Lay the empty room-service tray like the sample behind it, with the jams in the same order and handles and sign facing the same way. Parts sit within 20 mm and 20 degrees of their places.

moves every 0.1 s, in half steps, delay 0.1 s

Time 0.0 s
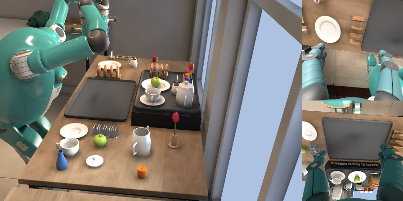C529 R429640630500600499497501600126t500425646i512574647m488574647e452602562 L437647714500600500503500400126t500575645i512426647m488426647e372597749

hold
B504502504
B514508512
B524514519
B525515519
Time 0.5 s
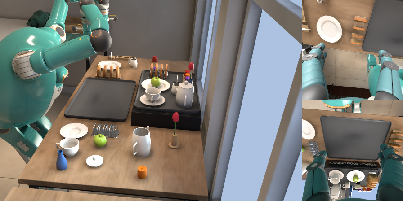C529 R433639635501600500494500600126t500425646i512574647m488574647e458602569 L439646719501600501506501400126t500575645i512426647m488426647e373597753

B516509512
hold
hold
hold
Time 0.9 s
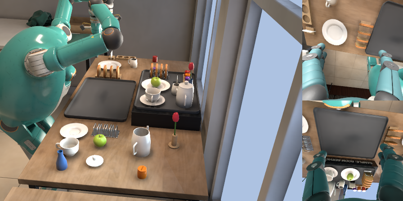C529 R437639639500600499492501600126t500425646i512574647m488574647e464602574 L441647724501600500508500400126t500575645i512426647m488426647e374597756

hold
hold
hold
hold
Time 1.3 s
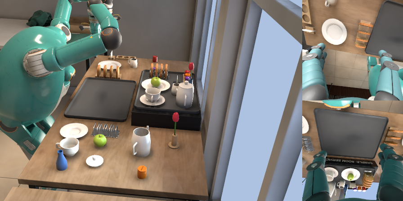C529 R437640639500600499492501600126t500425646i512574647m488574647e463602573 L442647724500600500508500400126t500575645i512426647m488426647e374597756

R511506478500510500500t500506500i500494500m500494500 L508506506500504500500t500494500i500506500m500506500
R525512457500522500500t500512500i500488500m500488500 L519516515500508500500t500488500i500512500m500512500
R533516440500530500500t500511500i500489500m500489500 L527524521500510500500t500489500i500512500m500512500
R538516431500534500500t500509499i500490499m500490499 L531528526500512500500t500490500i500511500m500511500
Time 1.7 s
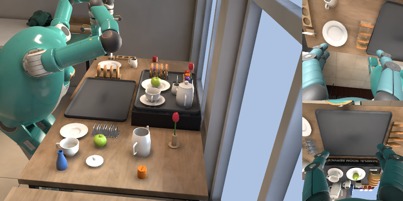C529 R441642631500600500506500600110t500436646i512563647m488563647e464605564 L445650727501600500503500400111t500565646i512437647m488437647e377599757

R540518427500536500500t500507500i500496500m500496500e495516411 L534530528500514500500t500493500i500511500m500511500
R540518427500538500500t500505500i500496500m500496500e488512410 L537532531502516501500t500494500i500511500m500511500
R540518427500538500500t500497500e481510415 L537532531503516500500t500495500i500511500m500511500
R540518427500536500500t500506502i500490501m500490501 L539532532501514498500t500494500i500511500m500511500
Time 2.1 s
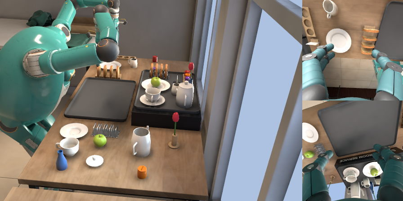C529 R450646615500600500534500594099t500441646i512557647m488557647e462608544 L453657733500600500492500400089t500556646i512450647m488450647e384608761

R538518426500536500500t500502500i500498500m500498500 L537532531501514498500t500493500i500510500m500510500
R540518427500536500500t500509500i500494500m500494500 L537534531500516500500t500492500i500504500m500504500
R540518427500536500500t500499498i500503499m500503499 L538532529502516501500t500491500i500503500m500503500
R540520427500538500500t500498499 L539532532503516500500t500498500i500501500m500501500
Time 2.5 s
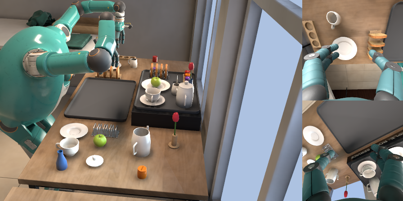C529 R458650599500600501558499582088t500447646i512552647m488552647e455612527 L461664740500600500481500402073t500547646i512458647m488458647e391619763

R540520427500536500500e457508435 L537532531501514498500t500497499i500507499m500507499
R540518427498536499500e456504442 L537532531501514498500t500499500i500501500m500501500
R540516427498536499500e455504446 L538532529501516498500t500496500
R540518427500538500500 L539532532501516498500t500494500i500503500m500503500
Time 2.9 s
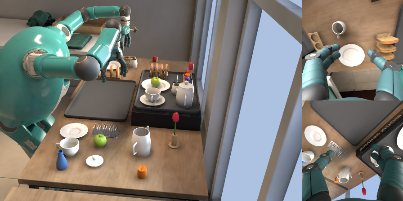C529 R467654583501600500578499563094t500444646i512555646m488555646e446614514 L469671746501600501470501405067t500545646i512461647m488461647e398627763

R540520427500538500500 L539532532503516500500t500487499i500510499m500510499
R538518426500536500500 L537530531503514500500t500499500i500499500m500499500
R540518427500536500500 L537532531500514500500
R540518427500536500500 L535532529500514500500t500505500
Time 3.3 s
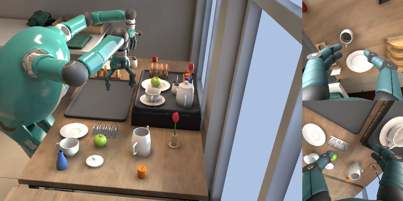C529 R475658567500600501592500539094t500444646i512555646m488555646e436615505 L478678753501600501459501409060t500539646i512463647m488463647e404634762

R540518427498536499500 L530534523501512498500i500497500m500497500
R540518427498536499500 L521532516501510498500
R538518426498538499500 L510526510
R538518426500538500500 L505516504
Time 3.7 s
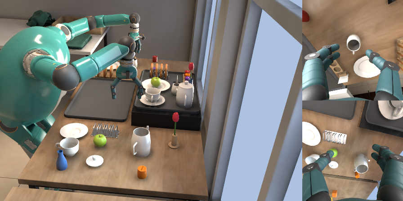C529 R484662551500600500599500511094t500444646i512555646m488555646e430616501 L482684757501600501453502412064t500541645i512460647m488460647e408638760

R540518427501536498500 L502510501
R540520427500536497500 L500506500
R540520427498536499500e489498494
R540518427500536500500
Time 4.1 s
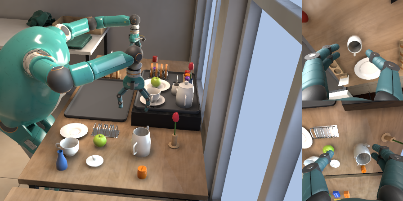C529 R492666535501600500599499484094t500444646i512555646m488555646e427617499 L483686757501600501453502412065t500541645i512460647m488460647e408639760

R540516427500536500500
R536522432498534499500
R527526451498526499500
R515530474498514499500
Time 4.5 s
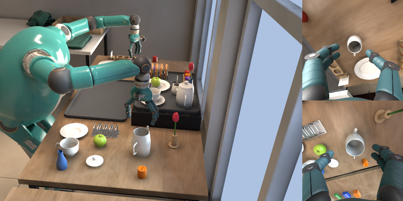C529 R500671521501600500592499461094t500444646i512555646m488555646e428619499 L483686757501600501453502412065t500541645i512460647m488460647e408639760

R506522489498506499500
R502510497
R500502500500500500500
R500500500
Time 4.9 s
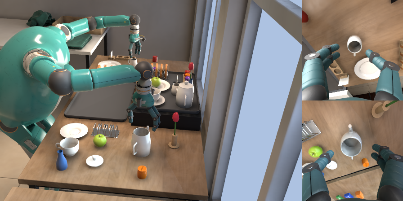C529 R501673520501600500591499458094t500444646i512555646m488555646e429620499 L483686757501600501453502412065t500541645i512460647m488460647e408639760

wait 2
L498516496502492501500
L496534495502486501500
L496542495
L498540499
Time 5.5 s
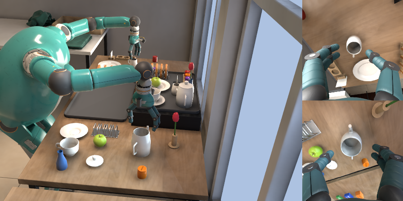C529 R501673520501600499591499458094t500444646i512555646m488555646e429620499 L482690757501600502458502409065t500541645i512460647m488460647e407641761

L500540500
L500538500
L500528500
L500516500
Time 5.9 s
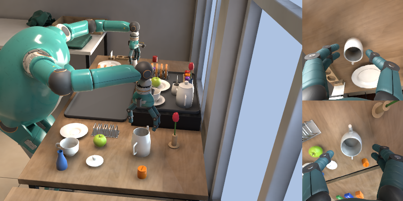C529 R501673520501600499591499458094t500444646i512555646m488555646e429620499 L482699756500600502458502409065t500541645i512460647m488460647e407644760

hold
hold
Lt500496500i500504500m500504500
Lt500488500i500512500m500512500
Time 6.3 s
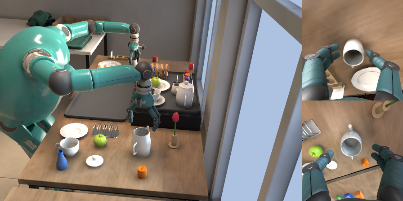C529 R501673520501600499591499458094t500444646i512555646m488555646e429620499 L482700756501600502458502409064t500541645i512460647m488460647e407644760

Lt500488500i500512500m500512500
Lt500488500i500512500m500512500
Lt500498500i500501500m500501500
Lt500496499i500503499m500503499
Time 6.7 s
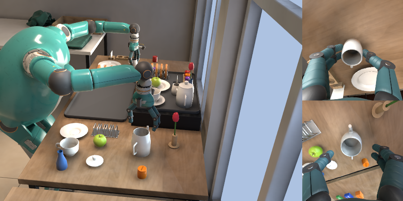C529 R501673520501600499591499458094t500444646i512555646m488555646e429620499 L482700756501600502458502409042t500530646i512471647m488471647e407644760

Lt500491497i500506498m500506498
Lt500489497i500508498m500508498
hold
Lt500489497i500509498m500509498
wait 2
L500486500
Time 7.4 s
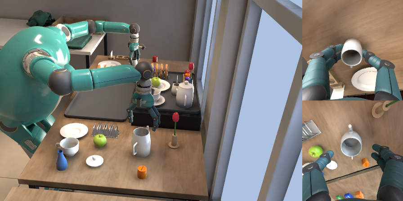C529 R501673520501600499591499458094t500444646i512555646m488555646e429620499 L482700756501600502458502409040t500529645i512472646m488472646e407644760

L501472496500498500500
L500460483500492500500
L502458464500486500500
L503470440500476500500
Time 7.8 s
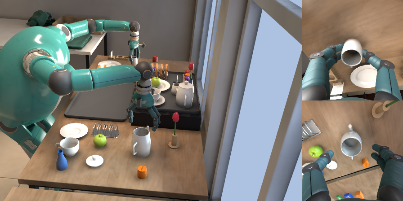C529 R501673520501600499591499458094t500444646i512555646m488555646e429620499 L482694754500600502462502408040t500529645i512472646m488472646e408641760

L502488418500468500500
L503498410500464500500
L504498408500462500500
L504498408499462502500
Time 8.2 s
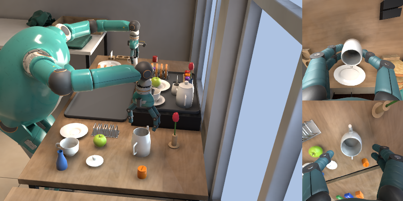C529 R501673520501600499591499458094t500444646i512555646m488555646e429620499 L483691737500600503485503401040t500529645i512472646m488472646e413644758

L503496407499462502500e539510479
L500496410500464500500e540500477
L500498410500464500500e537496478
L498498410500462500500e539494475
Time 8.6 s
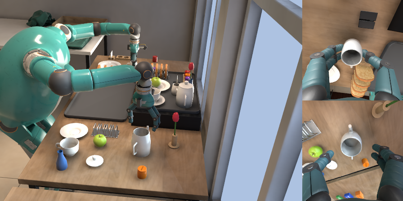C529 R501673520501600499591499458094t500444646i512555646m488555646e429619499 L483690717499600503512503401040t500529645i512472646m488472646e422645753

L496498409499462502500e542500471
L494496412499462502500e539496472
L489498412500462500500e539500469
L486496412500464500500e540492467
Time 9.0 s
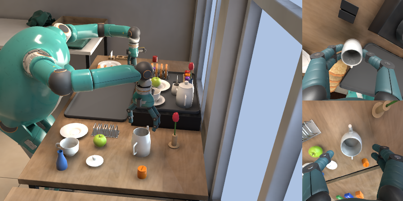C529 R501673520501600499591499458094t500444646i512555646m488555646e429619499 L482690697498600502540503408040t500529645i512472646m488472646e431645746

L484498412499464502500e539492465
L481498413499462502500e539498462
L477498415500462500500e539494459
L474498415500462500500e538490456
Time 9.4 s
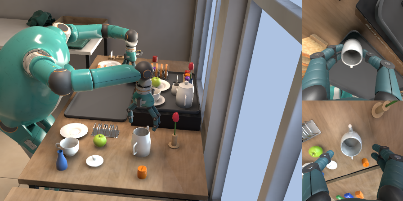C529 R501674520501600499591499458094t500444646i512555646m488555646e429620499 L478690678497600502563503422040t500529645i512472646m488472646e440643737

L472494414500462500500e538492453
L468498416499462502500
L466498416499462502500
L466496416500464500500e534486445
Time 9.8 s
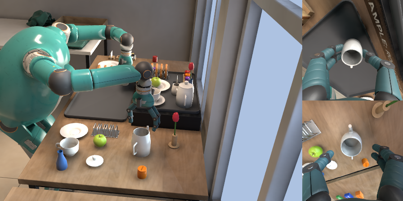C529 R501674520501600499591499458094t500444646i512555646m488555646e429620499 L472689659497600501582503443040t500529645i512472646m488472646e448643726

L464496418500464500500e534478443
L463498417500462500500
L463500417499462502500
L466496416499462502500
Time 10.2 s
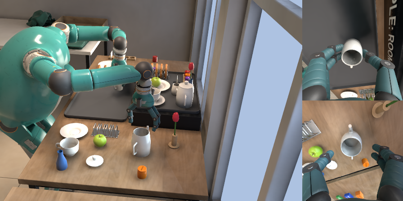C529 R501673520501600499591499458094t500444646i512555646m488555646e429620499 L464689641497600500594503467040t500529645i512472646m488472646e455641712

L466500422500466500500
L475510443500474500500
L487522468498484499500
L495518486
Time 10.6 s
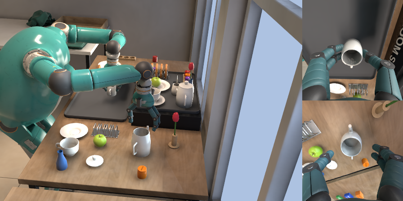C529 R501673519501600499591499458094t500444646i512555646m488555646e429620499 L458690627497600500599503489040t500529645i512472646m488472646e458643701

L496508495499498502500
hold
hold
hold
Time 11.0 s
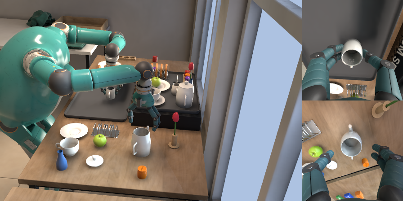C529 R501673520501600499591499458094t500444646i512555646m488555646e429620499 L457692626496600499600504491040t500529645i512472646m488472646e458644700

R493516502500502500500 L499514502t500487497i500511498m500511498
R490534503500504500500 L497530500t500483495i500515496m500514496
R493546502 L497532500t500482494m500514496
R497548500 L500524500t500481494i500515496m500515496
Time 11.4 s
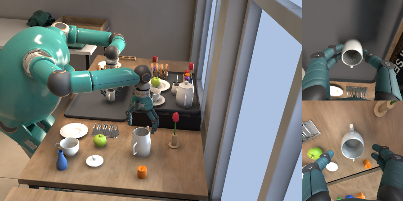C529 R499679520501600499590499456094t500444646i512555646m488555646e428621498 L457697626496600499600504491039t500528645i512472646m488473646e457647701

R500550500 L500516500
R500548500 L500510500t500486496i500511497m500511497
R500534500 L500506500t500495499i500504499m500504499
R500520500 Lt500501500i500499500m500499500
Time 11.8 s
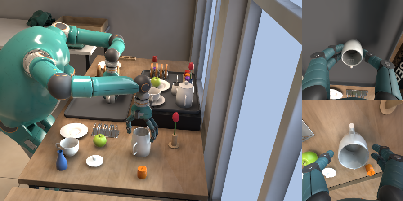C529 R499689520501600499590499457094t500444646i512555646m488555646e428624498 L457699626496600499600503491040t500529645i512472646m488472646e457648701

Lt500502500i500498500m500498500
Lt500503500i500497500m500497500
Rt500506500i500495500m500495500 Lt500504500i500496500m500496500
Rt500514500i500487500m500487500 Lt500508500i500493500m500492500
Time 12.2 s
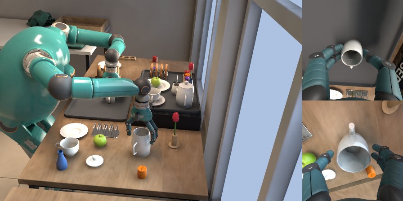C529 R499690520501600499590499457093t500445646i512554646m488554646e428624498 L457699626496600499600503491046t500532645i512469646m488469646e457648701

Lm500494500
Rt500507500i500488500m500488500
Rt500496500i500495500m500501500
Rt500498500m500495500
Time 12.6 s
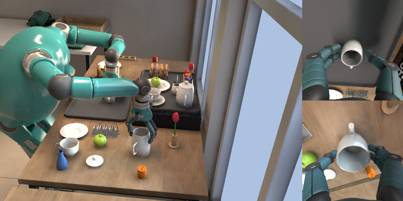C529 R499690520501600499590499457074t500453646i512543647m488545647e428624498 L457699626496600499600504491058t500538645i512463646m488463646e457648701

Rt500508500i500492500m500491500
Rt500516499i500486499m500485499
hold
Rt500519498i500483498m500482498
Ri500483498
Rm500482498
Rt500519498
R500498500 L500498500
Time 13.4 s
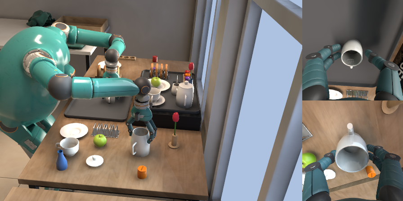C529 R499690520501600499590499457070t500454646i512540647m488542647e428624498 L457699626496600499600503491059t500539645i512463646m488463646e457648701

R500488500 L500486500
R500472500 L500472500
R498452503 L500454500
R494438508 L501444506t500497500i500502500m500502500
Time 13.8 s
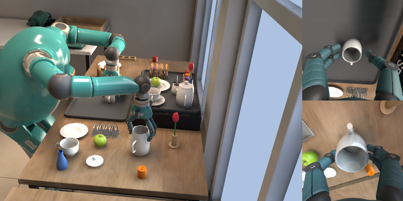C529 R499685520501600499590499457070t500454646i512540647m488542647e427622498 L457694626497600499600503491059t500539645i512463646m488463646e458645700

R481430521500496500500 L504444528502498501500t500496500i500503500m500503500
R464432538500494500500 L509452554t500498500i500502500m500502500
R449450554500492500500e473472492 L516470582501496498500t500495500i500504500m500504500
R439474564500490500500 L518486602t500500501i500500501m500500501
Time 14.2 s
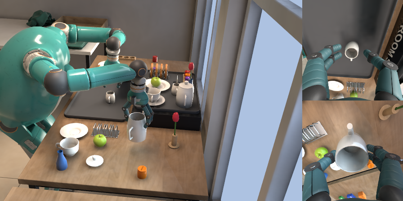C529 R492672528502600499592498460070t500454646i512540647m488542647e424617497 L459684636497600500600503493053t500535645i512466646m488466646e456639710

R435492569500488500500 L521494609500496500500t500501500i500499500m500499500
R434498570502488501500 L523496608t500502500
R437500573502488501500 L527496606500496500500
R444502578502488501500 L531496604
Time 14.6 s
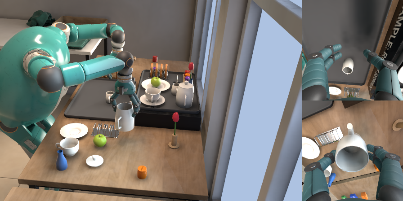C529 R478671543502600499595498468070t500454646i512540647m488542647e420615495 L464682660497600499600503495054t500536645i512465647m488465646e445638731

R452502584502488501500 L541496601503496500500
R458502586502488501500 L549494600503496500500
R466500587502488501500e551508526 L559494595501496498500
R471502591500488500500e562508534 L564496591
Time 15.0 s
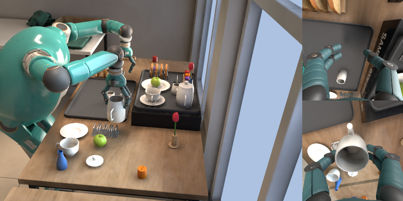C529 R469672561502600500597498477070t500454646i512540647m488542647e427617499 L474681682497600499600503498054t500536645i512465647m488465646e435635743

R479502594500488500500e572512544 L569496585501496498500
R486502595502488501500e576514555 L574496581
R490500596502488501500 L578498579501496498500
R492504594502488501500 L578506576501496498500
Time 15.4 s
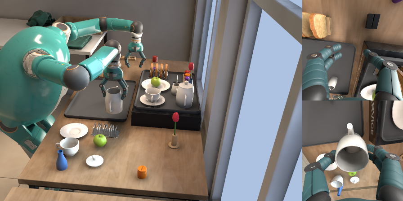C529 R465673582502600500599498486070t500454646i512540647m488542647e444620510 L490680700497600499600503501054t500536645i512465647m488465646e433634745

R492516587502490501500 L566532565
R492532574500492500500 L553558553501498498500
R495538546 L531564531
R498536519 L512552511
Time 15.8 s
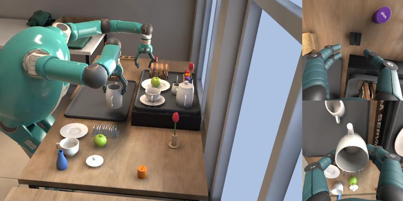C529 R464679598502600500600498492070t500454646i512540647m488542647e455625523 L502690712497600499600503502054t500536645i512465647m488465646e435638743

R499522502502498501500 L503530500
R498508499
L500502500
hold
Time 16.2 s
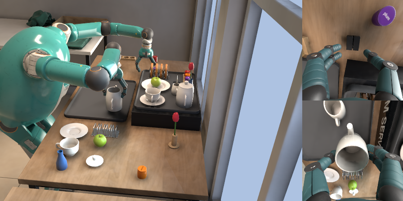C529 R464682598501600501600499493070t500454646i512540647m488542647e456627524 L502694712498600500600502502054t500536645i512465647m488465646e435640743

hold
hold
R502512501 L498522503500502500500
R503526502t500517498i500486498m500485498e502508501 L496544509500504500500
R500530503 L495550506500504500500
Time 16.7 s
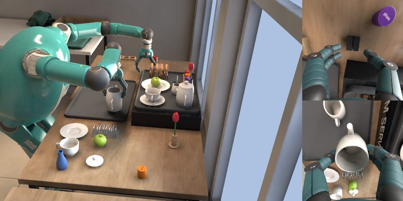C529 R464684598501600501600499493070t500454646i512540647m488542647e456628524 L502698712498600500600502501054t500536645i512465647m488465646e434642743

R499522502t500516498m500486498 L499540502
R500516500i500487498 L498530499
R500508500 L500516500
Rt500516499 L500506503
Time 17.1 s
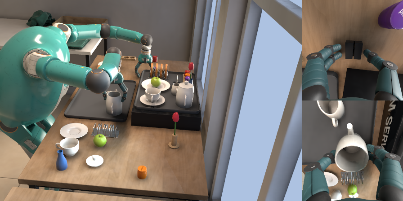C529 R464689598501600501600499493070t500453645i512540647m488541647e456630524 L501705713498600500600502500054t500536645i512465647m488465646e434645743

R500500500
Rm500487499 L499502502
R500500500t500512499i500491499m500490499 Lt500496500i500504500m500504500
Rt500504500i500497500m500497500 Lt500488500i500512500m500512500
Rt500499500i500501500m500501500 Li500512500m500512500
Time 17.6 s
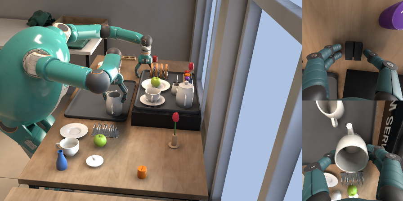C529 R464689598501600501600499493071t500453645i512540647m488541647e456630524 L501706713498600500600502500051t500535645i512466647m488467647e434645743

Rt500498500i500502500m500502500 Lt500488500i500512500m500512500
Rt500498500i500504500m500504500 Lt500499500i500501500m500501500
Rt500497500i500505500m500505500 Lt500493498i500503499m500503499
Rt500493500i500511500m500509500 Lt500488496i500507497m500507497
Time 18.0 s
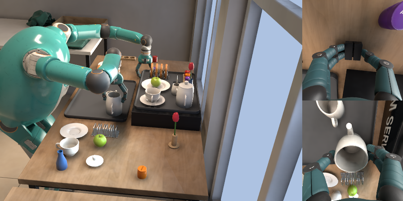C529 R464689598501600501600499493077t500450645i512543647m488544647e456630524 L501705713499600500600501500037t500528646i512474647m488474647e434645743

Rt500495500 Lt500485495i500510497m500510497
Rt500499500 Lt500485495i500511497m500512497
hold
hold
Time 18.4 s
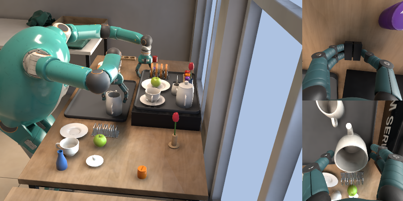C529 R464689598501600501600499493089t500446645i512552647m488552647e456630524 L501706713498600500600502500035t500527645i512475646m488475646e434645743

Li500511497
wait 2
R500492500 L500488500
R500482500 L500472500
R500472500 L497448498
R500464500 L489434492
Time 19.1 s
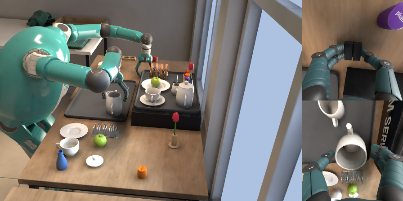C529 R464685598501600501600499493089t500446645i512552647m488552647e456628524 L501700713498600500600502500035t500526645i512475646m488475647e434642744

R500456500 L470428477
R500450497t500498500i500503500m500503500 L446432462500502500500e480462520
R496454485t500488500i500511500m500512500 L425460450
R496464469t500486500i500515500m500515500 L415484443502502501500
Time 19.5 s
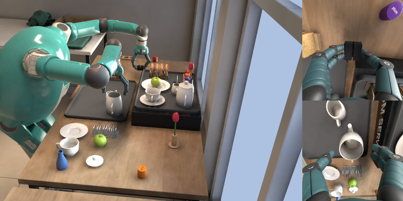C529 R464675597501600501600499493097t500442646i512556647m488556647e455623523 L490687705499600500600501499035t500526645i512475646m488475647e430635748

R493488447500502500500 L414498435502504501500
R492508428t500495500 L419500428500504500500
R490520420e438492433 L426502419
R489520422 L435502413499502502500
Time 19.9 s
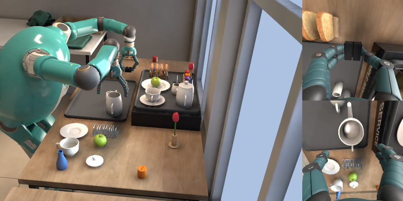C529 R462675583501600501600499492119t500431646i512568647m488567647e444621510 L473687690499600501600501497035t500526645i512475646m488475647e428636749

R488520420 L447502407500504500500
R489520422497502500500 L458502403500504500500
R489520422 L466502399e561512436
R491520423 L473506397502504501500
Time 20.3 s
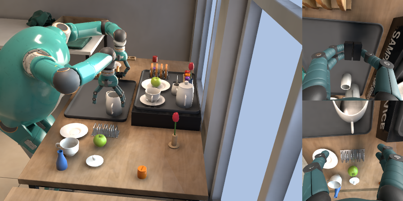C529 R460680566501600500600499491119t500431646i512568647m488567647e428618499 L463688669500600502600500495035t500526645i512475646m488475647e439639739

R491520426 L478516400
R492522434 L480528410
R494524458 L488536443
R497524480 L495540476497502500500
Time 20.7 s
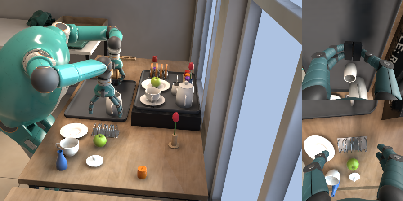C529 R458685553501600500600499491119t500431646i512568647m488567647e414615493 L459693651500600503600501493035t500526645i512475646m488475647e449644723

R499516494 L498530496
R500508500 L500512500
L500502500500500500500
hold
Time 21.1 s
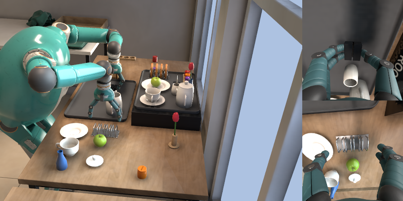C529 R458687552501600500600499491119t500431646i512568647m488567647e414615493 L459697650499600502600501492035t500526645i512475646m488475647e449647723

L500498500
hold
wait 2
R498520499 L500516500501500498500t500487496m500511497
R498542499501498498500 L502530501i500510497
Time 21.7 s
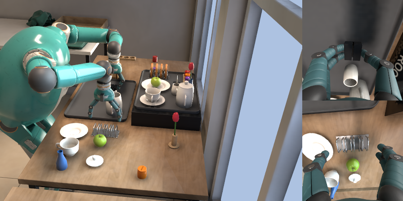C529 R458689552501600500600499491119t500431646i512568647m488567647e414615493 L459698650500600502600500493035t500526645i512475646m488475647e449647723

R498548499 L500532500t500488497m500510497
R500540500 L501524498
R500528500 L500516500i500509498
R500516500 L500510500
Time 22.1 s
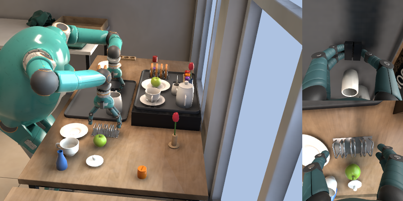C529 R457697552501600500600499492119t500431646i512568647m488567647e416618493 L459704650500600502600500493035t500527645i512475646m488475646e448650723

Lt500488497m500509498
hold
Rt500505500i500496500m500496500 L500500500t500491498i500507499m500507499
Rt500513500i500489500m500489500 Lt500497499i500502499m500502499
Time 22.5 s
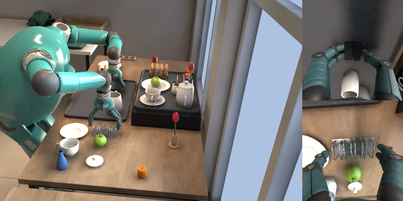C529 R457698552501600500600499492117t500432646i512567647m488566647e416618493 L459704650500600502600500493035t500527645i512474647m488474647e448651723

Ri500489500m500489500 Lt500501500i500499500m500499500
Rt500508500i500489500m500489500 Lt500502500i500498500m500498500
Rt500496500i500501500m500500501 Lt500503500i500497500m500497500
Rt500502502i500498501m500498501 Lt500504500i500496500m500496500
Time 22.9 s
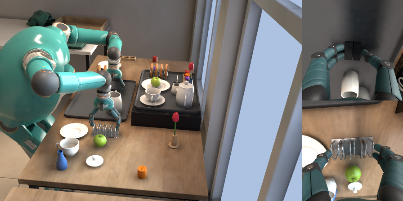C529 R457698552501600500600499492103t500438645i512558647m488558647e416618493 L459704650500600502600500493040t500529646i512472647m488472647e448651723

Rt500508502i500495501m500495501 Lt500504500i500496500m500496500
Rt500509502i500492501m500492501
Rt500511501i500490501m500489501 Lt500501500
Li500499500
Rm500490500
hold
Rt500511501
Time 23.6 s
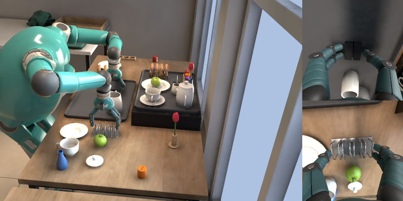C529 R457698552502600500600499492101t500439646i512557647m488557647e416618493 L459704650500600502600500493048t500533646i512468647m488469647e448651723

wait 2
R500488500 L500494500
R500472500 L500486500
R500454500t500511500i500491500 L500476500
R499438502i500495499m500496500 L500468500t500504500i500496500m500496500
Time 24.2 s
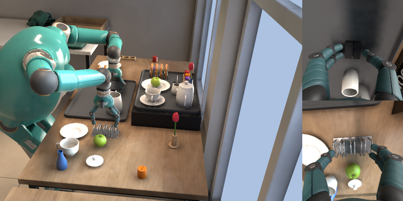C529 R457692552502600500600498492083t500449647i512549648m488549647e414616493 L459701650500600502600500493048t500533646i512468647m488469647e449649723

R498420509t500504499i500495499m500496500 L500454503t500508500i500492500m500491500
R498428513t500498499i500501499m500501499 L502452504m500492500
R498462509i500501499m500500499 L500474503
Rt500499500i500503500m500502500 L500494500
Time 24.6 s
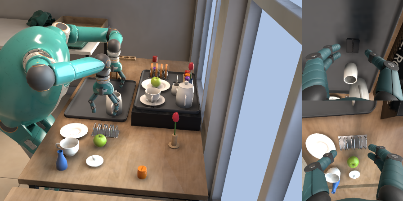C529 R457679554502600500600498492080t500450646i512547647m488547647e413613493 L459693651500600502600500493062t500540646i512461647m488461647e449645723

hold
R500498500i500501500 L502490501
R500494500i500499500 L501462506500502500500
R500490500t500494500i500506500m500506500 L500438520500506500500e495450516
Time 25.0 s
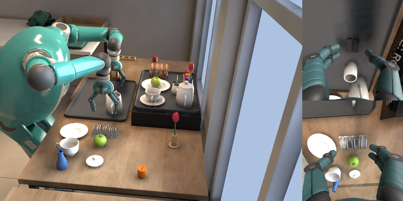C529 R457678554502600500600498492081t500451646i512548647m488548647e413613493 L459690651500600502600500492063t500541646i512461647m488460647e449643723

R498488499t500486499i500514500m500514500 L502434547500516500500e478444546
R498488499t500484500i500517500m500518500 L505444576500524500500
R501494498t500488500i500513500 L505470596499530502500
R502502497t500492500 L506492608499534502500
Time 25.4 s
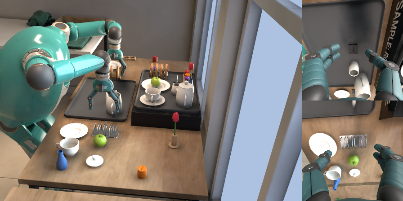C529 R457676553502600500600499492113t500435646i512565647m488565647e412612493 L460678666500600502597500476063t500541645i512461647m488460647e441634736

R501514496t500495499 L507504610500536500500
R499524494t500498500 L505506609500536500500
R498528496 L506506608502536501500
R500528497499500502500t500501500 L507508610502536501500
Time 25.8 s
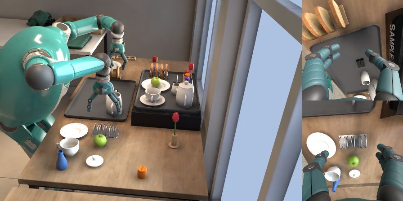C529 R457681553501600500600499492120t500431646i512567647m488567647e412613493 L461679690500600501587500451063t500541645i512461647m488460647e423631753

R500524497 L505508609500536500500
R501522498 L506506608500536500500
R500518500 L506506608500536500500
R500516500 L507508610500536500500
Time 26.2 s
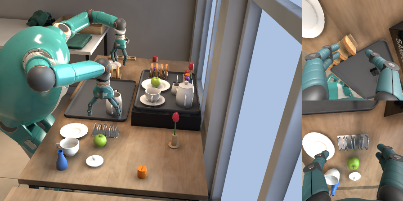C529 R457685552501600500600499492119t500432646i512567647m488567647e413614493 L462681714500600501572501430063t500541645i512461647m488460647e405625761

R500510500 L507508610500536500500
R500506500 L507506610502536501500
L506506608502536501500
R500502500 L506508608500536500500
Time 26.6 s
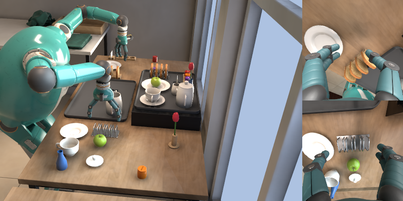C529 R457687552501600500600499492119t500432646i512567647m488567647e413615493 L464682738500600501551501414063t500541645i512461647m488460647e394619763

L505508609501536498500
L505506612501536498500
L507506610502536501500
L507508610502538501500
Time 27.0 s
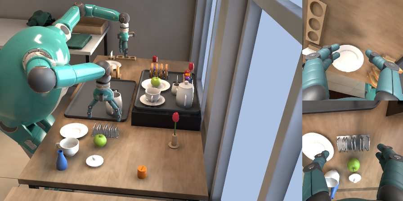C529 R457687552501600500600499492119t500432646i512567647m488567647e413615493 L465684762500600501526501404063t500541645i512461647m488460647e391618763

L506508608502536501500
L506510608501536498500e516514499
L505522602501534498500
L506532588503530500500
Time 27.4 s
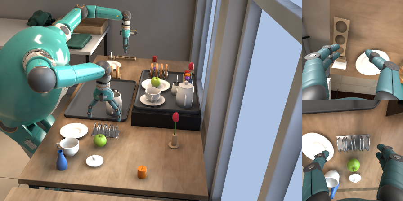C529 R457687552501600500600499492119t500432646i512567647m488567647e413615493 L466687785500600501501501400063t500541645i512461647m488460647e395622763

L505542554502518501500
L501542521503508500500
L498526506
L499508502
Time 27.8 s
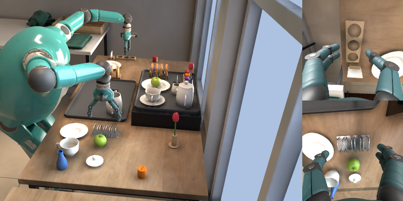C529 R457687552501600500600499492119t500432646i512567647m488567647e413615493 L467694792500600502492502400063t500541645i512461647m488460647e398627763

L500500500500500500500
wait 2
R501522498
R501542498500498500500
R501548498
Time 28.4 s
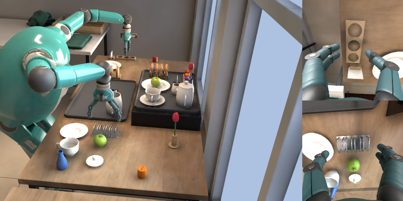C529 R457690552501600500600499492119t500432646i512567647m488567647e414616493 L467694792500600502492502400063t500541645i512461647m488460647e398627763

R501542498
R500528500
R500516500
hold
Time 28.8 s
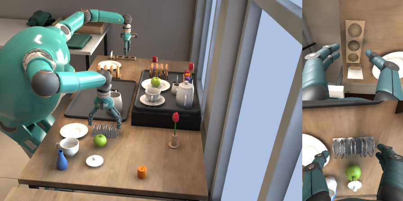C529 R457698552501600500600499493119t500432646i512567647m488567647e416619493 L467694792500600502492502400063t500541645i512461647m488460647e398627763

hold
Rt500504500i500497500m500497500
Rt500512500i500489500m500489500
Ri500489500
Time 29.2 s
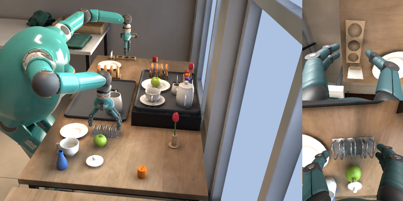C529 R457698552501600500600499493109t500437646i512563647m488563647e416619493 L467694792500600502492502400063t500541645i512461647m488460647e398627763

Rt500508499i500489499m500490499
Rt500497501i500500501m500501500
Rt500504502i500497501m500497501
Rt500512503i500493502m500494502
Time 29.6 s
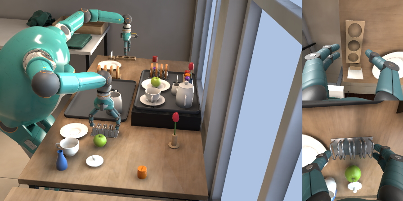C529 R457698552501600500600499493104t500438646i512559647m488559647e416619493 L467694792500600502492502400063t500541645i512461647m488460647e398627763

Rt500514502i500491501m500491502
Rt500516501i500488501m500488501
Rm500487501
hold
Rt500514501
hold
R500500500
R500488500
R500472500
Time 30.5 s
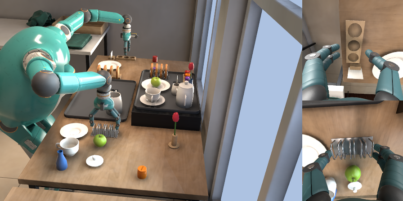C529 R457698552501600500600499493101t500440646i512558647m488558647e416619493 L467694792500600502492502400063t500541645i512461647m488460647e398627763

R500450500
R500432503t500507499i500493499m500494499
R499414512t500506499i500493499m500494499
R496408522t500492498i500502499m500503499
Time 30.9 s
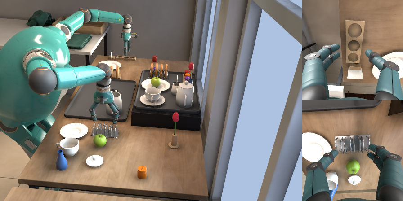C529 R457686552501600500600499493073t500455647i512545647m488545648e413615493 L467694792500600502492502400063t500541645i512461647m488460647e398627763

R497438518t500495499m500505499
hold
R500500500
R500500500m500500499
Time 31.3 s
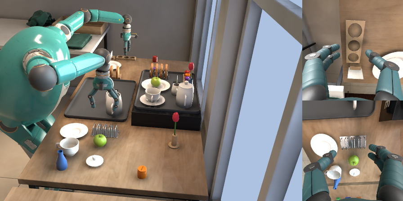C529 R457675555501600500600499493080t500451646i512548647m488548647e414614494 L467694792500600502492502400063t500541645i512461647m488460647e398627763

R500496500m500499500
R500492500
R500492500
Re501506498
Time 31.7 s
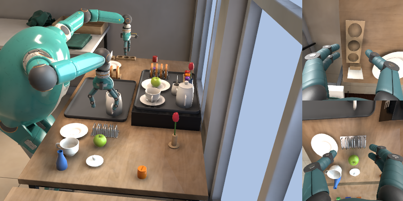C529 R457674555501600500600499493080t500451646i512548647m488548646e414613494 L467694792500600502492502400063t500541645i512461647m488460647e398627763

hold
Re504516498
Re505520496
Re505522496
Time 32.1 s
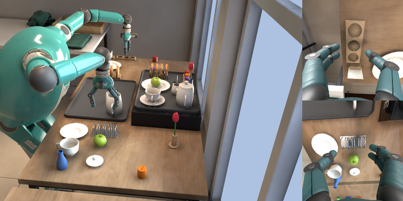C529 R457674555501600500600499493080t500451646i512548647m488547647e415617493 L467695792500600502492502400063t500541645i512461647m488460647e398627763

Re505522496
Re508530496
Re510532497
Re511536498
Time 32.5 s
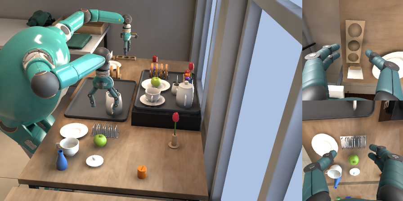C529 R457674555501600500600499493080t500451646i512548647m488547647e416622492 L467694792500600502492502400063t500541645i512461647m488460647e398627763

Re514548498
Re514558501
Re520568503
Re527576511
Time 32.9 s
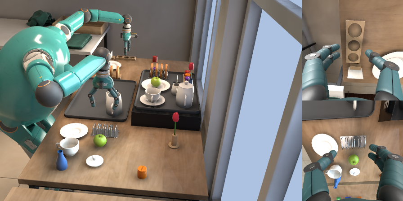C529 R457674555501600500600499493080t500451646i512548647m488547647e420633493 L467694792500600502492502400063t500541645i512461647m488460647e398627763

Re528576516
R502494494500502500500t500506500i500494500m500495500e517560510
R507478478500506500500t500510500i500489500e500524500
R514470455500510500500m500495500
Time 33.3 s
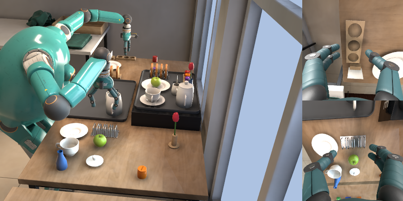C529 R457673554501600500600499492074t500454646i512545647m488545647e423645494 L467695792500600502492502400063t500541645i512461647m488460647e398627763

R524482428498514499500t500501500i500495500m500495500
R532500409498520499500t500502500i500498500m500495500
R534508403500522500500i500498500m500499500
R532508401500522500500t500507499i500495499m500497500e458504486
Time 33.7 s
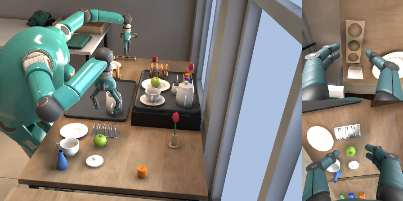C529 R463670538501600500598499479062t500459646i512538647m488540647e413646490 L467694792500600502492502400063t500541645i512461647m488460647e398627763

R528508401497522500500t500501500i500499500m500499500e458498486
R516508399496524499500i500501500m500498500e460500487
R498510400498528499500e452504487
R473510407498530499500e436504484
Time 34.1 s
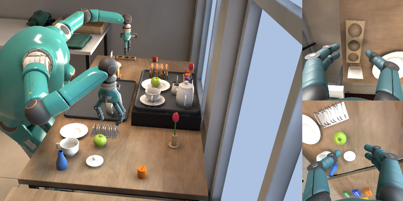C529 R467672516501600500593499462059t500462646i512537647m488538647e404646487 L467695792500600502492502400063t500541645i512461647m488460647e398627763

R446506419498530499500e425504486
R427508434497530500500e410506487
R413508452497526500500e403510492
R404508465498524499500e398508498
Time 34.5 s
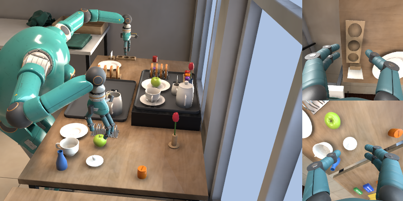C529 R454674500502600499582498443059t500461646i512537647m488538647e385648485 L467694792500600502492502400063t500541645i512461647m488460647e398627763

R399508471500524500500e396504504
R399506474499522502500e397504510
R403506476499520502500e392490516
R415512480499518502500e401478521
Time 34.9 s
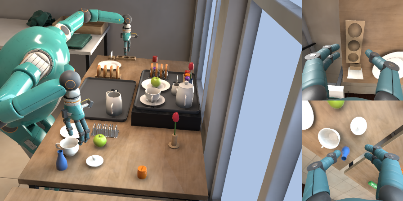C529 R433675494502600498571497430059t500461646i512537647m488538647e361649487 L467694792500600502492502400063t500541645i512461647m488460647e398627763

R444520488500512500500e423476519
R472524494502506501500e456478512
R490518497e481480505
R498506499e492482501
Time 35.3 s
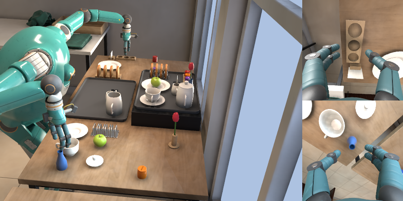C529 R422679491501600499565498424059t500461646i512537647m488538647e350644490 L467695792500600502492502400063t500541645i512461647m488460647e398627763

hold
hold
hold
R500500500
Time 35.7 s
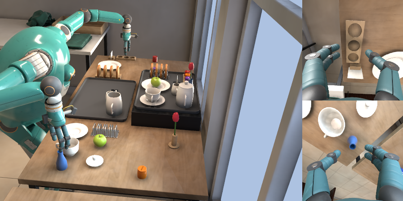C529 R422679491501600499565498424059t500461646i512537647m488538647e349643490 L467694792500600502492502400063t500541645i512461647m488460647e398627763

L500508500
L500530497
L499546494500498500500
L500546497
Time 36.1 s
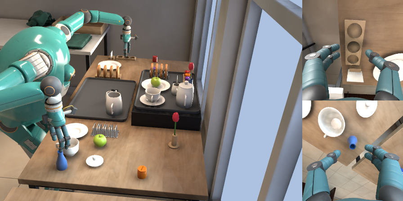C529 R422679491501600499565498424059t500461646i512537647m488538647e349643490 L467700792500600502492502400063t500541645i512461647m488460647e398629763

L500536500
L500522500
L500512500
hold
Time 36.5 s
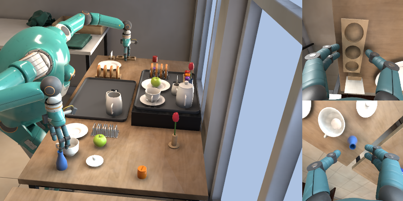C529 R422679491501600499565498424059t500461646i512537647m488538647e349643490 L467705792500600502493502400063t500541645i512461647m488460647e399631763

hold
Lt500497500i500503500m500503500
Lt500489500i500511500m500511500
Lt500488500i500512500m500512500
Lt500488500i500512500m500512500
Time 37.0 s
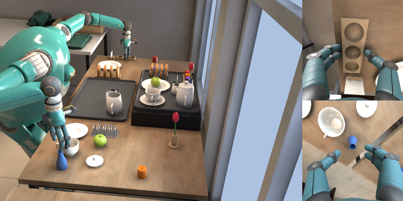C529 R422679491501600499565498424059t500461646i512537647m488538647e349643490 L467705792500600502493502400048t500533646i512468647m488468647e399631763

Lt500498500i500501500m500501500
Lt500493498i500504499m500503499
Lt500488497i500508498m500507498
Lt500487496i500510497m500509497
L500502500t500485496i500512497m500511497
Lm500511498
Lt500486497
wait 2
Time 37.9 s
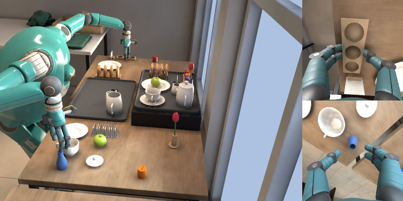C529 R422679491501600499565498424059t500461646i512537647m488538647e349643490 L467706792500600502493502400045t500532645i512470647m488470647e399631763

L500488500
L501472498
L508456483500506500500
L513452462500514500500
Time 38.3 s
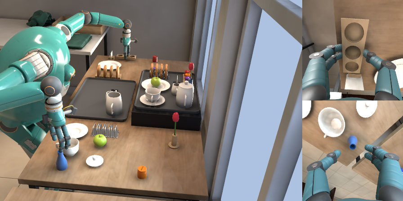C529 R422679491501600499565498424059t500461646i512537647m488538647e349643490 L467701790500600502491502400045t500532645i512470647m488470647e398629763

L521460433500526500500
L527472408500534500500
L531480396499538502500
L533482397499538502500
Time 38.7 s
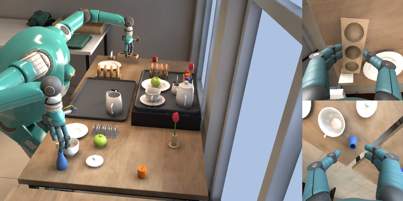C529 R422679491501600499565498424059t500461646i512537647m488538647e349643490 L473693772500600502468502405045t500532645i512470647m488470647e399626763

L532482399498538499500
L529480396498538499500
L524482395499538502500
L521482396499538502500e540508487
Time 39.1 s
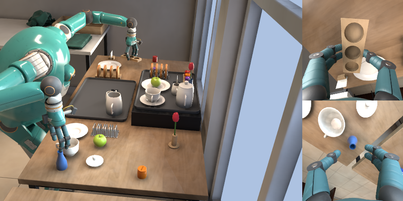C529 R422679491501600499565498424059t500461646i512537647m488538647e349643490 L479690750501600502443502418045t500532645i512470647m488470647e405629761

L519480396498538499500
L513480397498538499500
L507482395499538502500
L503482394499538502500
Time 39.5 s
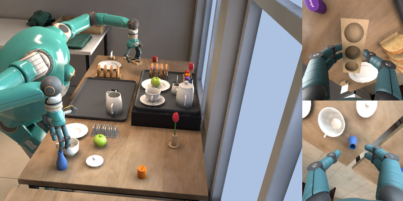C529 R422679491501600499565498424059t500461646i512537647m488538647e349643490 L482685727501600501422502438045t500532645i512470647m488470647e413631758

L499480396499538502500
L494480395499538502500
L488482393500538500500
L484482392500538500500
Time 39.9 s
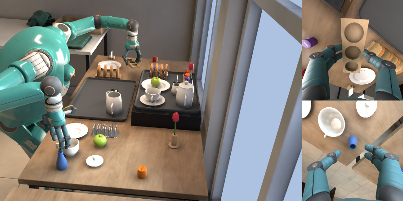C529 R422679491501600499565498424059t500461646i512537647m488538647e349643490 L480681704501600501407502463045t500532645i512470647m488470647e424634752

L481482396499538502500e552502461
L483486397499538502500
L481502396497538500500
L482524401497536500500
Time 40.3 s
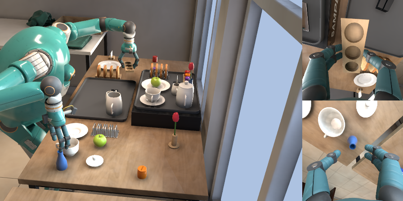C529 R422679491501600499565498424059t500461646i512537647m488538647e349642490 L476679681501600501400501491045t500532645i512470647m488470647e436636742

L486556422500528500500
L489578444500520500500
L493574472499510502500
L497558490
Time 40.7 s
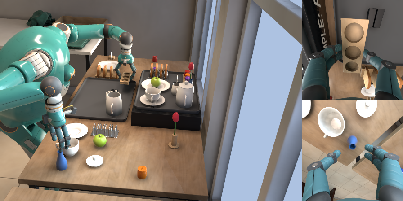C529 R422679491501600499566498424059t500461646i512537647m488538647e349643490 L474693669500600501400500507045t500532645i512470647m488470647e441644735

L500532497498500499500
L500512500
hold
hold
hold
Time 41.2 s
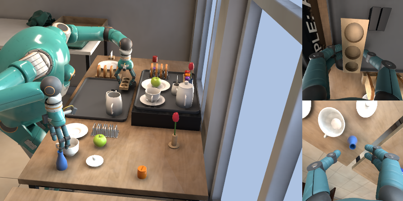C529 R422679491501600499565498424059t500461646i512537647m488538647e349643490 L474697668501600500400501507045t500532645i512470647m488470647e441646735

R502516504498502499500e496488502 L500516503501500498500
R504536505e485480504 L501532506500500497500t500487497i500510498m500510498
R502548504e492490504 L501534506
R499552502 L502524501m500509498
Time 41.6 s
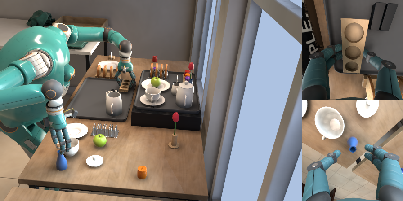C529 R422686492501600498565498424059t500461646i512537647m488538647e348640491 L474702669502600500400502507045t500532645i512470647m488470647e440649736

R498556499 L500518500t500488497
R501554498 L501508498t500491499i500507499m500507499
R500556500 L500506500t500497500i500502500m500502500
R502552501 Lt500501500i500499500m500499500
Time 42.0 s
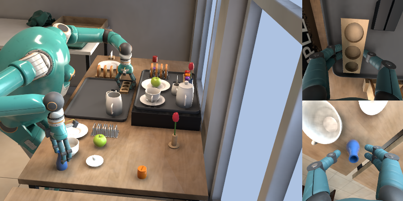C529 R422698492501600498565498424059t500461646i512537647m488538647e346644492 L474705669502600500400502507046t500532645i512469647m488469647e440650736

R502536501 Lt500502500i500498500m500498500
R500520500 Lt500503500i500497500m500497500
Lt500504500i500497500m500497500
Lt500504500i500497500m500497500
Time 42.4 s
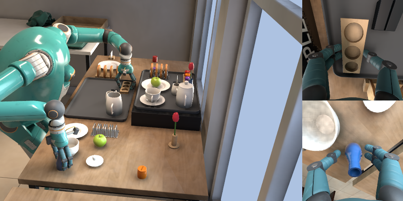C529 R422704492502600498565498424059t500461646i512537647m488538647e346645492 L475705669502600500400502507050t500534645i512467647m488466647e440650736

Rt500504500i500496500m500496500 Lt500505500
Rt500512500i500488500m500488500
Rt500512500i500488500m500488500
Rt500513500i500488500m500488500 Lt500504501i500498500
Rt500505500i500496500m500495500 Lm500498500
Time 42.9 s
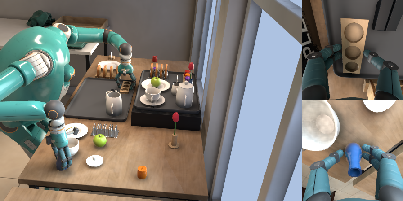C529 R422703492502600498565497424038t500472646i512527647m488528647e346645492 L475705669502600500400502507054t500537645i512465647m488465647e440650736

Rt500503498i500499499m500498499
Rt500507497i500497498m500495498
Rt500510496i500494498m500492497
hold
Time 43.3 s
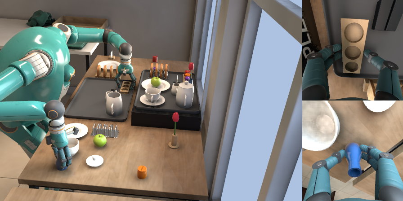C529 R422704492502600498565498424033t500475645i512524646m488526647e346645492 L474705669502600500400502507055t500537645i512465647m488465647e440650736

Rt500510498i500493499m500491498
Rt500506499i500496500m500493499 Li500498500
Lm500497500
hold
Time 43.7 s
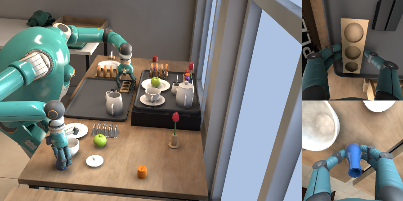C529 R422703492502600498565497424032t500475645i512523646m488526647e346645492 L474705669502600500400502507055t500537645i512465647m488465647e440650736

Li500497500
hold
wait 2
R500486500
R500470500
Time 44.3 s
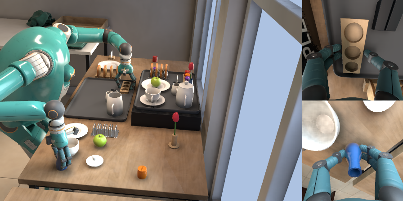C529 R422702492502600498565498424032t500475645i512523647m488526647e346645492 L474705669502600500400502507056t500537645i512464647m488464647e440650736

R500454500
R501436498
R501418498t500508498i500495498
R500406500t500509497m500492498e505454494
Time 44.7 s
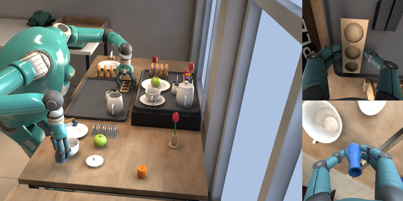C529 R422689492502600498565497424032t500475645i512523646m488526647e347641491 L474705669502600500400502507056t500537645i512464647m488464647e440650736

R500400500t500510497i500494498m500491498e509438494 Li500498500
R502406501e512452494
R502442501t500511497i500493498m500490497 Lt500499500i500499500m500499500
R500476500
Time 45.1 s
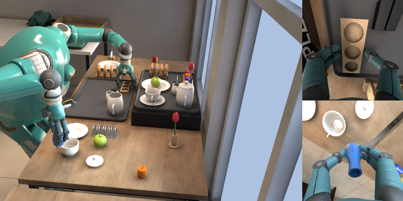C529 R422671492502600498565497424032t500475645i512523646m488526647e349632490 L474705669502600500400502507058t500538645i512464647m488464647e440650736

R500494500
hold
Lt500499500i500501500m500501500
hold
hold
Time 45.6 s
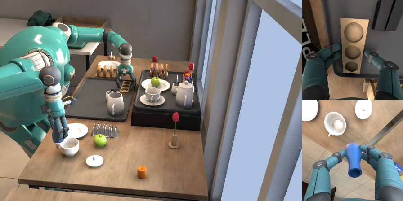C529 R422670492502600498565498424032t500476645i512523646m488526646e349632490 L474705669502600500400502507057t500538645i512464647m488464647e440650736

Lt500499500
Lt500498500
R503500502
R507504508
R512510514e511508496
R517516520e518514493
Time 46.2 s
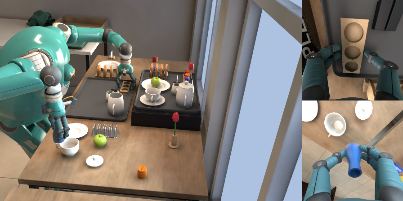C529 R423671493502600498565498424032t500476645i512523646m488526646e350632489 L474705669502600500400502507056t500537645i512464647m488464647e440650736

R522518527500498500500e524518491
R525520534e530518490
R530522540e538518489
R532524544500498500500e538518489
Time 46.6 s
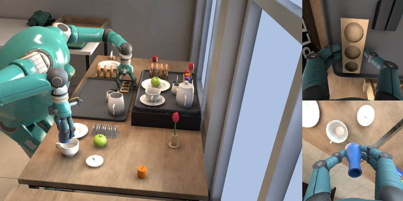C529 R428675499501600498565498424032t500476645i512523646m488526646e357636487 L474705669502600500400502507056t500537645i512464647m488464647e440650736

R534522551e548516489
R535520557500498500500e554520488
R537518561500496500500e560516490 Le497502500
R536518562500496500500e563512493 Le499504502
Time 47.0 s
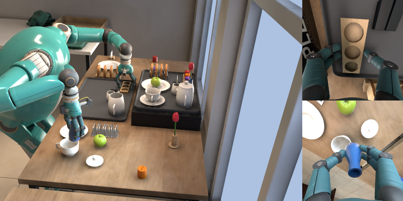C529 R435680510501600498567497426032t500476645i512523646m488526646e368640485 L474705669502600500400502507055t500536645i512464647m488464647e440650736

R534514564501496498500e565508494 Le500502500
R532510564501496498500e566502500
R530506566502496501500e568498499
R527504563502496501500e566492502
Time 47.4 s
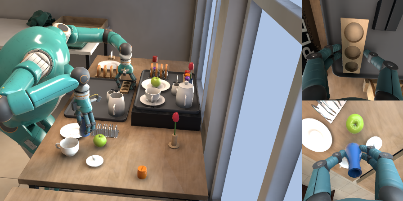C529 R442683524502600497569497428032t500476645i512523646m488526646e383640484 L474705669502600500400502507055t500536645i512464647m488464647e440650736

R524502561501496498500e564490506 Le499500502
R520500560501496498500e560484508 Lt500500501e500500500
R515500556e557480508
R514496551500498500500e553476510 Le499502502
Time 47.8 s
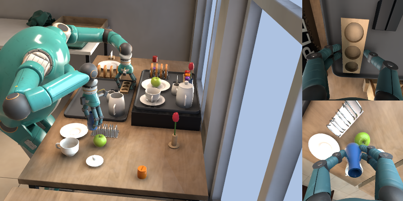C529 R447683537502600498571497430032t500476645i512523646m488526646e397636486 L474705669502600500400502507055t500536645i512464647m488464647e440650736

R512494547e548478509
R510494540e538476509 Lt500501500
R506496535e533476510
R506494532e530476510
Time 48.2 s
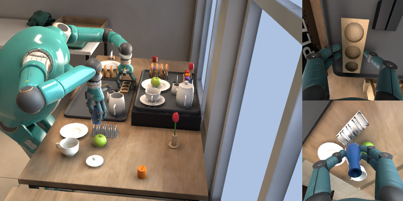C529 R449683546502600497571497430032t500476645i512523646m488526646e406630488 L474705669502600500400502507055t500536645i512464647m488464647e440650736

R507494528e526480509
R503496522502500501500e522496507
R503494522e522506504 Lt500501500
R503494522e526516505
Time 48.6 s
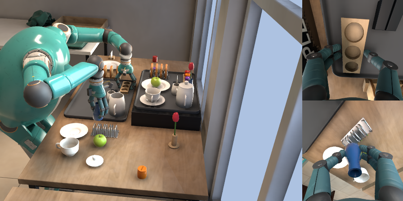C529 R450682552502600498571497430032t500476645i512523646m488526646e411628490 L474705669502600500400502507055t500536645i512464647m488464647e440650736

R502494524500502500500
R501492528500504500500
R500490530500506500500
R498486529502510501500
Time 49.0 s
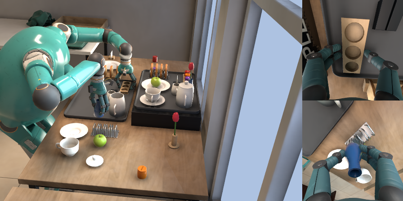C529 R451680558502600498570497428032t500476645i512523646m488526646e419634492 L474705669502600500400502507055t500537645i512464647m488464646e440650736

R497482528502514501500e532504514
R493478522500520500500e523480513
R493480512500524500500e505460504
R493484502500522500500e487448498
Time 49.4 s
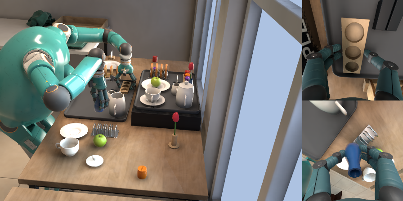C529 R450676563502600498560497420032t500476645i512523646m488526646e424630495 L474705669502600500400502507055t500537645i512464647m488464646e440650736

R494488498500518500500e484454498
R497488498500516500500e486460499 Lt500501501
R496492499502512501500e484466498
R497492498502510501500e486474499
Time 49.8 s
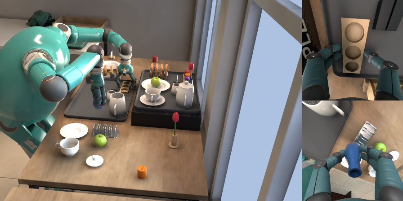C529 R448674562501600498549497413032t500476645i512523646m488526646e421622494 L474705669502600500400502507055t500537645i512464647m488464646e440650736

R497494498500508500500e490480500
R498496499500506500500
R498496499500504500500
Lt500499500
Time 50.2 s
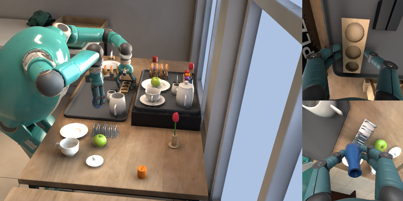C529 R448673562501600498544498410032t500476645i512523646m488526646e419619494 L474705669502600500400502507056t500537646i512464647m488464646e440650736

hold
hold
L500498500
L500490500
L500480500
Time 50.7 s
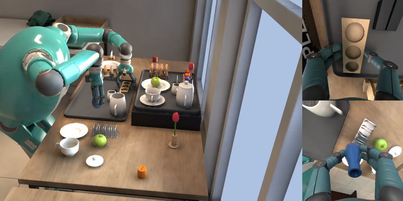C529 R448673562501600498544498410032t500476645i512523646m488526646e419619494 L474705669502600500400502507055t500536645i512464647m488464646e440650736

L498472499t500504500i500496500m500496500
L496462492t500505500i500495500m500495500
L491454478
L481456453
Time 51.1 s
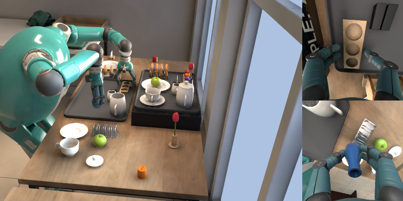C529 R448673562501600498544498410032t500476645i512523646m488526646e419619494 L474697668502600500400502507062t500540646i512461647m488461647e441646735

L469464429
L464470418
L464472418e541474436
L464470418500502500500e540458435
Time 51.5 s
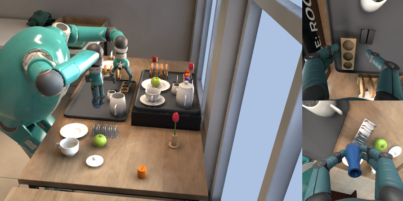C529 R448673562501600498544498410032t500476645i512523646m488526646e419619494 L467690652502600500400502507064t500541645i512460646m488460646e450643722

L466470419e536468427
L464472418e531482426
L467478425e525474431
L477496447e515470454
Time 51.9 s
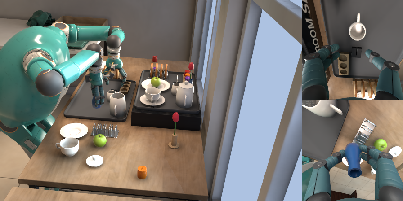C529 R448673562501600498544498410032t500476645i512523646m488526646e419619494 L459684635502600500400502508064t500541645i512460646m488460646e457636707

L488512473e507486475
L496514489
L498506496
L498502499
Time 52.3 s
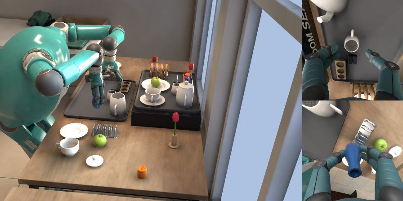C529 R448673562501600498544498410032t500476645i512523646m488526646e419619494 L457685629502600500400502507064t500541645i512460646m488460646e458635703

hold
hold
L506516499
L510530497500502500500
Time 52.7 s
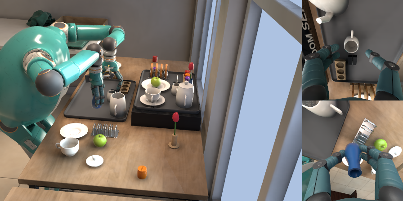C529 R448673562501600498544498410032t500476645i512523646m488526646e419619494 L457686629502600500400502507064t500541645i512460646m488460646e458636703

L507538498
L501538498
L500540500
L500538500
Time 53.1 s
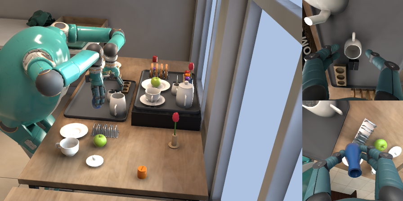C529 R448673562501600498544498410032t500476645i512523646m488526646e419619494 L458695628502600500400502508064t500541645i512460646m488460646e457641703

L500528500
L500516500
hold
L500502500
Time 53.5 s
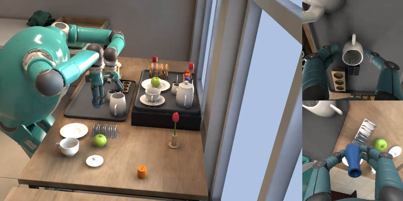C529 R448673562501600498544498410032t500476645i512523646m488526646e419619494 L458699628502600500400502508064t500541645i512460646m488460646e457643703

Lt500496500i500504500m500504500
Lt500488500i500512500m500512500
Lt500488500i500512500m500512500
Lt500488500i500512500m500512500
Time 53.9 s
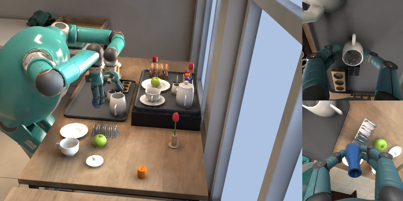C529 R448673562501600498544498410032t500476645i512523646m488526646e419619494 L458699628502600500400502508047t500532646i512468647m488468647e457643703

Lt500498500i500501500m500501500
Lt500496498i500502499m500502499
Lt500491497i500505498m500506498
Lt500489497i500508498m500508498
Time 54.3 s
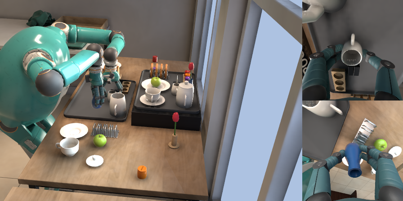C529 R448673562501600498544498410032t500476645i512523646m488526646e419619494 L458699628502600500400502508041t500529645i512471646m488471646e457643703

hold
Lt500490498i500508499m500509499
hold
Lm500509498
hold
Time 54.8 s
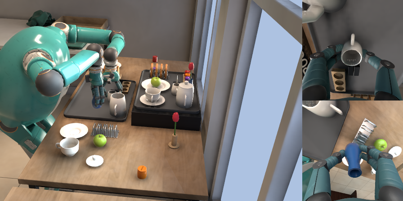C529 R448673562501600498544498410032t500476645i512523646m488526646e419619494 L458699628502600500400502508040t500529645i512472646m488472647e457643703

L500498500
L500486500
L498472499
L494458495
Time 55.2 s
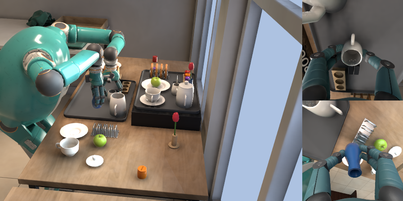C529 R448673562501600498544498410032t500476645i512523646m488526646e419619494 L458696628502600500400502508040t500529645i512472647m488472646e457641703

L490456490
L488480489500498500500
L488508489
L493514492
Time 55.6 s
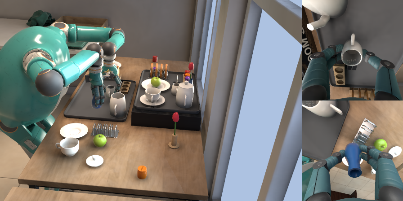C529 R448673562501600498544498410032t500476645i512523646m488526646e419619494 L456692626503600500400503507040t500529645i512472647m488472646e458639701

Rt500510498m500489497
hold
hold
hold
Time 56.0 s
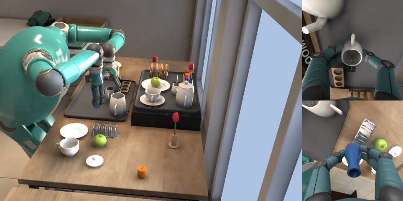C529 R448673562501600498544498410032t500475646i512522646m488525646e419619494 L456692626502600500400502507040t500529645i512472647m488472646e458640700

L502516501
L502530501500498500500
L502530501
L500524500
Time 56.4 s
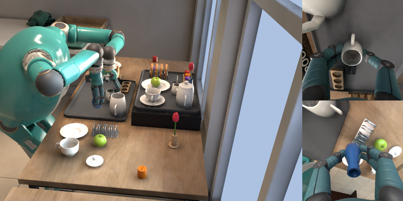C529 R448673562501600498544498410032t500475646i512522646m488525646e419619494 L456697626502600500400502506040t500529645i512472647m488472646e458642701

L500516500
L500512500t500492498i500506499m500506499
Lt500497500i500502500m500502500
Lt500501500i500499500m500499500
Lt500502500i500498500m500498500
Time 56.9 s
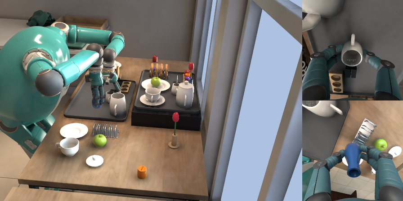C529 R448673562501600498544498410032t500475646i512522646m488525646e419619494 L456699626503600500400503506041t500529645i512472647m488471646e458644701

Lt500503500i500496500m500497500
Lt500504500i500496500m500496500
Lt500508500i500493500m500493500
Lt500506500
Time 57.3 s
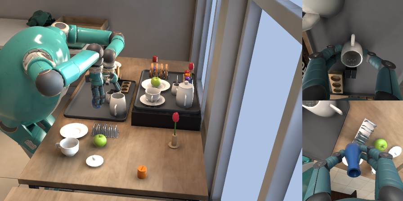C529 R448673562501600498544498410032t500475646i512522646m488525646e419619494 L456700626502600500400502506049t500533646i512468647m488468646e458644701

hold
hold
hold
hold
R505498514500502500500 L500488500
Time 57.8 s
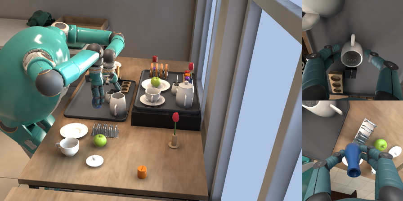C529 R448673562501600498544498410032t500475646i512522646m488525646e419619494 L456700626502600500400502506058t500538645i512463647m488463646e458644701

R511496528500504500500 L500474500
R516494542500504500500 L500458500
R519492552500506500500 L500446503t500504500i500496500m500496500
R521490556500506500500 L499434514500496500500t500513500i500487500m500487500
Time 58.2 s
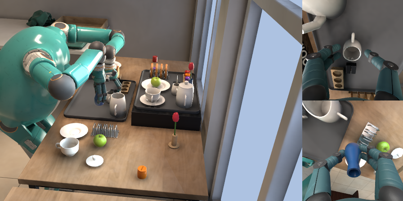C529 R451672570501600498540498409032t500475646i512522646m488525646e433626500 L456692626503600500400503507060t500539645i512462647m488462646e458639701

R522490560500506500500 L496430532500490500500t500520500i500480500m500480500
R523492563500506500500e568510559 L492450564500480500500t500525500i500478500m500475500
R521492561500506500500e555488554 L488476592500474500500t500523500i500478500m500478500
R520490560501508498500t500511496i500494499e547488553 L487492606500470500500t500514500i500485500m500486500
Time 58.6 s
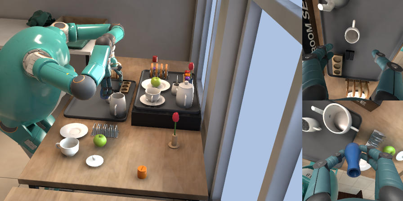C529 R456670583501600498536498407032t500475646i512522646m488525646e447629512 L454681639503600500400503493113t500566646i512437647m488436647e455633713

R521490561501508498500e545488554 L486498608500468500500t500506500i500489499m500490499
R522492560500506500500e541482556 L485502606502468501500t500506499
R522490560500506500500e536480555 L487502606502470501500t500503500
R521490559501506498500e531478556 L487502606500468500500
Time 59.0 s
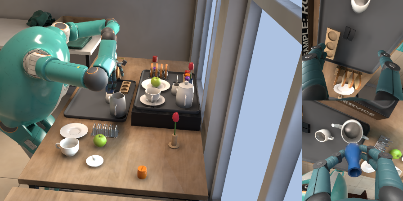C529 R461668596501600498531497405032t500476645i512523646m488526646e456625525 L452681662503600500405503470126t500575645i512427646m488426646e442632736

R520490560501506498500e528478556 L487500606500468500500i500499500
R521492561501506498500e526484558 L486500608501470498500
R522498560500506500500e526498558 L487502606502470501500
R522502560500506500500e524500558 L487500606502468501500
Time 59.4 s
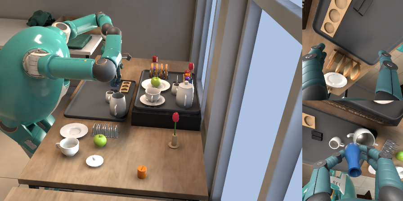C529 R466666609501600498527498404032t500475645i512523646m488526646e462622537 L449681685503600501414504449126t500575646i512426646m488426646e419626754

R521508559500506500500 L487502606502468501500
R522512557501506498500 L487500606501470498500
R520522553501506498500 L487500606501470498500
R518530549501506498500 L489500607501468498500
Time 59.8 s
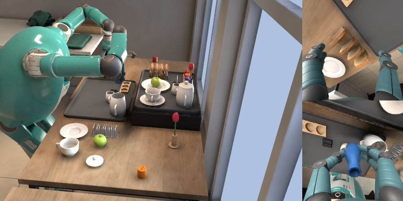C529 R470670622502600498522497403032t500475645i512523646m488526646e467624550 L446681709503600502428504430126t500575646i512426646m488426646e394616762

R516540545500506500500 L488500609500468500500
R514548538 L486500608502468501500
R511554531500502500500 L487502606503468500500e434466488
R509558522503502500500 L487506606501470498500
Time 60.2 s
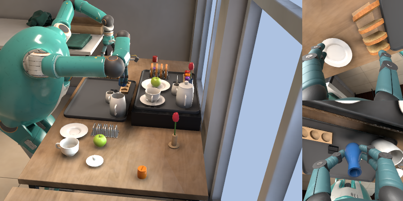C529 R474680630501600497519497402032t500475645i512523646m488526646e468629558 L443681732502600503447504415126t500575646i512426646m488426646e376606760

R505558514 L488514602501470498500
R504554508 L489538587502474501500
R502548504 L494562568502480501500
R500536503500502500500 L497564540500488500500
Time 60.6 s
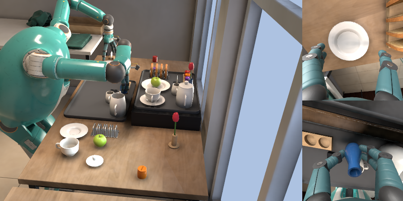C529 R474692632501600498519498402032t500475645i512523646m488526646e469636559 L441689751502600504465504407126t500575646i512426646m488426646e371603759

R500522500 L498550516
R500510500 L499528502
R500504500
L500502500
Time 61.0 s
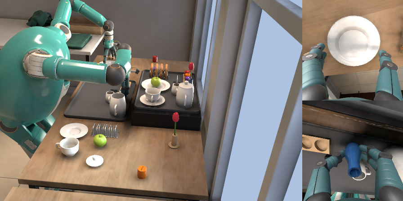C529 R474695633501600498518498402032t500475645i512523646m488526646e469638559 L441696753502600504466504406126t500575646i512426646m488426646e373605760

hold
hold
hold
R502514497498498499500
R505530494
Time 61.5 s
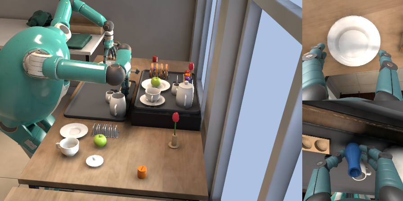C529 R475696632502600498518498402032t500475645i512523646m488526646e469639559 L441696753502600504466504406126t500575646i512426646m488426646e373605760

R504532495497498500500
R501524498
R499516502
R500510500t500508498i500495499m500492498
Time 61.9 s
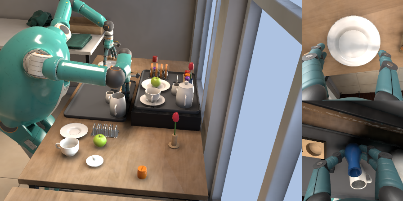C529 R475702632501600496519496402032t500475645i512523646m488526646e468642559 L441696753502600504466504406126t500575646i512426646m488426646e373605760

R500506500t500503499i500498499m500497499
Rt500499500i500501500m500501500
Rt500498500i500502500m500502500
Rt500497500i500504500m500503500
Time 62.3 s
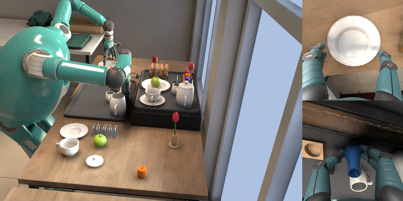C529 R475703632502600497519496402035t500474646i512524646m488527646e468642559 L441696753502600504466504406126t500575646i512426646m488426646e373605760

Rt500496500i500505500m500504500
Rt500491500i500509500m500508500
Ri500508500m500505500
Rt500495500
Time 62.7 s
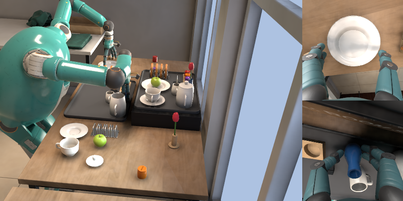C529 R475703632502600497519496402049t500466646i512532646m488533646e468642559 L441696753502600504466504406126t500575646i512426646m488426646e373605760

Rm500501500
hold
hold
R500486500
R500470500
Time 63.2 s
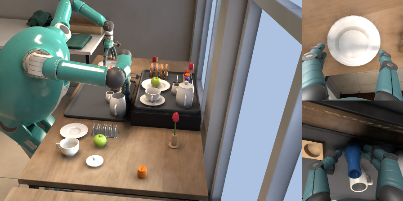C529 R475702632501600497519496402052t500465646i512534646m488534646e468641559 L441696753502600504466504406126t500575646i512426646m488426646e373605760

R500454500
R498442499
R498430499
R504420495500498500500t500496500i500504500m500504500
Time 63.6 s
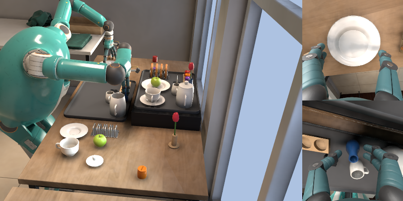C529 R475690632502600497519496402052t500465646i512534646m488534646e469635559 L441696753502600504466504406126t500575646i512426646m488426646e373605760

R517424475500490500500t500487500i500513500m500513500
R529434449500480500500t500480500i500520500m500521500
R536456427502470501500i500517500
R533472417502464501500e481482425
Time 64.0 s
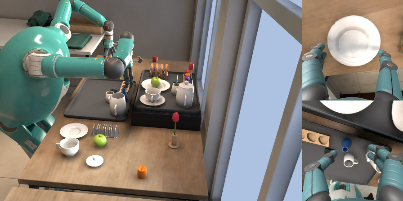C529 R480676622502600498533497405088t500447646i512551647m488552647e467628550 L441696753502600504466504406126t500575646i512426646m488426646e373605760

R512478414500462500500
R483476420500462500500
R451478425499462502500t500499500
R435480430499464502500
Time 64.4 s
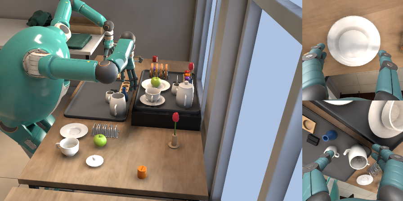C529 R477671604502600499558498419094t500444646i512555646m488555647e461625533 L441696753502600504466504406126t500575646i512426646m488426646e374604760

R445498451499474502500
R466514472500486503500
R486516489500494503500
R495506496500498500500
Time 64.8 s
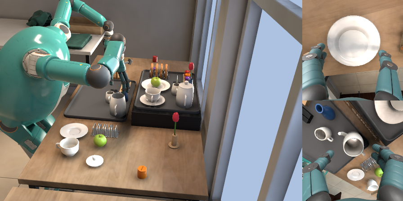C529 R469672597501600499568499427095t500444646i512555646m488555647e456625525 L441696753502600504466504406126t500575646i512426646m488426646e374604760

R498502499
hold
hold
R503518500499498502500
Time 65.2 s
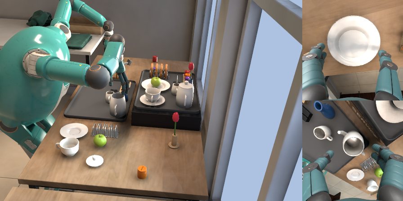C529 R468672597501600499569498427095t500444646i512555646m488555647e456625524 L441696753502600504466504406126t500575646i512426646m488426646e374604760

R502536497499496502500
R502546497
R501550498
R500552500
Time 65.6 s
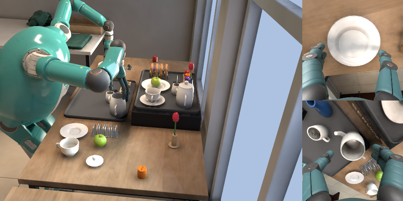C529 R469681596501600499570499428095t500444646i512555646m488555647e456630524 L441696753502600504466504406126t500575646i512426646m488426646e374604760

R500548500
R500536500e500512497
R500518500
R500506500
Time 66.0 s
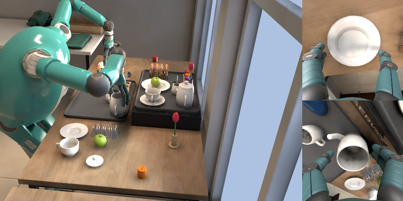C529 R469689596501600499570499428095t500444646i512555646m488555647e456634523 L441697753502600504466504406126t500575646i512426646m488426646e373605760

hold
Rt500505500i500495500m500496500
Rt500512500i500488500m500488500
Ri500488500m500488500
Rt500508500i500488500m500488500
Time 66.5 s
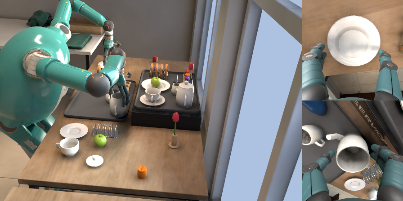C529 R469689596501600499570499428080t500451646i512548646m488548647e456634524 L441696753502600504466504406126t500575646i512426646m488426646e373605760

Rt500504500i500495500m500490500
Rt500495500i500498500m500498500
Rt500504500i500493500m500493500
Rt500513499i500488499m500489499
Rt500516499i500486499m500486499
Rt500519498i500483498m500482498
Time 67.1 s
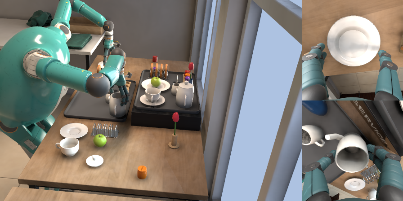C529 R469689596501600499570499428070t500453646i512540647m488541647e456634523 L441696753502600504466504406126t500575646i512426646m488426646e373605760

Rt500519498i500483498m500482498
hold
Rt500520498
R500498500
R500488500
R500472500
R493454502
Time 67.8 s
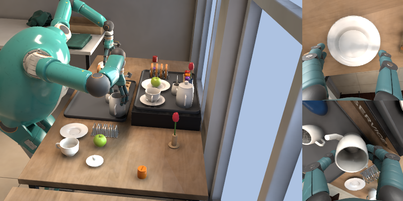C529 R469687596501600499570499428070t500453646i512539647m488541647e456632524 L441696753502600504466504406126t500575646i512426646m488426646e373605760

R484450505501498498500
R481472508
R481500508500498500500
R488510506
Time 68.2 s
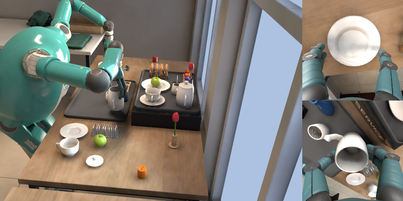C529 R466680598502600499571498429070t500453646i512539647m488541647e457630524 L441696753502600504466504406126t500575646i512426646m488426646e373605760

R493506502
R497500500
hold
hold
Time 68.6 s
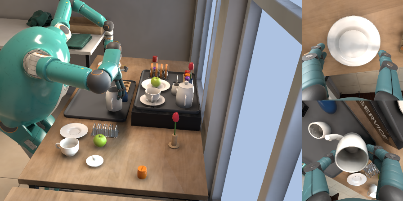C529 R464682598501600499571498429070t500453646i512539647m488541647e457630525 L441696753502600504466504406126t500575646i512426646m488426646e373605760

hold
Lt500502499i500499500m500499500
Lt500509495i500491496m500491496
Lt500518488i500481490m500482490
Lt500524482i500476485m500476485
Lt500520484i500481486m500480486
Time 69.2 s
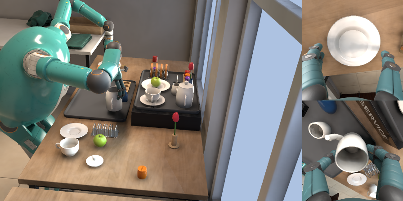C529 R465682598501600499571498429070t500453646i512539647m488541647e457630525 L441696753502600504466504406126t500587638i512413640m488413640e373605760

Lt500511490
Li500495495
hold
hold
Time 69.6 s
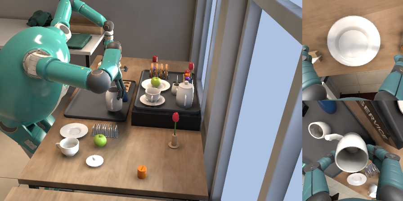C529 R465682598501600499571498429070t500453646i512539647m488541647e457630525 L441696753502600504466504406126t500602626i512398629m488398629e373605760

R500514500 L500516500t500499500i500501500m500501500
R500528500500498500500 L498534499502498501500t500497503i500502502m500502502
R500532500 L498548499t500497503i500503502m500504502
R500524500 L500550500t500498502m500501501
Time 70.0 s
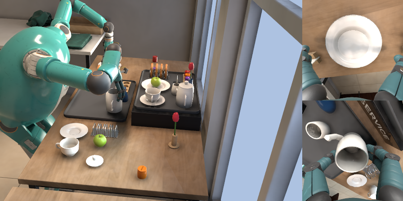C529 R465686598501600499571498430070t500453646i512539647m488541647e457633524 L441701753501600505467505406126t500600627i512400630m488399630e376607761

R500516500 L499536502t500496503i500505503m500503502
R500508500 L500520500t500498502i500499500m500501500
L500508500t500495503i500501501m500503502
Lt500500501i500500499m500502501
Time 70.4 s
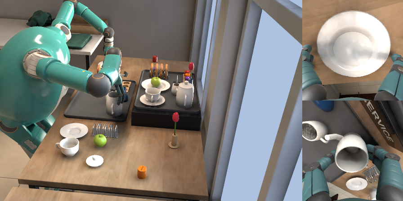C529 R465689598501600499572498430070t500453646i512539647m488541647e457634524 L441708754501600505467505406126t500597630i512402632m488402632e378609762

Li500501500
Lt500501499
R498502499t500515499i500488499m500487499 Lt500494505i500504503m500504502
Rt500505500i500496500m500496500 Lt500485511i500513509m500512508
Rt500499500i500501500m500501500 Lt500487510i500512508m500512508
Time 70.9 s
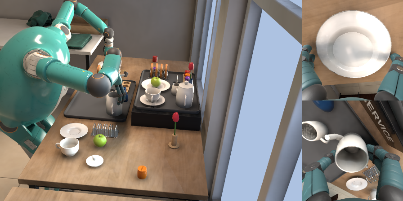C529 R465689598501600499572498430070t500453646i512540647m488541647e457634524 L441708753501600505467505406126t500594633i512405634m488406634e378609762

Rt500498500i500502500m500502500 Lt500485510m500510507
Rt500497500i500503500m500503500 L500502503501500498500t500491506i500508505m500503502
Rt500496500i500504500m500504500 L500504503t500493503i500505502m500504501
Rt500492500i500511500m500509500 Lt500489505i500509504m500508504
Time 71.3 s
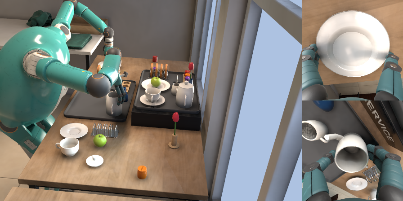C529 R464689598501600499571498430076t500450646i512542647m488544647e457634524 L441707753502600504467504406126t500587639i512414640m488413639e378609761

Rt500496500 Lt500485507i500511505m500511505
Rt500499500
Rt500502500 Lm500509504
hold
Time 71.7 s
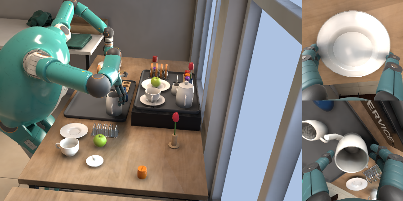C529 R464689598501600499572498430089t500447646i512552647m488552647e457634524 L441707753502600504467504406126t500587639i512415640m488415640e378609761

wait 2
R502492501 L500500503
R502482501 L500494503
R500472500 L500486503
R498464499 L500476500
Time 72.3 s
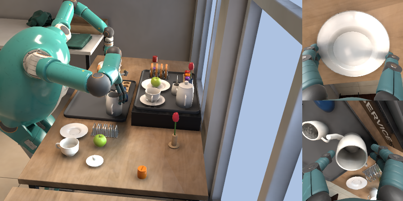C529 R465686598501600499572498430088t500447646i512552647m488552647e457633524 L441706754502600504467504406126t500585640i512415640m488415640e377608761

R500456500 L501456498
R498450499t500505500i500497500m500497500e499468502 L503432492
R497452488t500506500i500496500m500496500e492470491 L507414480t500491503i500507503m500506503
R496460472i500496500m500496500e481474475 L514406465t500491503i500508504m500508504e482494497
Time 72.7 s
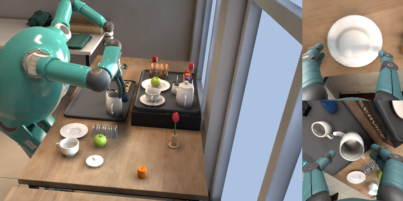C529 R464676597502600499571498430083t500450646i512550647m488550647e456627524 L441693752502600505467505406126t500572646i512424645m488423644e373604759

R493482452499502502500i500496500m500496500e468484456 L523418447t500505499i500500501m500501502
R496498462i500496500m500496500 L519456459
Rt500501500i500496500m500496500 L506488485
R500502500t500502500i500497500
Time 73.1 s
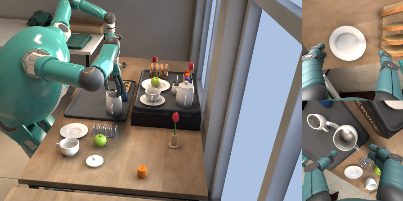C529 R463673590501600499571499429076t500452646i512546647m488545647e451625518 L444681744502600505467505406126t500576645i512425646m488424645e373605760

R499500502500500500500t500499500i500500499m500500499
Rt500503500i500497500m500497500 L500500500i500499500
Rt500502500i500499500m500499500 Lt500499500
R497502480t500504500i500496500m500496500 L500496500
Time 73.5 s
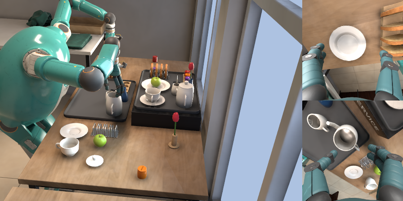C529 R463673590501600499571499429072t500454646i512544647m488543647e451625518 L444681744502600505467505406126t500577645i512424646m488424645e373605760

R493504452500502500500t500501500i500501500m500501500 L500492500t500501499m500499499
R490506424i500501500m500501500 L500484500t500510494i500491494m500491494
R487508408500504500500i500501500 L499480502t500518487i500483488m500482488
R486508399 L496494509t500518487i500481488m500481489
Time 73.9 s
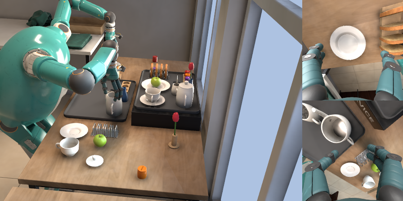C529 R461675575501600499569499428071t500456646i512544647m488543647e438623505 L444678744502600504467505406126t500585639i512417641m488416640e373604760

R486506399500504500500 L491516518i500487491m500487492
R488508400498504499500 L490534523
R486508399498504499500 L490542523
R486508399500504500500 L490546523
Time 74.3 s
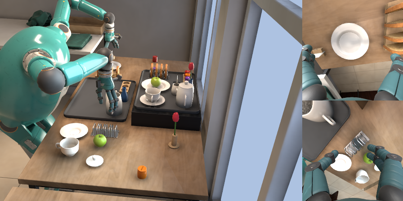C529 R458676553501600499567498426071t500456646i512544647m488543647e414614493 L442684749502600504467505406126t500597630i512405633m488404633e371603759

R486508399500504500500 L491544521500502500500
R487518405498504499500 L494540515
R489532412498504499500e433472502 L496534509
R493540437 L498526506
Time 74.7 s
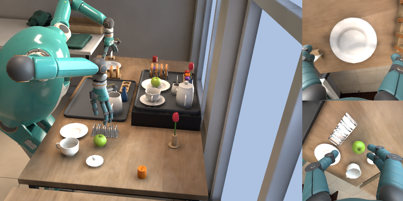C529 R455681533501600499565498424071t500456646i512544647m488543647e394604492 L441693752502600504466505406126t500597630i512405633m488403633e373604760

R497542470 L500518503
R499530492 L500510500
R500514500 L500506500
hold
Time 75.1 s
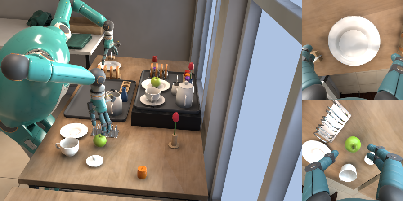C529 R454687529501600499565498424071t500456646i512544647m488543647e393604492 L441696752502600504466505406126t500597630i512405633m488403633e374605760

hold
L500518500499500502500
L498540499
L498552499
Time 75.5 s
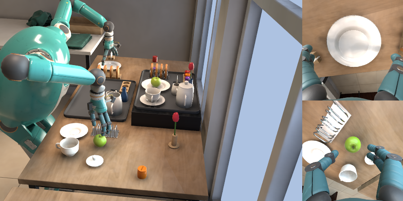C529 R454687529502600499565498424071t500456646i512544647m488543647e394604492 L441700752501600504466504406126t500597630i512405633m488403633e375606761

L500550500
L500536500
L500520500
L500508500
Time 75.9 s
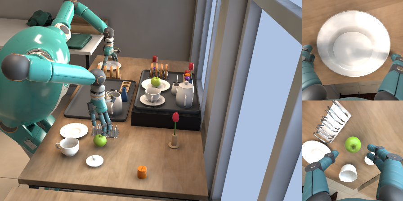C529 R454687529502600499565498424071t500456646i512544647m488543647e394604492 L441708752501600504466504406126t500597630i512405633m488403633e379609762

hold
hold
Lt500495504i500505503m500504502
Lt500487510i500512508m500512507
Lt500487510i500512509m500511508
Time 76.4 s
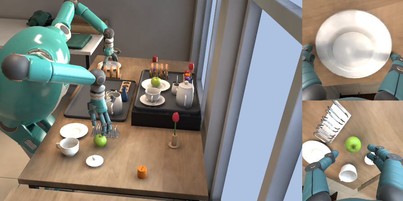C529 R454687529502600499565498424071t500456646i512544647m488543647e394604492 L441708752501600504466504406126t500595632i512407634m488406634e379609762

Lt500487509i500512508m500510507
Li500502501m500509506
Lt500494503i500504501m500503501
Lt500490505i500507503m500505502
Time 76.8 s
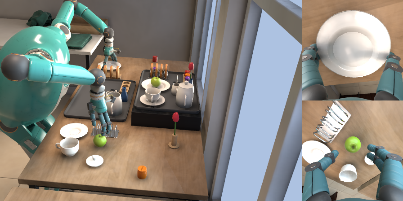C529 R454687529502600499565498424071t500456646i512544647m488543647e394604492 L441708752501600503466503406126t500589638i512415640m488414640e379609762

Lt500487506i500510505m500508503
Li500509504
Lt500486507i500510505m500508504
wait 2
L500502500m500507503
L500498500
L502496501
L502494501
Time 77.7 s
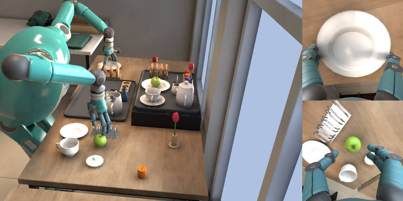C529 R454687529502600499565498424071t500456646i512544647m488543647e394604492 L441707752501600504466504406126t500587638i512416640m488415640e378609762

L500492500
L500490500
L500490500
R500502500 L500490500
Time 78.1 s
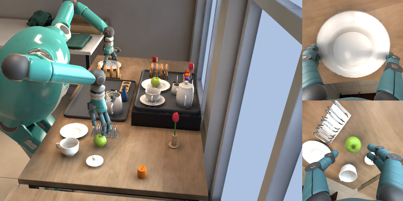C529 R454687529502600499565498424071t500456646i512544647m488543647e394604492 L441706752501600504466504406126t500587638i512415640m488415640e378608761

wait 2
L500498500
hold
L500496500i500511505m500509504
L500494500
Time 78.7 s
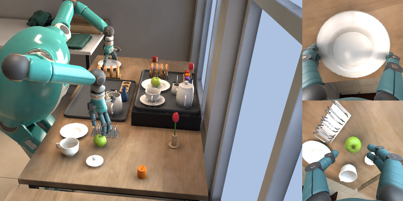C529 R454687529502600499565498424071t500456646i512544647m488543647e394604492 L441705752501600504466504406126t500587638i512415640m488415640e377608761

L500488500
L500474500
L501456498
L503438492
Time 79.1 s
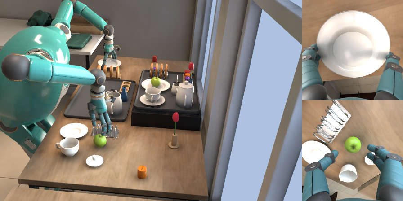C529 R454687529502600499565498424071t500456646i512544647m488543647e394604492 L441701752501600504466504406126t500587638i512415640m488415640e375606760

L506426485
L511424473e487496498
L516428462
L524442448
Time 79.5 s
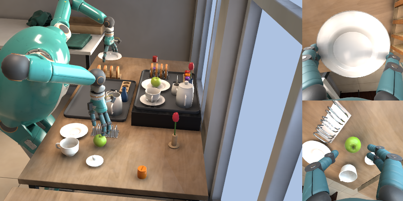C529 R454687529502600499565498424071t500456646i512544647m488543647e394604492 L443685748501600504466504406126t500587638i512415640m488415640e372604760

L527456438
L530470430
L531482426
L532494421
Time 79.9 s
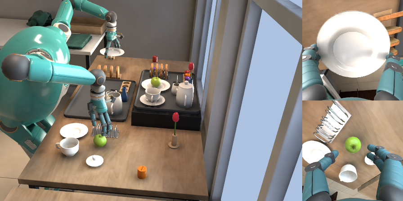C529 R454687529502600499565498424071t500456646i512544647m488543647e394604492 L449677734501600504466504406126t500587638i512415640m488415640e382609762

L533500420
L529506422t500489505i500512505
L525508421
L519506419
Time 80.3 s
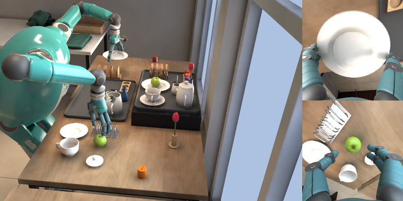C529 R454687529502600499565498424071t500456646i512544647m488543647e394604492 L455677717501600504467504406126t500587638i512416640m488415640e399618762

L513506417498500499500e576530480
L504508415e572524474
L496508416e569522472
L487508418e568520466
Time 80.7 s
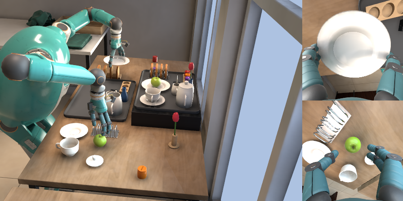C529 R454687529501600499565498424071t500456646i512544647m488543647e394604492 L457679698502600504467504406126t500587638i512416641m488416640e415624756

L482506418
L474506422
L467506425
L461506425
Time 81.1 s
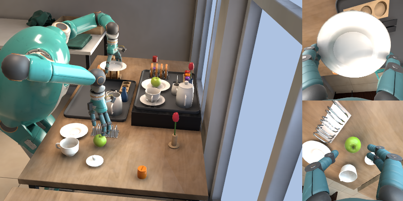C529 R454687529502600499565498424071t500456646i512544647m488543647e394604492 L453681681502600504467504406126t500587638i512416641m488416640e429628748

L457506427
L453506429
L450506430
L451506433
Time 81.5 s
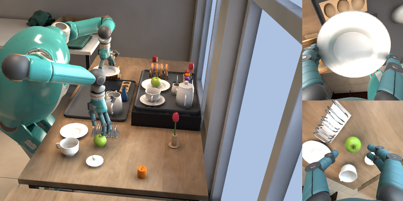C529 R454687529502600499565498424071t500456646i512544647m488543647e394604492 L443682665502600503467504406126t500587638i512416641m488416640e442632735

L452510434
L454522435e549512419
L456534442
L467550457
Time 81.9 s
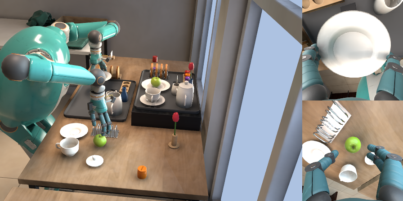C529 R454687529501600499565498424071t500456646i512544647m488543647e394604492 L433686651502600504467504406126t500587638i512416641m488416640e452635718

L479560471
L489552484
L496536495
L498520499
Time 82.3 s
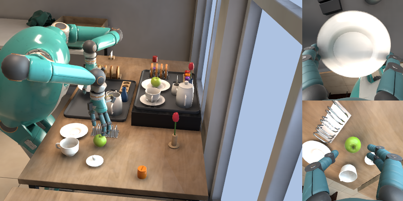C529 R454687529502600499565498424071t500456646i512544647m488543647e394604492 L429697645502600503467504406126t500587638i512416641m488416640e454644713

hold
L500500500
hold
hold
R500516500 L500514503498500499500
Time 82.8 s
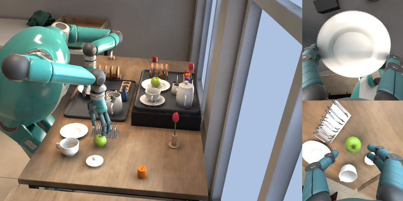C529 R454687529502600499565498424071t500456646i512544647m488543647e394604492 L429699645502600503467504406126t500587638i512416641m488416640e454645713

R502534501 L501530506i500510504m500507504
R502540501500500503500 L501532506498500499500
R500540500 L502524501
R501538498 L501516498
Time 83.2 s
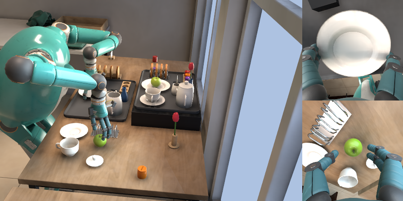C529 R455695529500600499565499424071t500456646i512544647m488543647e397607492 L429705646503600502467503406126t500587638i512416640m488415640e452649715

R498538499 L498512499t500492505i500508504m500506503
R500528500 Lt500497502i500502502m500502501
R500516500 Lt500500499i500499499m500499499
Lt500502498i500498498m500498498
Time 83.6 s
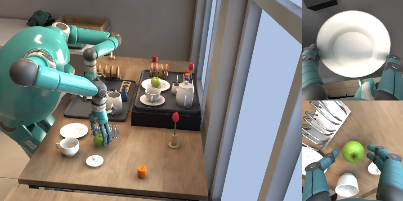C529 R455701529500600499565499424071t500456646i512544647m488543647e400609492 L429707646503600502467503406126t500588637i512414640m488414639e452650715

Lt500503497i500497497m500497497
Rt500504500i500496500m500496500 Lt500504497i500496497m500496497
Rt500512500i500488500m500488500 Lt500504497i500494496m500494496
Ri500488500m500488500 Lt500503498
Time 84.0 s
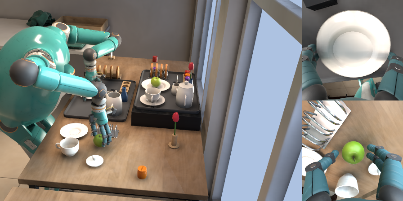C529 R455701529500600499565499424062t500460646i512539647m488539647e400609492 L429707646503600502467503406126t500592634i512410636m488410636e452651715

Rt500512500i500488500m500488500
Rt500501500i500500499m500499500
Rt500504498i500500499m500497499
Rt500509497i500497499m500494498
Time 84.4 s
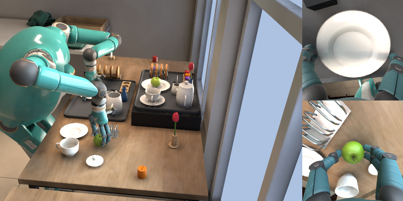C529 R455701529500600499565499424051t500465646i512533646m488535647e400608492 L429707646503600502467503406126t500593633i512408635m488407634e452651715

Rt500511497i500494499m500492498
Rt500509498
Rt500510498i500492499m500489498
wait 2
R500486500 L500492500
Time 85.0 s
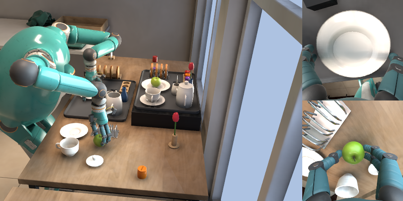C529 R455701529500600499565499424049t500467645i512532646m488534646e400609492 L429707646503600502467503406126t500593633i512408635m488407634e452651715

R500472500 L500480500
R499462502 L500470500
R499456502 L500462500t500496503i500504503m500504503
R501444506 L502458501t500489508i500512508m500512508
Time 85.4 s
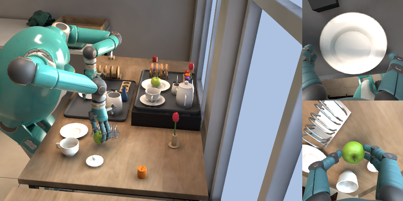C529 R454695529500600499565499424049t500467645i512532646m488534646e397606492 L429702646503600502467503406126t500593633i512408635m488407634e453647715

R502432511 L505456504t500489508i500512508
R500430520 L510448510500498500500t500489508i500512508m500512508
R500432530 L518442519500496500500t500489506i500511506m500511506
R500438543 L529448527502494501500t500489504i500511504m500511504e484452541
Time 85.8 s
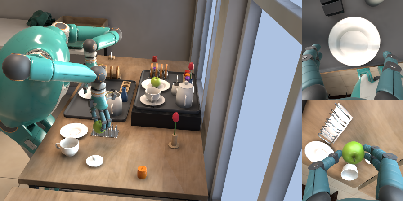C529 R455681532501600499565499424049t500467645i512532646m488534646e394604493 L430691647503600502468503405126t500581642i512421644m488420643e453638718

R502448554 L539460537502494501500t500490502i500512502m500511502
R503460562500500500500 L547476543500492500500i500512501m500511501
R501470568 L551488549500492500500i500512500m500513500
R500480573 L553494550500492500500t500497500i500511500m500513500
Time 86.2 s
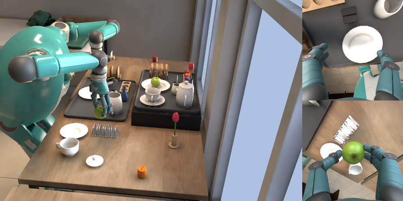C529 R455670545501600499565498424049t500467645i512532646m488534646e404608492 L439684656502600502473503404117t500569646i512436647m488435647e446633730

R502488574 L553498550500490500500t500490500i500511500m500512500
R502496577 L553500550500490500500t500490500i500512500m500513500
R500500576e587530528 L551500549501492498500t500490500i500512500m500513500
R499502574e583524536 L551498549501492498500t500492500i500512500m500512500
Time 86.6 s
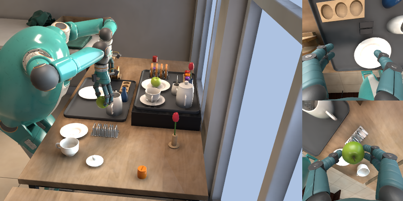C529 R455668561501600498565498424049t500467645i512532646m488534646e423616496 L451683667502600502479502402092t500560646i512450647m488451646e438632740

R496500575502500501500e581524542 L551498551500492500500t500491500i500512500m500512500
R493502575e579524548 L551498551500492500500t500491500i500512500m500511500
R492502577e579518558 L553498550500490500500t500490500i500505500m500505500
R489502574 L551498549501490498500t500490500i500505500m500505500
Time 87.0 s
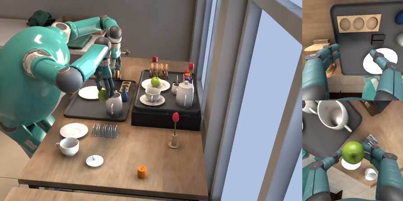C529 R454669577501600499565499424049t500467645i512532646m488534646e441621507 L462683678501600502485502401068t500549646i512464647m488465646e432631746

R487500573 L551500549501492498500t500490500
R484500574 L553500550500492500500t500489500
R482502574 L553498550500492500500t500498500i500503500m500503500
R478502571 L553498550500492500500t500495499i500506499m500505499
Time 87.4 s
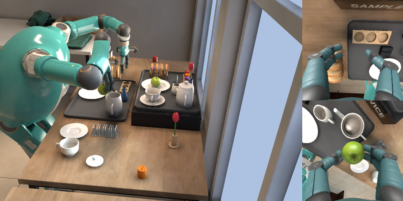C529 R452669593501600499565499424049t500467645i512532646m488534646e455623523 L473682689501600502492502400052t500537646i512467647m488468646e429630748

R476502572 L551498549500492500500t500498500i500501500m500501500
R473500572e539496577 L551498551501490498500t500493499i500503499m500502500e499492502
R472500569e532492580 L551500551501490498500t500498500i500497500m500497500
R468500569e528494582 L553498550501492498500
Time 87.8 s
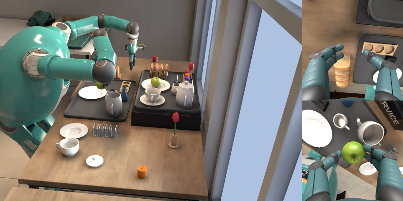C529 R446669609501600499565498424049t500467645i512532646m488534646e464622540 L484682700501600503499503400045t500533645i512471646m488471646e429630748

R466502567502500501500e522494584 L554498548500492500500m500498500
R466502567e517492580 L553498550500490500500
R466502567 L551498549501490498500
R465508566 L551500549501492498500
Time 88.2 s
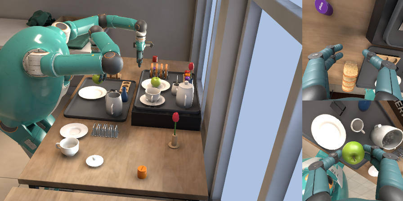C529 R439670624501600499565499424049t500467645i512532646m488534646e468621558 L496681710500600502506502400048t500533645i512468646m488468646e432630746

R466512565 L553498550500492500500
R468524561 L551498549500492500500
R471536555 L551498549501492498500
R475548546 L553502550501492498500
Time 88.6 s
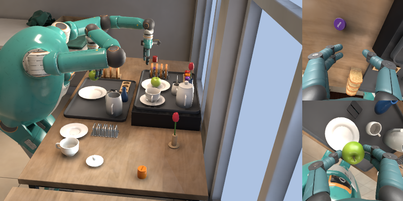C529 R432674638501600499565499424049t500467645i512532646m488534646e468623575 L507681721499600502512502401048t500533645i512468646m488468646e437631741

R482558537 L549508547501492498500
R487564523 L541524539503492500500
R493560512 L529536527
R496546505 L515534514501498498500
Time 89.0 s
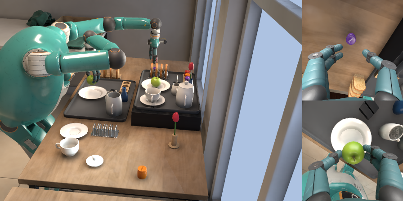C529 R429687645501600499565499424049t500467645i512532646m488534646e468631582 L517685730499600503517503402048t500533645i512468646m488468646e443633734

R499530502 L505526506
R500514500 L500514503
R500506500 L500506500500500500500
hold
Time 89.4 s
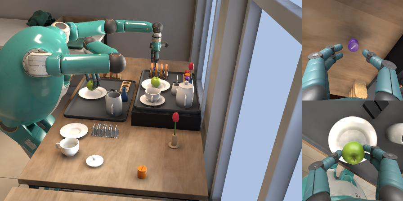C529 R428692645501600499565499424049t500467645i512532646m488534646e468634582 L518689732500600503518503402048t500533645i512468646m488468646e443634733

hold
hold
R503508502500498500500 L500518497
R505518506 L498538496
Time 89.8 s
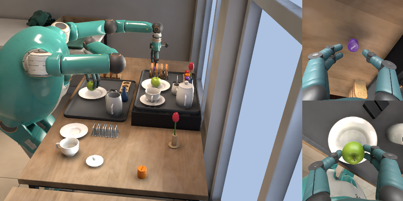C529 R429693645501600500565499424049t500467645i512532646m488534646e468634582 L518691732500600503518503402048t500533645i512468646m488468646e443635733

R504528505 L498548496
R502532501 L498544499
R500524500 L500532500
R500512500501500498500 L500518500
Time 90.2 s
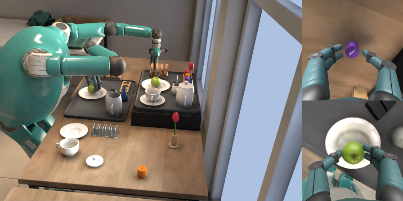C529 R429699646501600499566499424048t500467645i512532646m488534646e467638583 L518700731500600503518503402048t500533645i512468646m488468646e443639733

R500506500 L500508500
hold
hold
Rt500507499i500494499m500493499 Lt500496500i500504500m500504500
Rt500502500i500498500m500497500 Lt500488500i500512500m500511500
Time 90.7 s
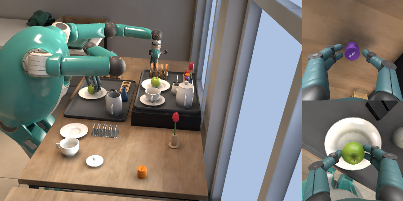C529 R429699646502600500566499424048t500467645i512531646m488534646e467638583 L518701731500600503518503402048t500533645i512468646m488468646e443640733

Rt500499500i500501500m500501500 Lt500488500m500511500
Rt500498500i500502500m500502500 Lt500488500i500512500m500511500
Rt500497500i500504500m500504500 Lt500499499i500501500m500499500
Rt500496500i500505500m500504500 Lt500495498i500503499m500502499
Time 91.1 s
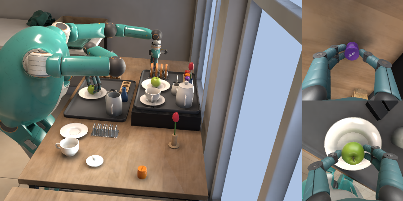C529 R429700646502600500566499424052t500465645i512533646m488535646e467638583 L518701731500600503518503402029t500523646i512477647m488477647e443640733

Rt500494500i500507500m500505500 Lt500491496i500506497m500505498
Lt500489496i500508497m500507498
Lt500489497i500509498m500509498
Li500509498
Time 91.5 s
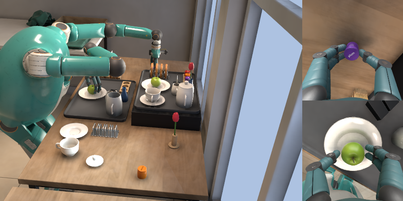C529 R429700646502600500566499424064t500459645i512539646m488540646e467638583 L518701731500600503518503402028t500522645i512477646m488477646e443640733

Ri500501501 Lm500508498
hold
hold
R500484500 L500486500
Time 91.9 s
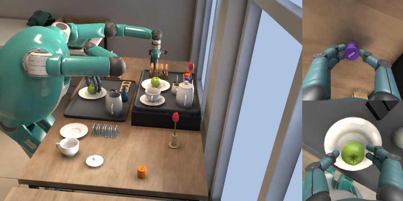C529 R429700646502600500566499424065t500458645i512541647m488540646e467638583 L518701731500600503518503402028t500522645i512477647m488477646e443640733

R500468500 L500472500
R500448500 L497458498
R500434497 L490454493
R503420492498502499500 L474450478
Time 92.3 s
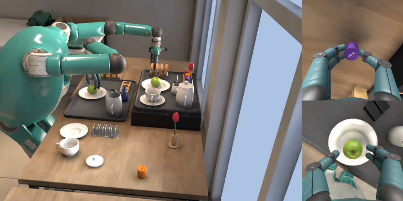C529 R429690646502600500565499424065t500458645i512541647m488540646e468632583 L517693731500600503518503402028t500522645i512477647m488477646e442636735

R510414483499504502500 L456456462
R529424459499510502500e503452450 L442474451499500502500
R544444435500518500500e504464418 L435490446
R555468421500522500500e502482398 L434496445
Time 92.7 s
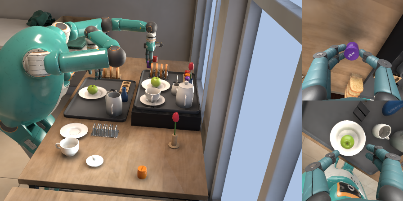C529 R435674638501600500559499419065t500458645i512541647m488540646e468622572 L505687721500600503518503402028t500522645i512477647m488477646e435633743

R558488414500524500500e495496391 L435496443
R558500411497524500500 L438496440
R557502408497524500500 L440496437500498503500
R551502406500524500500 L445496433
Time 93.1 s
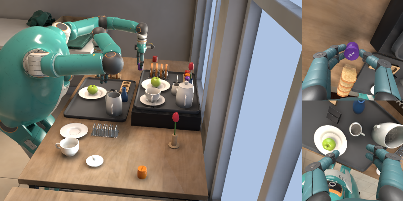C529 R447672618501600499544499410065t500458645i512541647m488540646e466623547 L492686708500600503518503402028t500522645i512477647m488477646e430632748

R545502404500524500500 L453496429
R537502402498526499500 L458496426
R529502399498526499500e439488396 L462496424
R521502396498524499500 L466496422
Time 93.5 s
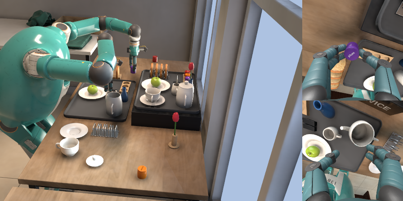C529 R455673597501600499526499403065t500458645i512541647m488540646e455622523 L482685692499600503519503402028t500522645i512477647m488477646e432633745

R515502394499524502500 L472496418499500502500
R509502392499524502500 L476498416
R505502394500524500500 L481496415500500503500e545502451
R501506396498524499500 L483496417e544500448
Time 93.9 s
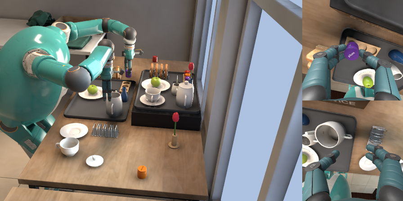C529 R457673573500600499508499400065t500458645i512541647m488540646e435619503 L477685674498600503519504402028t500522645i512477647m488477646e441634737

R500516397498524499500 L484500418499500502500e541504446
R499540412499520502500 L486518426
R502562431499514502500 L488532440
R502564461498508499500 L494538465
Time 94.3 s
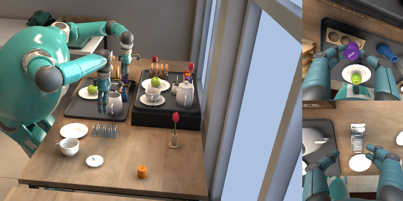C529 R457681554499600498494498400065t500458645i512541647m488540646e416615494 L473688658498600503519504402028t500522645i512477647m488477646e448636726

R501550486498504499500 L500532487
R500528497 L498520499
R500510500 L497508500
R500502500
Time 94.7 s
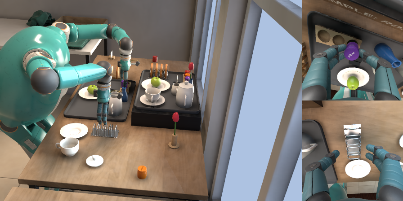C529 R457688552500600498492498400065t500458645i512541647m488540646e415616493 L473693657498600503519503402028t500522645i512477647m488477646e449639725

L500500500
hold
hold
R504516498 L502506501
R505536496 L502514501
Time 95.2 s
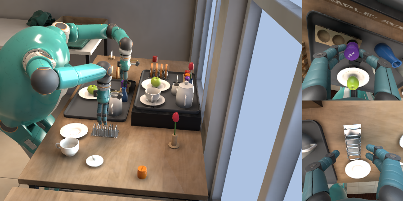C529 R457689552500600498492498400065t500458645i512541647m488540646e416617493 L473693657498600503519503402028t500522645i512477647m488477646e449639725

R504554495 L500524500503500500500
R501558498503500500500 L500530500
R500544500 L499526502500500500500
R500522500 L499514502
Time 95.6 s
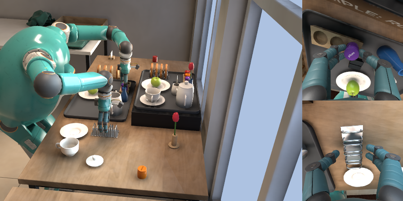C529 R458700552500600499492499400065t500458645i512541647m488540646e418621493 L473699657498600504519504402028t500522645i512477647m488477646e448642725

hold
L500502500
hold
hold
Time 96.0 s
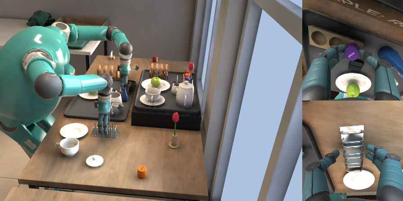C529 R458701552500600499492499400065t500458645i512541647m488540646e418621493 L473699657498600504519504402028t500522645i512477647m488477646e448643725

Rt500504501i500496500m500496501 Lt500492498i500507498m500506498
Rt500512501i500488500m500488501 Lt500497499i500502499m500502499
Rt500512500 Lt500501500i500499500m500499500
Rt500512500i500488500m500488500 Lt500502500i500498500m500498500
Rt500502499i500499499m500499499 Lt500503500i500497500m500497500
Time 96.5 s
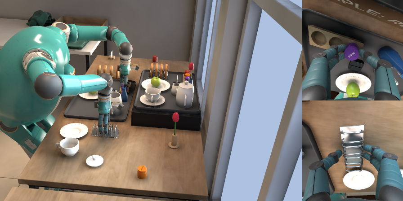C529 R458701552500600499492499400046t500468646i512531647m488532647e418621493 L473699657498600504519504402031t500524646i512476647m488476646e448643725

Rt500504499i500499499m500497499 Lt500504500i500496500m500496500
Rt500507498i500498499m500493498 Lt500505500i500496500m500495500
Rt500509498i500495499m500491498 Lm500497500
hold
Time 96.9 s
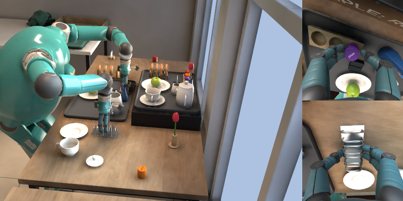C529 R458701552500600499492499400043t500470645i512528646m488532647e418621493 L473699657498600504519504402040t500529646i512472647m488472646e448643725

Rt500510498i500494499m500489498
hold
hold
Ri500498500m500488498
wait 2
R500486500 L500492500
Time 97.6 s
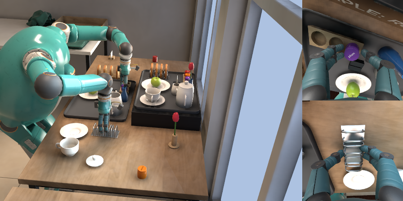C529 R458701552500600499492499400039t500472645i512525646m488532647e418621493 L473699657498600504519504402042t500530646i512471647m488471646e448643725

R500470500 L500482500
R499450502 L500470500
R499432504t500506499i500501500m500490498 L500460500t500495500i500504500m500504500
R499412512t500507498i500499500m500489498 L498448509500498500500t500489500i500511500m500511500
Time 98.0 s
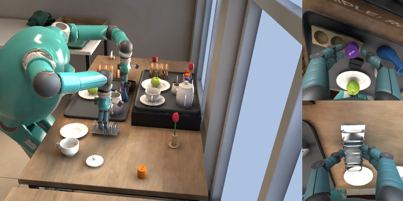C529 R458693552500600499492499400039t500472645i512525646m488532647e416617493 L473695657498600504519504402042t500530646i512471647m488471646e449640725

R496402522t500508498m500488498 L496440522500494500500t500496499i500503500m500502500
R491402538t500510497i500498499 L487448553500486500500t500497500i500502500m500502500
R489412554e544494521 L478468581500478500500t500498500i500502500m500502500
R486430575e570500533 L476484597500474500500t500495499i500504499m500504499
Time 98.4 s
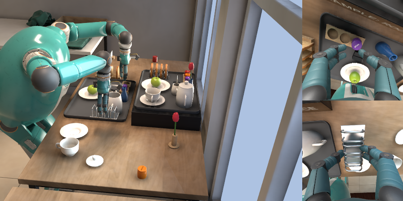C529 R456673558500600499492499400039t500472645i512525646m488532647e420614496 L471683665498600503526504404029t500523645i512477647m488476647e443634734

R482446590t500509498m500487497e589504548 L475492602502472501500t500497500i500503500m500503500
R481468598e601510562 L477496600502472501500m500501500
R480486603e603508576 L474498601502472501500t500496499i500504499m500503499e416472567
R479500607502498501500e599506588 L473496602500472500500t500499500i500501500m500501500e408464561
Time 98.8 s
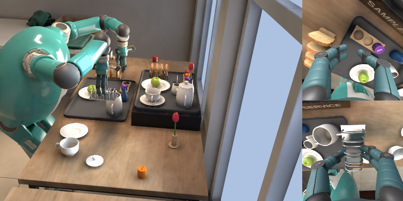C529 R453663578500600499492499400039t500472645i512524645m488532647e441616509 L466682687497600503546504411023t500519645i512480647m488480646e426629750

R477508606e589506595 L474496601500474500500t500496499i500503499m500503500
R479512604502500501500e578506602 L477496600500474500500t500501501i500501501m500501501
R479516604e569506608 L475498602502472501500t500499500i500501500m500501500
R480516603502500501500e557506611 L474496601502472501500t500502501
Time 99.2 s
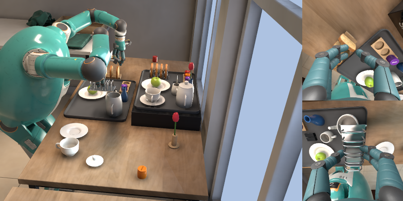C529 R449665601500600499493499400039t500472645i512524645m488532647e459617531 L460681709497600502563504422018t500517645i512482646m488482646e406621760

R479514604e547504611 L475496602502472501500m500501500
R479514604e535502612 L475496602500472500500
R480514605 L475496602501472498500
R479516604502500501500 L474498601503472500500
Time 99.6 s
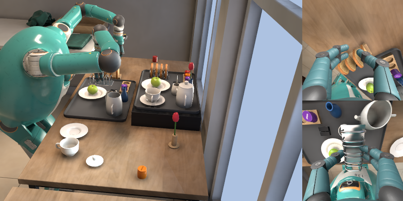C529 R444669624500600499493499400039t500472645i512524645m488532647e467618556 L455680732496600502578504438019t500518646i512483646m488483646e388613762

R479514604 L474496601502472501500
R479514604 L475496602500472500500
R480514603503498500500 L475496602500474500500
R480514603 L474496601502474501500
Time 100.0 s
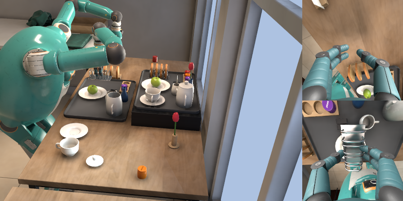C529 R440672646499600499493499400039t500472645i512524645m488532647e467619580 L449679754496600501589504455019t500518646i512483646m488483646e378607761

R480516603 L475496602503472500500
R479520604502500501500 L474496603503472500500
R479528600 L474500601500472500500
R484550581 L476510595500474500500
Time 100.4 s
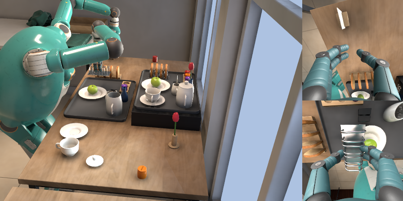C529 R435676669498600500493500400039t500472645i512524645m488532647e461622602 L444678776495600501597505474019t500518646i512483646m488483646e375605760

R488568562 L480524585503476500500
R493566535 L487536553503484500500
R499550514 L493538522
R502530501 L498526506
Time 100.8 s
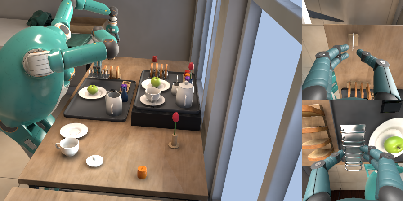C529 R433689681499600500493500400039t500472645i512524645m488532647e457629610 L440684791495600500599505489019t500518646i512483646m488483646e377607761

L500510500
L501502498
R500498500
hold
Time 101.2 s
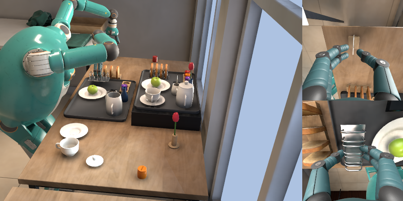C529 R434692681499600501493500400039t500472645i512524645m488532647e457630610 L440687791495600501599505489019t500518646i512483646m488483646e377607761

L500500500
R500502500t500510497i500498500m500486496 L500502500
R504516498t500512497i500497500m500485496 L500518497499496502500
R508530499t500513496i500496499m500484496 L501536496499494502500
R508532499 L501552498
R503524500 L500558500
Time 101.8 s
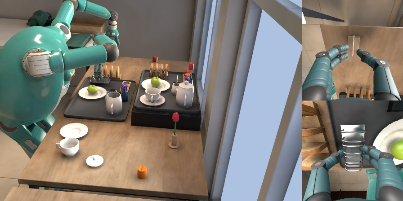C529 R435697680499600500493500400038t500472645i512523645m488531647e458633609 L440692791495600500599505491019t500518646i512483646m488483646e379609762

R500516500 L500542500
R500510500 L498522499
R500504500 L500506500
hold
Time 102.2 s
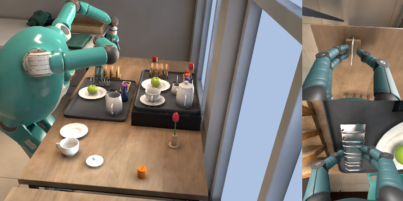C529 R435700680499600500493500400037t500473645i512523645m488531647e458634609 L440700791495600500599505491019t500518646i512483646m488483646e381611762

R500500500t500509498i500499500m500488497 Lt500495500i500503500m500504500
Rt500503499m500496499 Li500504500
Rt500499500i500501500m500501500 Lt500494499m500505500
Rt500498500i500502500m500502500 Lt500495500i500504500m500505500
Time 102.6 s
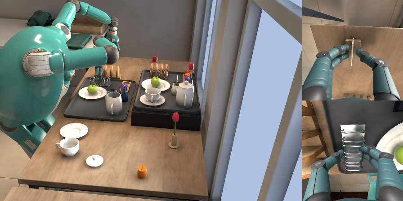C529 R435700680499600500494500400039t500472645i512523645m488532647e458634609 L440700791495600500599505491012t500514646i512485646m488486646e381611762

Rt500497500i500504500m500503500 Lt500495500i500504500m500505500
Rt500496500i500505500m500503500 Lt500496500i500504500m500505500
Rt500491500i500514501m500508500 Lt500495500i500504500m500505500
Ri500516501 Lt500496500i500504500m500505500
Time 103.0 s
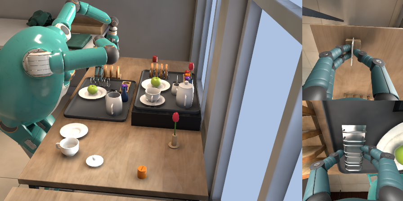C529 R435700680499600501494500400047t500468645i512527645m488536647e458634609 L440700791495600500599505491001t500509645i512490646m488491647e381611762

Ri500516501m500504500 Lt500501500i500504500m500501500
Ri500507500m500499500 Lt500497498i500502499m500503498
Ri500499500m500497500 Lt500491496i500504498m500506497
Rt500499500 Lt500486494i500507497m500509496
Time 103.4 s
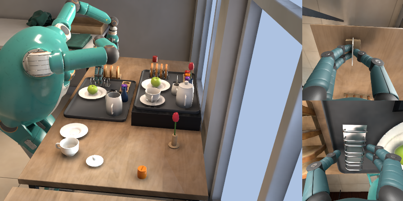C529 R435700680499600501493500400063t500461645i512542646m488540647e458634609 L440699791495600500599505491000t500508646i512492646m488493647e381611762

Lt500487493i500508496m500509496
Ri500498500 Lt500488494i500509496m500510496
hold
hold
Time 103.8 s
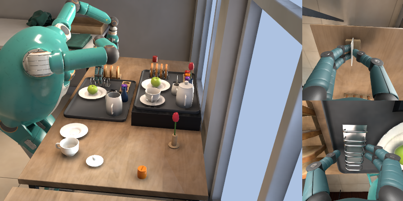C529 R435700680499600501493500400061t500461645i512539646m488539647e458634609 L440700791495600500599505491000t500506645i512492646m488493646e381611762

R500490500 L500494500
R500478500 L500486500
R500466500 L500476500
R501456496t500504500i500496500m500496500 L500470500
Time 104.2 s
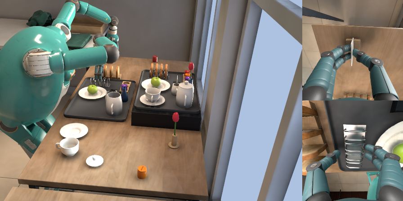C529 R435696680499600501493501400061t500461645i512539646m488539647e458632609 L440697791495600500599505491000t500506645i512492646m488493646e380610762

R509450482499508502500t500505500i500495500m500495500 L501464498
R517450465499518502500i500495500m500495500 L503458492
R527462445499528502500t500505500i500495500m500495500 L513456477
R533476430499534502500t500505500i500495500m500495500 L523460460e494500501
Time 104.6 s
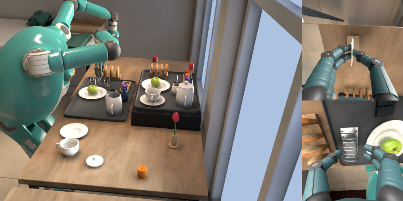C529 R438686673498600500481500402051t500466645i512533647m488533647e461626602 L441688789495600500599505491000t500506645i512492646m488493646e378608761

R536484422500538503500t500501500i500499500m500499500 L534474445
R535486424500538503500t500504499i500496499m500496499 L537490438
R538486423499540504500t500502500i500498500m500498500 L537502435
R537484425498540503500t500504499i500497499m500496499 L537502435
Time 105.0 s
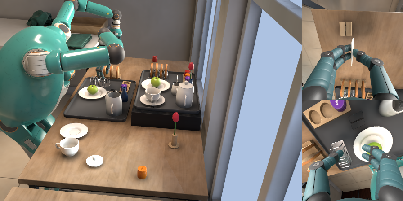C529 R446682656496600502454500411043t500470645i512530646m488529646e467625583 L449685776495600501599505491000t500506645i512492646m488493646e380609762

R537484425499538502500t500499500i500501500m500499500e510486417 L538502433
R535484424500536503500t500499500i500500501e504482415 L538502436
R535484424500538503500t500499501i500500501e500490410 L537502435
R537484425500538503500m500501500e495494414 L538502433
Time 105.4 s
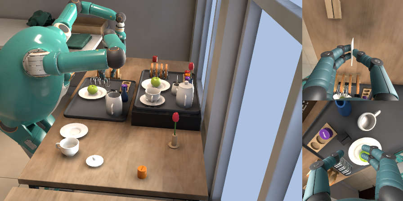C529 R453679640496600504430499428042t500470645i512530647m488528646e468622564 L457685762495600500599505491000t500506645i512492646m488493646e387613763

R540486425500538503500e490492414 L538502433
R538484426502538501500 L535502434
R538484426502538501500 L532502431
R540484427500538503500 L529502432
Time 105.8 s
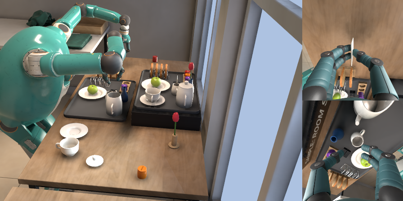C529 R462675624496600506413499451042t500470646i512529647m488529646e465620546 L464686747495600500599505491000t500506645i512492646m488493646e395618763

R543484427500538503500 L528502431
R544484428502538501500 L524504428
R543486430500538500500 L520504427499500502500
R545484431500540500500 L518502426
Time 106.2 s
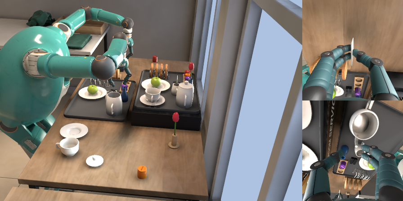C529 R471672608497600509402499478042t500470646i512529647m488529646e458619530 L470686731494600500599506491000t500506645i512492646m488493646e405623761

R546484432502538501500 L514502428
R548484431502538501500 L511502426e546510482
R549484432503538500500 L507502425
R551484433503538500500 L504502425
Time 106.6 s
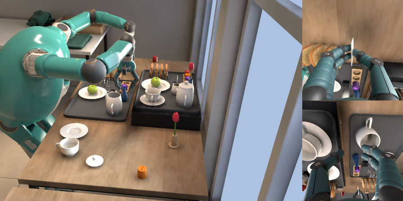C529 R481668593499599511400498507042t500470646i512529647m488529646e451618519 L472687715494600500599506491000t500506645i512492646m488493646e414626757

R550484435502538501500e470488467 L500504424
R551484436500538500500 L497502425
R554484435501540498500 L494502425
R553486437501538498500 L490502427
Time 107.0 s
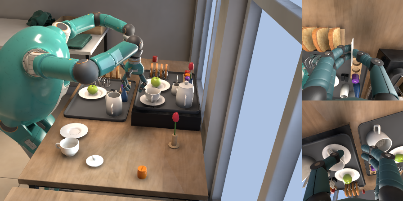C529 R492665579502599512407498535042t500470646i512529647m488529646e446616513 L472687699494600500599506491000t500506645i512492646m488493646e423629752

R554484438501538498500 L487502428
R556484439503538500500 L484502425
R557486438503540500500 L483502427
R559484439501540498500 L483502427
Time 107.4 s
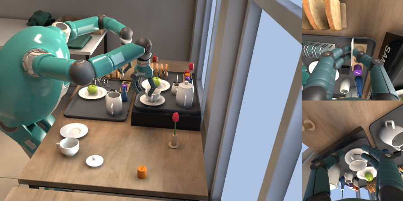C529 R504662565506599513421497561042t500470646i512529647m488529646e444616511 L469688683494600500599506491000t500506645i512492646m488493646e432632746

R558484441500538497500 L482502428
R558484441501538498500 L480502427499500502500
R558484441501538498500 L479502429e541504456
R558484441501538498500e512490517 L480502427
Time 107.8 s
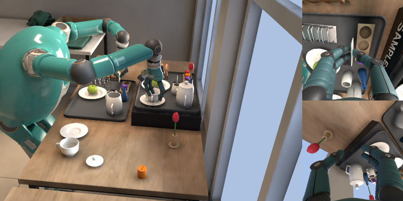C529 R517658552510599512442497581042t500470646i512529647m488529646e445616513 L464688667494600500599506492000t500506645i512492646m488493646e441634737

R556484442500538497500e517492520 L482502428
R559482442501538496500e517494523 L482502431
R559488442500538497500 L482506434
R555488444500536497500 L485510441t500489495i500510495
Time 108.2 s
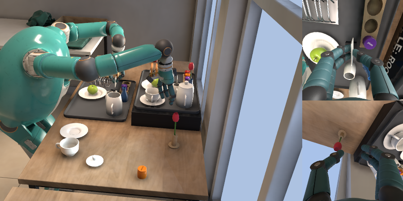C529 R529655539515599509467497594042t500470646i512529647m488529646e450614519 L460689652494600500599506491000t500506645i512492646m488493646e449636725

R541502459500528497500 L489516462
R525518474500516497500 L495520486
R512516487498508499500 L498514496
L498506499
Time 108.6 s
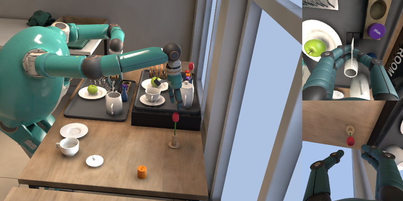C529 R536657533517598506481497598042t500470646i512529647m488529646e453615523 L459692646494600500599506492000t500507645i512492646m488493646e451638720

L500502500
R500500500
hold
L500500500502500501500
hold
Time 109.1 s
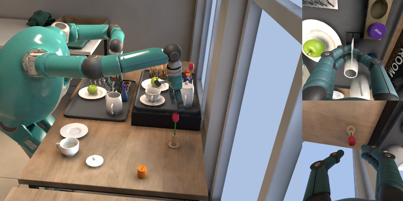C529 R536657532517598506481497598042t500470646i512529647m488529646e453615523 L459693646494600500599506492000t500507645i512492646m488493646e451638720

hold
R494520495503500500500 L499506502498502499500
R487540490503502500500 L498512503500504497500
R491554488 L499514504
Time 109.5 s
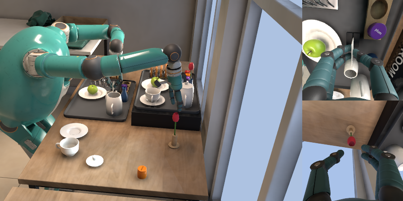C529 R535660532517598507481496598042t500470646i512529647m488529646e452617520 L459694647494600500599506491000t500507645i512492646m488493646e451639721

R498558496 L499510504500502500500
R500544500 L500506510
R500522500 L496502515
R500506500 L495500516
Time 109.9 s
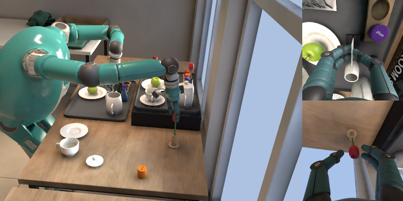C529 R534670531517598507482496598042t500470646i512529647m488529646e451621518 L459695648494600500599506489000t500507645i512492646m488493646e450640723

L496502515
L500504510
L502504504
Li500509496m500511495
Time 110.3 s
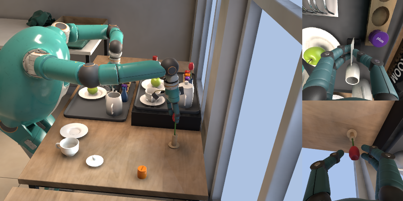C529 R534670531517598507482496598042t500470646i512529647m488529646e451621518 L458696651494600500599506489000t500507645i512492646m488493647e449640725

hold
hold
Rt500505500i500495500m500495500 L500506500t500491496i500507497m500509496
L500512500t500492497i500506498m500508497
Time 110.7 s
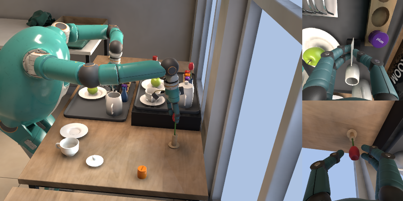C529 R534670531517598507482496598040t500471646i512528647m488528646e451621518 L458696651494600500599506489000t500507645i512492646m488493647e449640724

Rt500505500i500495500 L500510500t500493497i500505498m500507497
Rt500505500i500495500m500495500 L500506500t500495498i500504499m500505498
Rt500505500i500495500 L500504500t500498499i500502499m500502499
Rt500505500i500495500m500496500 Lt500501500i500499500m500499500
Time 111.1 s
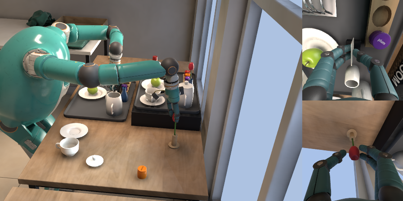C529 R534670531517598507482496598027t500478645i512522647m488522646e451621518 L458698651494600500599506489000t500507646i512491646m488493647e449641724

Rt500505500i500495500m500496500 Lt500502500i500498500m500498500
Rt500505500i500495500m500496500 Lt500503500i500497500m500497500
Rt500505500i500495500m500496500 Lt500504500i500496500m500496500
Rt500501500i500495500m500501500 Lt500506500i500495500m500494500
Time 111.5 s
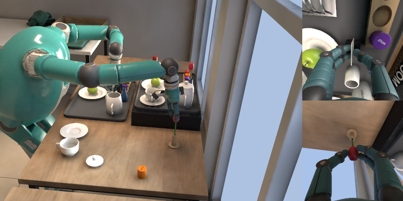C529 R534670531517598507482496598018t500483646i512516647m488519647e451621518 L458698651494600500599506489005t500511646i512489646m488489647e449641724

Rt500499500i500494500 Lt500505500i500497500
Ri500494500 Lm500497500
Ri500494500m500499500
Ri500494500
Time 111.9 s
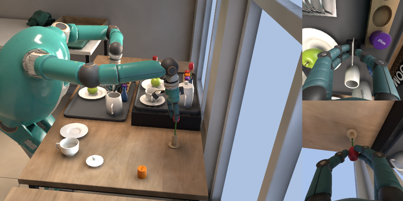C529 R534670531517598507482496598016t500482646i512510647m488520647e451621518 L458698651494600500599506489013t500516646i512486646m488485647e449641724

Rt500502499i500499499
Rt500506498i500497498m500497499
Rt500505498
Rt500504499i500498499
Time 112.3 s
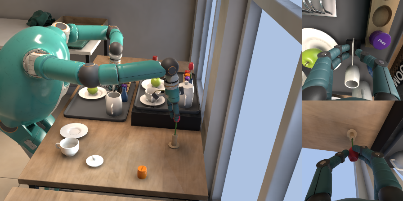C529 R534670531517598507482496598012t500484645i512507646m488519646e451621518 L458698651494600500599506489013t500516646i512486646m488485647e449641724

Rt500503499
Rm500497499
hold
hold
R499490502i500498499 L500490500
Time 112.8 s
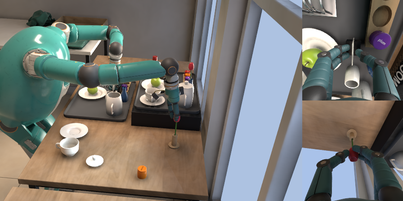C529 R534670531517598507482496598012t500484645i512507646m488519646e451621518 L458698651494600500599506489013t500516646i512486646m488485647e449641724

R499478502 L500478500
R500464500t500504499 L500466500
R500454500 L499458502t500504500i500496500m500497500
R500444500m500497499 L497454510500506500500t500512500i500487500m500488500
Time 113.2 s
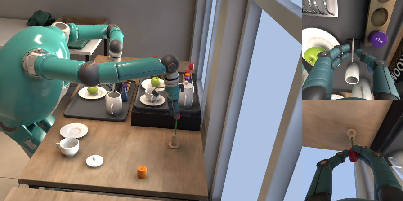C529 R534664531517598507482496598012t500484645i512507646m488519646e451618519 L458693651494600500599506489014t500516646i512486646m488485647e449638725

R500436500i500497499 L493456520499514502500t500520500i500480501m500480500
R494422505500498500500m500496499 L489468532497522500500t500525500i500475501m500475500
R485414516 L486484542496528499500t500525500i500475500m500475500
R465424536499494502500i500499500 L485490546494532501500
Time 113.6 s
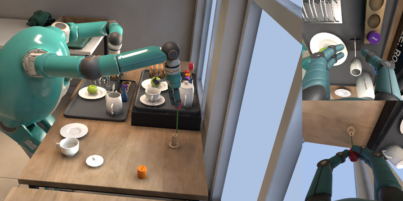C529 R533649532517598508481496598010t500485645i512505645m488519646e452611522 L456685656494600499597506477059t500539646i512463648m488463647e445634731

R445444553499490502500t500502499i500501500 L483492545496532502500t500509499i500490499m500490499
R430472565500488500500 L483492545496530502500
R426492572500486500500t500503499 L483494545497530500500
R423502575502486501500t500504499 L483494545497532500500
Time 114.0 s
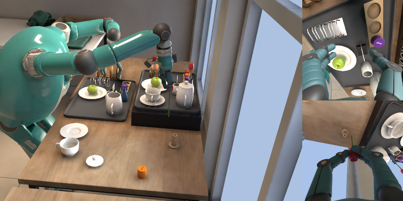C529 R521639544517598508474497597010t500485645i512505645m488519646e445608515 L453683666493600498589505455085t500551645i512450647m488450647e437632741

R425506576502486501500i500499500m500495499 L485494546498532503500
R427506580500486503500e482492487 L485492546498530503500
R429506584500486503500e491490496 L483492545498530503500
R434504583502486501500m500494498e500494503 L485492544496530502500
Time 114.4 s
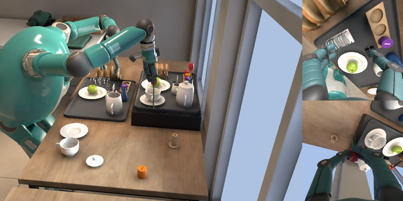C529 R505640561516598509464497593009t500485645i512505645m488519646e441607512 L449681676491600497576505435085t500552645i512450647m488449646e428630749

R439506587502486501500e509494512 L485494546496532502500
R443506592502486504500i500501501m500495499 L485494546498532503500
R449504594500486503500t500502499m500497499 L483494545498530503500
R452504597500486503500 L486492545498530503500e455478523
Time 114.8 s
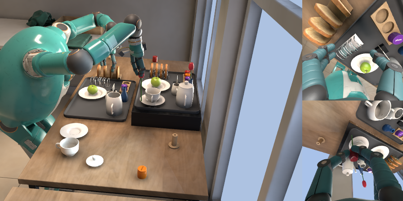C529 R492641580514598511455496589009t500485645i512505646m488519646e445606516 L446680686488599497559505419085t500552645i512450647m488449646e418627755

R456504597502486501500i500499500 L485492546498532503500e454476521
R463502598502486501500m500496499 L485492546498532503500e455478516
R467502600502486501500i500499499 L483494545499532504500
R468506601502486501500t500503499 L485494544499530504500
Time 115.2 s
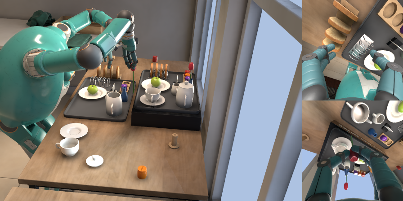C529 R483642602512599512446496584010t500485645i512505646m488519646e453603529 L442678696486599499538504408085t500552645i512450647m488449646e408622759

R470504603500486500500 L486492545498530503500
R471504601500486500500t500502499 L486494545498530503500
R470506595502488501500i500501501 L486500542499528504500
R479516567502492501500 L488510529500520503500
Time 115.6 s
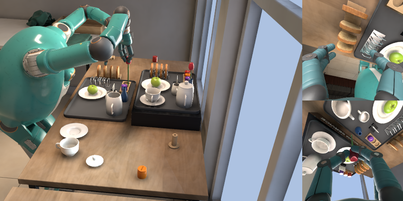C529 R477643624510599513437496578009t500485645i512504645m488519646e460602546 L439677706483599501516504401085t500552645i512450647m488449646e399618762

R489524537500494500500 L494518515500512500500
R496520515 L498516506500506500500
R499510504
Ri500499499 L500502500
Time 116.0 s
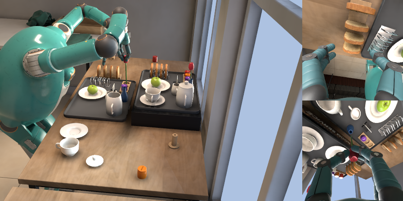C529 R475647631509599514435496576010t500485645i512505646m488519646e462603551 L438680709482598502508504400085t500552645i512450647m488449646e397618762

hold
hold
Ri500501500
R500500497502500501500t500502500i500501501 L500502500
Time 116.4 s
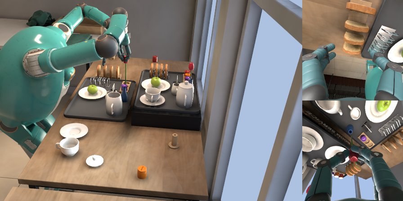C529 R475647632509599514435496575010t500485645i512504645m488519646e462603551 L438680709482598502508504400085t500552645i512450647m488449646e397618762

R499506492500500507500 L500518500
R498510483498500513500 L500534500
R500512487497500510500 L500544500
R501512496e500500500 L500546500
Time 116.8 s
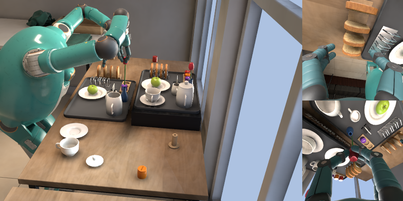C529 R474648629503599513435492576010t500484646i512505646m488519646e462605549 L438685709482598502508504400085t500552645i512450647m488449646e398620762

R497528500e501506496 L500546500
R499546502 L500542500
R501558498 L500532500
R501562498 L500516500
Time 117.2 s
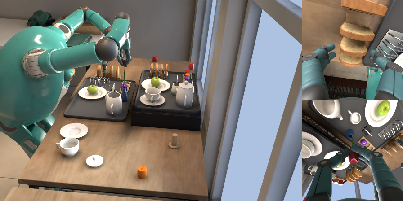C529 R474655629503599513435492576010t500484646i512505646m488519646e463608548 L438695709482598502508504400085t500552645i512450647m488449646e399624762

R500558500t500503499m500498500 L500506500
R499554502i500499500 L500502500
R499536502t500504501i500499501m500497501
R500512500t500503501
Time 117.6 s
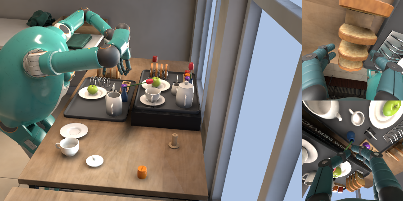C529 R474668629503599513435492576005t500488645i512504646m488515646e464614548 L438696709482598503508504400085t500552645i512450647m488449646e399624763

Rt500503501m500496501
R500500500t500505500m500495500
Rm500494500
Rm500494500
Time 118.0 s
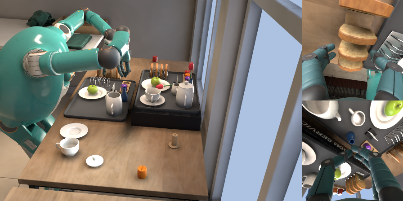C529 R474668629503599513435492575000t500493646i512504647m488511647e464614548 L438696709482598502508504400085t500552645i512450647m488449646e399624762

Rm500494500
Rt500504499i500498499m500498499 Lt500491500i500507500m500507500
Rt500505498i500497498m500498498 Lt500485500i500512500m500512500
Rt500504498 Lt500488500i500512500m500512500
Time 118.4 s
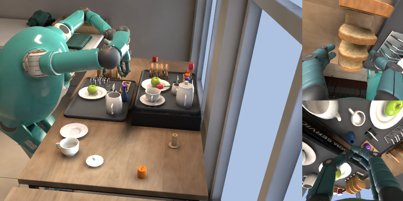C529 R474668629503599513435492575000t500495646i512504647m488506647e464614548 L438696709482598502508504400077t500547645i512453647m488453646e399624762

Rt500502499i500498499m500500499 Li500512500m500512500
Rt500503499i500497499m500499500 Lt500507500i500501500m500499500
Lt500503500i500502500m500499500
Ri500497499
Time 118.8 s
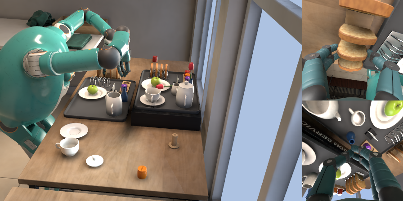C529 R474668629503599513435492575000t500496645i512504647m488506646e464614548 L438696709482598502508504400067t500544646i512459647m488462647e399624763

Rt500502499 Lt500495500i500506500m500504500
Ri500498499m500499499
hold
Lt500496500i500506500m500503500
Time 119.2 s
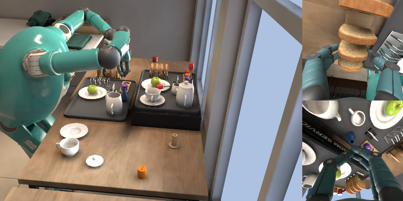C529 R474668629503599513435492575000t500496645i512504647m488506646e464614548 L438696709482598502508504400063t500543646i512461647m488465647e399624762

Ri500497499 Li500506499
Lt500495499
hold
Rm500499500
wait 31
R500496500 L500494500
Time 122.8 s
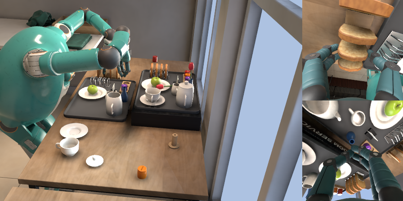C529 R474668629503599513435492575000t500496645i512504647m488506646e464614548 L438696709482598502508504400062t500543645i512460647m488466647e399624763

R500488497t500501499i500499499 L500484500
R497476480500496500500t500493500i500507500m500506500 L500474500
R495470461500492500500t500481500i500517500m500515500 L500470500
R491486433497488500500t500481500i500517500m500517500 L500474500
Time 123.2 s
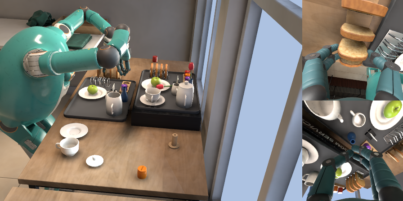C529 R474664625503599513433492574005t500488645i512510647m488511646e463612544 L438691709482598502508504400062t500543645i512460647m488466647e398622762

R486508409497484500500i500514500 L500482497
R486518399497484500500t500494500i500507500 L499482494
R486520396496482502500 L497480490
R485520398496482502500 L495480486
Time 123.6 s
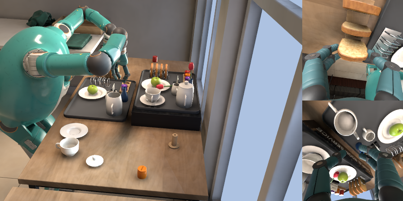C529 R470667604501599511424493565031t500475645i512523647m488523646e454614525 L437687708482598502508504400062t500543645i512460647m488466647e398621762

R485518398497482500500 L493482480500502500500
R486518399497482500500e431500422 L492484471
R486518399496482502500e426496429 L491488468500502500500
R486518399496482502500e421494435 L491490468
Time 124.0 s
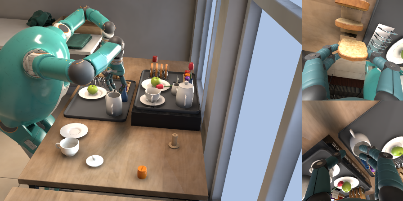C529 R467670582499600509416494554032t500475645i512524647m488524646e439615508 L436683703483598503507504400062t500543645i512460647m488466647e402622761

R485520398497482500500 L490492467
R486518399497482500500 L490490467497502500500
R487518398497482500500 L490490467
R487518398496482499500 L491490468500502500500
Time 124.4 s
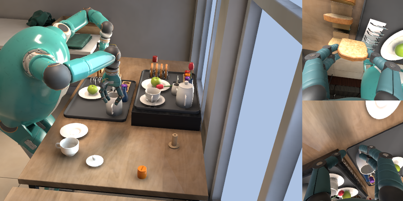C529 R463675560497600508410494542032t500475645i512524647m488524646e420613496 L434681695483598502506503400062t500543645i512460647m488466647e408624760

R485520398496482499500 L491492468
R485518398497482500500 L490490467500502500500
R486518399497482500500 L490490467
R485518398496482499500 L491490468
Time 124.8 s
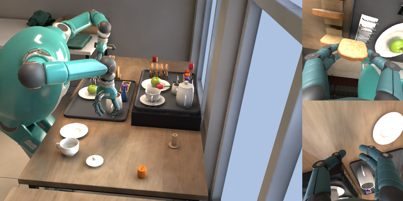C529 R460679537496600505405494530032t500475645i512524647m488524646e402610491 L431679688483599502505503400062t500543645i512460647m488466647e415627757

R486518399496482499500e441490495 L493492470498502499500
R486518396496482499500 L493496472
R486518399496482499500 L493502477
R485520401496482499500 L495508484e520522490
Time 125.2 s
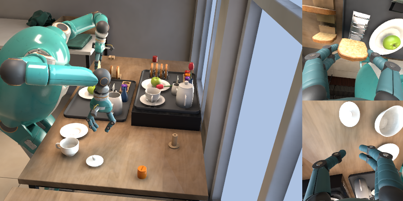C529 R456683515496600502402495518032t500475645i512524647m488524646e390607491 L430678682484599502504503400062t500543645i512460647m488466647e421628753

R486520406497482500500 L497512490e516538492
R491526433497488500500 L500510497e510538493
R495530464498494499500 L500508500e504526498
R498522486498496499500 Le501516498
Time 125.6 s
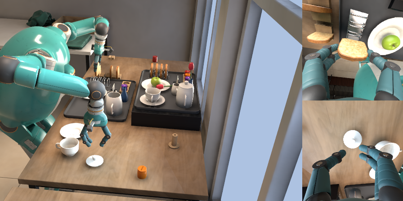C529 R454688500496600501400495509032t500475645i512524647m488524646e386606491 L430680681484599502504502400062t500543645i512460647m488466647e424635752

L500504500
hold
hold
hold
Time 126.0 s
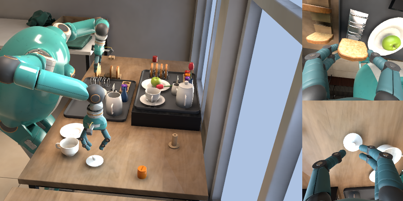C529 R454689500496600500400496508032t500475645i512524647m488524646e386606491 L430681681483599502504502400062t500543645i512460647m488466647e424637752

R502524494 L500506500500504500500e503516500
R501546488 L503516500500506500500e505534496
R500548493 L503534500500506500500e505578486
R500538497 L500546500e500610477
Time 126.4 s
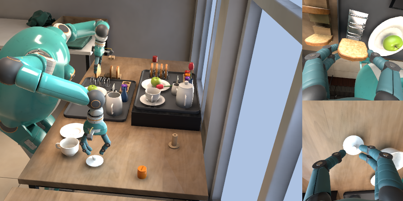C529 R454697498496600500400496508032t500475645i512524647m488524646e389607491 L430685681484599502500503400062t500543645i512460647m488466647e425645751

R500526500 L498552499e492602481
R500516500 L500548500e484564491
L500534500e487522500
L500518500e495496504
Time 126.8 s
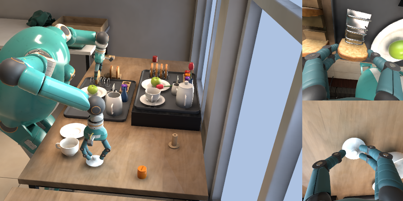C529 R454701498496600500400496508032t500475645i512524647m488524646e391608491 L430695681483599503500503400062t500543645i512460647m488466647e422660749

hold
hold
hold
Rt500504500i500496500m500497500 Lt500497501i500505500
Rt500505500i500495500m500496500 Lt500499500i500502500
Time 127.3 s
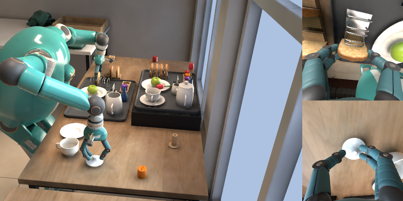C529 R454701498496600500400496508031t500476645i512523647m488523646e391608491 L430695681484599503500503400063t500543645i512460647m488466647e422659749

Ri500495500 Lt500501500i500499500m500499500
Rt500505500i500495500m500496500 Lt500502500i500498500m500497500
Rt500505500i500495500m500496500 L500500500500498500500t500503500i500496500m500496500
Rt500505500i500495500m500496500 Lt500504500i500495500m500495500
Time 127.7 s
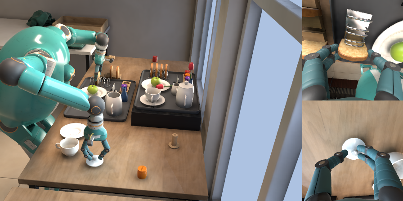C529 R454701498496600500400496508019t500482645i512517647m488519646e391608491 L430695681484599503501503400067t500545645i512458647m488464647e422659749

Rt500505500i500495500m500496500 L500500500500500500500t500505500i500494500m500488500
Rt500505500i500495500m500496500 Lt500502500m500490500
Rt500505500i500495500m500496500
Rt500499500i500495500m500501500
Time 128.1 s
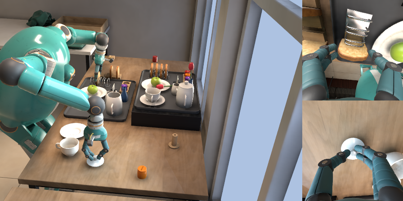C529 R454701498496600500400496508009t500487646i512511647m488516647e391608491 L430695681484599503501503400078t500549645i512453647m488454647e422659749

Rt500499500i500495500
Ri500495500
Rt500504499i500499499m500497499
Rt500508497i500497497m500494498
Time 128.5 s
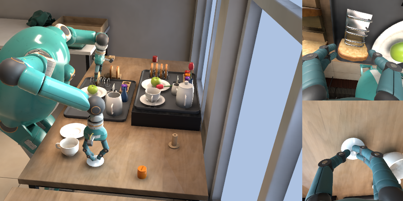C529 R454701498496600500400496508008t500486646i512506647m488516646e391608491 L430695681484599503501503400079t500549645i512453647m488453647e422659749

Rt500509496i500497497m500493498
Rt500506498i500498499
Rt500506498m500493498
Rm500492498
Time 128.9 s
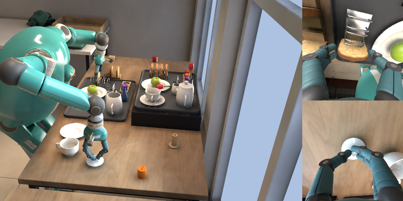C529 R454701498496600500400496508004t500489645i512505645m488516646e391608491 L430695681484599503501503400079t500549645i512453647m488453647e422659749

hold
R500498500 L500498500
R500486500 L500486500
R500474500 L500472500e511494496
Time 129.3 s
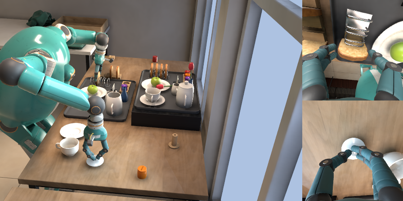C529 R454699498496600500400496508004t500489645i512505645m488516647e390608491 L430694681484599503501503400079t500549645i512453647m488453647e423659749

R499474502 L499454502e515472496
R500476503t500506497m500491497 L500442500500498500500t500495500i500504500m500504500e518436503
R501474508 L512440494502488501500t500487500i500512500m500512500e520416507
R502474517 L524450488502478501500i500512500m500512500e520422497
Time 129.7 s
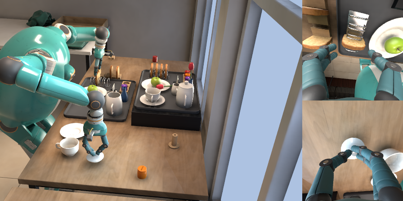C529 R454694499496600500400496508004t500489645i512505645m488516647e388607491 L431683681484599502504503400070t500543646i512457647m488457647e426647749

R504478528 L534468485502470501500t500489500i500512500m500512500e515436496
R503482535 L538486483502464501500t500489500i500512500m500512500e512450494
R503484542 L540492483502462501500t500488500i500512500m500512500e514472491
R506484542 L542492481501462498500t500488500i500512500m500512500e517492488
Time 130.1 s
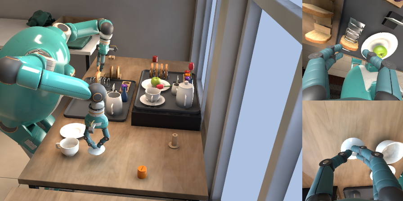C529 R455689506496600500400496508004t500490645i512505645m488516647e388607491 L439678677483598500529505404040t500529646i512472647m488472647e430636748

R505486544 L540494480501462498500t500494500i500505500m500505500e518500486
R505486544502500501500 L539494482503462500500t500496499i500504499m500504499e519494482
R503488542t500506498m500490496 L539494482502462501500t500497500i500503500m500503500e518498483
R504488541 L539494482502462501500t500496500i500505500m500505500
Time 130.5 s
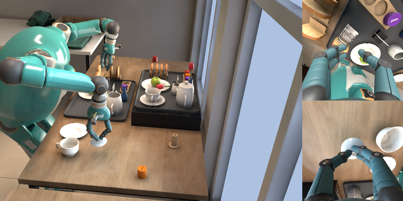C529 R456686516495600500400495508004t500490645i512505645m488516647e391607491 L447676673483598496555506417026t500522645i512479646m488479646e434636744

R506486542 L539492482502464501500
R505486544 L539492482502464501500t500496499i500503499m500503499
R503486542i500500501 L539494482500462500500t500499500i500502500m500501500
R503486542 L539494482501462498500t500497499i500502499m500502499
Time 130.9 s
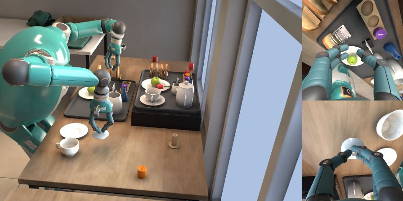C529 R457684525495600500400495508004t500489645i512505645m488516647e395608491 L456675669484598492576507435018t500518645i512483646m488483646e438636740

R504486541 L539492482502464501500t500501500i500499500m500499500
R506488542 L540492480502464501500i500500501m500500501
R506488542 L539494482502462501500t500501501i500500501m500500501
R505486544502500501500 L539494482502462501500
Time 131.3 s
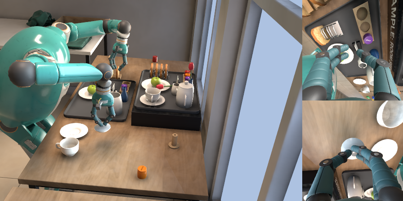C529 R458681534495600500400495508004t500489645i512505646m488516647e401610491 L464673664485598489591509459019t500518645i512483647m488483647e441635736

R503486542 L540492483500462500500
R503486542 L539492482500464500500
R503486542 L539494482502462501500
R504486541 L539494482500462503500
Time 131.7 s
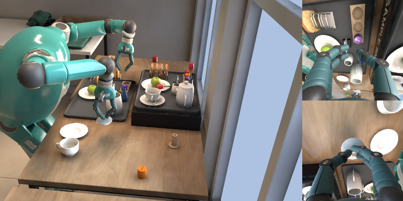C529 R459678543495600501400495508004t500489645i512505646m488516647e407611492 L473672660488598486599510486018t500518646i512483647m488483647e445634732

R506486542 L539494482499464502500
R505486544500500503500 L539492482500464500500
R503486542 L538492483500462500500
R503486542 L539494482499462502500
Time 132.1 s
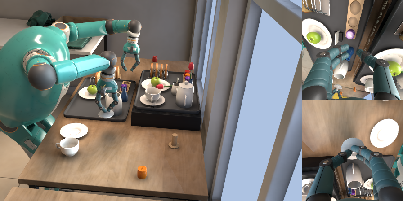C529 R460675552494600501400494508004t500489645i512505646m488516647e416613494 L481670656491598482598511514018t500518646i512483647m488483647e448633727

R505486544 L539494482499462502500
R506488542 L539492482500464500500
R506486542e537498518 L539492482502464501500
R503486542 L539494482499462502500
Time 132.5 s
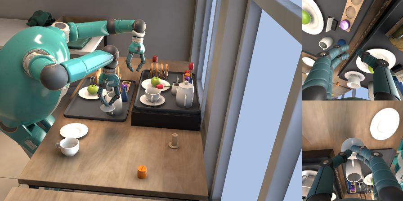C529 R461672562494600501400494508004t500489645i512505646m488516647e425614498 L490669652495598480590513541018t500518646i512483647m488483647e451632722

R503486542 L537494481499462502500
R503486542 L537492481499462502500
R506486542 L539492482500464500500
R504488541 L539494482500464500500
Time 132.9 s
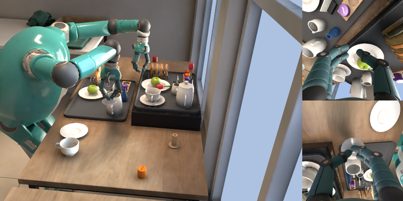C529 R462669571494600501400494508004t500489645i512505646m488516647e433614503 L498667648499598479575514564018t500518646i512483647m488483647e453630716

R503486542 L539494482499462502500
R503486542 L539492482497462500500
R506486542 L539492482498462499500
R506486542502500501500 L537492481498464499500
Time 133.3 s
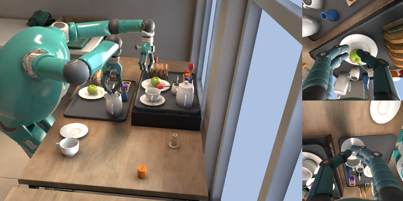C529 R463666580494600501400494508004t500489645i512505646m488516647e441614510 L507665644505598478554516583018t500518646i512483647m488483647e456628710

R503486542 L537494481497464500500
R503486542e529488537 L539494482499462502500
R505486544500500500500 L539492482500462500500
R504488541 L537492481498464499500
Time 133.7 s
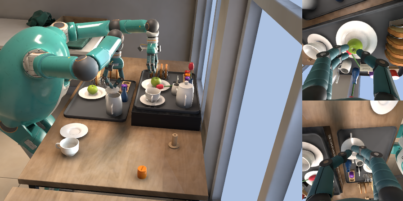C529 R464663589494600501401493508004t500489645i512505646m488516647e448612517 L515664640510597479528517594018t500518646i512483647m488483647e458626702

R504492541 L539492482498462499500
R506496542 L539494482498462499500
R505506536 L539494479498464499500
R503518530 L540496480498462499500
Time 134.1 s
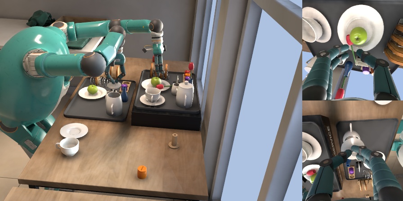C529 R465662598493600501401493508004t500489645i512505646m488516647e454612525 L524663636515597482501518598018t500518646i512483647m488483647e459624693

R501524518 L537506481498462499500
R500524507 L536518482498466499500
R499518502 L525532487498476499500
R500512500 L513536492498486499500
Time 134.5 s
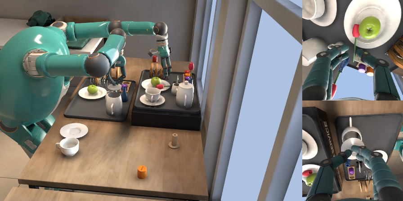C529 R465667600493600501401493508004t500489645i512505646m488516647e456614527 L531666632520597485478519595018t500518646i512483647m488483647e459624683

L507528498
R500504500 L503512500500498500500
R500502500
hold
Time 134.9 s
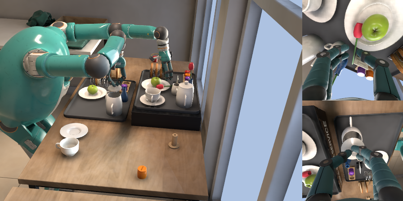C529 R465668600494600501401493508004t500489645i512505646m488516647e456615527 L532670632520597485475520595018t500518646i512483647m488483647e460626683

hold
hold
R499514484499500504500 L498518499502508501500
R499526469500500507500 L497536500503514502500
R499524474 L498550499503510502500
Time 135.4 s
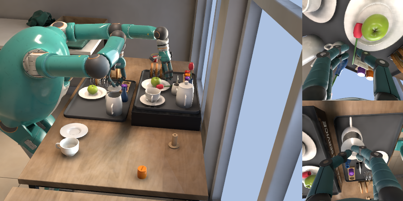C529 R465670598491600501401491508004t500489645i512505646m488516647e454617524 L532672632519597485478519596018t500518646i512483647m488483647e460628682

R499514492 L500550500
R500512500 L499538502
R499516502 L500516500
R500516500 L500506500
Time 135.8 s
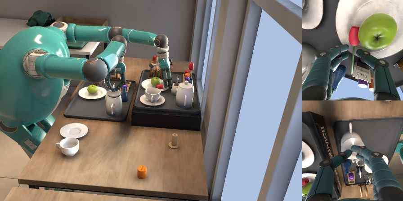C529 R465674596490600501401490508004t500489645i512505646m488516647e454618523 L532681632518597486481518597018t500518646i512483647m488483647e460632683

R500512500 L500506500
hold
Lt500501500
Rm500489496
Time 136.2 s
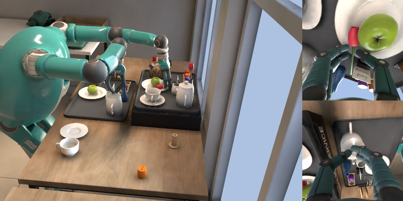C529 R464676596490600501401490508004t500489645i512505646m488516646e454619523 L532681632518597486481518597017t500517645i512483647m488483647e460632683

hold
Rt500505498m500491497 Lt500497501i500505500m500505500
Rt500502499m500497499
Rt500499500i500501500m500501500 Lt500496501i500505500m500506500
Rt500498500i500503500m500502500 Lt500495500i500506500m500501499
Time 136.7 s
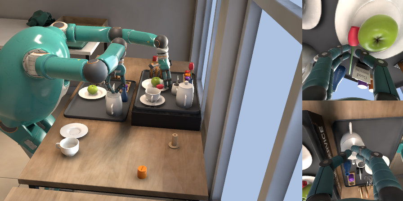C529 R464676596490600501401490508005t500488645i512505646m488517647e454619523 L532681632518597486481518597011t500515646i512488647m488485648e460632683

Rt500497500i500504500m500503500 Lt500494500i500506500
Rt500496500i500505500m500504500 Lt500494500i500506500
Rt500492500i500516501m500508500 Lt500495500i500502500
Rt500492500i500518501m500505500 Lt500498498i500503498m500503499
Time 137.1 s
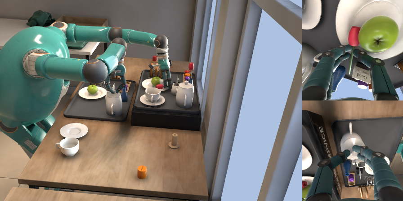C529 R464676596490600501401490508016t500484645i512511646m488521647e454619523 L532681632518597486481518597004t500509646i512491648m488486647e460632683

Ri500511501m500501500 Lt500496497i500506497m500505499
Ri500503500m500497500 Lt500494496i500508496m500506498
hold
Lm500503499
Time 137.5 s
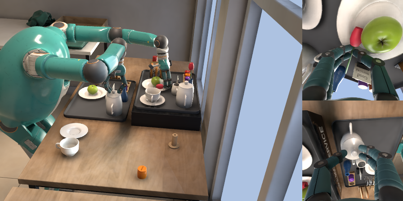C529 R465676596490600501401490508027t500478645i512522646m488522647e454619523 L532681632518597486481518597000t500508644i512493646m488489645e460632683

Lt500495498
hold
hold
R500492500 L500500500
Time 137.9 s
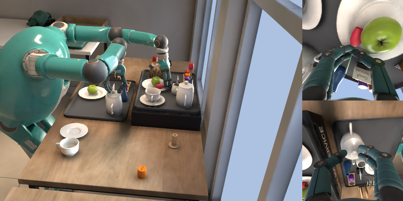C529 R465676596490600501401490508026t500478645i512522646m488521647e454619523 L532681632518597485481518597000t500508644i512493646m488489645e460632683

R500484500t500498500i500501500m500502500 L500496497
R500478500 L499492494
R500474500t500496500i500503500m500504500 L499488494
R500470500i500503500 L498486496t500498500i500504499
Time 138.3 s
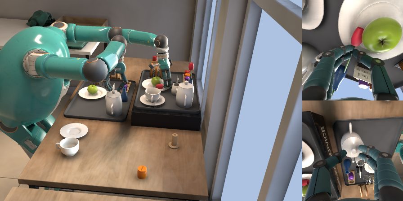C529 R464671596490600501401490508030t500476645i512523646m488523647e454617523 L532680631518597486481518597000t500505643i512496645m488491645e460631682

R500468500t500496500i500504500m500504500 L498484499t500499500
R500472500 L497478500t500498499m500501500
R500474500t500496500i500504500m500504500 L497474500t500500502i500500501m500501502
R500484500 L500482500
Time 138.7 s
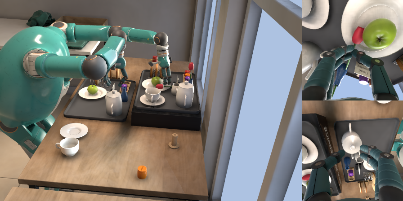C529 R465665596490600501401490508038t500471645i512527647m488527647e453614524 L531675631518597486481518597000t500505644i512496646m488491645e460629682

L500494500m500502501
Li500501500
Lt500496498i500503499m500503499
Rt500498500i500502500m500502500 L500500500t500494497i500506498m500504498
R507504480t500497500i500503500m500503500 L498494499500504500500t500499498i500501499m500500499
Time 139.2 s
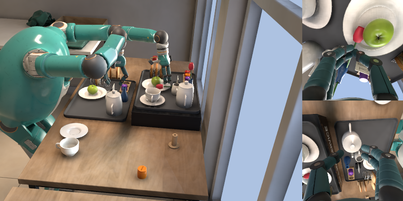C529 R465664596490600501401490508042t500470645i512529647m488529647e453614524 L531675631518597486481518597000t500505645i512496647m488494646e460628682

R515508454i500503500 L497486500502510501500t500513501i500488501m500488501
R524514428500500497500 L496484499502514501500t500523501i500476500m500481501
R529518412 L494484498503518500500t500524501i500480500m500478501
R533518404 L494486501504520501500t500516500i500483500
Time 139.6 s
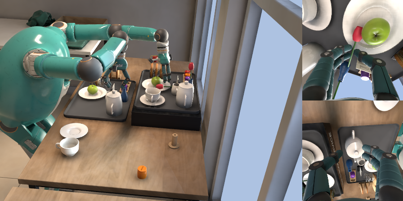C529 R468666585491600501401491508048t500467645i512532647m488532647e446616513 L530672631516597485489517598021t500520646i512482647m488481647e460627681

R532518401500500497500 L494488501506524502500i500491500
R531518403 L493490500504526501500
R534518403 L493492500504528501500
R534518403500500497500 L493492502504528501500
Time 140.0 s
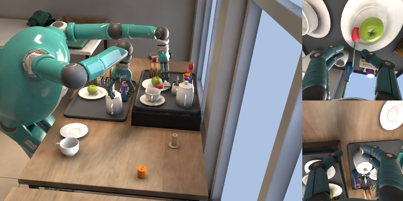C529 R475670563492600501401492508048t500467645i512532647m488532647e434617503 L529669631513598486507513599044t500531646i512470647m488470647e459625679

R534518403e455492473 L493496500506530502500
R534518403 L492498501506530502500
R534518403500500497500 L490500500504530501500
R533520404 L491500498506530499500
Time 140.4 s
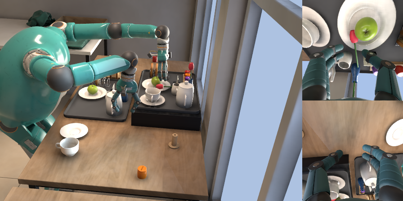C529 R482674542493600501401493508048t500467645i512532647m488532647e425616498 L527669631509599487528510595045t500531646i512469647m488470647e459624678

R533520404497500498500 L492500501506530499500
R533520404497500498500 L493500500506530499500
R533518404500500497500 L493502500506530499500
R532518401500500497500 L491502498506528499500
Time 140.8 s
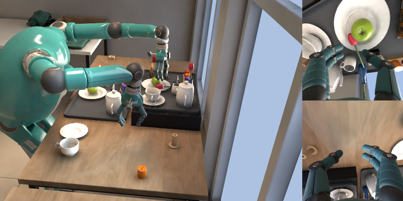C529 R489679521494600501400494508048t500467645i512532647m488532647e422618496 L525669631507599489550506587045t500531646i512469647m488470647e459624677

R531520403 L491500498504526498500
R533520404498500496500 L492500501504522498500
R534518403 L493502502503520500500
R534518403e530516513 L496502502503518500500
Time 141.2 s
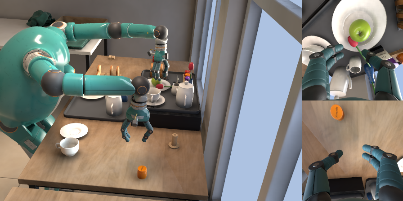C529 R496683500496600501400496508048t500467645i512532647m488532647e425621496 L523669631507599491565502576045t500531646i512469647m488470647e459624679

R532520409e538516519 L497502500503514500500
R525524431 L497500500501508498500
R514530458 L498500499500504500500
R506524482 L500500500
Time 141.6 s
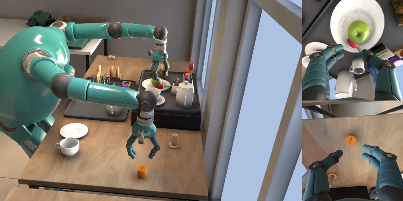C529 R502688483496600501400496508048t500467645i512532647m488532647e432625500 L523669631507599492571501570045t500531646i512469647m488470647e459624679

R502512494500500497500
hold
R502500501498500499500
hold
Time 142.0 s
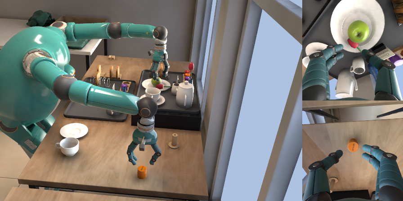C529 R502690481497600501400497508048t500467645i512532647m488532647e432625500 L523669631506599492572501570045t500531646i512469647m488470647e459624679

hold
R497518500 L498510499500502500500
R496536499 L498522499
R496546499 L500534500
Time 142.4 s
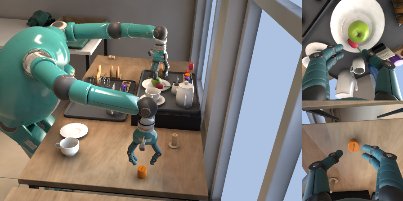C529 R502693481498600500400498508048t500467645i512532647m488532647e432627499 L522670631506599492572501569045t500531646i512469647m488470647e459625679

R500546500 L500540500
R500532500 L500542500
R500516500t500504500i500496500m500495500 L500540500
R500506500t500512500i500488500m500488500 L500526500
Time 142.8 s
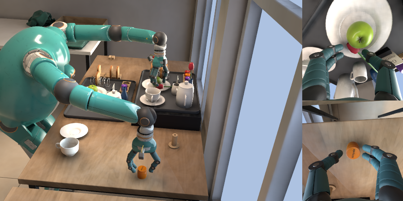C529 R502700481497600500400497508048t500467645i512532647m488532647e432629500 L523679631506599492572501569045t500531646i512469647m488470647e460630681

R500502500i500488500m500488500 L500514500
Rt500512500i500488500m500487500 L500506500
Rt500501500i500500499m500499500
Rt500505498i500498499m500496498 L500504500
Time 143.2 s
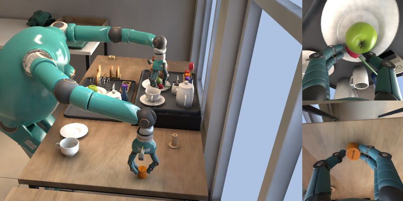C529 R502701481498600500400498508028t500476646i512522647m488522648e432629500 L522682631506599492572501569044t500531646i512469647m488470646e460631681

Rt500510495i500494497m500493496 Lm500499500
Rt500512495i500491497m500490496 L500504500
Rt500513496i500490497m500489497
Rm500489497 Lm500498501
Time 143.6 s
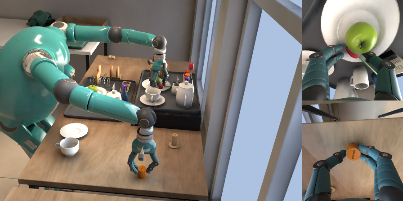C529 R502701481498600500400498508027t500478645i512522646m488522646e432629500 L522682631506599492572501569044t500531646i512469647m488471646e460631681

hold
hold
L500502500m500497501
Lt500496500i500505500m500503501
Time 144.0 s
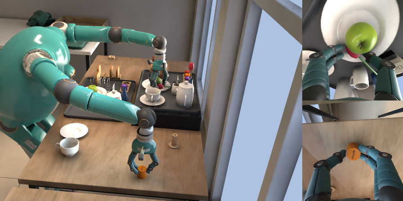C529 R502701481498600500400498508027t500478645i512521646m488522647e432629500 L522682631506599492572501569044t500531646i512469647m488470646e460631681

L500500500t500488500i500512500m500511501
Lt500488500i500512500m500512500
Lt500491500i500509500m500513500
Lt500498499i500504498m500501499
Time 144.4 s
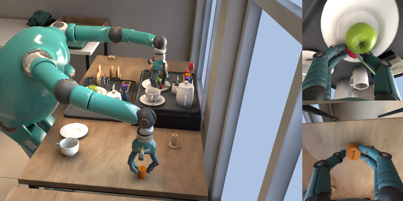C529 R502701481498600500400498508027t500478645i512521646m488522647e432629500 L523681631506599492572501569029t500524647i512475648m488481647e460631681

L500502500t500495497i500507497m500500498
Lt500494497
Lt500492498i500508498m500502499
hold
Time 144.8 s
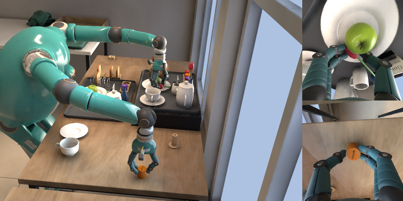C529 R502701481498600500400498508027t500478645i512521646m488522647e432629500 L522682631506599492572501569027t500523645i512475647m488482645e460631681

hold
hold
hold
Lt500493498i500510498m500502500
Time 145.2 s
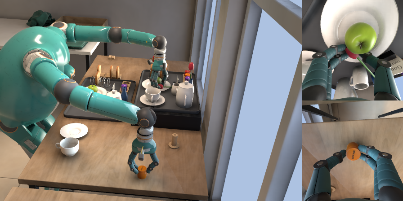C529 R502701481498600500400498508027t500478645i512521646m488522647e432629500 L522682631506599492572501569026t500522646i512475647m488483645e460631681

Lt500492498
Lt500494498
Lt500496499i500507498m500501500
hold
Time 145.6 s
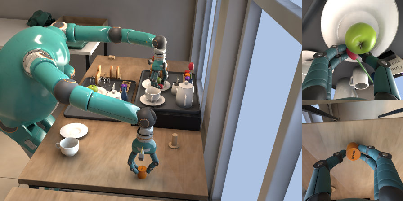C529 R502701481498600500400498508027t500478645i512521646m488522647e432629500 L522682631506599492572501569024t500521645i512477647m488483645e460631681

hold
L500504500i500506499
hold
L500506500
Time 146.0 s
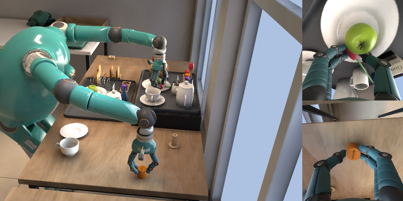C529 R502701481498600500400498508027t500478645i512521646m488522647e432629500 L522682631506599492572501569024t500521645i512477647m488483645e460631681

L501506498
Li500506498
hold
hold
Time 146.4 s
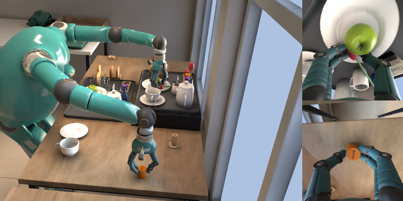C529 R502701481498600500400498508027t500478645i512521646m488522647e432629500 L522682631506599492572501569024t500521645i512478647m488483645e460631681

L500500497500498500500i500505499
L500496497500494500500
L501492496500490500500t500497499
L501488496500490500500i500504499m500500499
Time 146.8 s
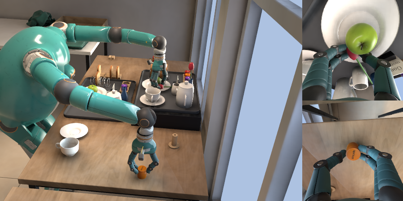C529 R502701481497600500400497508027t500478645i512521646m488522647e432629500 L522681630507599492569501572024t500521645i512478647m488483646e460631681

L501486498500492500500t500498499
L500484500500494500500
L499480502t500497499m500499501
L499478502
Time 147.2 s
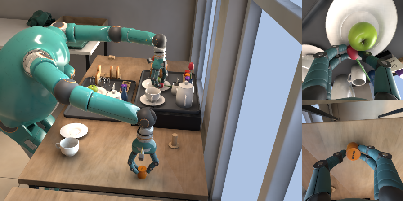C529 R502701481498600500400498508027t500478645i512521646m488522647e432629500 L522678630507599493566501575024t500521645i512478647m488483645e460629680

L500476500
L500474500
L500474500i500504499
L500478500t500498500
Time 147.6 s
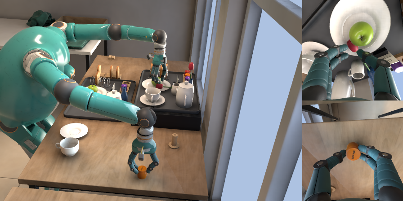C529 R502701481498600500400498508027t500478645i512521646m488522647e432629500 L522672630507599493566501575020t500519645i512481646m488482646e459626679

L500484500t500499501i500502501m500502501
L500492500t500497501i500503501m500503501
Lt500497501i500504501m500504501
L500500500t500496500i500505500m500505500
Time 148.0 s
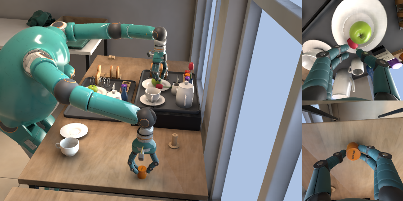C529 R502701481498600500400498508027t500478645i512521646m488522647e432629500 L522670630507599493566501575015t500516645i512484647m488484647e459624679

Lt500495500i500506500m500506500
Lt500497499i500503499m500503499
Lt500497499i500503499m500502499
L500504500500508503500t500503499i500497499m500497499
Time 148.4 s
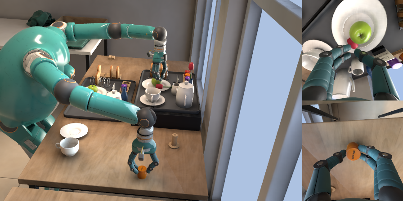C529 R502701481498600500400498508027t500478645i512521646m488522647e432629500 L522670630507599493566501575006t500512645i512489646m488489646e459624679

L500508500500514507500t500512501i500488501m500488501
L500510500498516509500t500518501i500482501m500482501
L500510497498518509500
L501510498500516507500t500509500
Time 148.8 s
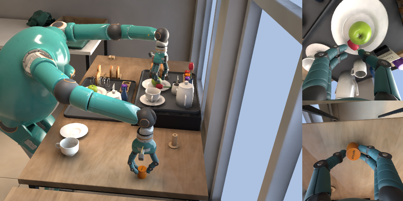C529 R502701481498600500400498508027t500478645i512521646m488522647e432629500 L522672630500600491574506567036t500527646i512474647m488474647e459625673

L500510500501514506500
L500512500501512506500
L500514500499510504500
L498518499
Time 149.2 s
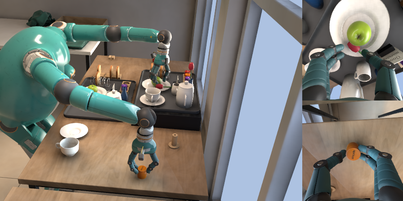C529 R502701481498600500400498508027t500478645i512521646m488522647e432629500 L522675630495600491580509560043t500531646i512471647m488471647e458625666

L500524500
L502526501
L500526500
L500520500
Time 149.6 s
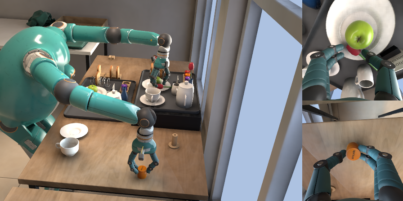C529 R502701481498600500400498508027t500478645i512521646m488522647e432629500 L522680630495599491580509559043t500531646i512471647m488471647e458628668

L500514500t500499500i500501500m500501500
L500508500t500496499i500504499m500504499
L498504499t500497500i500502500m500502500
L494502495499500502500t500497499i500503499m500503499
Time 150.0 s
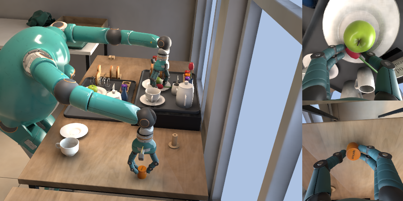C529 R502701481498600500400498508027t500478645i512521646m488522647e432629500 L522682630495600491580509559038t500528645i512473647m488473646e458630669

L487500490496502505500t500500501i500499500m500499500
L483498490498506506500i500499500
L481496488500510503500i500499500
L481496488504512501500
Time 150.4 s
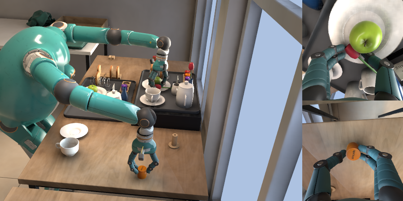C529 R502701481498600500400498508027t500478645i512521646m488522647e432629500 L519681628492599491582512556038t500528646i512473647m488474646e459630670

L480496490507514498500m500498501
L477496487510508493500t500500499
L477498487510500490500
L486498492508498493500
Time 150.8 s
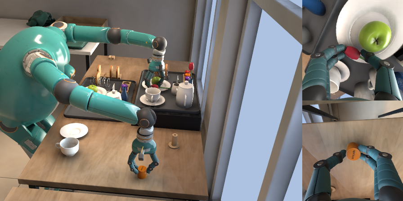C529 R502701481498600500400498508027t500478645i512521646m488522647e432629500 L514681625496600498585505552039t500528645i512473646m488472647e459630674

Ri500492498 Lm500501500
L498500499
hold
Li500499501
hold
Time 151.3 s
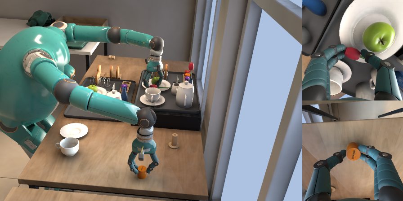C529 R502701481498600500400498508027t500478645i512522646m488522647e432629500 L513680625497600499585503552038t500528645i512474646m488473647e459629675

L498500499498498499500
L492500497500498493500
L482500497501498488500i500498501
L478500496501492488500i500497501
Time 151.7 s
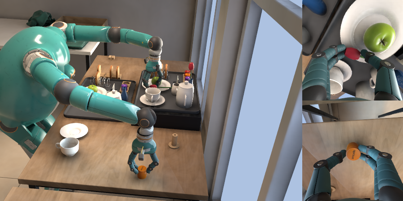C529 R502701481498600500400498508027t500478645i512522646m488522647e432629500 L512680625502600499585499553038t500528645i512475647m488473647e460630679

L480500497500484493500i500497500
L482498497498474496500i500500499
L486498495497468498500
L494498498500466497500
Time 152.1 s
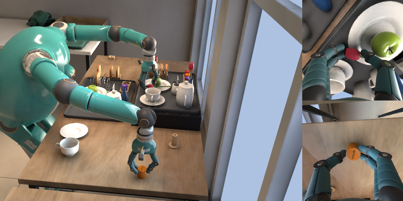C529 R502701481498600500400498508027t500478645i512522646m488522647e432629500 L508680624506600499574496567038t500528645i512473646m488473647e460630684

L498500499500468497500
L500500497501472496500
L501500498501472496500
L501500498498472499500
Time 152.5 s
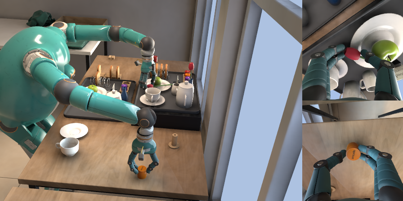C529 R502701481498600500400498508027t500478645i512522646m488522647e432629500 L508680624509600502556493582038t500528645i512473646m488473647e460630683

L500500500493472502500
L500500500492472504500
L502498501493470502500t500498500i500502500m500502499
L501500498496470502500t500497500m500503499
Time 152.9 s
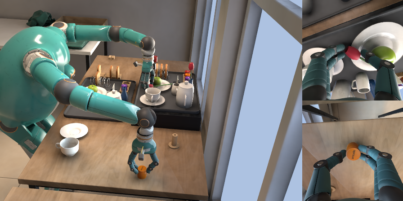C529 R502701481498600500400498508027t500478645i512522646m488522647e432629500 L508680623507600499537499593038t500528645i512473646m488473647e460630684

L500500500497470500500t500498500m500502500
L500500500500470500500t500498500i500502500m500502500
L500500500500470500500t500500501i500500501m500500501
L500500500500472500500
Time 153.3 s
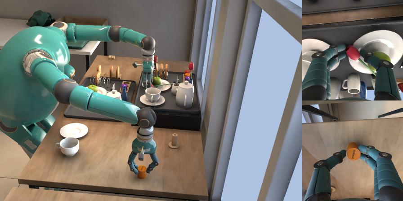C529 R502701481498600500400498508027t500478645i512522646m488522647e432629500 L508680623507600499515500599033t500526645i512475646m488476647e460630684

L500500500498472499500m500499500
L500500500498472499500
L500500500500474500500
L500500500500486500500
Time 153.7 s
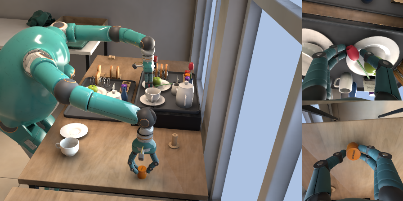C529 R502701481498600500400498508027t500478645i512522646m488522647e432629500 L508680623508600500494500600034t500526646i512475647m488475647e460630683

L500500500500496500500t500500499i500500499
hold
hold
L501500498499486502500
L503500500500472503500
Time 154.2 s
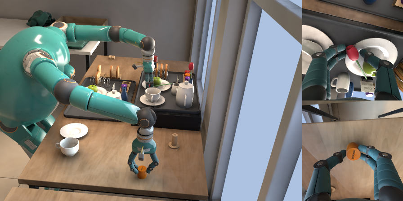C529 R502701481498600500400498508027t500478645i512522646m488522647e432629500 L508680623508600500491500600034t500526645i512475646m488475647e460630683

L503498500500466503500
L503498500499466504500
L503500500499466504500
L502500497499470502500e500510490
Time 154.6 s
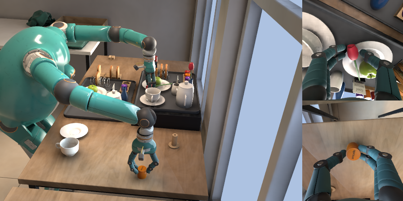C529 R502701481498600500400498508027t500478645i512522646m488522647e432629500 L509680623504600501467500594034t500526645i512475646m488475647e460630680

L501494486500482497500e499542479
L501494488500490497500e495580464
L502502507499486502500e489590462
L502508517499488504500e491560476
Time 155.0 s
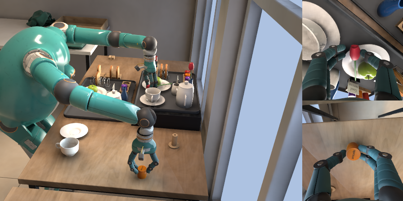C529 R502701481498600500400498508027t500478645i512522646m488522647e432629500 L509679622505600501454501589034t500526645i512475646m488475647e458644674

hold
hold
Lt500497500i500503500m500504500
Lt500496500i500504500m500505500
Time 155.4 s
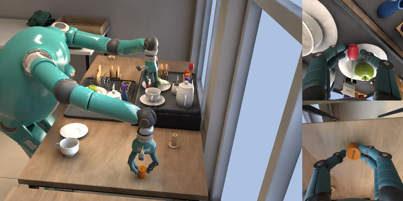C529 R502701481498600500400498508027t500478645i512522646m488522647e432629500 L509680624503600501451500587034t500526645i512475646m488475647e458646673

Lt500496500i500504500m500505500
Lt500496500i500504500m500505500
Lt500496500i500504500m500505500
Lt500496500i500504500m500505500
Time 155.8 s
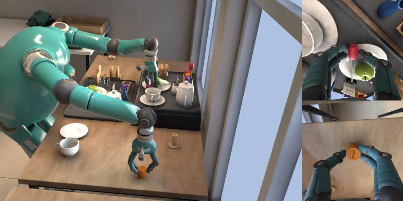C529 R502701481498600500400498508027t500478645i512522646m488522647e432629500 L509680623503600501451500587024t500521645i512480646m488480647e458646673

Lt500501500i500504500m500500499
Li500504500m500500499
Li500504500
Li500504500
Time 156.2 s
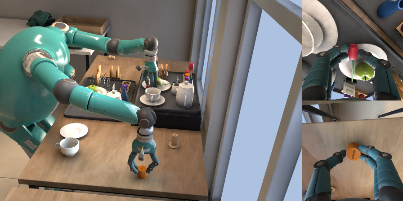C529 R502701481498600500400498508027t500478645i512522646m488522647e432629500 L509680623503600501451500587023t500522645i512484646m488481646e458646673

Li500504500
Lt500498500i500501500
Lt500495499i500501499m500502500
Lt500496499
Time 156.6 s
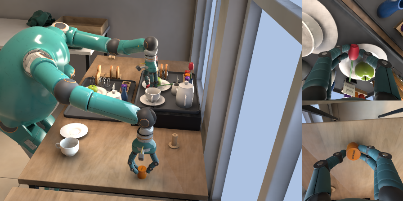C529 R502701481498600500400498508027t500478645i512522646m488522647e432629500 L509680623503600501451500587022t500522646i512486647m488481646e458646673

Li500502499m500503500
Li500503499m500503499
Lt500497499
hold
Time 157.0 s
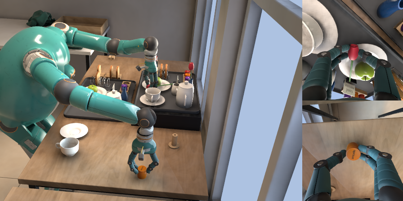C529 R502701481498600500400498508027t500478645i512522646m488522647e432629500 L509680623503600501451500587020t500521645i512486646m488482646e458646673

hold
L500496500
L500494500
L500490500
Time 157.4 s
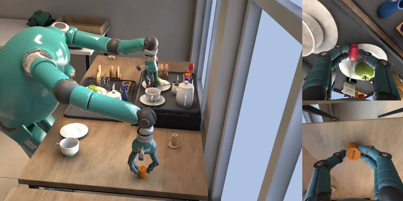C529 R502701481498600500400498508027t500478645i512522646m488522647e432629500 L509679623503600501451500587020t500521645i512486646m488482646e458646673

L497486500500502500500
L497478500500506500500
L497474500500508500500
L496472499500510500500
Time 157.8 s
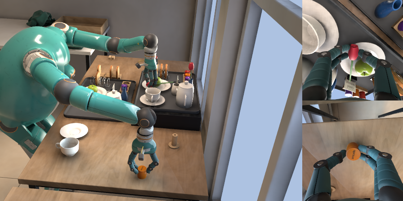C529 R502701481498600500400498508027t500478645i512522646m488522647e432629500 L509675623503600501454500589020t500521645i512486646m488482646e458644673

L496470499500510500500
L496472499500510500500
L496478502500508500500
L499486502
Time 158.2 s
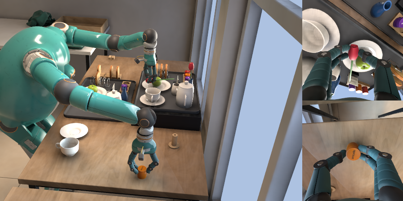C529 R502701481498600500400498508027t500478645i512522646m488522647e432629500 L508669623503600501460500592020t500521645i512486646m488482646e459640673

hold
hold
hold
L494494501496506502500
L488488503490510503500e502502524
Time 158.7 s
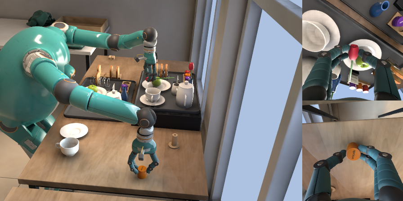C529 R502701481498600500400498508027t500478645i512522646m488522647e432629500 L508668623503600501461501592020t500521645i512486646m488482646e459640673

L484480508483514502500e504504541
L480474510479516504500e502504547
L476470512475520506500e503500550
L474468511473520509500e500498550
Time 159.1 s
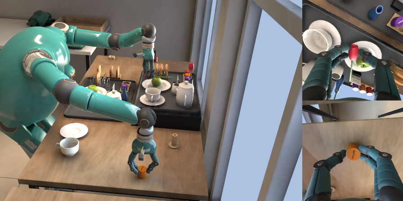C529 R502701481498600500400498508027t500478645i512522646m488522647e432629500 L503663625500599487472512595020t500521645i512486646m488482646e460640683

L474470511472518514500e499496547
L474470511472518517500t500496499i500503499e499494542
L474472511471516518500m500503499e497494540
L474474511473512519500e495498536
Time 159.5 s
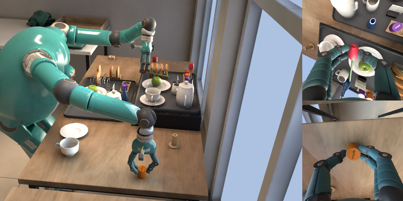C529 R502701481497600500400497508027t500478645i512522646m488522647e432629500 L498657627487594468483530594019t500521645i512486646m488482646e459639692

L476478512473508522500e496502532
L479480511473504525500e494506531
L480482510473500525500e494508531
L478484509475498526500e491514531
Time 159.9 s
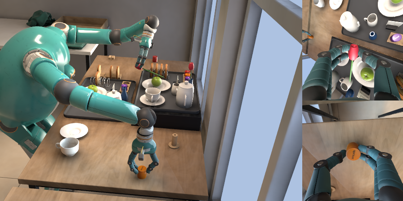C529 R502701481497600500400497508027t500478645i512522646m488522647e432629500 L492651628471582451481546587019t500520645i512486646m488482646e458640699

L478488509477494527500e492514534
L481490508477492527500e489514537
L481492508479490527500e487520538
L481492508479486527500e486520542
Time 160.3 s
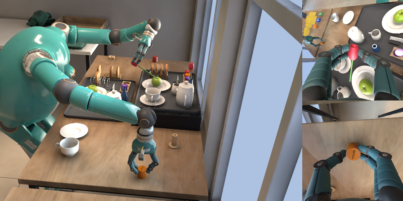C529 R502701481498600500400498508027t500478645i512522646m488522647e432629500 L487648630459564436467555577019t500520645i512486646m488483646e456644707

L482496507481484528500e482522544
L485496506482484527500e480528540
L485498506484482528500
L485500506485480526500e475532543
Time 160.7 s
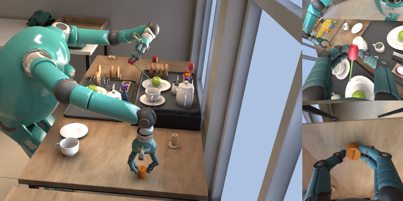C529 R502701481498600500400497508027t500478645i512522646m488522647e432629500 L484647631456546423447556564019t500520645i512486646m488483646e452650716

L484500505486478525500e470516553
L484500505488478526500e468494561
L486500505488478526500e467478563
L488504506491476526500e465476559
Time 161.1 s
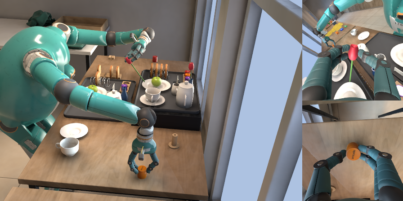C529 R502701481498600500400498508027t500478645i512522646m488522647e432630500 L480646632462530412427549548019t500520645i512486646m488483646e445650729

L488504506491476526500e463474555
L486504505491476526500e464472551
L489504504493474525500e465472546
L489504504495474526500e467470540
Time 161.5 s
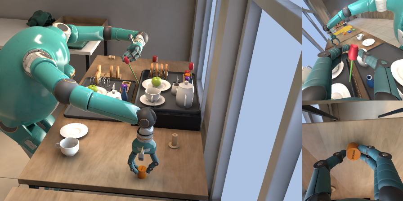C529 R502701481497600500400497508027t500478645i512522646m488522647e432629500 L478647633474517405412536530019t500520645i512486646m488483646e437644740

L489504504495474526500e469470534
L490504503496474525500e469474531
L490504503496474525500e469474527
L490504503497476523500e472472524
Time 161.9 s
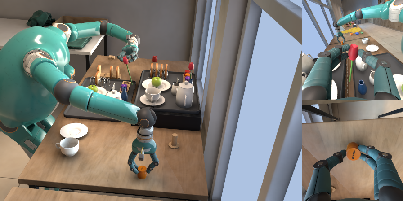C529 R502701481497600500400497508027t500478645i512522646m488522647e432629500 L476648633491511401402519511019t500520645i512486646m488483646e430638747

L492504501499478522500e474474521
L494506501499480522500
L496502502500484517500
L496506502500488513500
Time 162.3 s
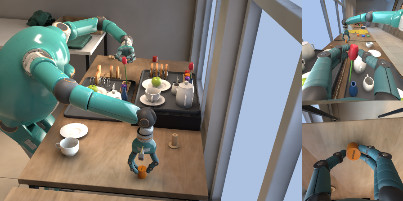C529 R502701481498600500400498508027t500478645i512522646m488522647e432629500 L475649634506509401400502495019t500520645i512486646m488483646e426633751

L497500500501490508500
L498500499501494506500
L498500499500498503500
hold
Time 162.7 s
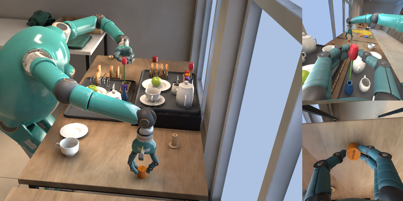C529 R502701481498600500400498508027t500478645i512522646m488522647e432629500 L475649634511510401401497488019t500520645i512486646m488483646e425632751

hold
L501502498e504492498
L500506497e504494498
L500510497e504500498
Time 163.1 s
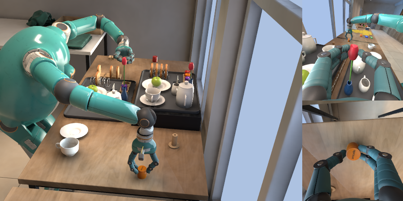C529 R502701481497600500400497508027t500478645i512522646m488522647e432630500 L475649633511510401401496488019t500520645i512486646m488483646e425631751

L501512498e501502498
L500516500e501504498
L500516500e503504500
L498524499e504508498
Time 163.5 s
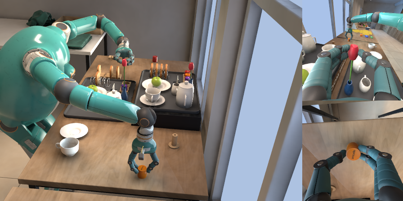C529 R502701481498600500400498508027t500478645i512522646m488522647e432630500 L475652633511510401401496488019t500520645i512486646m488483646e426632751

L500516500e501504498
L500508500e501500498
Le501504498
L500500500
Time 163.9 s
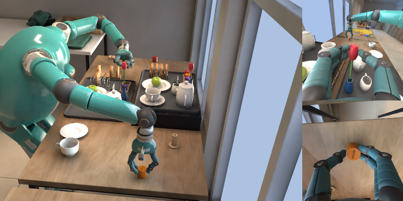C529 R502701481497600500400497508027t500478645i512521646m488522647e432629500 L475656633511510401401496488019t500520645i512486646m488483646e426632750

hold
hold
hold
L500508500
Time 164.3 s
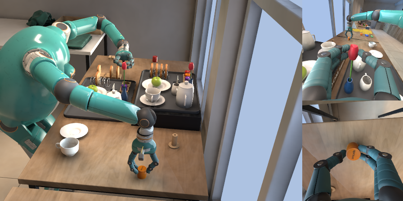C529 R502701481497600500400497508027t500478645i512522646m488522647e432629500 L475655633511510401401496488019t500520645i512486646m488483646e426632750

L503516500e504504498
L503526500e508504496
L500534500e505512496
L500538500e504520498
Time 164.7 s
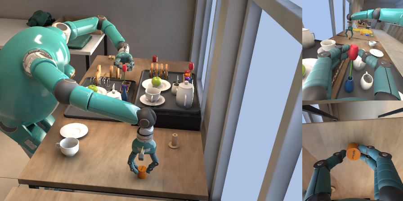C529 R502701481497600500400497508027t500478645i512522646m488522647e432629500 L475661633511510401401496488019t500520645i512486646m488483646e427634750

L500538500
L500540500
L500528500
L500522500
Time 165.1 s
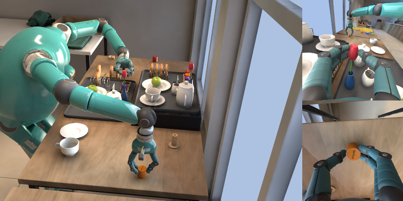C529 R502701481498600500400498508027t500478645i512521646m488522647e432630500 L475669633511510401401496488019t500520645i512486646m488483646e428639749

L500514500t500497499m500502499
Lt500499500i500501500m500501500
L500502500t500501500i500499500m500499500
Lt500502500i500498500m500498500
Rt500513495 Lt500503500i500496500m500496500
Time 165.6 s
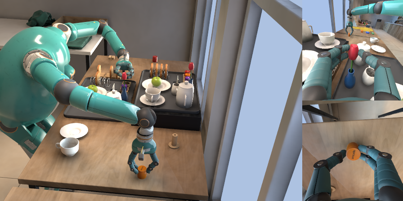C529 R502701481498600500400498508027t500478645i512521646m488522647e432630499 L475670633511510401401496488021t500521645i512486646m488482646e428640749

Lt500504500i500495500m500495500
Lt500509500i500486500m500490500
Lt500507500
hold
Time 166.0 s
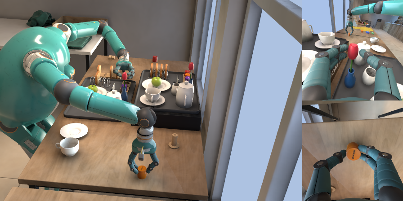C529 R502701481497600500400498508027t500478645i512522646m488522647e432630499 L475670633511510401401496488036t500528645i512476646m488475646e428640749

hold
hold
hold
R500490500 L499496512
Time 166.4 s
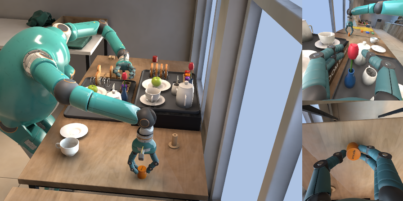C529 R502701481498600500400498508027t500478645i512522646m488522647e432630499 L475670633511510401401496488043t500531645i512470646m488471646e428640749

R499480502 L497492528
R498470506 L493488545
R496464515 L494484558500500497500
R495460526500498500500 L493484555502504487500
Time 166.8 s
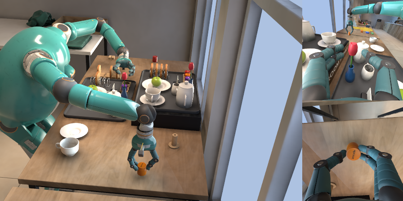C529 R501695483498600500400498508027t500478645i512522646m488522647e431627499 L474668642511510401401497488043t500531645i512470646m488471646e422636753

R491460536 L495484546505508474500
R487462550500498500500 L500486540505510466500
R485464566500496500500 L501486538507510465500t500502500i500498500m500497500
R483468572 L499488537507510465500
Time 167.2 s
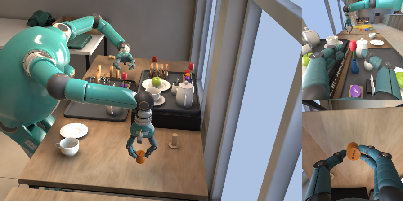C529 R499687493498600499400498506027t500478645i512522646m488522647e426622497 L473665652507512401402520495044t500531645i512470646m488470646e417632756

R483468572502498501500 L499488537507510465500t500502500
R483468572502496501500 L501488538507510465500
R482468574 L502488537507510465500
R483468572500496500500 L503490535508512466500
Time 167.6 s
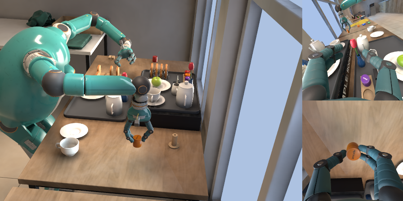C529 R495680509498600499400498503027t500478645i512522646m488522647e423619496 L473662660504516401411545504047t500533645i512469646m488468646e413630758

R483468572 L502488537508512466500
R483468572503498500500 L505488536508512466500
R483468572502496501500e510488507 L505490536508512466500
R483468572502496501500e511486508 L505490536507512465500
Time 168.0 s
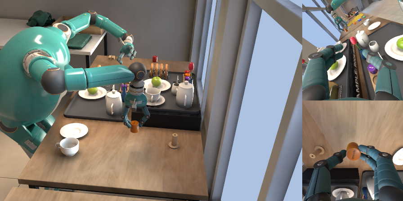C529 R491673525498600499400498501027t500478645i512522646m488522647e424617497 L474660668500522402426566515048t500533645i512469646m488468646e411628759

R483470572 L506492535508512466500
R482470574502496501500 L506494535508512466500
R483468572 L506492535508512466500
R483468572500496500500 L508492536510514467500
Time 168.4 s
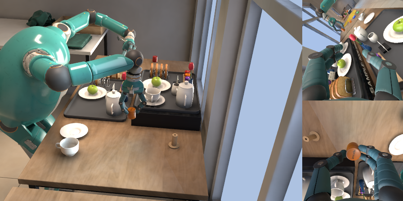C529 R488666541498600500400498499027t500478645i512522646m488522647e428615499 L475658676497528404447581525048t500533645i512469646m488468646e409626759

R482468574500496500500 L509492534510514467500
R483468572 L510494533510514467500
R483468572502498501500 L509494534510514467500
R483468572502496501500 L509494534510514467500
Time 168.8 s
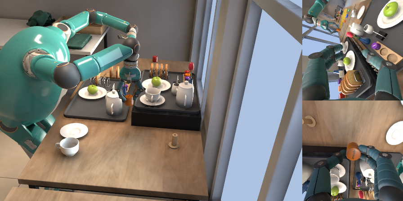C529 R484660556498600500400498496027t500478645i512522646m488522647e434615504 L477657683495536407472589535048t500533645i512469646m488468646e409625759

R482468574500496500500e534486531 L512494534510516467500
R483470572500496500500 L513496532510516467500
R483468572 L513496532511516468500
R483468572502496501500 L512496534511516468500
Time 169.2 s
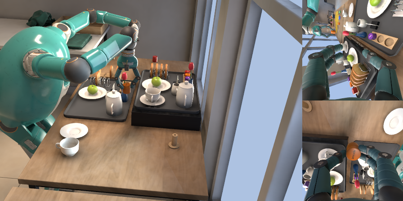C529 R480653572498600500400498494027t500478645i512522646m488522647e442612512 L480656691494544410499590544048t500533645i512469646m488468646e410625759

R484472568 L513498532511516468500
R488484556500498500500 L514498531511516468500
R490496540500498500500 L514500531513518470500
R492504527 L514500531515518471500
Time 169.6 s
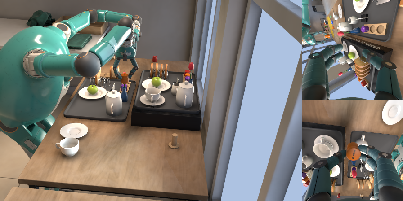C529 R478649585498600500400498492027t500478645i512522646m488522647e449610519 L483656698495553415526583550048t500533645i512469646m488468646e412625758

R495506516 L514500531515518471500
R498506509 L516500532515518471500
L516502532515520471500
L517502530513520472500
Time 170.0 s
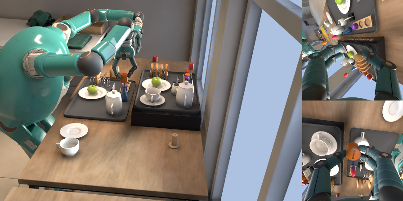C529 R477650587498600500400498491027t500478645i512522646m488522647e450611521 L486656705496563422550569553048t500533645i512469646m488468646e414625757

R500500500 L518502529515520474500
L518504529516520472500e511490496
L518504529518520473500
L518506529517522475500
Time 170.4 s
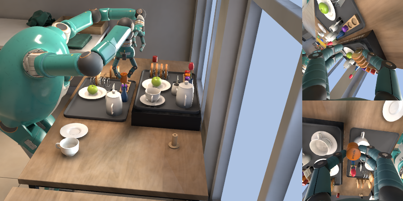C529 R477650587498600500400498492027t500478645i512522646m488522647e450611521 L490657712498572431570550551048t500533645i512469646m488468646e417623755

L518506529518522476500
L518508529518522476500
L519508527518522476500
L519510527520522477500
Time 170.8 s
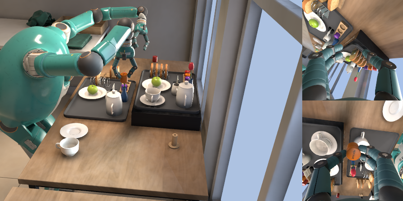C529 R477650587498600500400498491027t500478645i512522646m488522647e450611521 L494659718501581441585530543048t500533645i512469646m488468646e420623754

L521510526521524479500
L521510526522524481500
L521512526522524481500
L521514526522524481500
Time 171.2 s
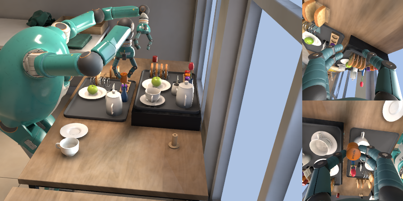C529 R477650587498600500400498491027t500478645i512522646m488522647e450611521 L499662724505589454595511530048t500533645i512469646m488468646e423623752

L521516526523524483500
L522516524524524485500
L523518523524526488500
L523520523526526489500
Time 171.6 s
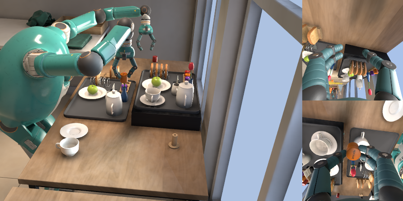C529 R477650587498600500400498491027t500478645i512522646m488522647e450611521 L504665730507595468599496512048t500533645i512469646m488468646e426623750

L521520521526526489500
L521520521524526491500
L520524520526526492500
L521526519526524495500
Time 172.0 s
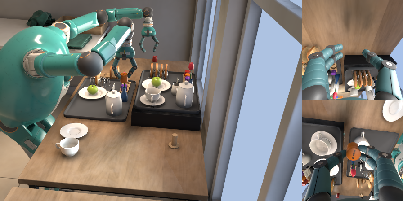C529 R477650587498600500400498491027t500478645i512522646m488522647e450611521 L508670735509598485599489490048t500533645i512469646m488468646e429624747

L521528519527524498500
L521530516527526501500
L519530515528526503500
L517530510525522504500
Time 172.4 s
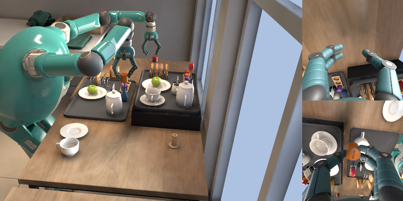C529 R477650587498600500400498491027t500478645i512522646m488522647e450611521 L513677739508600504595494470048t500533645i512469646m488468646e434625743

L514528511522520504500
L511522508518516506500
L508516503514510505500
L503508502506504502500
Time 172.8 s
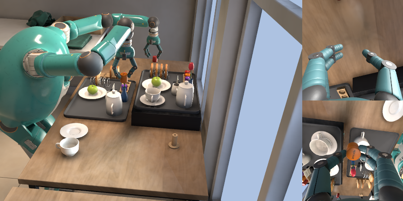C529 R477650587498600500400498491027t500478645i512522646m488522647e450611521 L515682741505599516591502458048t500533645i512469646m488468646e438627740

hold
L499502502
hold
hold
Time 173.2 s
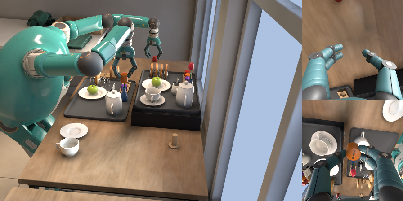C529 R477650587498600500400498491027t500478645i512522646m488522647e450611521 L515682741505598517591502458048t500533645i512469646m488468646e438627739

hold
B500501500
B499504499
B499508497
B498513495
B497517494
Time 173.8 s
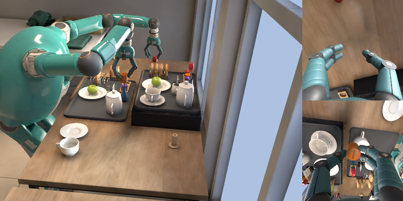C529 R476650588498600500400498492027t500478645i512522646m488522647e449611523 L516682743505598517590502457048t500533645i512469646m488468646e438627742

B496521493
B496525492
B496528491
B495530490
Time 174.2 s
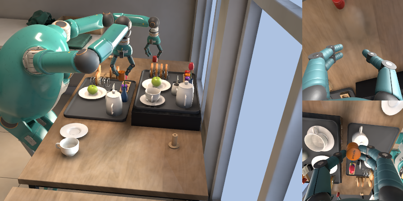C529 R473650595498600500400498494027t500478645i512522646m488522647e444611531 L516682749506598517589502455048t500533645i512469646m488468646e439627750

B495532489
B494535488
B494537488
B494538487
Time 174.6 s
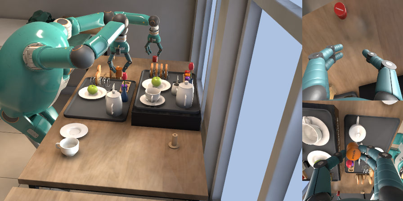C529 R469650606498600500400498498027t500478645i512522646m488522647e437611543 L517682758506598517588502452048t500533645i512469646m488468646e439627762

B494538487
B494537487
B494537488
B494536488
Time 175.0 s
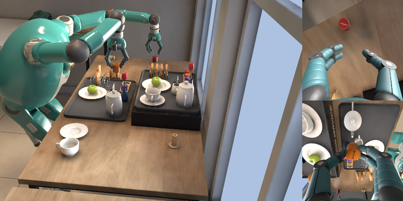C529 R464650618498600500400498502027t500478645i512522646m488522647e430611557 L518682768507598516586502449048t500533645i512469646m488468646e441627776

B495534489
B495533489
B495530490
B495527491
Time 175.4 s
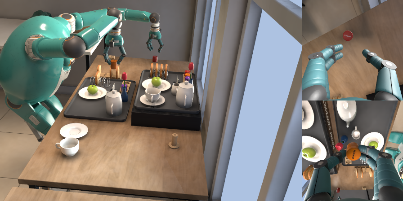C529 R461650630498600500400498505027t500478645i512522646m488522647e424611569 L519682777508598516584502446048t500533645i512469646m488468646e443627787

B496523492
B497520493
B498516494
B498512496
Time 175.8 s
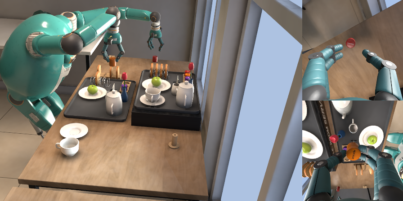C529 R458650637498600500400498507027t500478645i512522646m488522647e421611576 L520682783508598516583502444048t500533645i512469646m488468646e444627794

B499507498
hold
hold
hold
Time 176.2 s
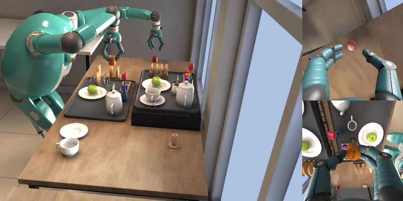C529 R458650639498600500400498508027t500478645i512522646m488522647e420611578 L521682785508598516583502444048t500533645i512469646m488468646e444627796

hold
hold
R508518516 L494518501
R517540530 L492534501
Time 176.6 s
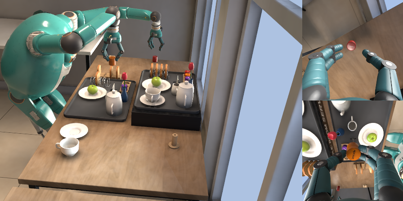C529 R458650639498600500400498508027t500478645i512522646m488522647e421611578 L521682785508598516583502444048t500533645i512469646m488468646e444627796

R525558544 L494536501
R527566553 L497528500500502500500
R529570557 L500516500
R531570556 L500506500
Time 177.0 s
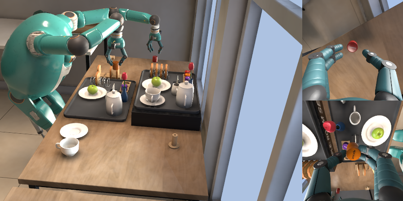C529 R463663649498600500400498508027t500478645i512522646m488522647e430617586 L520689785508598516582502443048t500533645i512469646m488468646e443630797

R531570556 L500502500
R529568555
R527570553
R525566549
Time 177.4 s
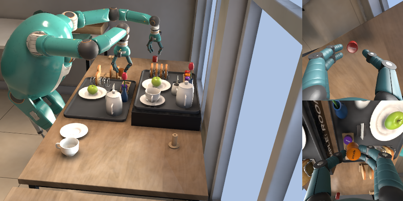C529 R470679661498600500400498508027t500478645i512522646m488522647e438626596 L520690785508598516582502443048t500533645i512469646m488468646e443630797

R516554532
R508540516t500512496m500488496
R504522505
R500508500
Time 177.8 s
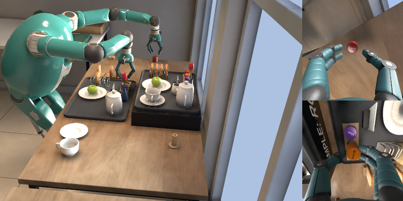C529 R473690667498600500400498508027t500478645i512522646m488522647e441631601 L520690785508598516582502443048t500533645i512469646m488468646e443630797

hold
hold
hold
R503516500 L499520502
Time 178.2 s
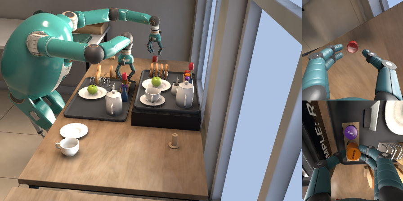C529 R473690667498600500400498508027t500478645i512522646m488522647e441631600 L520690785508598516582502443048t500533645i512469646m488468646e443630797

R504532501 L499538504
R504540501e500514500 L500548503
R502536501 L502544501
R500526500 L500532500
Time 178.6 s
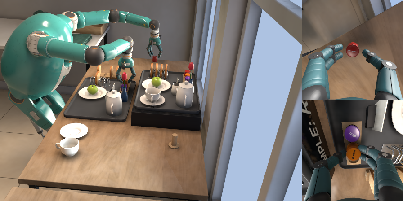C529 R474697667498600500400498508027t500478645i512522646m488522647e441634601 L520699786508598516582503443048t500533645i512469646m488468646e444634797

R498516499500500500500 L500518500
R500504500
L500502500
hold
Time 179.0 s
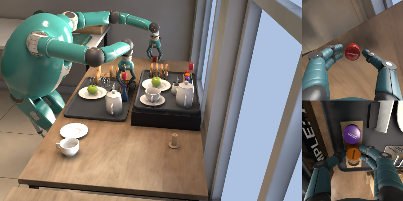C529 R474699667498600500400498508027t500478645i512522646m488522647e441635601 L520701786508598516582502443048t500533645i512469646m488468646e444635797

hold
Rt500509497i500494498m500491497 Lt500496500i500504500m500503500
Rt500503499i500498499m500497499 Lt500488500i500511500m500511500
Rt500499500i500501500m500501500 Lt500488500i500511500
Rt500498500i500502500m500502500 Lt500488500i500512500m500511500
Rt500497500i500503500m500503500 Lt500499500i500501500
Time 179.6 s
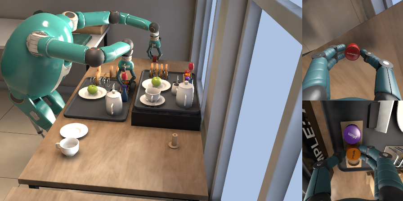C529 R474699667498600500400498508029t500476645i512523646m488523647e441635601 L520701786508598516582502443030t500524646i512477647m488476646e444635797

Rt500496500i500504500m500504500 Lt500495498i500503499m500502500
R500502500t500495500i500505500m500505500 Lt500490496i500507497m500505498
Lt500487495i500508497
Lt500491497i500507498
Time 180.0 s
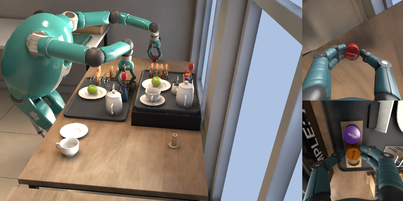C529 R474699667498600500400498508039t500472645i512527646m488528647e441635601 L520701786508598516582502443029t500523645i512477647m488477647e444635797

hold
hold
hold
R500492500 L500486500t500491497i500508498m500506498
R500482500 L500472500
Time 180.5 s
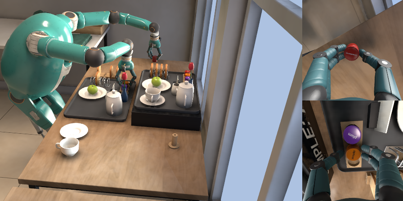C529 R474699667498600500400498508042t500470645i512529646m488529647e441635601 L520701786508598516582503443028t500522645i512477647m488477646e444635797

R500470500 L499462494m500507498
R500462500t500495500i500505500m500504500 L494464485t500490497
R500448500t500487500i500513500m500513500 L485470464500498500500t500489496i500510497m500508497
R498432499t500479500i500521500m500520500 L475482443t500488496
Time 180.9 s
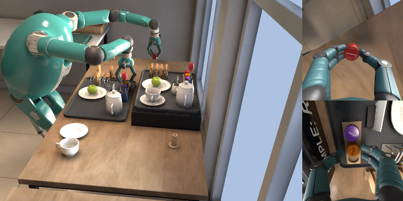C529 R474692667498600500400498508046t500468645i512531646m488531647e441631601 L519693783508598516582502443028t500522645i512477647m488477646e443631798

R496412492500502500500t500476500i500525500m500525500 L471490433
R494400485500504500500t500475500i500523500m500527499 L469492431m500508498
R489398474499506502500t500477501i500525500m500525500 L470494430499500502500
R485406461499510502500 L472494431
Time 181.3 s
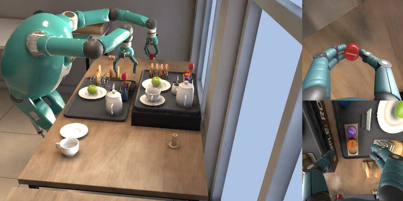C529 R473673665499600500400499510105t500438646i512559647m488561647e439621598 L513691769508598516583502444028t500522645i512477646m488477646e443630797

R475416443500514500500i500510499m500508499 L470494430
R467432427500518500500t500494499 L470494430
R462458414499522502500t500497499e445474431 L470494430499500502500
R460480407500524503500m500501500e435486423 L470494430
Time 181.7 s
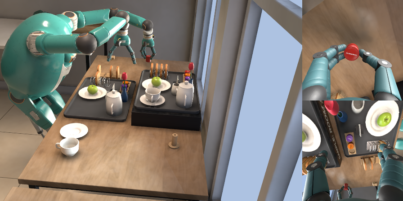C529 R467656652499600501402499521126t500425646i512574647m488573647e429613586 L506690754508598516583503444028t500522645i512477646m488477646e446630793

R458500403500524503500e426494422 L470494430
R458514403499524502500 L470496430e516498472
R458522406500524500500 L472492431499500502500e516494469
R458532406500524500500 L470494430e517496465
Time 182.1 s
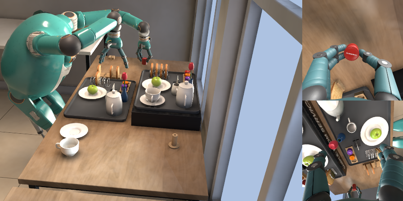C529 R457657631498600501408498539126t500425646i512574646m488574647e412613570 L500689738508599515583502444028t500522645i512477646m488477646e449629787

R458538406499524502500 L470494430
R460540407499524502500 L470494430
R462538408500524500500 L471496433
R462538408500524500500 L471494433499500502500
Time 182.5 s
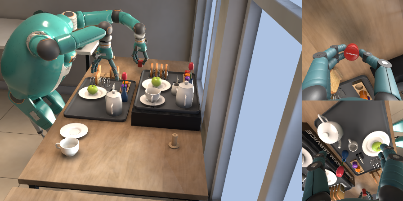C529 R448665611498600502417497555126t500425646i512574646m488574647e391613559 L493688723507599515583503444028t500522645i512477646m488477646e453630778

R460538410499524502500 L472494431
R460538410499522502500 L472494431
R462538408500522500500 L470494430
R460538407500524500500 L470494430
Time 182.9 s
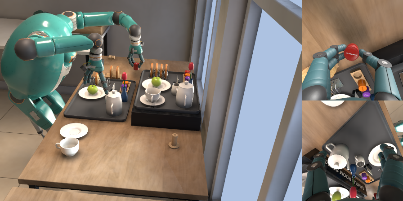C529 R439673591498600502427497569126t500425646i512574646m488574647e372611557 L487687708506599515583503444028t500522645i512477646m488477646e456630767

R460540407500524500500 L470494430
R460540410500524500500 L471494433
R459538409500524500500e450490507 L472494431497500500500
R459538409500524500500 L472494431
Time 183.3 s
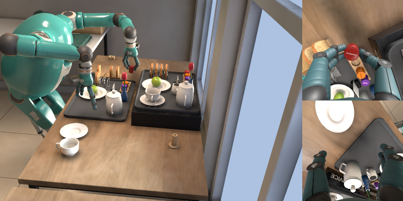C529 R430682571498600503441496581126t500425646i512574646m488574647e358607558 L480685693506599515583503444028t500522645i512477646m488477646e458630755

R462538408500524500500 L474498435
R462540414499522502500 L475504443
R473540439497514500500 L485512464
R486536469498508499500 L494518485
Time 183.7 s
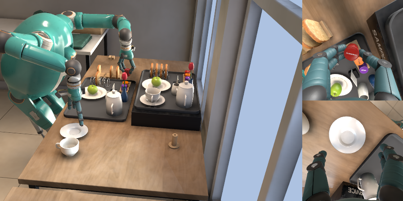C529 R422690552498600504455496589126t500425646i512574646m488574647e354606559 L475685680506599514582503444028t500522645i512477646m488477646e457630745

R496522489 L498514496
R500508497 L498506499
L500502500
hold
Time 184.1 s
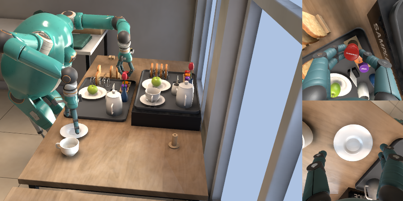C529 R421694550499600503457497590126t500425646i512574646m488574647e354606559 L474688679506599514583503444028t500522645i512477646m488477646e457631744

R500500500
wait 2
Rt500495497i500505498m500505498
Rt500486492i500514493m500514493
Rt500478485i500523487m500523487
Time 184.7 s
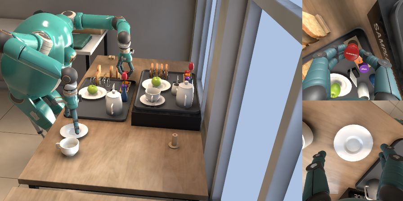C529 R421695550499600503457497590126t500419643i512579644m488579645e354606559 L474688679506599514583503444028t500522645i512477646m488477646e457631744

Rt500478483i500523485m500523485
Rt500485487i500516488m500515488
Rt500493493
hold
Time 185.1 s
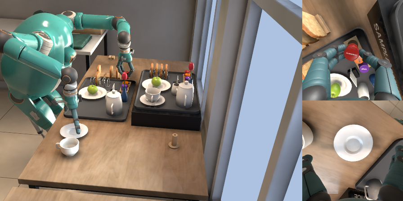C529 R421695550499600503457497590126t500398626i512601630m488601630e354606559 L474688679506599514583503444028t500522645i512477646m488477646e457631744

hold
R499526504t500504504i500495503m500496503 L503526502502498501500
R500550507t500512510i500487508m500487508 L506548502
R501552506t500512510i500487508m500487508 L504540501502500501500
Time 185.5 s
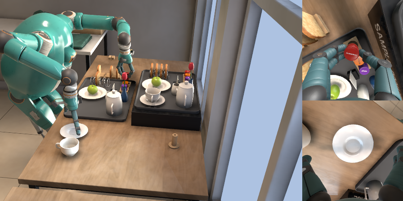C529 R421700550499600503457497590126t500402630i512597632m488597632e356607558 L475693679505599515583504444028t500522645i512477646m488477646e457634744

R500540503502500501500t500514511i500488508m500489507 L502518501
R497526500t500512509i500490507m500493505 L499516502
R500514500t500506504i500495504m500494504 L499524502
R501506498t500505503i500494504m500494504 L500522500
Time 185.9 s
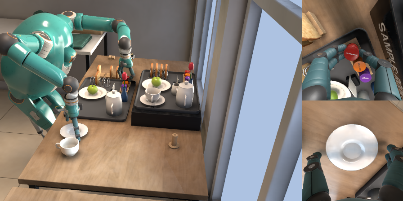C529 R421706551498600504457496590126t500417641i512584641m488585640e359608558 L475698679505599515583504444028t500522645i512477646m488477646e457637744

R500502500t500502501i500499501m500499501 L501512498
Rt500505502i500497501m500497501 L498504499
Rt500501500i500498501m500497502 L500502500
Rt500503501i500495502m500496502
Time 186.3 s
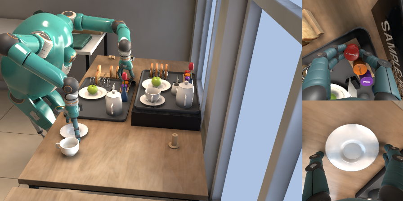C529 R421706551498600504457496590126t500421643i512581643m488582642e360608558 L475699679505599515583504444028t500522645i512477646m488477646e457638744

Rt500506503i500493503m500493503
Rt500500501i500498502m500497502 Lt500492498i500508498m500506499
Rt500507502i500492503m500491503 Lt500497499i500503499m500502499
Rt500508501i500491502m500491502 Lt500501500i500499500m500499500
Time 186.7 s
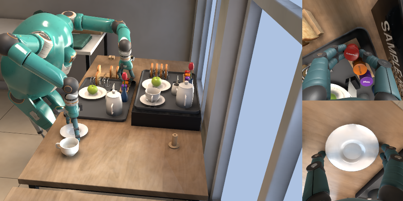C529 R421706551498600504457496590126t500424645i512576645m488576645e360608558 L475699679505599515583504444029t500523645i512477646m488477646e457638744

Rt500509501i500489501m500490502 L500502500t500502500i500498500m500498500
Rt500507500i500488500m500488501 Lt500503500i500497500m500497500
Rt500501502i500499501m500497501 Lt500504500i500496500m500496500
Rt500508504i500496502m500495502 Lt500505500i500496500m500496500
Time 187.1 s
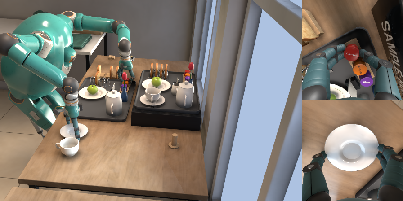C529 R421706551498600504457496590122t500428644i512567646m488567646e359608558 L475700679505599515583504444035t500526645i512474646m488474646e457638744

Rt500516505i500493503m500492503 Lt500504500m500498500
Rt500517504i500490503m500489503
Rt500517504i500488503m500487503
Rt500516503 Lm500499500
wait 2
R500498500 L500492500
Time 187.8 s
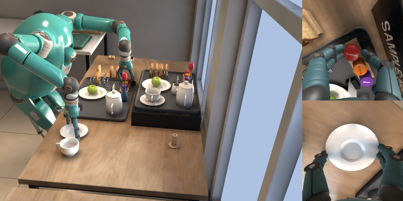C529 R421706551498600503457496590120t500430646i512568647m488568647e359608558 L475700679505599515583504444042t500530645i512471647m488471646e457638744

R500496500 L500486500
R500492500 L500480500
R500488500 L500476500
R500486500 L500476500
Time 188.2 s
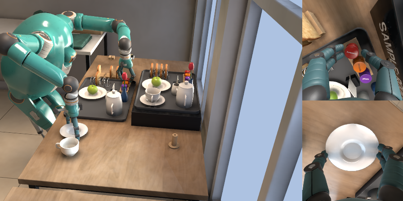C529 R421705551498600504457496590120t500430646i512568647m488568647e359608558 L475696679506599515583504444042t500530645i512471647m488471646e457636744

R501486498 L500480500
R501490498 L500488500
hold
hold
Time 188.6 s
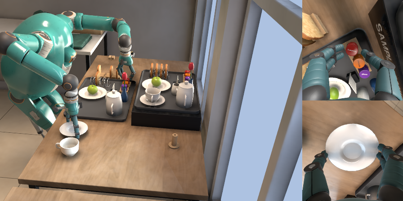C529 R421703550498600504457496590120t500430646i512568647m488568647e358607558 L475693679505599515583504444042t500530645i512471647m488471646e457634744

hold
R502496501 L500496500
R500490503 L499490502t500505500i500496500m500496500
R499478504e486500502 L493476502500502500500t500513500i500487500m500487500
R499470512 L483466502500506500500t500521500i500480500m500480500
R500474530 L460468503497516500500i500483500m500483500
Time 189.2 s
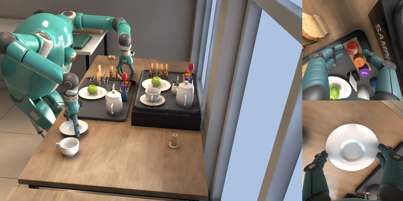C529 R421700551498600504457496590120t500430646i512568647m488568647e356607558 L474689679506599515582504443058t500538646i512463647m488463646e458632745

R501480551 L436476504496526502500
R502488564 L425484506496530505500
R502494567 L421486508496530505500e500490520
R502496567 L420486512496532505500
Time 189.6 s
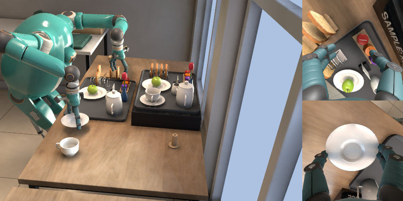C529 R421696563498600503457496590120t500430646i512568647m488568647e355606559 L461684680506599511570503429084t500551645i512450647m488450646e458630749

R501494568501500498500 L423486519496534505500
R501496571 L426486532495536506500
R502494570 L431484541495536506500
R502496570e515512494 L439486551497534508500
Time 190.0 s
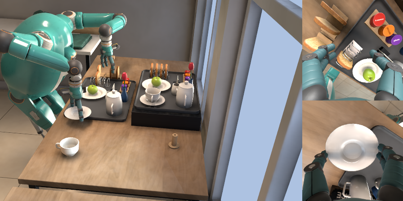C529 R422695577499600503457496590120t500430646i512568647m488568647e357606559 L444681686506600506549502413085t500552645i512450647m488450646e457628756

R501496568 L448486559497534508500
R501496568501500498500 L453486565498532506500
R501494568 L456486567498532506500
R500500563 L462492564498530506500
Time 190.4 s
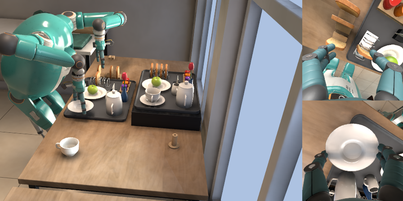C529 R422694592500600503457497590120t500431646i512568647m488568647e362609557 L433678698503600502526501403085t500552645i512450647m488450646e456628769

R503506552 L469496554499526504500
R500512533 L481506535501516506500
R499516514 L490516517500508503500e494508521
R499512504 L495516506e497504508
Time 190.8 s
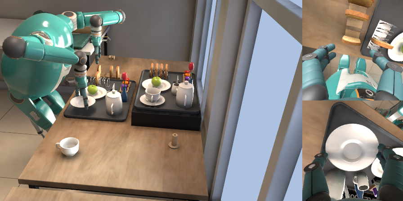C529 R422696602500600503457497590120t500431646i512568647m488568647e368611556 L427678708500600501510501400085t500552645i512450647m488450646e453630777

R502506501
L500502500502500501500
L500500500
hold
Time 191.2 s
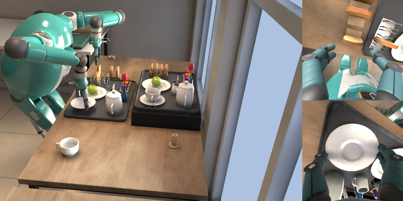C529 R423697602500600504457497590120t500431646i512568647m488568647e369611556 L427680709500600502509502400085t500552645i512450647m488450646e453630777

hold
R499516502 L503518502
R499532502 L508536503498502499500
R499532502 L505546504
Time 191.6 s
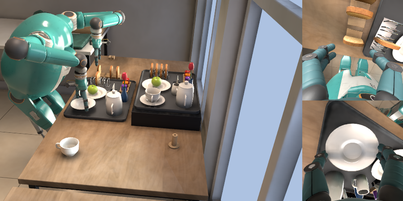C529 R422701602500600504457497590120t500431646i512568647m488568647e370612556 L427684709500600501508501400085t500552645i512450647m488450646e453633778

R499524502 L502548501
R500516500 L498546499
R500510500 L498544499
R500506500 L500532500
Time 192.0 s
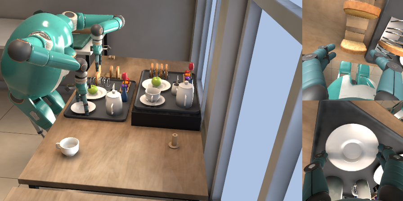C529 R422705602500600504457497590120t500431646i512568647m488568647e372614556 L428694709500600501508501400085t500552645i512450647m488450646e453640779

L500518500
L500506500
hold
hold
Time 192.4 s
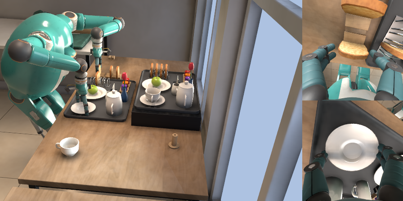C529 R422705602500600504457497590120t500431646i512568647m488568647e372614556 L428696709500600501508501400085t500552645i512450647m488450646e452641779

Rt500507502i500493502m500493502 Lt500489500i500508500m500509500
Rt500499500i500500501m500500501 Lt500486500i500512500m500513500
Rt500499500i500502500m500502500 Li500512500m500513500
Rt500498500i500503500m500502500 Li500512500m500512500
Rt500497500i500503500m500503500 Lt500503500i500504500m500503500
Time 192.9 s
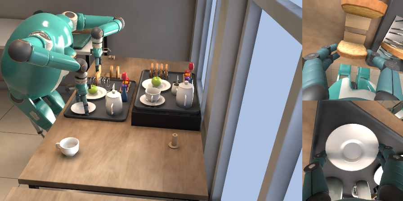C529 R422705602500600504457497590125t500428646i512570647m488570647e372614556 L428696709500600501508501400063t500541646i512459647m488464646e452641779

Rt500494499i500506499m500506499 Lt500500499i500505500m500501500
Ri500505498 Lt500498500
Rt500497499m500503499 Lt500495500i500505500m500502500
Lt500495500i500505499
Lt500495500m500503500
hold
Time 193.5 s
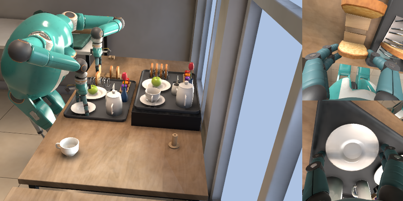C529 R422705602500600504457497590126t500422644i512576645m488576645e372614556 L428696709500600501508501400062t500542646i512460647m488467646e452641779

Li500506500
hold
hold
R500494500 L500494500
R500486500 L500486500
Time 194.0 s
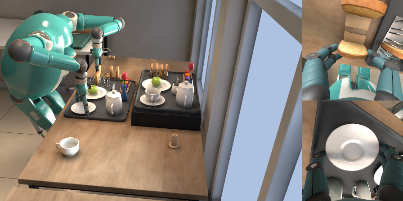C529 R422705602500600504457497590126t500422644i512576645m488577645e372613556 L428696709500600501508501400061t500542646i512460647m488468646e452641779

R500478500 L500476500
R500472497t500507501i500497501m500495501 L500470500
R500462483500502500500t500515501i500489501m500487501 L500468500
R502456461499506502500m500489501 L500468500
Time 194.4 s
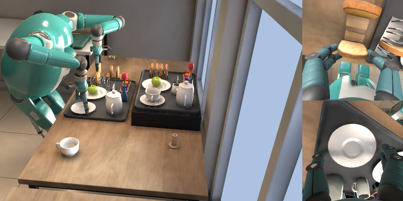C529 R422700602500600504457497590126t500427645i512575646m488573646e368611556 L428691709500600501508501400061t500542646i512460647m488468646e453637779

R502464431497512500500t500510500i500487501m500488500 L499462494
R504476405498516499500t500506500i500487500m500489500e443482509 L499456492e505464486
R504484392500516500500t500505500i500494500m500496500e448488509 L497454480500502500500e507462478
R503486390500516500500t500504500i500495500m500496500e461490508 L496454472
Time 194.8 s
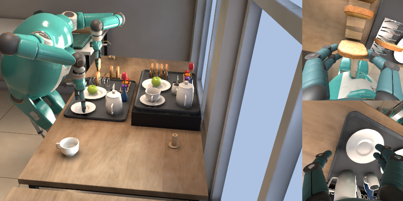C529 R423693585500600503466497594101t500440646i512558647m488558647e357607558 L427682708501600501508501400061t500542646i512460647m488468646e454630776

R503486390499518502500t500498500m500499500e475492506 L493462462500502500500
R503486390497518500500t500498500i500495500m500495500e485496504 L491470456498504499500
R505484391497518500500t500502500i500498500m500498500e492498501 L491480448497504500500
R504484392498518499500t500502500i500499500 L491488446497504500500
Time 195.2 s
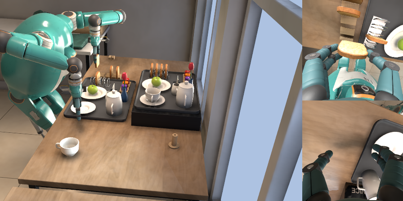C529 R423689561500600503478498598097t500440646i512554647m488555647e353606559 L426674699501600500505500400061t500542646i512460647m488468646e456626765

R503486394499518502500t500506500i500496500m500497500 L491494446
R502486391499518502500t500501500i500499500m500499500 L491498446498504499500
R504486392497518500500t500504500i500497500m500496500 L491508448
R505484391497518500500t500500499i500502500m500501500 L491518453497502500500
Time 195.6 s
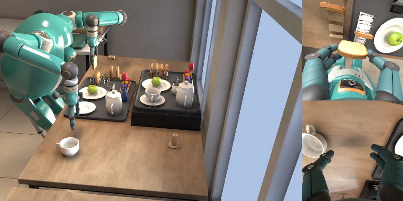C529 R424686538500600503492497600091t500444646i512552646m488553647e357607558 L424673688501600499503499400061t500542646i512460647m488468646e457625752

R504484392497516500500 L494526468497502500500
R503488400498516499500t500499500 L496530482
R503504427498512499500 L498526493
R501518456497508500500 L498518499498500499500
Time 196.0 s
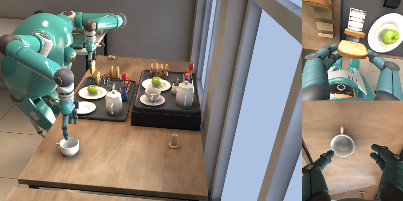C529 R424683516500600502504498600092t500445645i512553647m488553647e365610556 L422679681501600498502498400061t500542646i512460647m488468646e458629748

R501516478 L500510500
L500506500
R500502500 L500502500
hold
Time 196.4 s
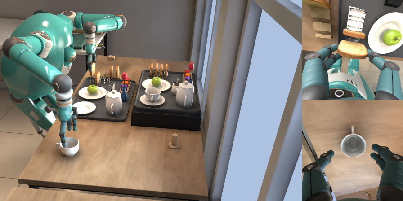C529 R425686512500600501506499600092t500445646i512553647m488553647e367612556 L422681681501600498502498400061t500542646i512460647m488468646e458630748

hold
hold
R499518502500502500500 L500506500
R499538504 L502516501502498501500
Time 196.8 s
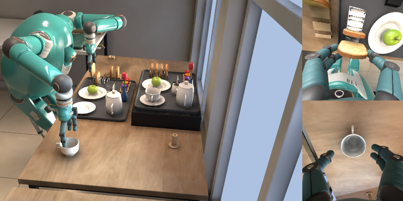C529 R424688512500600501507499600092t500445646i512553647m488554647e367612556 L422681681501600498502498400061t500542646i512460647m488468646e458630748

R502552504 L500532500
R502552501 L500544500
R498538499 L500550500
R500520500 L500548500
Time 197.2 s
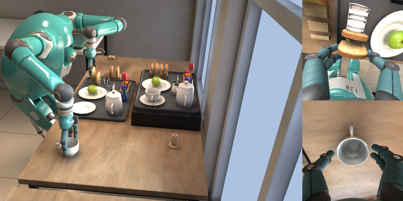C529 R425698513500600501507499600092t500445646i512553647m488554647e369614556 L422690681501600499502499400061t500542646i512460647m488468646e458636748

L500534500
L500518500
hold
R500500500
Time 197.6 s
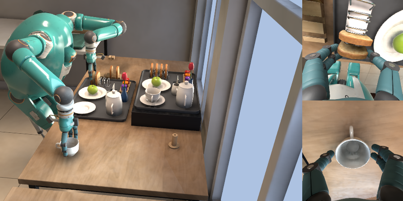C529 R425699513500600501507499600092t500445646i512553647m488554647e370614555 L422695681501600498502498400061t500542646i512460647m488468646e457639748

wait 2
Rt500510500i500491500m500492500 Lt500498500i500503500
Rt500513500i500488500m500488500 Lt500499500i500501500
Ri500488500m500488500 Lt500502500i500498500m500498500
Rt500506500i500488500m500488500 Lt500503500i500497500m500497500
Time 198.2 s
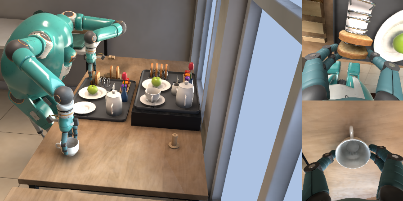C529 R425699513500600501507499600071t500456646i512543647m488544647e370614555 L422695681501600498502498400063t500543646i512458647m488468646e457639748

Rt500495500i500499500m500499500 Lt500504500i500496500m500495500
Rt500497500i500499500m500499500 Lt500507500i500493500m500488500
Rt500504500i500497500m500497500 Lt500504500i500496500m500487500
Rt500508500i500492499m500492499
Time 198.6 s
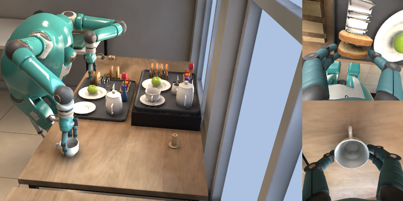C529 R425699513500600501507499600071t500453646i512541647m488541647e370614555 L422695681501600498502498400077t500549646i512453647m488457647e457639748

Rm500493499
Rt500511499i500489499m500489499
hold
hold
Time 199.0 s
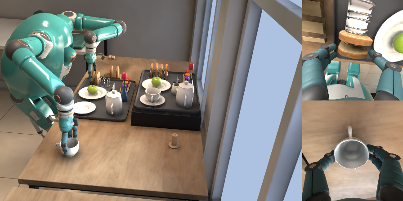C529 R425699513500600501507499600067t500454646i512539646m488539647e370614555 L422695681501600498502498400079t500549646i512453647m488453646e457639748

hold
hold
hold
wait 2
R500486500 L500486500
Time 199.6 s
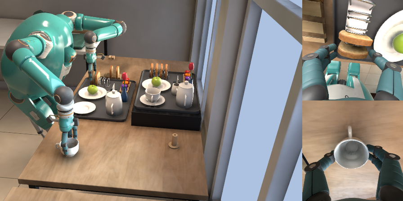C529 R425699513500600501507499600067t500454646i512539646m488539647e370614555 L422695681501600498502498400079t500549646i512453647m488453646e457639748

R500470503 L500470500
R499460514501492498500 L500452500
R497458533503484500500 L502440501501500498500t500503500i500497499m500497500
R497470553500474500500e464484505 L508442509501502498500
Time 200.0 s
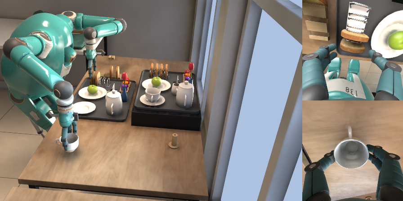C529 R424691516500600502501498600067t500454646i512539647m488539647e366611556 L422686681501600499502498400080t500549646i512452647m488452646e458633747

R498484569500466500500 L517452518501504496500
R499494577500462500500 L530470530502508491500
R496496578500462500500 L541486541504510488500i500499500
R498496576500462500500 L546494545502510487500
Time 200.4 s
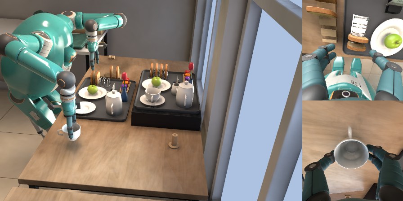C529 R424689532500600501474499597067t500454646i512539647m488539647e358608558 L429678687507600500497500400085t500552646i512450646m488450646e458628754

R496496575500462500500 L546496545502510487500e495486556
R498496576500462500500 L547496548502512487500e491486558
R498496576500462500500 L547496548502512487500
R499496577503462500500 L547496548502512487500
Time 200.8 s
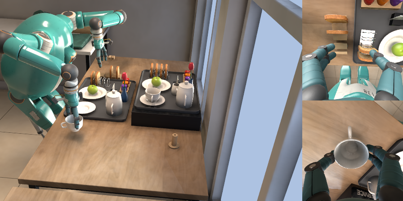C529 R424689548500600501448499585067t500454646i512539647m488539647e354606559 L439677698517599500489502401085t500552646i512450646m488450646e456626767

R496496575503462500500e492502501 L546498545502510487500
R498496576500462500500e493504500 L541502541502508487500
R498496576500462500500 L532506534501508488500
R498496576502462501500 L521514521500506493500
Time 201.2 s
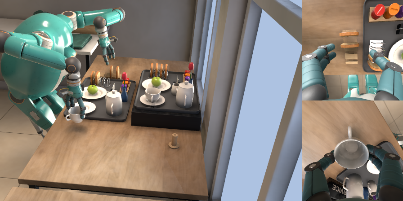C529 R423688565500600501426499567067t500454646i512539647m488539647e353606559 L448678707526597500482505402085t500552646i512450646m488450646e453626779

R496496575502462501500 L510516510
R496498575501462498500 L502512501
R498498576501462498500 L500506500
R498496576500462500500
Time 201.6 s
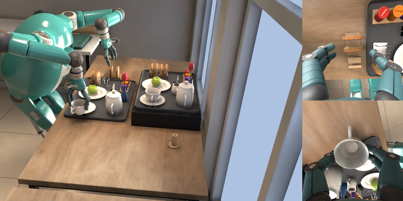C529 R422687581500600501410499543067t500454646i512539647m488539647e355606559 L450680708527596500481505402085t500552646i512450646m488450646e452627780

R498496576502462501500
R498496576502462501500
R497498570500464500500
R497510553501474498500
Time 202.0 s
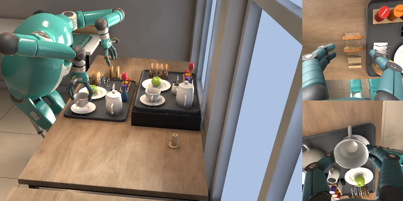C529 R422687597499600501401499516067t500454646i512539647m488539647e362608557 L450680708527596500481505402085t500552646i512450646m488450646e452627780

R499522534503484500500
R500518517502492501500
R499508504
hold
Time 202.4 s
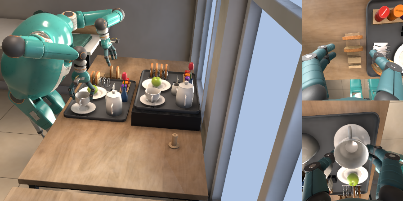C529 R422690602499600501400499508067t500454646i512539647m488539647e367610557 L450680708527596500481505402085t500552646i512450646m488450646e452627780

hold
hold
R499508502 L503518500498498499500
R498518503502500501500 L504536501498496499500
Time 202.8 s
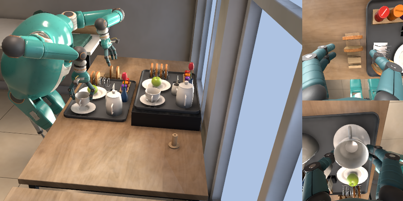C529 R422691602499600502400499508067t500454646i512539647m488539647e367610557 L450681708527596500482505402085t500552646i512450646m488450646e452628781

R499528502 L504544501
R502530501 L503544500
R500522500 L500546500
R500512500 L500544500
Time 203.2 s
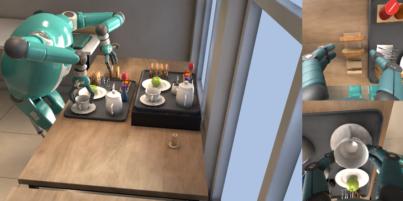C529 R422696602498600502400498508067t500454646i512539647m488539647e369611556 L450691708527596500483505402085t500552646i512450646m488450646e452635781

R500506500 L498530499
L498516499
L500508500
hold
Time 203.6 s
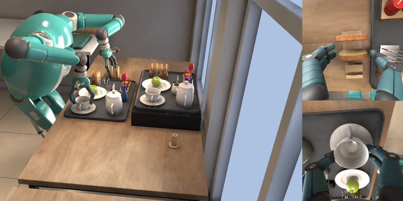C529 R422697602499600502400498508067t500454646i512539646m488539647e369611556 L450696708527596500483505402085t500552646i512450646m488450646e452638780

hold
hold
R500500500
hold
hold
hold
R500500500
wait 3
Rt500508499i500493499m500493499 Lt500495500i500506500m500505500
Rt500502500i500498500m500498500 Lt500488500i500513500m500512500
Rt500499500i500501500m500501500 Lm500512500
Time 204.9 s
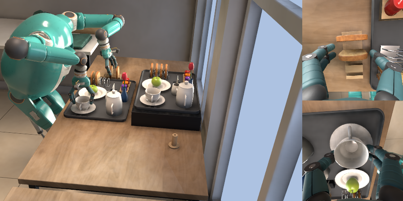C529 R422697602498600502400498508068t500454645i512539646m488539647e369611556 L450696708527596500483505402080t500549646i512452646m488452646e452638781

Rt500498500i500502500m500502500 Lt500492500i500512500m500512500
Rt500497500i500504500m500504500 Lt500507500i500505500m500500501
Rt500496500i500506500m500506500 Li500505500m500499500
Rt500493500i500511500m500511500 Lt500499499i500501500m500501499
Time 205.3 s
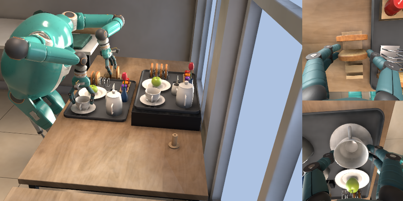C529 R422697602498600502400498508074t500451645i512542647m488542647e369611556 L450696708527596500483505402067t500546646i512464646m488459647e452638781

Rt500497500 Lt500492499i500503500m500504499
Rm500505500 Li500502500
Ri500502500 Lt500499500i500501500m500501500
Lt500498500i500502500m500505500
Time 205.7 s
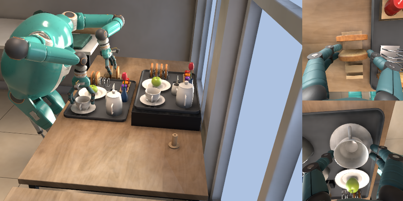C529 R422697602498600502400498508087t500447645i512551647m488551647e369611556 L450696708527596500483505402063t500543645i512467646m488460646e452638781

Lt500497500i500502500
Lt500496500i500503500m500506500
Lt500495500
Li500502500
Lm500506500
hold
R500498500 L500498500
R500490500 L500486500
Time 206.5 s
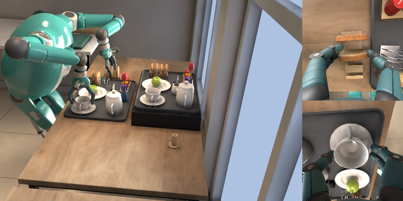C529 R422697602498600502400498508087t500448645i512551647m488551647e369611556 L450696708527596500483505402060t500543645i512470647m488460647e452638781

R500480500 L500472500
R498466499 L500458500
R503454500 L500448497
R510446503 L495446486
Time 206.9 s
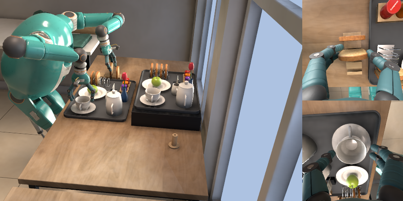C529 R422690602499600502400498508087t500448645i512551647m488551647e367609557 L450687708527596500483505402060t500543645i512470647m488460647e452633780

R522442507 L490452470500502500500
R542442514498500499500 L480468447500506500500
R560446520 L474482432500506500500
R569448522 L471490425499506502500
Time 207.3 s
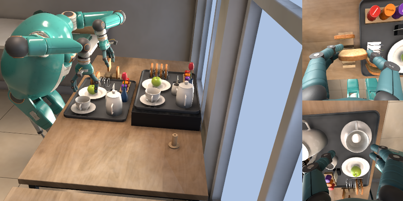C529 R430677605499600501400499508087t500448645i512551647m488551647e374611557 L446680697527596499480504402060t500543645i512470647m488460647e456629768

R570448523498500499500 L471490425497506500500
R567448524 L470492427497506500500e508488420
R560456520498500499500 L474498435
R542482514 L483510457500504500500
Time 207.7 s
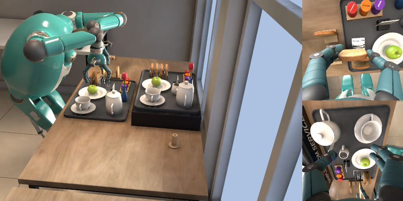C529 R445666610499600501400499508087t500448645i512551647m488551647e390614559 L440678682527596497476503403060t500543645i512470647m488460647e458627750

R524504508 L492518481
R510510503 L496514495
R506506502e502494501 L498506499497500500500
hold
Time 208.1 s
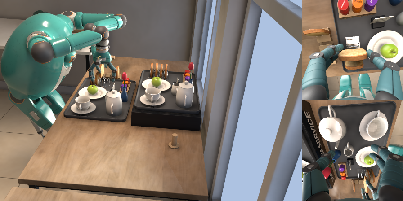C529 R448667611500600500400500508087t500448645i512551647m488551647e394615560 L439681679527596496475503403060t500543645i512470647m488460647e458629748

hold
hold
hold
L502506501501500498500
L503514500
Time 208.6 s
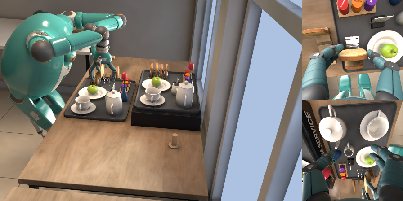C529 R448667611500600500400500508087t500448645i512551647m488551647e394615560 L439681679527596496475503403060t500543645i512470647m488460647e458629748

L502530501
L500544500
L500552500
L500550500
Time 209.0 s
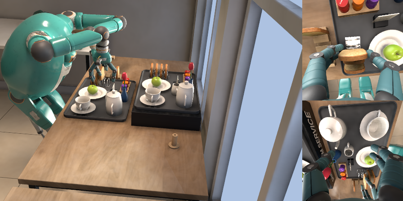C529 R448667611500600500400500508087t500448645i512551647m488551647e394615560 L439689679527596496475503403060t500543645i512470647m488460647e458634748

L500534500
L500516500
L500506500
hold
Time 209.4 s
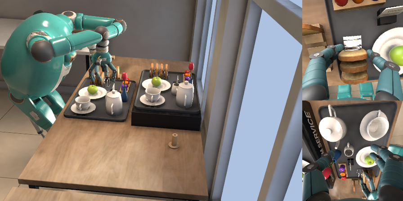C529 R448667611500600500400500508087t500448645i512551647m488551647e394615560 L439695679528596496475503403060t500543645i512470647m488460647e458637748

hold
Lt500498500m500504500
Lt500499500m500500501
Lt500502500i500498500m500498500
Lt500503500i500497500m500497500
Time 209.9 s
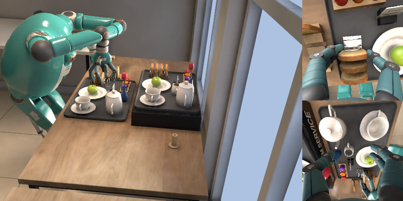C529 R448667611500600500400500508087t500448645i512551647m488551647e394615560 L439695679527596496475503403062t500543645i512470647m488459647e458637748

Lt500504500i500495500m500496500
Lt500508500i500488500m500493500
Lt500504500i500485500m500495500
Lt500501500
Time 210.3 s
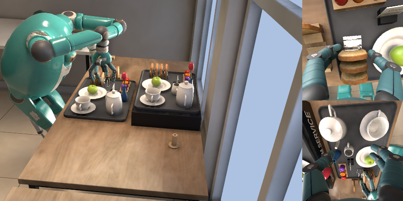C529 R448667611500600500400500508087t500448645i512551647m488551647e394615560 L439695679527596496475503403077t500550646i512459647m488453647e458637748

hold
Lm500500499
hold
hold
L500486500
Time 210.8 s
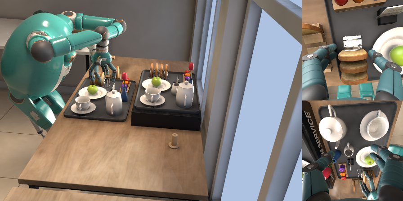C529 R448667611500600500400500508087t500448645i512551647m488551647e394615560 L439695679527596496475503403079t500549646i512453647m488453646e458637748

L500470500
L500452500
L502440504t500503500i500496500m500497500
L517440523502500501500
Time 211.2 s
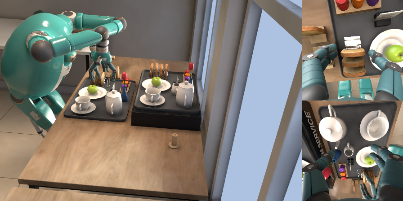C529 R448667611500600500400500508087t500448645i512551647m488551647e394615560 L439685680527596496475503403080t500549646i512452647m488452646e458632748

L535448544502498504500i500497500
L552468567502496507500
L563484583503494510500
L565492590503494510500
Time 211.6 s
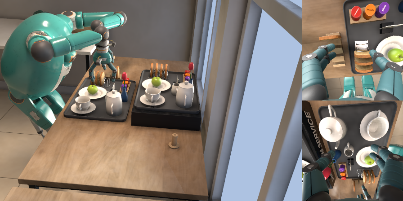C529 R448667611500600500400500508087t500448645i512551647m488551647e394615560 L449678693523597498478504403085t500551646i512450647m488450646e456628766

L563494583501494508500
L547506561501496506500
L526520535502498504500
L511518516
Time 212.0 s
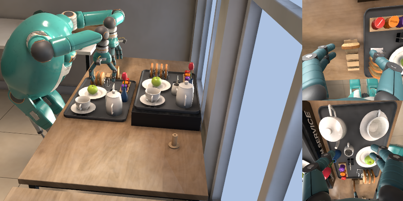C529 R448667611500600500400500508087t500448645i512551647m488551647e394615560 L459679707518598500480503402085t500551646i512450647m488450646e452629781

L504508505
hold
hold
L505522504501498498500
L507544508
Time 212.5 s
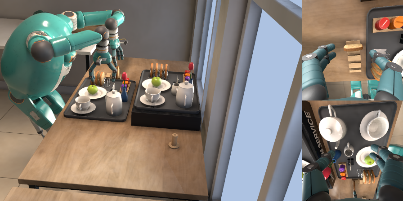C529 R448667611500600500400500508087t500448645i512551647m488551647e394615560 L460680707518598500480504402085t500551646i512450647m488450646e452630782

R500500500 L505550506
L502546501
L498546499
L498544499
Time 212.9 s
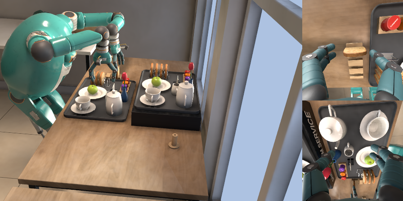C529 R448667611500600500400500508087t500448645i512551647m488551647e394615560 L461691708519598501481504402085t500551646i512450647m488450646e451637783

L500532500
L502518501
L500506500
L500502500
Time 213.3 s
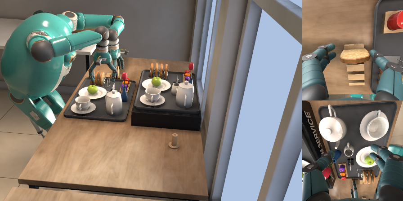C529 R448667611500600500400500508087t500448645i512551647m488551647e394615560 L461697708519598501481504402085t500551646i512450647m488450646e451639783

hold
Lt500494500i500504500m500505500
Lt500486500i500512500m500513500
Lt500488500i500512500
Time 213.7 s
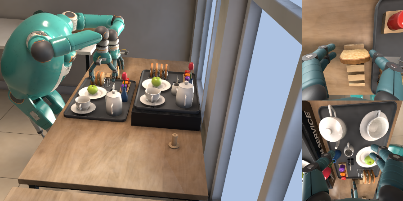C529 R448667611500600500400500508087t500448645i512551647m488551647e394615560 L461697708519598501481504402074t500546646i512454647m488455646e451640783

Li500512500m500512500
Lt500506500i500499500m500501500
Lt500502500i500499500m500503500
Lm500502500
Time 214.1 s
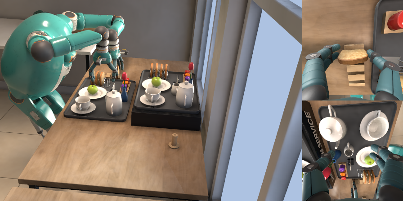C529 R448667611500600500400500508087t500448645i512551647m488551647e394615560 L461697708519598501481504402068t500545646i512461647m488460647e451639783

Lt500496500i500504500m500506500
hold
hold
Lt500495500i500503500m500506500
L500498500
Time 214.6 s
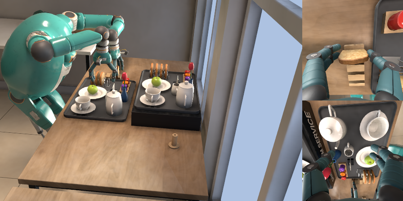C529 R448667611500600500400500508087t500448645i512551647m488551647e394615560 L461697708519598501481504402065t500544646i512464647m488461647e451639783

L500492500e501488498
L500486500
L500476500
L498468499
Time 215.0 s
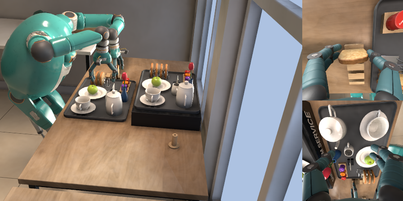C529 R448667611500600500400500508087t500448645i512551647m488551647e394615560 L461694708519598501481504402064t500544646i512466647m488460647e451637783

L496460492
L491456478500502500500
L478460453500504500500
L466468432498504499500
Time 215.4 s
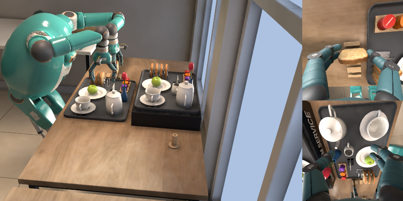C529 R448667611500600500400500508087t500448645i512551647m488551647e394615560 L458685703519598500480504402064t500544646i512466647m488460647e453633777

L461474423498506499500
L459476421498506499500
L461476423496506499500
L463482429
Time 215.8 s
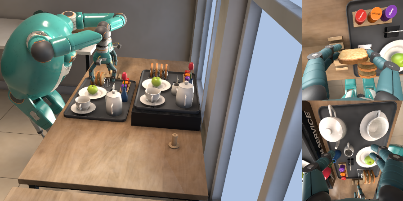C529 R448667611500600500400500508087t500448645i512551647m488551647e394615560 L450680686520598498476503403064t500544646i512466647m488460647e457630760

L476498449498504499500
L486514472
L496514489
L498508496
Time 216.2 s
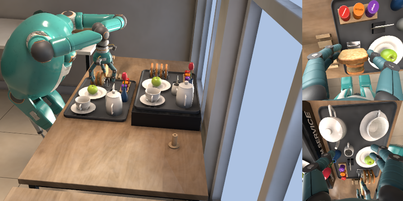C529 R448667611500600500400500508087t500448645i512551647m488551647e394615560 L446681679520598497474502403064t500544646i512466647m488460647e458631751

hold
hold
hold
L503510500499506504500
L506520499500510507500
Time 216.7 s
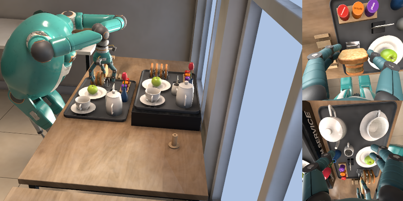C529 R448667611500600500400500508087t500448645i512551647m488551647e394615560 L446681678520598496473502404064t500544646i512466647m488460647e458632752

R500500500 L506518499501506506500
L503514500
L500526500
L500540500e500516500
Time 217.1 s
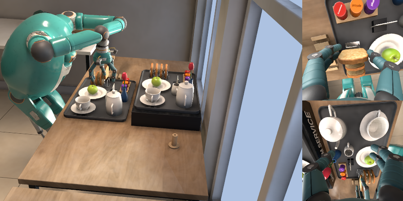C529 R448667611500600500400500508087t500448645i512551647m488551647e394615560 L447685678516599496470501405064t500544646i512466647m488460647e458635752

L500548500
L500546500
L498532499
L498516499
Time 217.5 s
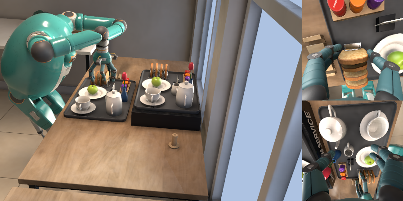C529 R448667611500600500400500508087t500448645i512551647m488551647e394615560 L447695678516599496470501405064t500544646i512466647m488460647e458640752

L500506500
hold
hold
hold
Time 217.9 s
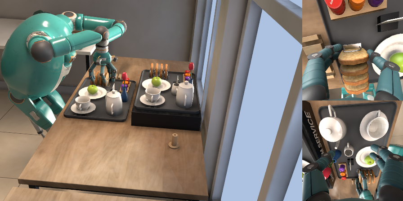C529 R448667611500600500400500508087t500448645i512551647m488551647e394615560 L447696678516599496470501405064t500544646i512466647m488460647e458640752

Lt500498500m500503500
Lt500499500m500500501
Lt500502500i500498500m500498500
Lt500503500i500497500m500497500
Lt500504500i500495500m500496500
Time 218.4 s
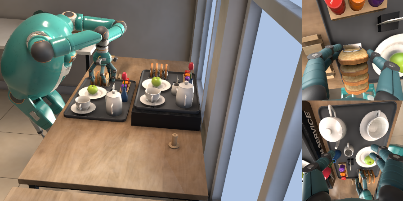C529 R448667611500600500400500508087t500448645i512551647m488551647e394615560 L447696678516599496470501405066t500545646i512465647m488459647e458640752

Lt500506500i500489500m500494500
Lt500502500i500489500
hold
hold
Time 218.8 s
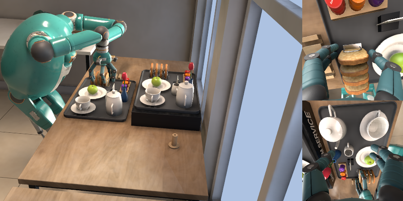C529 R448667611500600500400500508087t500448645i512551647m488551647e394615560 L447696678516599496470501405079t500549646i512455647m488453647e458640752

Li500499500
hold
hold
R490498483 L500492500
R478498463 L500482500
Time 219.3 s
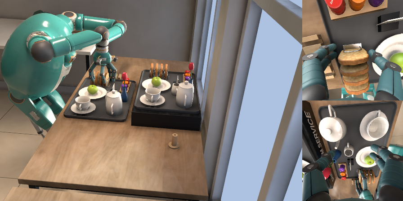C529 R448667610500600500400500508087t500448645i512551647m488551647e392615560 L447696678516599496470501405079t500549646i512453647m488453647e458640752

R465496446 L500472500
R460496437 L498464499
R459496431 L500454500
R459496429 L502448504
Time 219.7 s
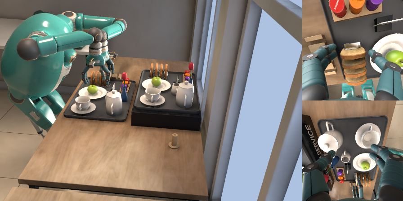C529 R439667597500600500400500508087t500448645i512551647m488551647e376611557 L447688678516599496470501405079t500549646i512453647m488453647e458635752

R458494430 L504448521502500501500
R458494430 L509448542
R459496431498500499500 L514460568502500504500
R459496431 L516474588501500506500
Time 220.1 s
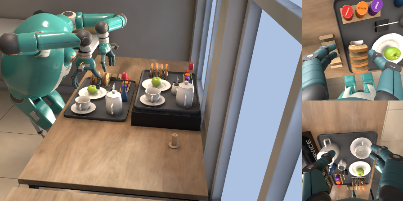C529 R430666581500600501400500508087t500448645i512551647m488551647e359606558 L448677687515599497470501405079t500549646i512453647m488453647e457629761

R459494431e439492511 L517482596502500507500
R458496430499500502500 L518482599502502507500
R458496430 L518482599502502507500
R458496430 L518482599502500507500
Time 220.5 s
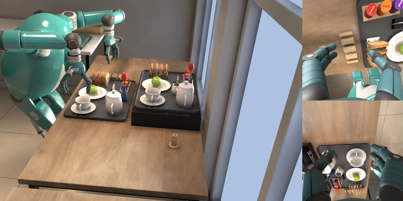C529 R421665566500600501400500508087t500448645i512551647m488551647e346604561 L452673708510599497469501405079t500549646i512453647m488453647e451628784

R461496435 L519482597
R465502441 L519482597501500506500
R477512460 L519482597502500507500e437476580
R490520483 L519482597504500505500
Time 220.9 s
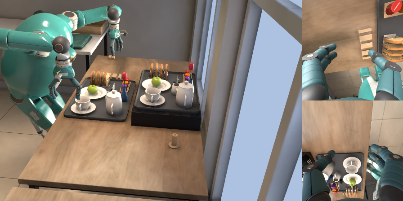C529 R414665555500600501400500508087t500448645i512551647m488551647e340603564 L456669730506600498469500405079t500549646i512453647m488453647e438624803

R496516495 L519482597504500505500
R498506499 L519482597502500507500
L519482597501500506500
L517484590502500504500
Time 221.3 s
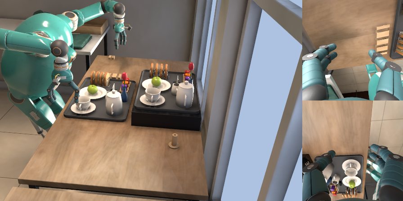C529 R413667554500600500400500508087t500448645i512551647m488551647e340603564 L460665751502600499469499405079t500549646i512453647m488453647e423620816

L512502564502500504500
L508518536
L504516515
L501506506
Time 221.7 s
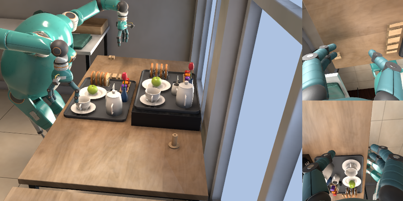C529 R413667554500600500400500508087t500448645i512551647m488551647e340603564 L462667761500600500469499405079t500549646i512453647m488453647e417619820

hold
hold
hold
hold
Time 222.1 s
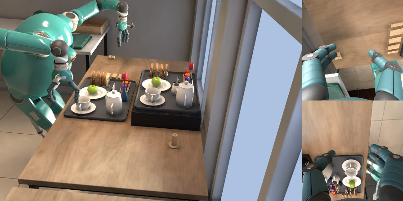C529 R413667554500600500400500508087t500448645i512551647m488551647e340603564 L462667761500600500469500405079t500549646i512453647m488453647e417619820

hold
hold
hold
hold
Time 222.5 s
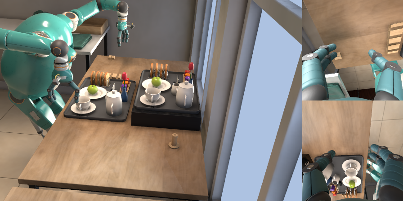C529 R413667554500600500400500508087t500448645i512551647m488551647e340603564 L462667761500600500469500405079t500549646i512453647m488453647e417619820

done
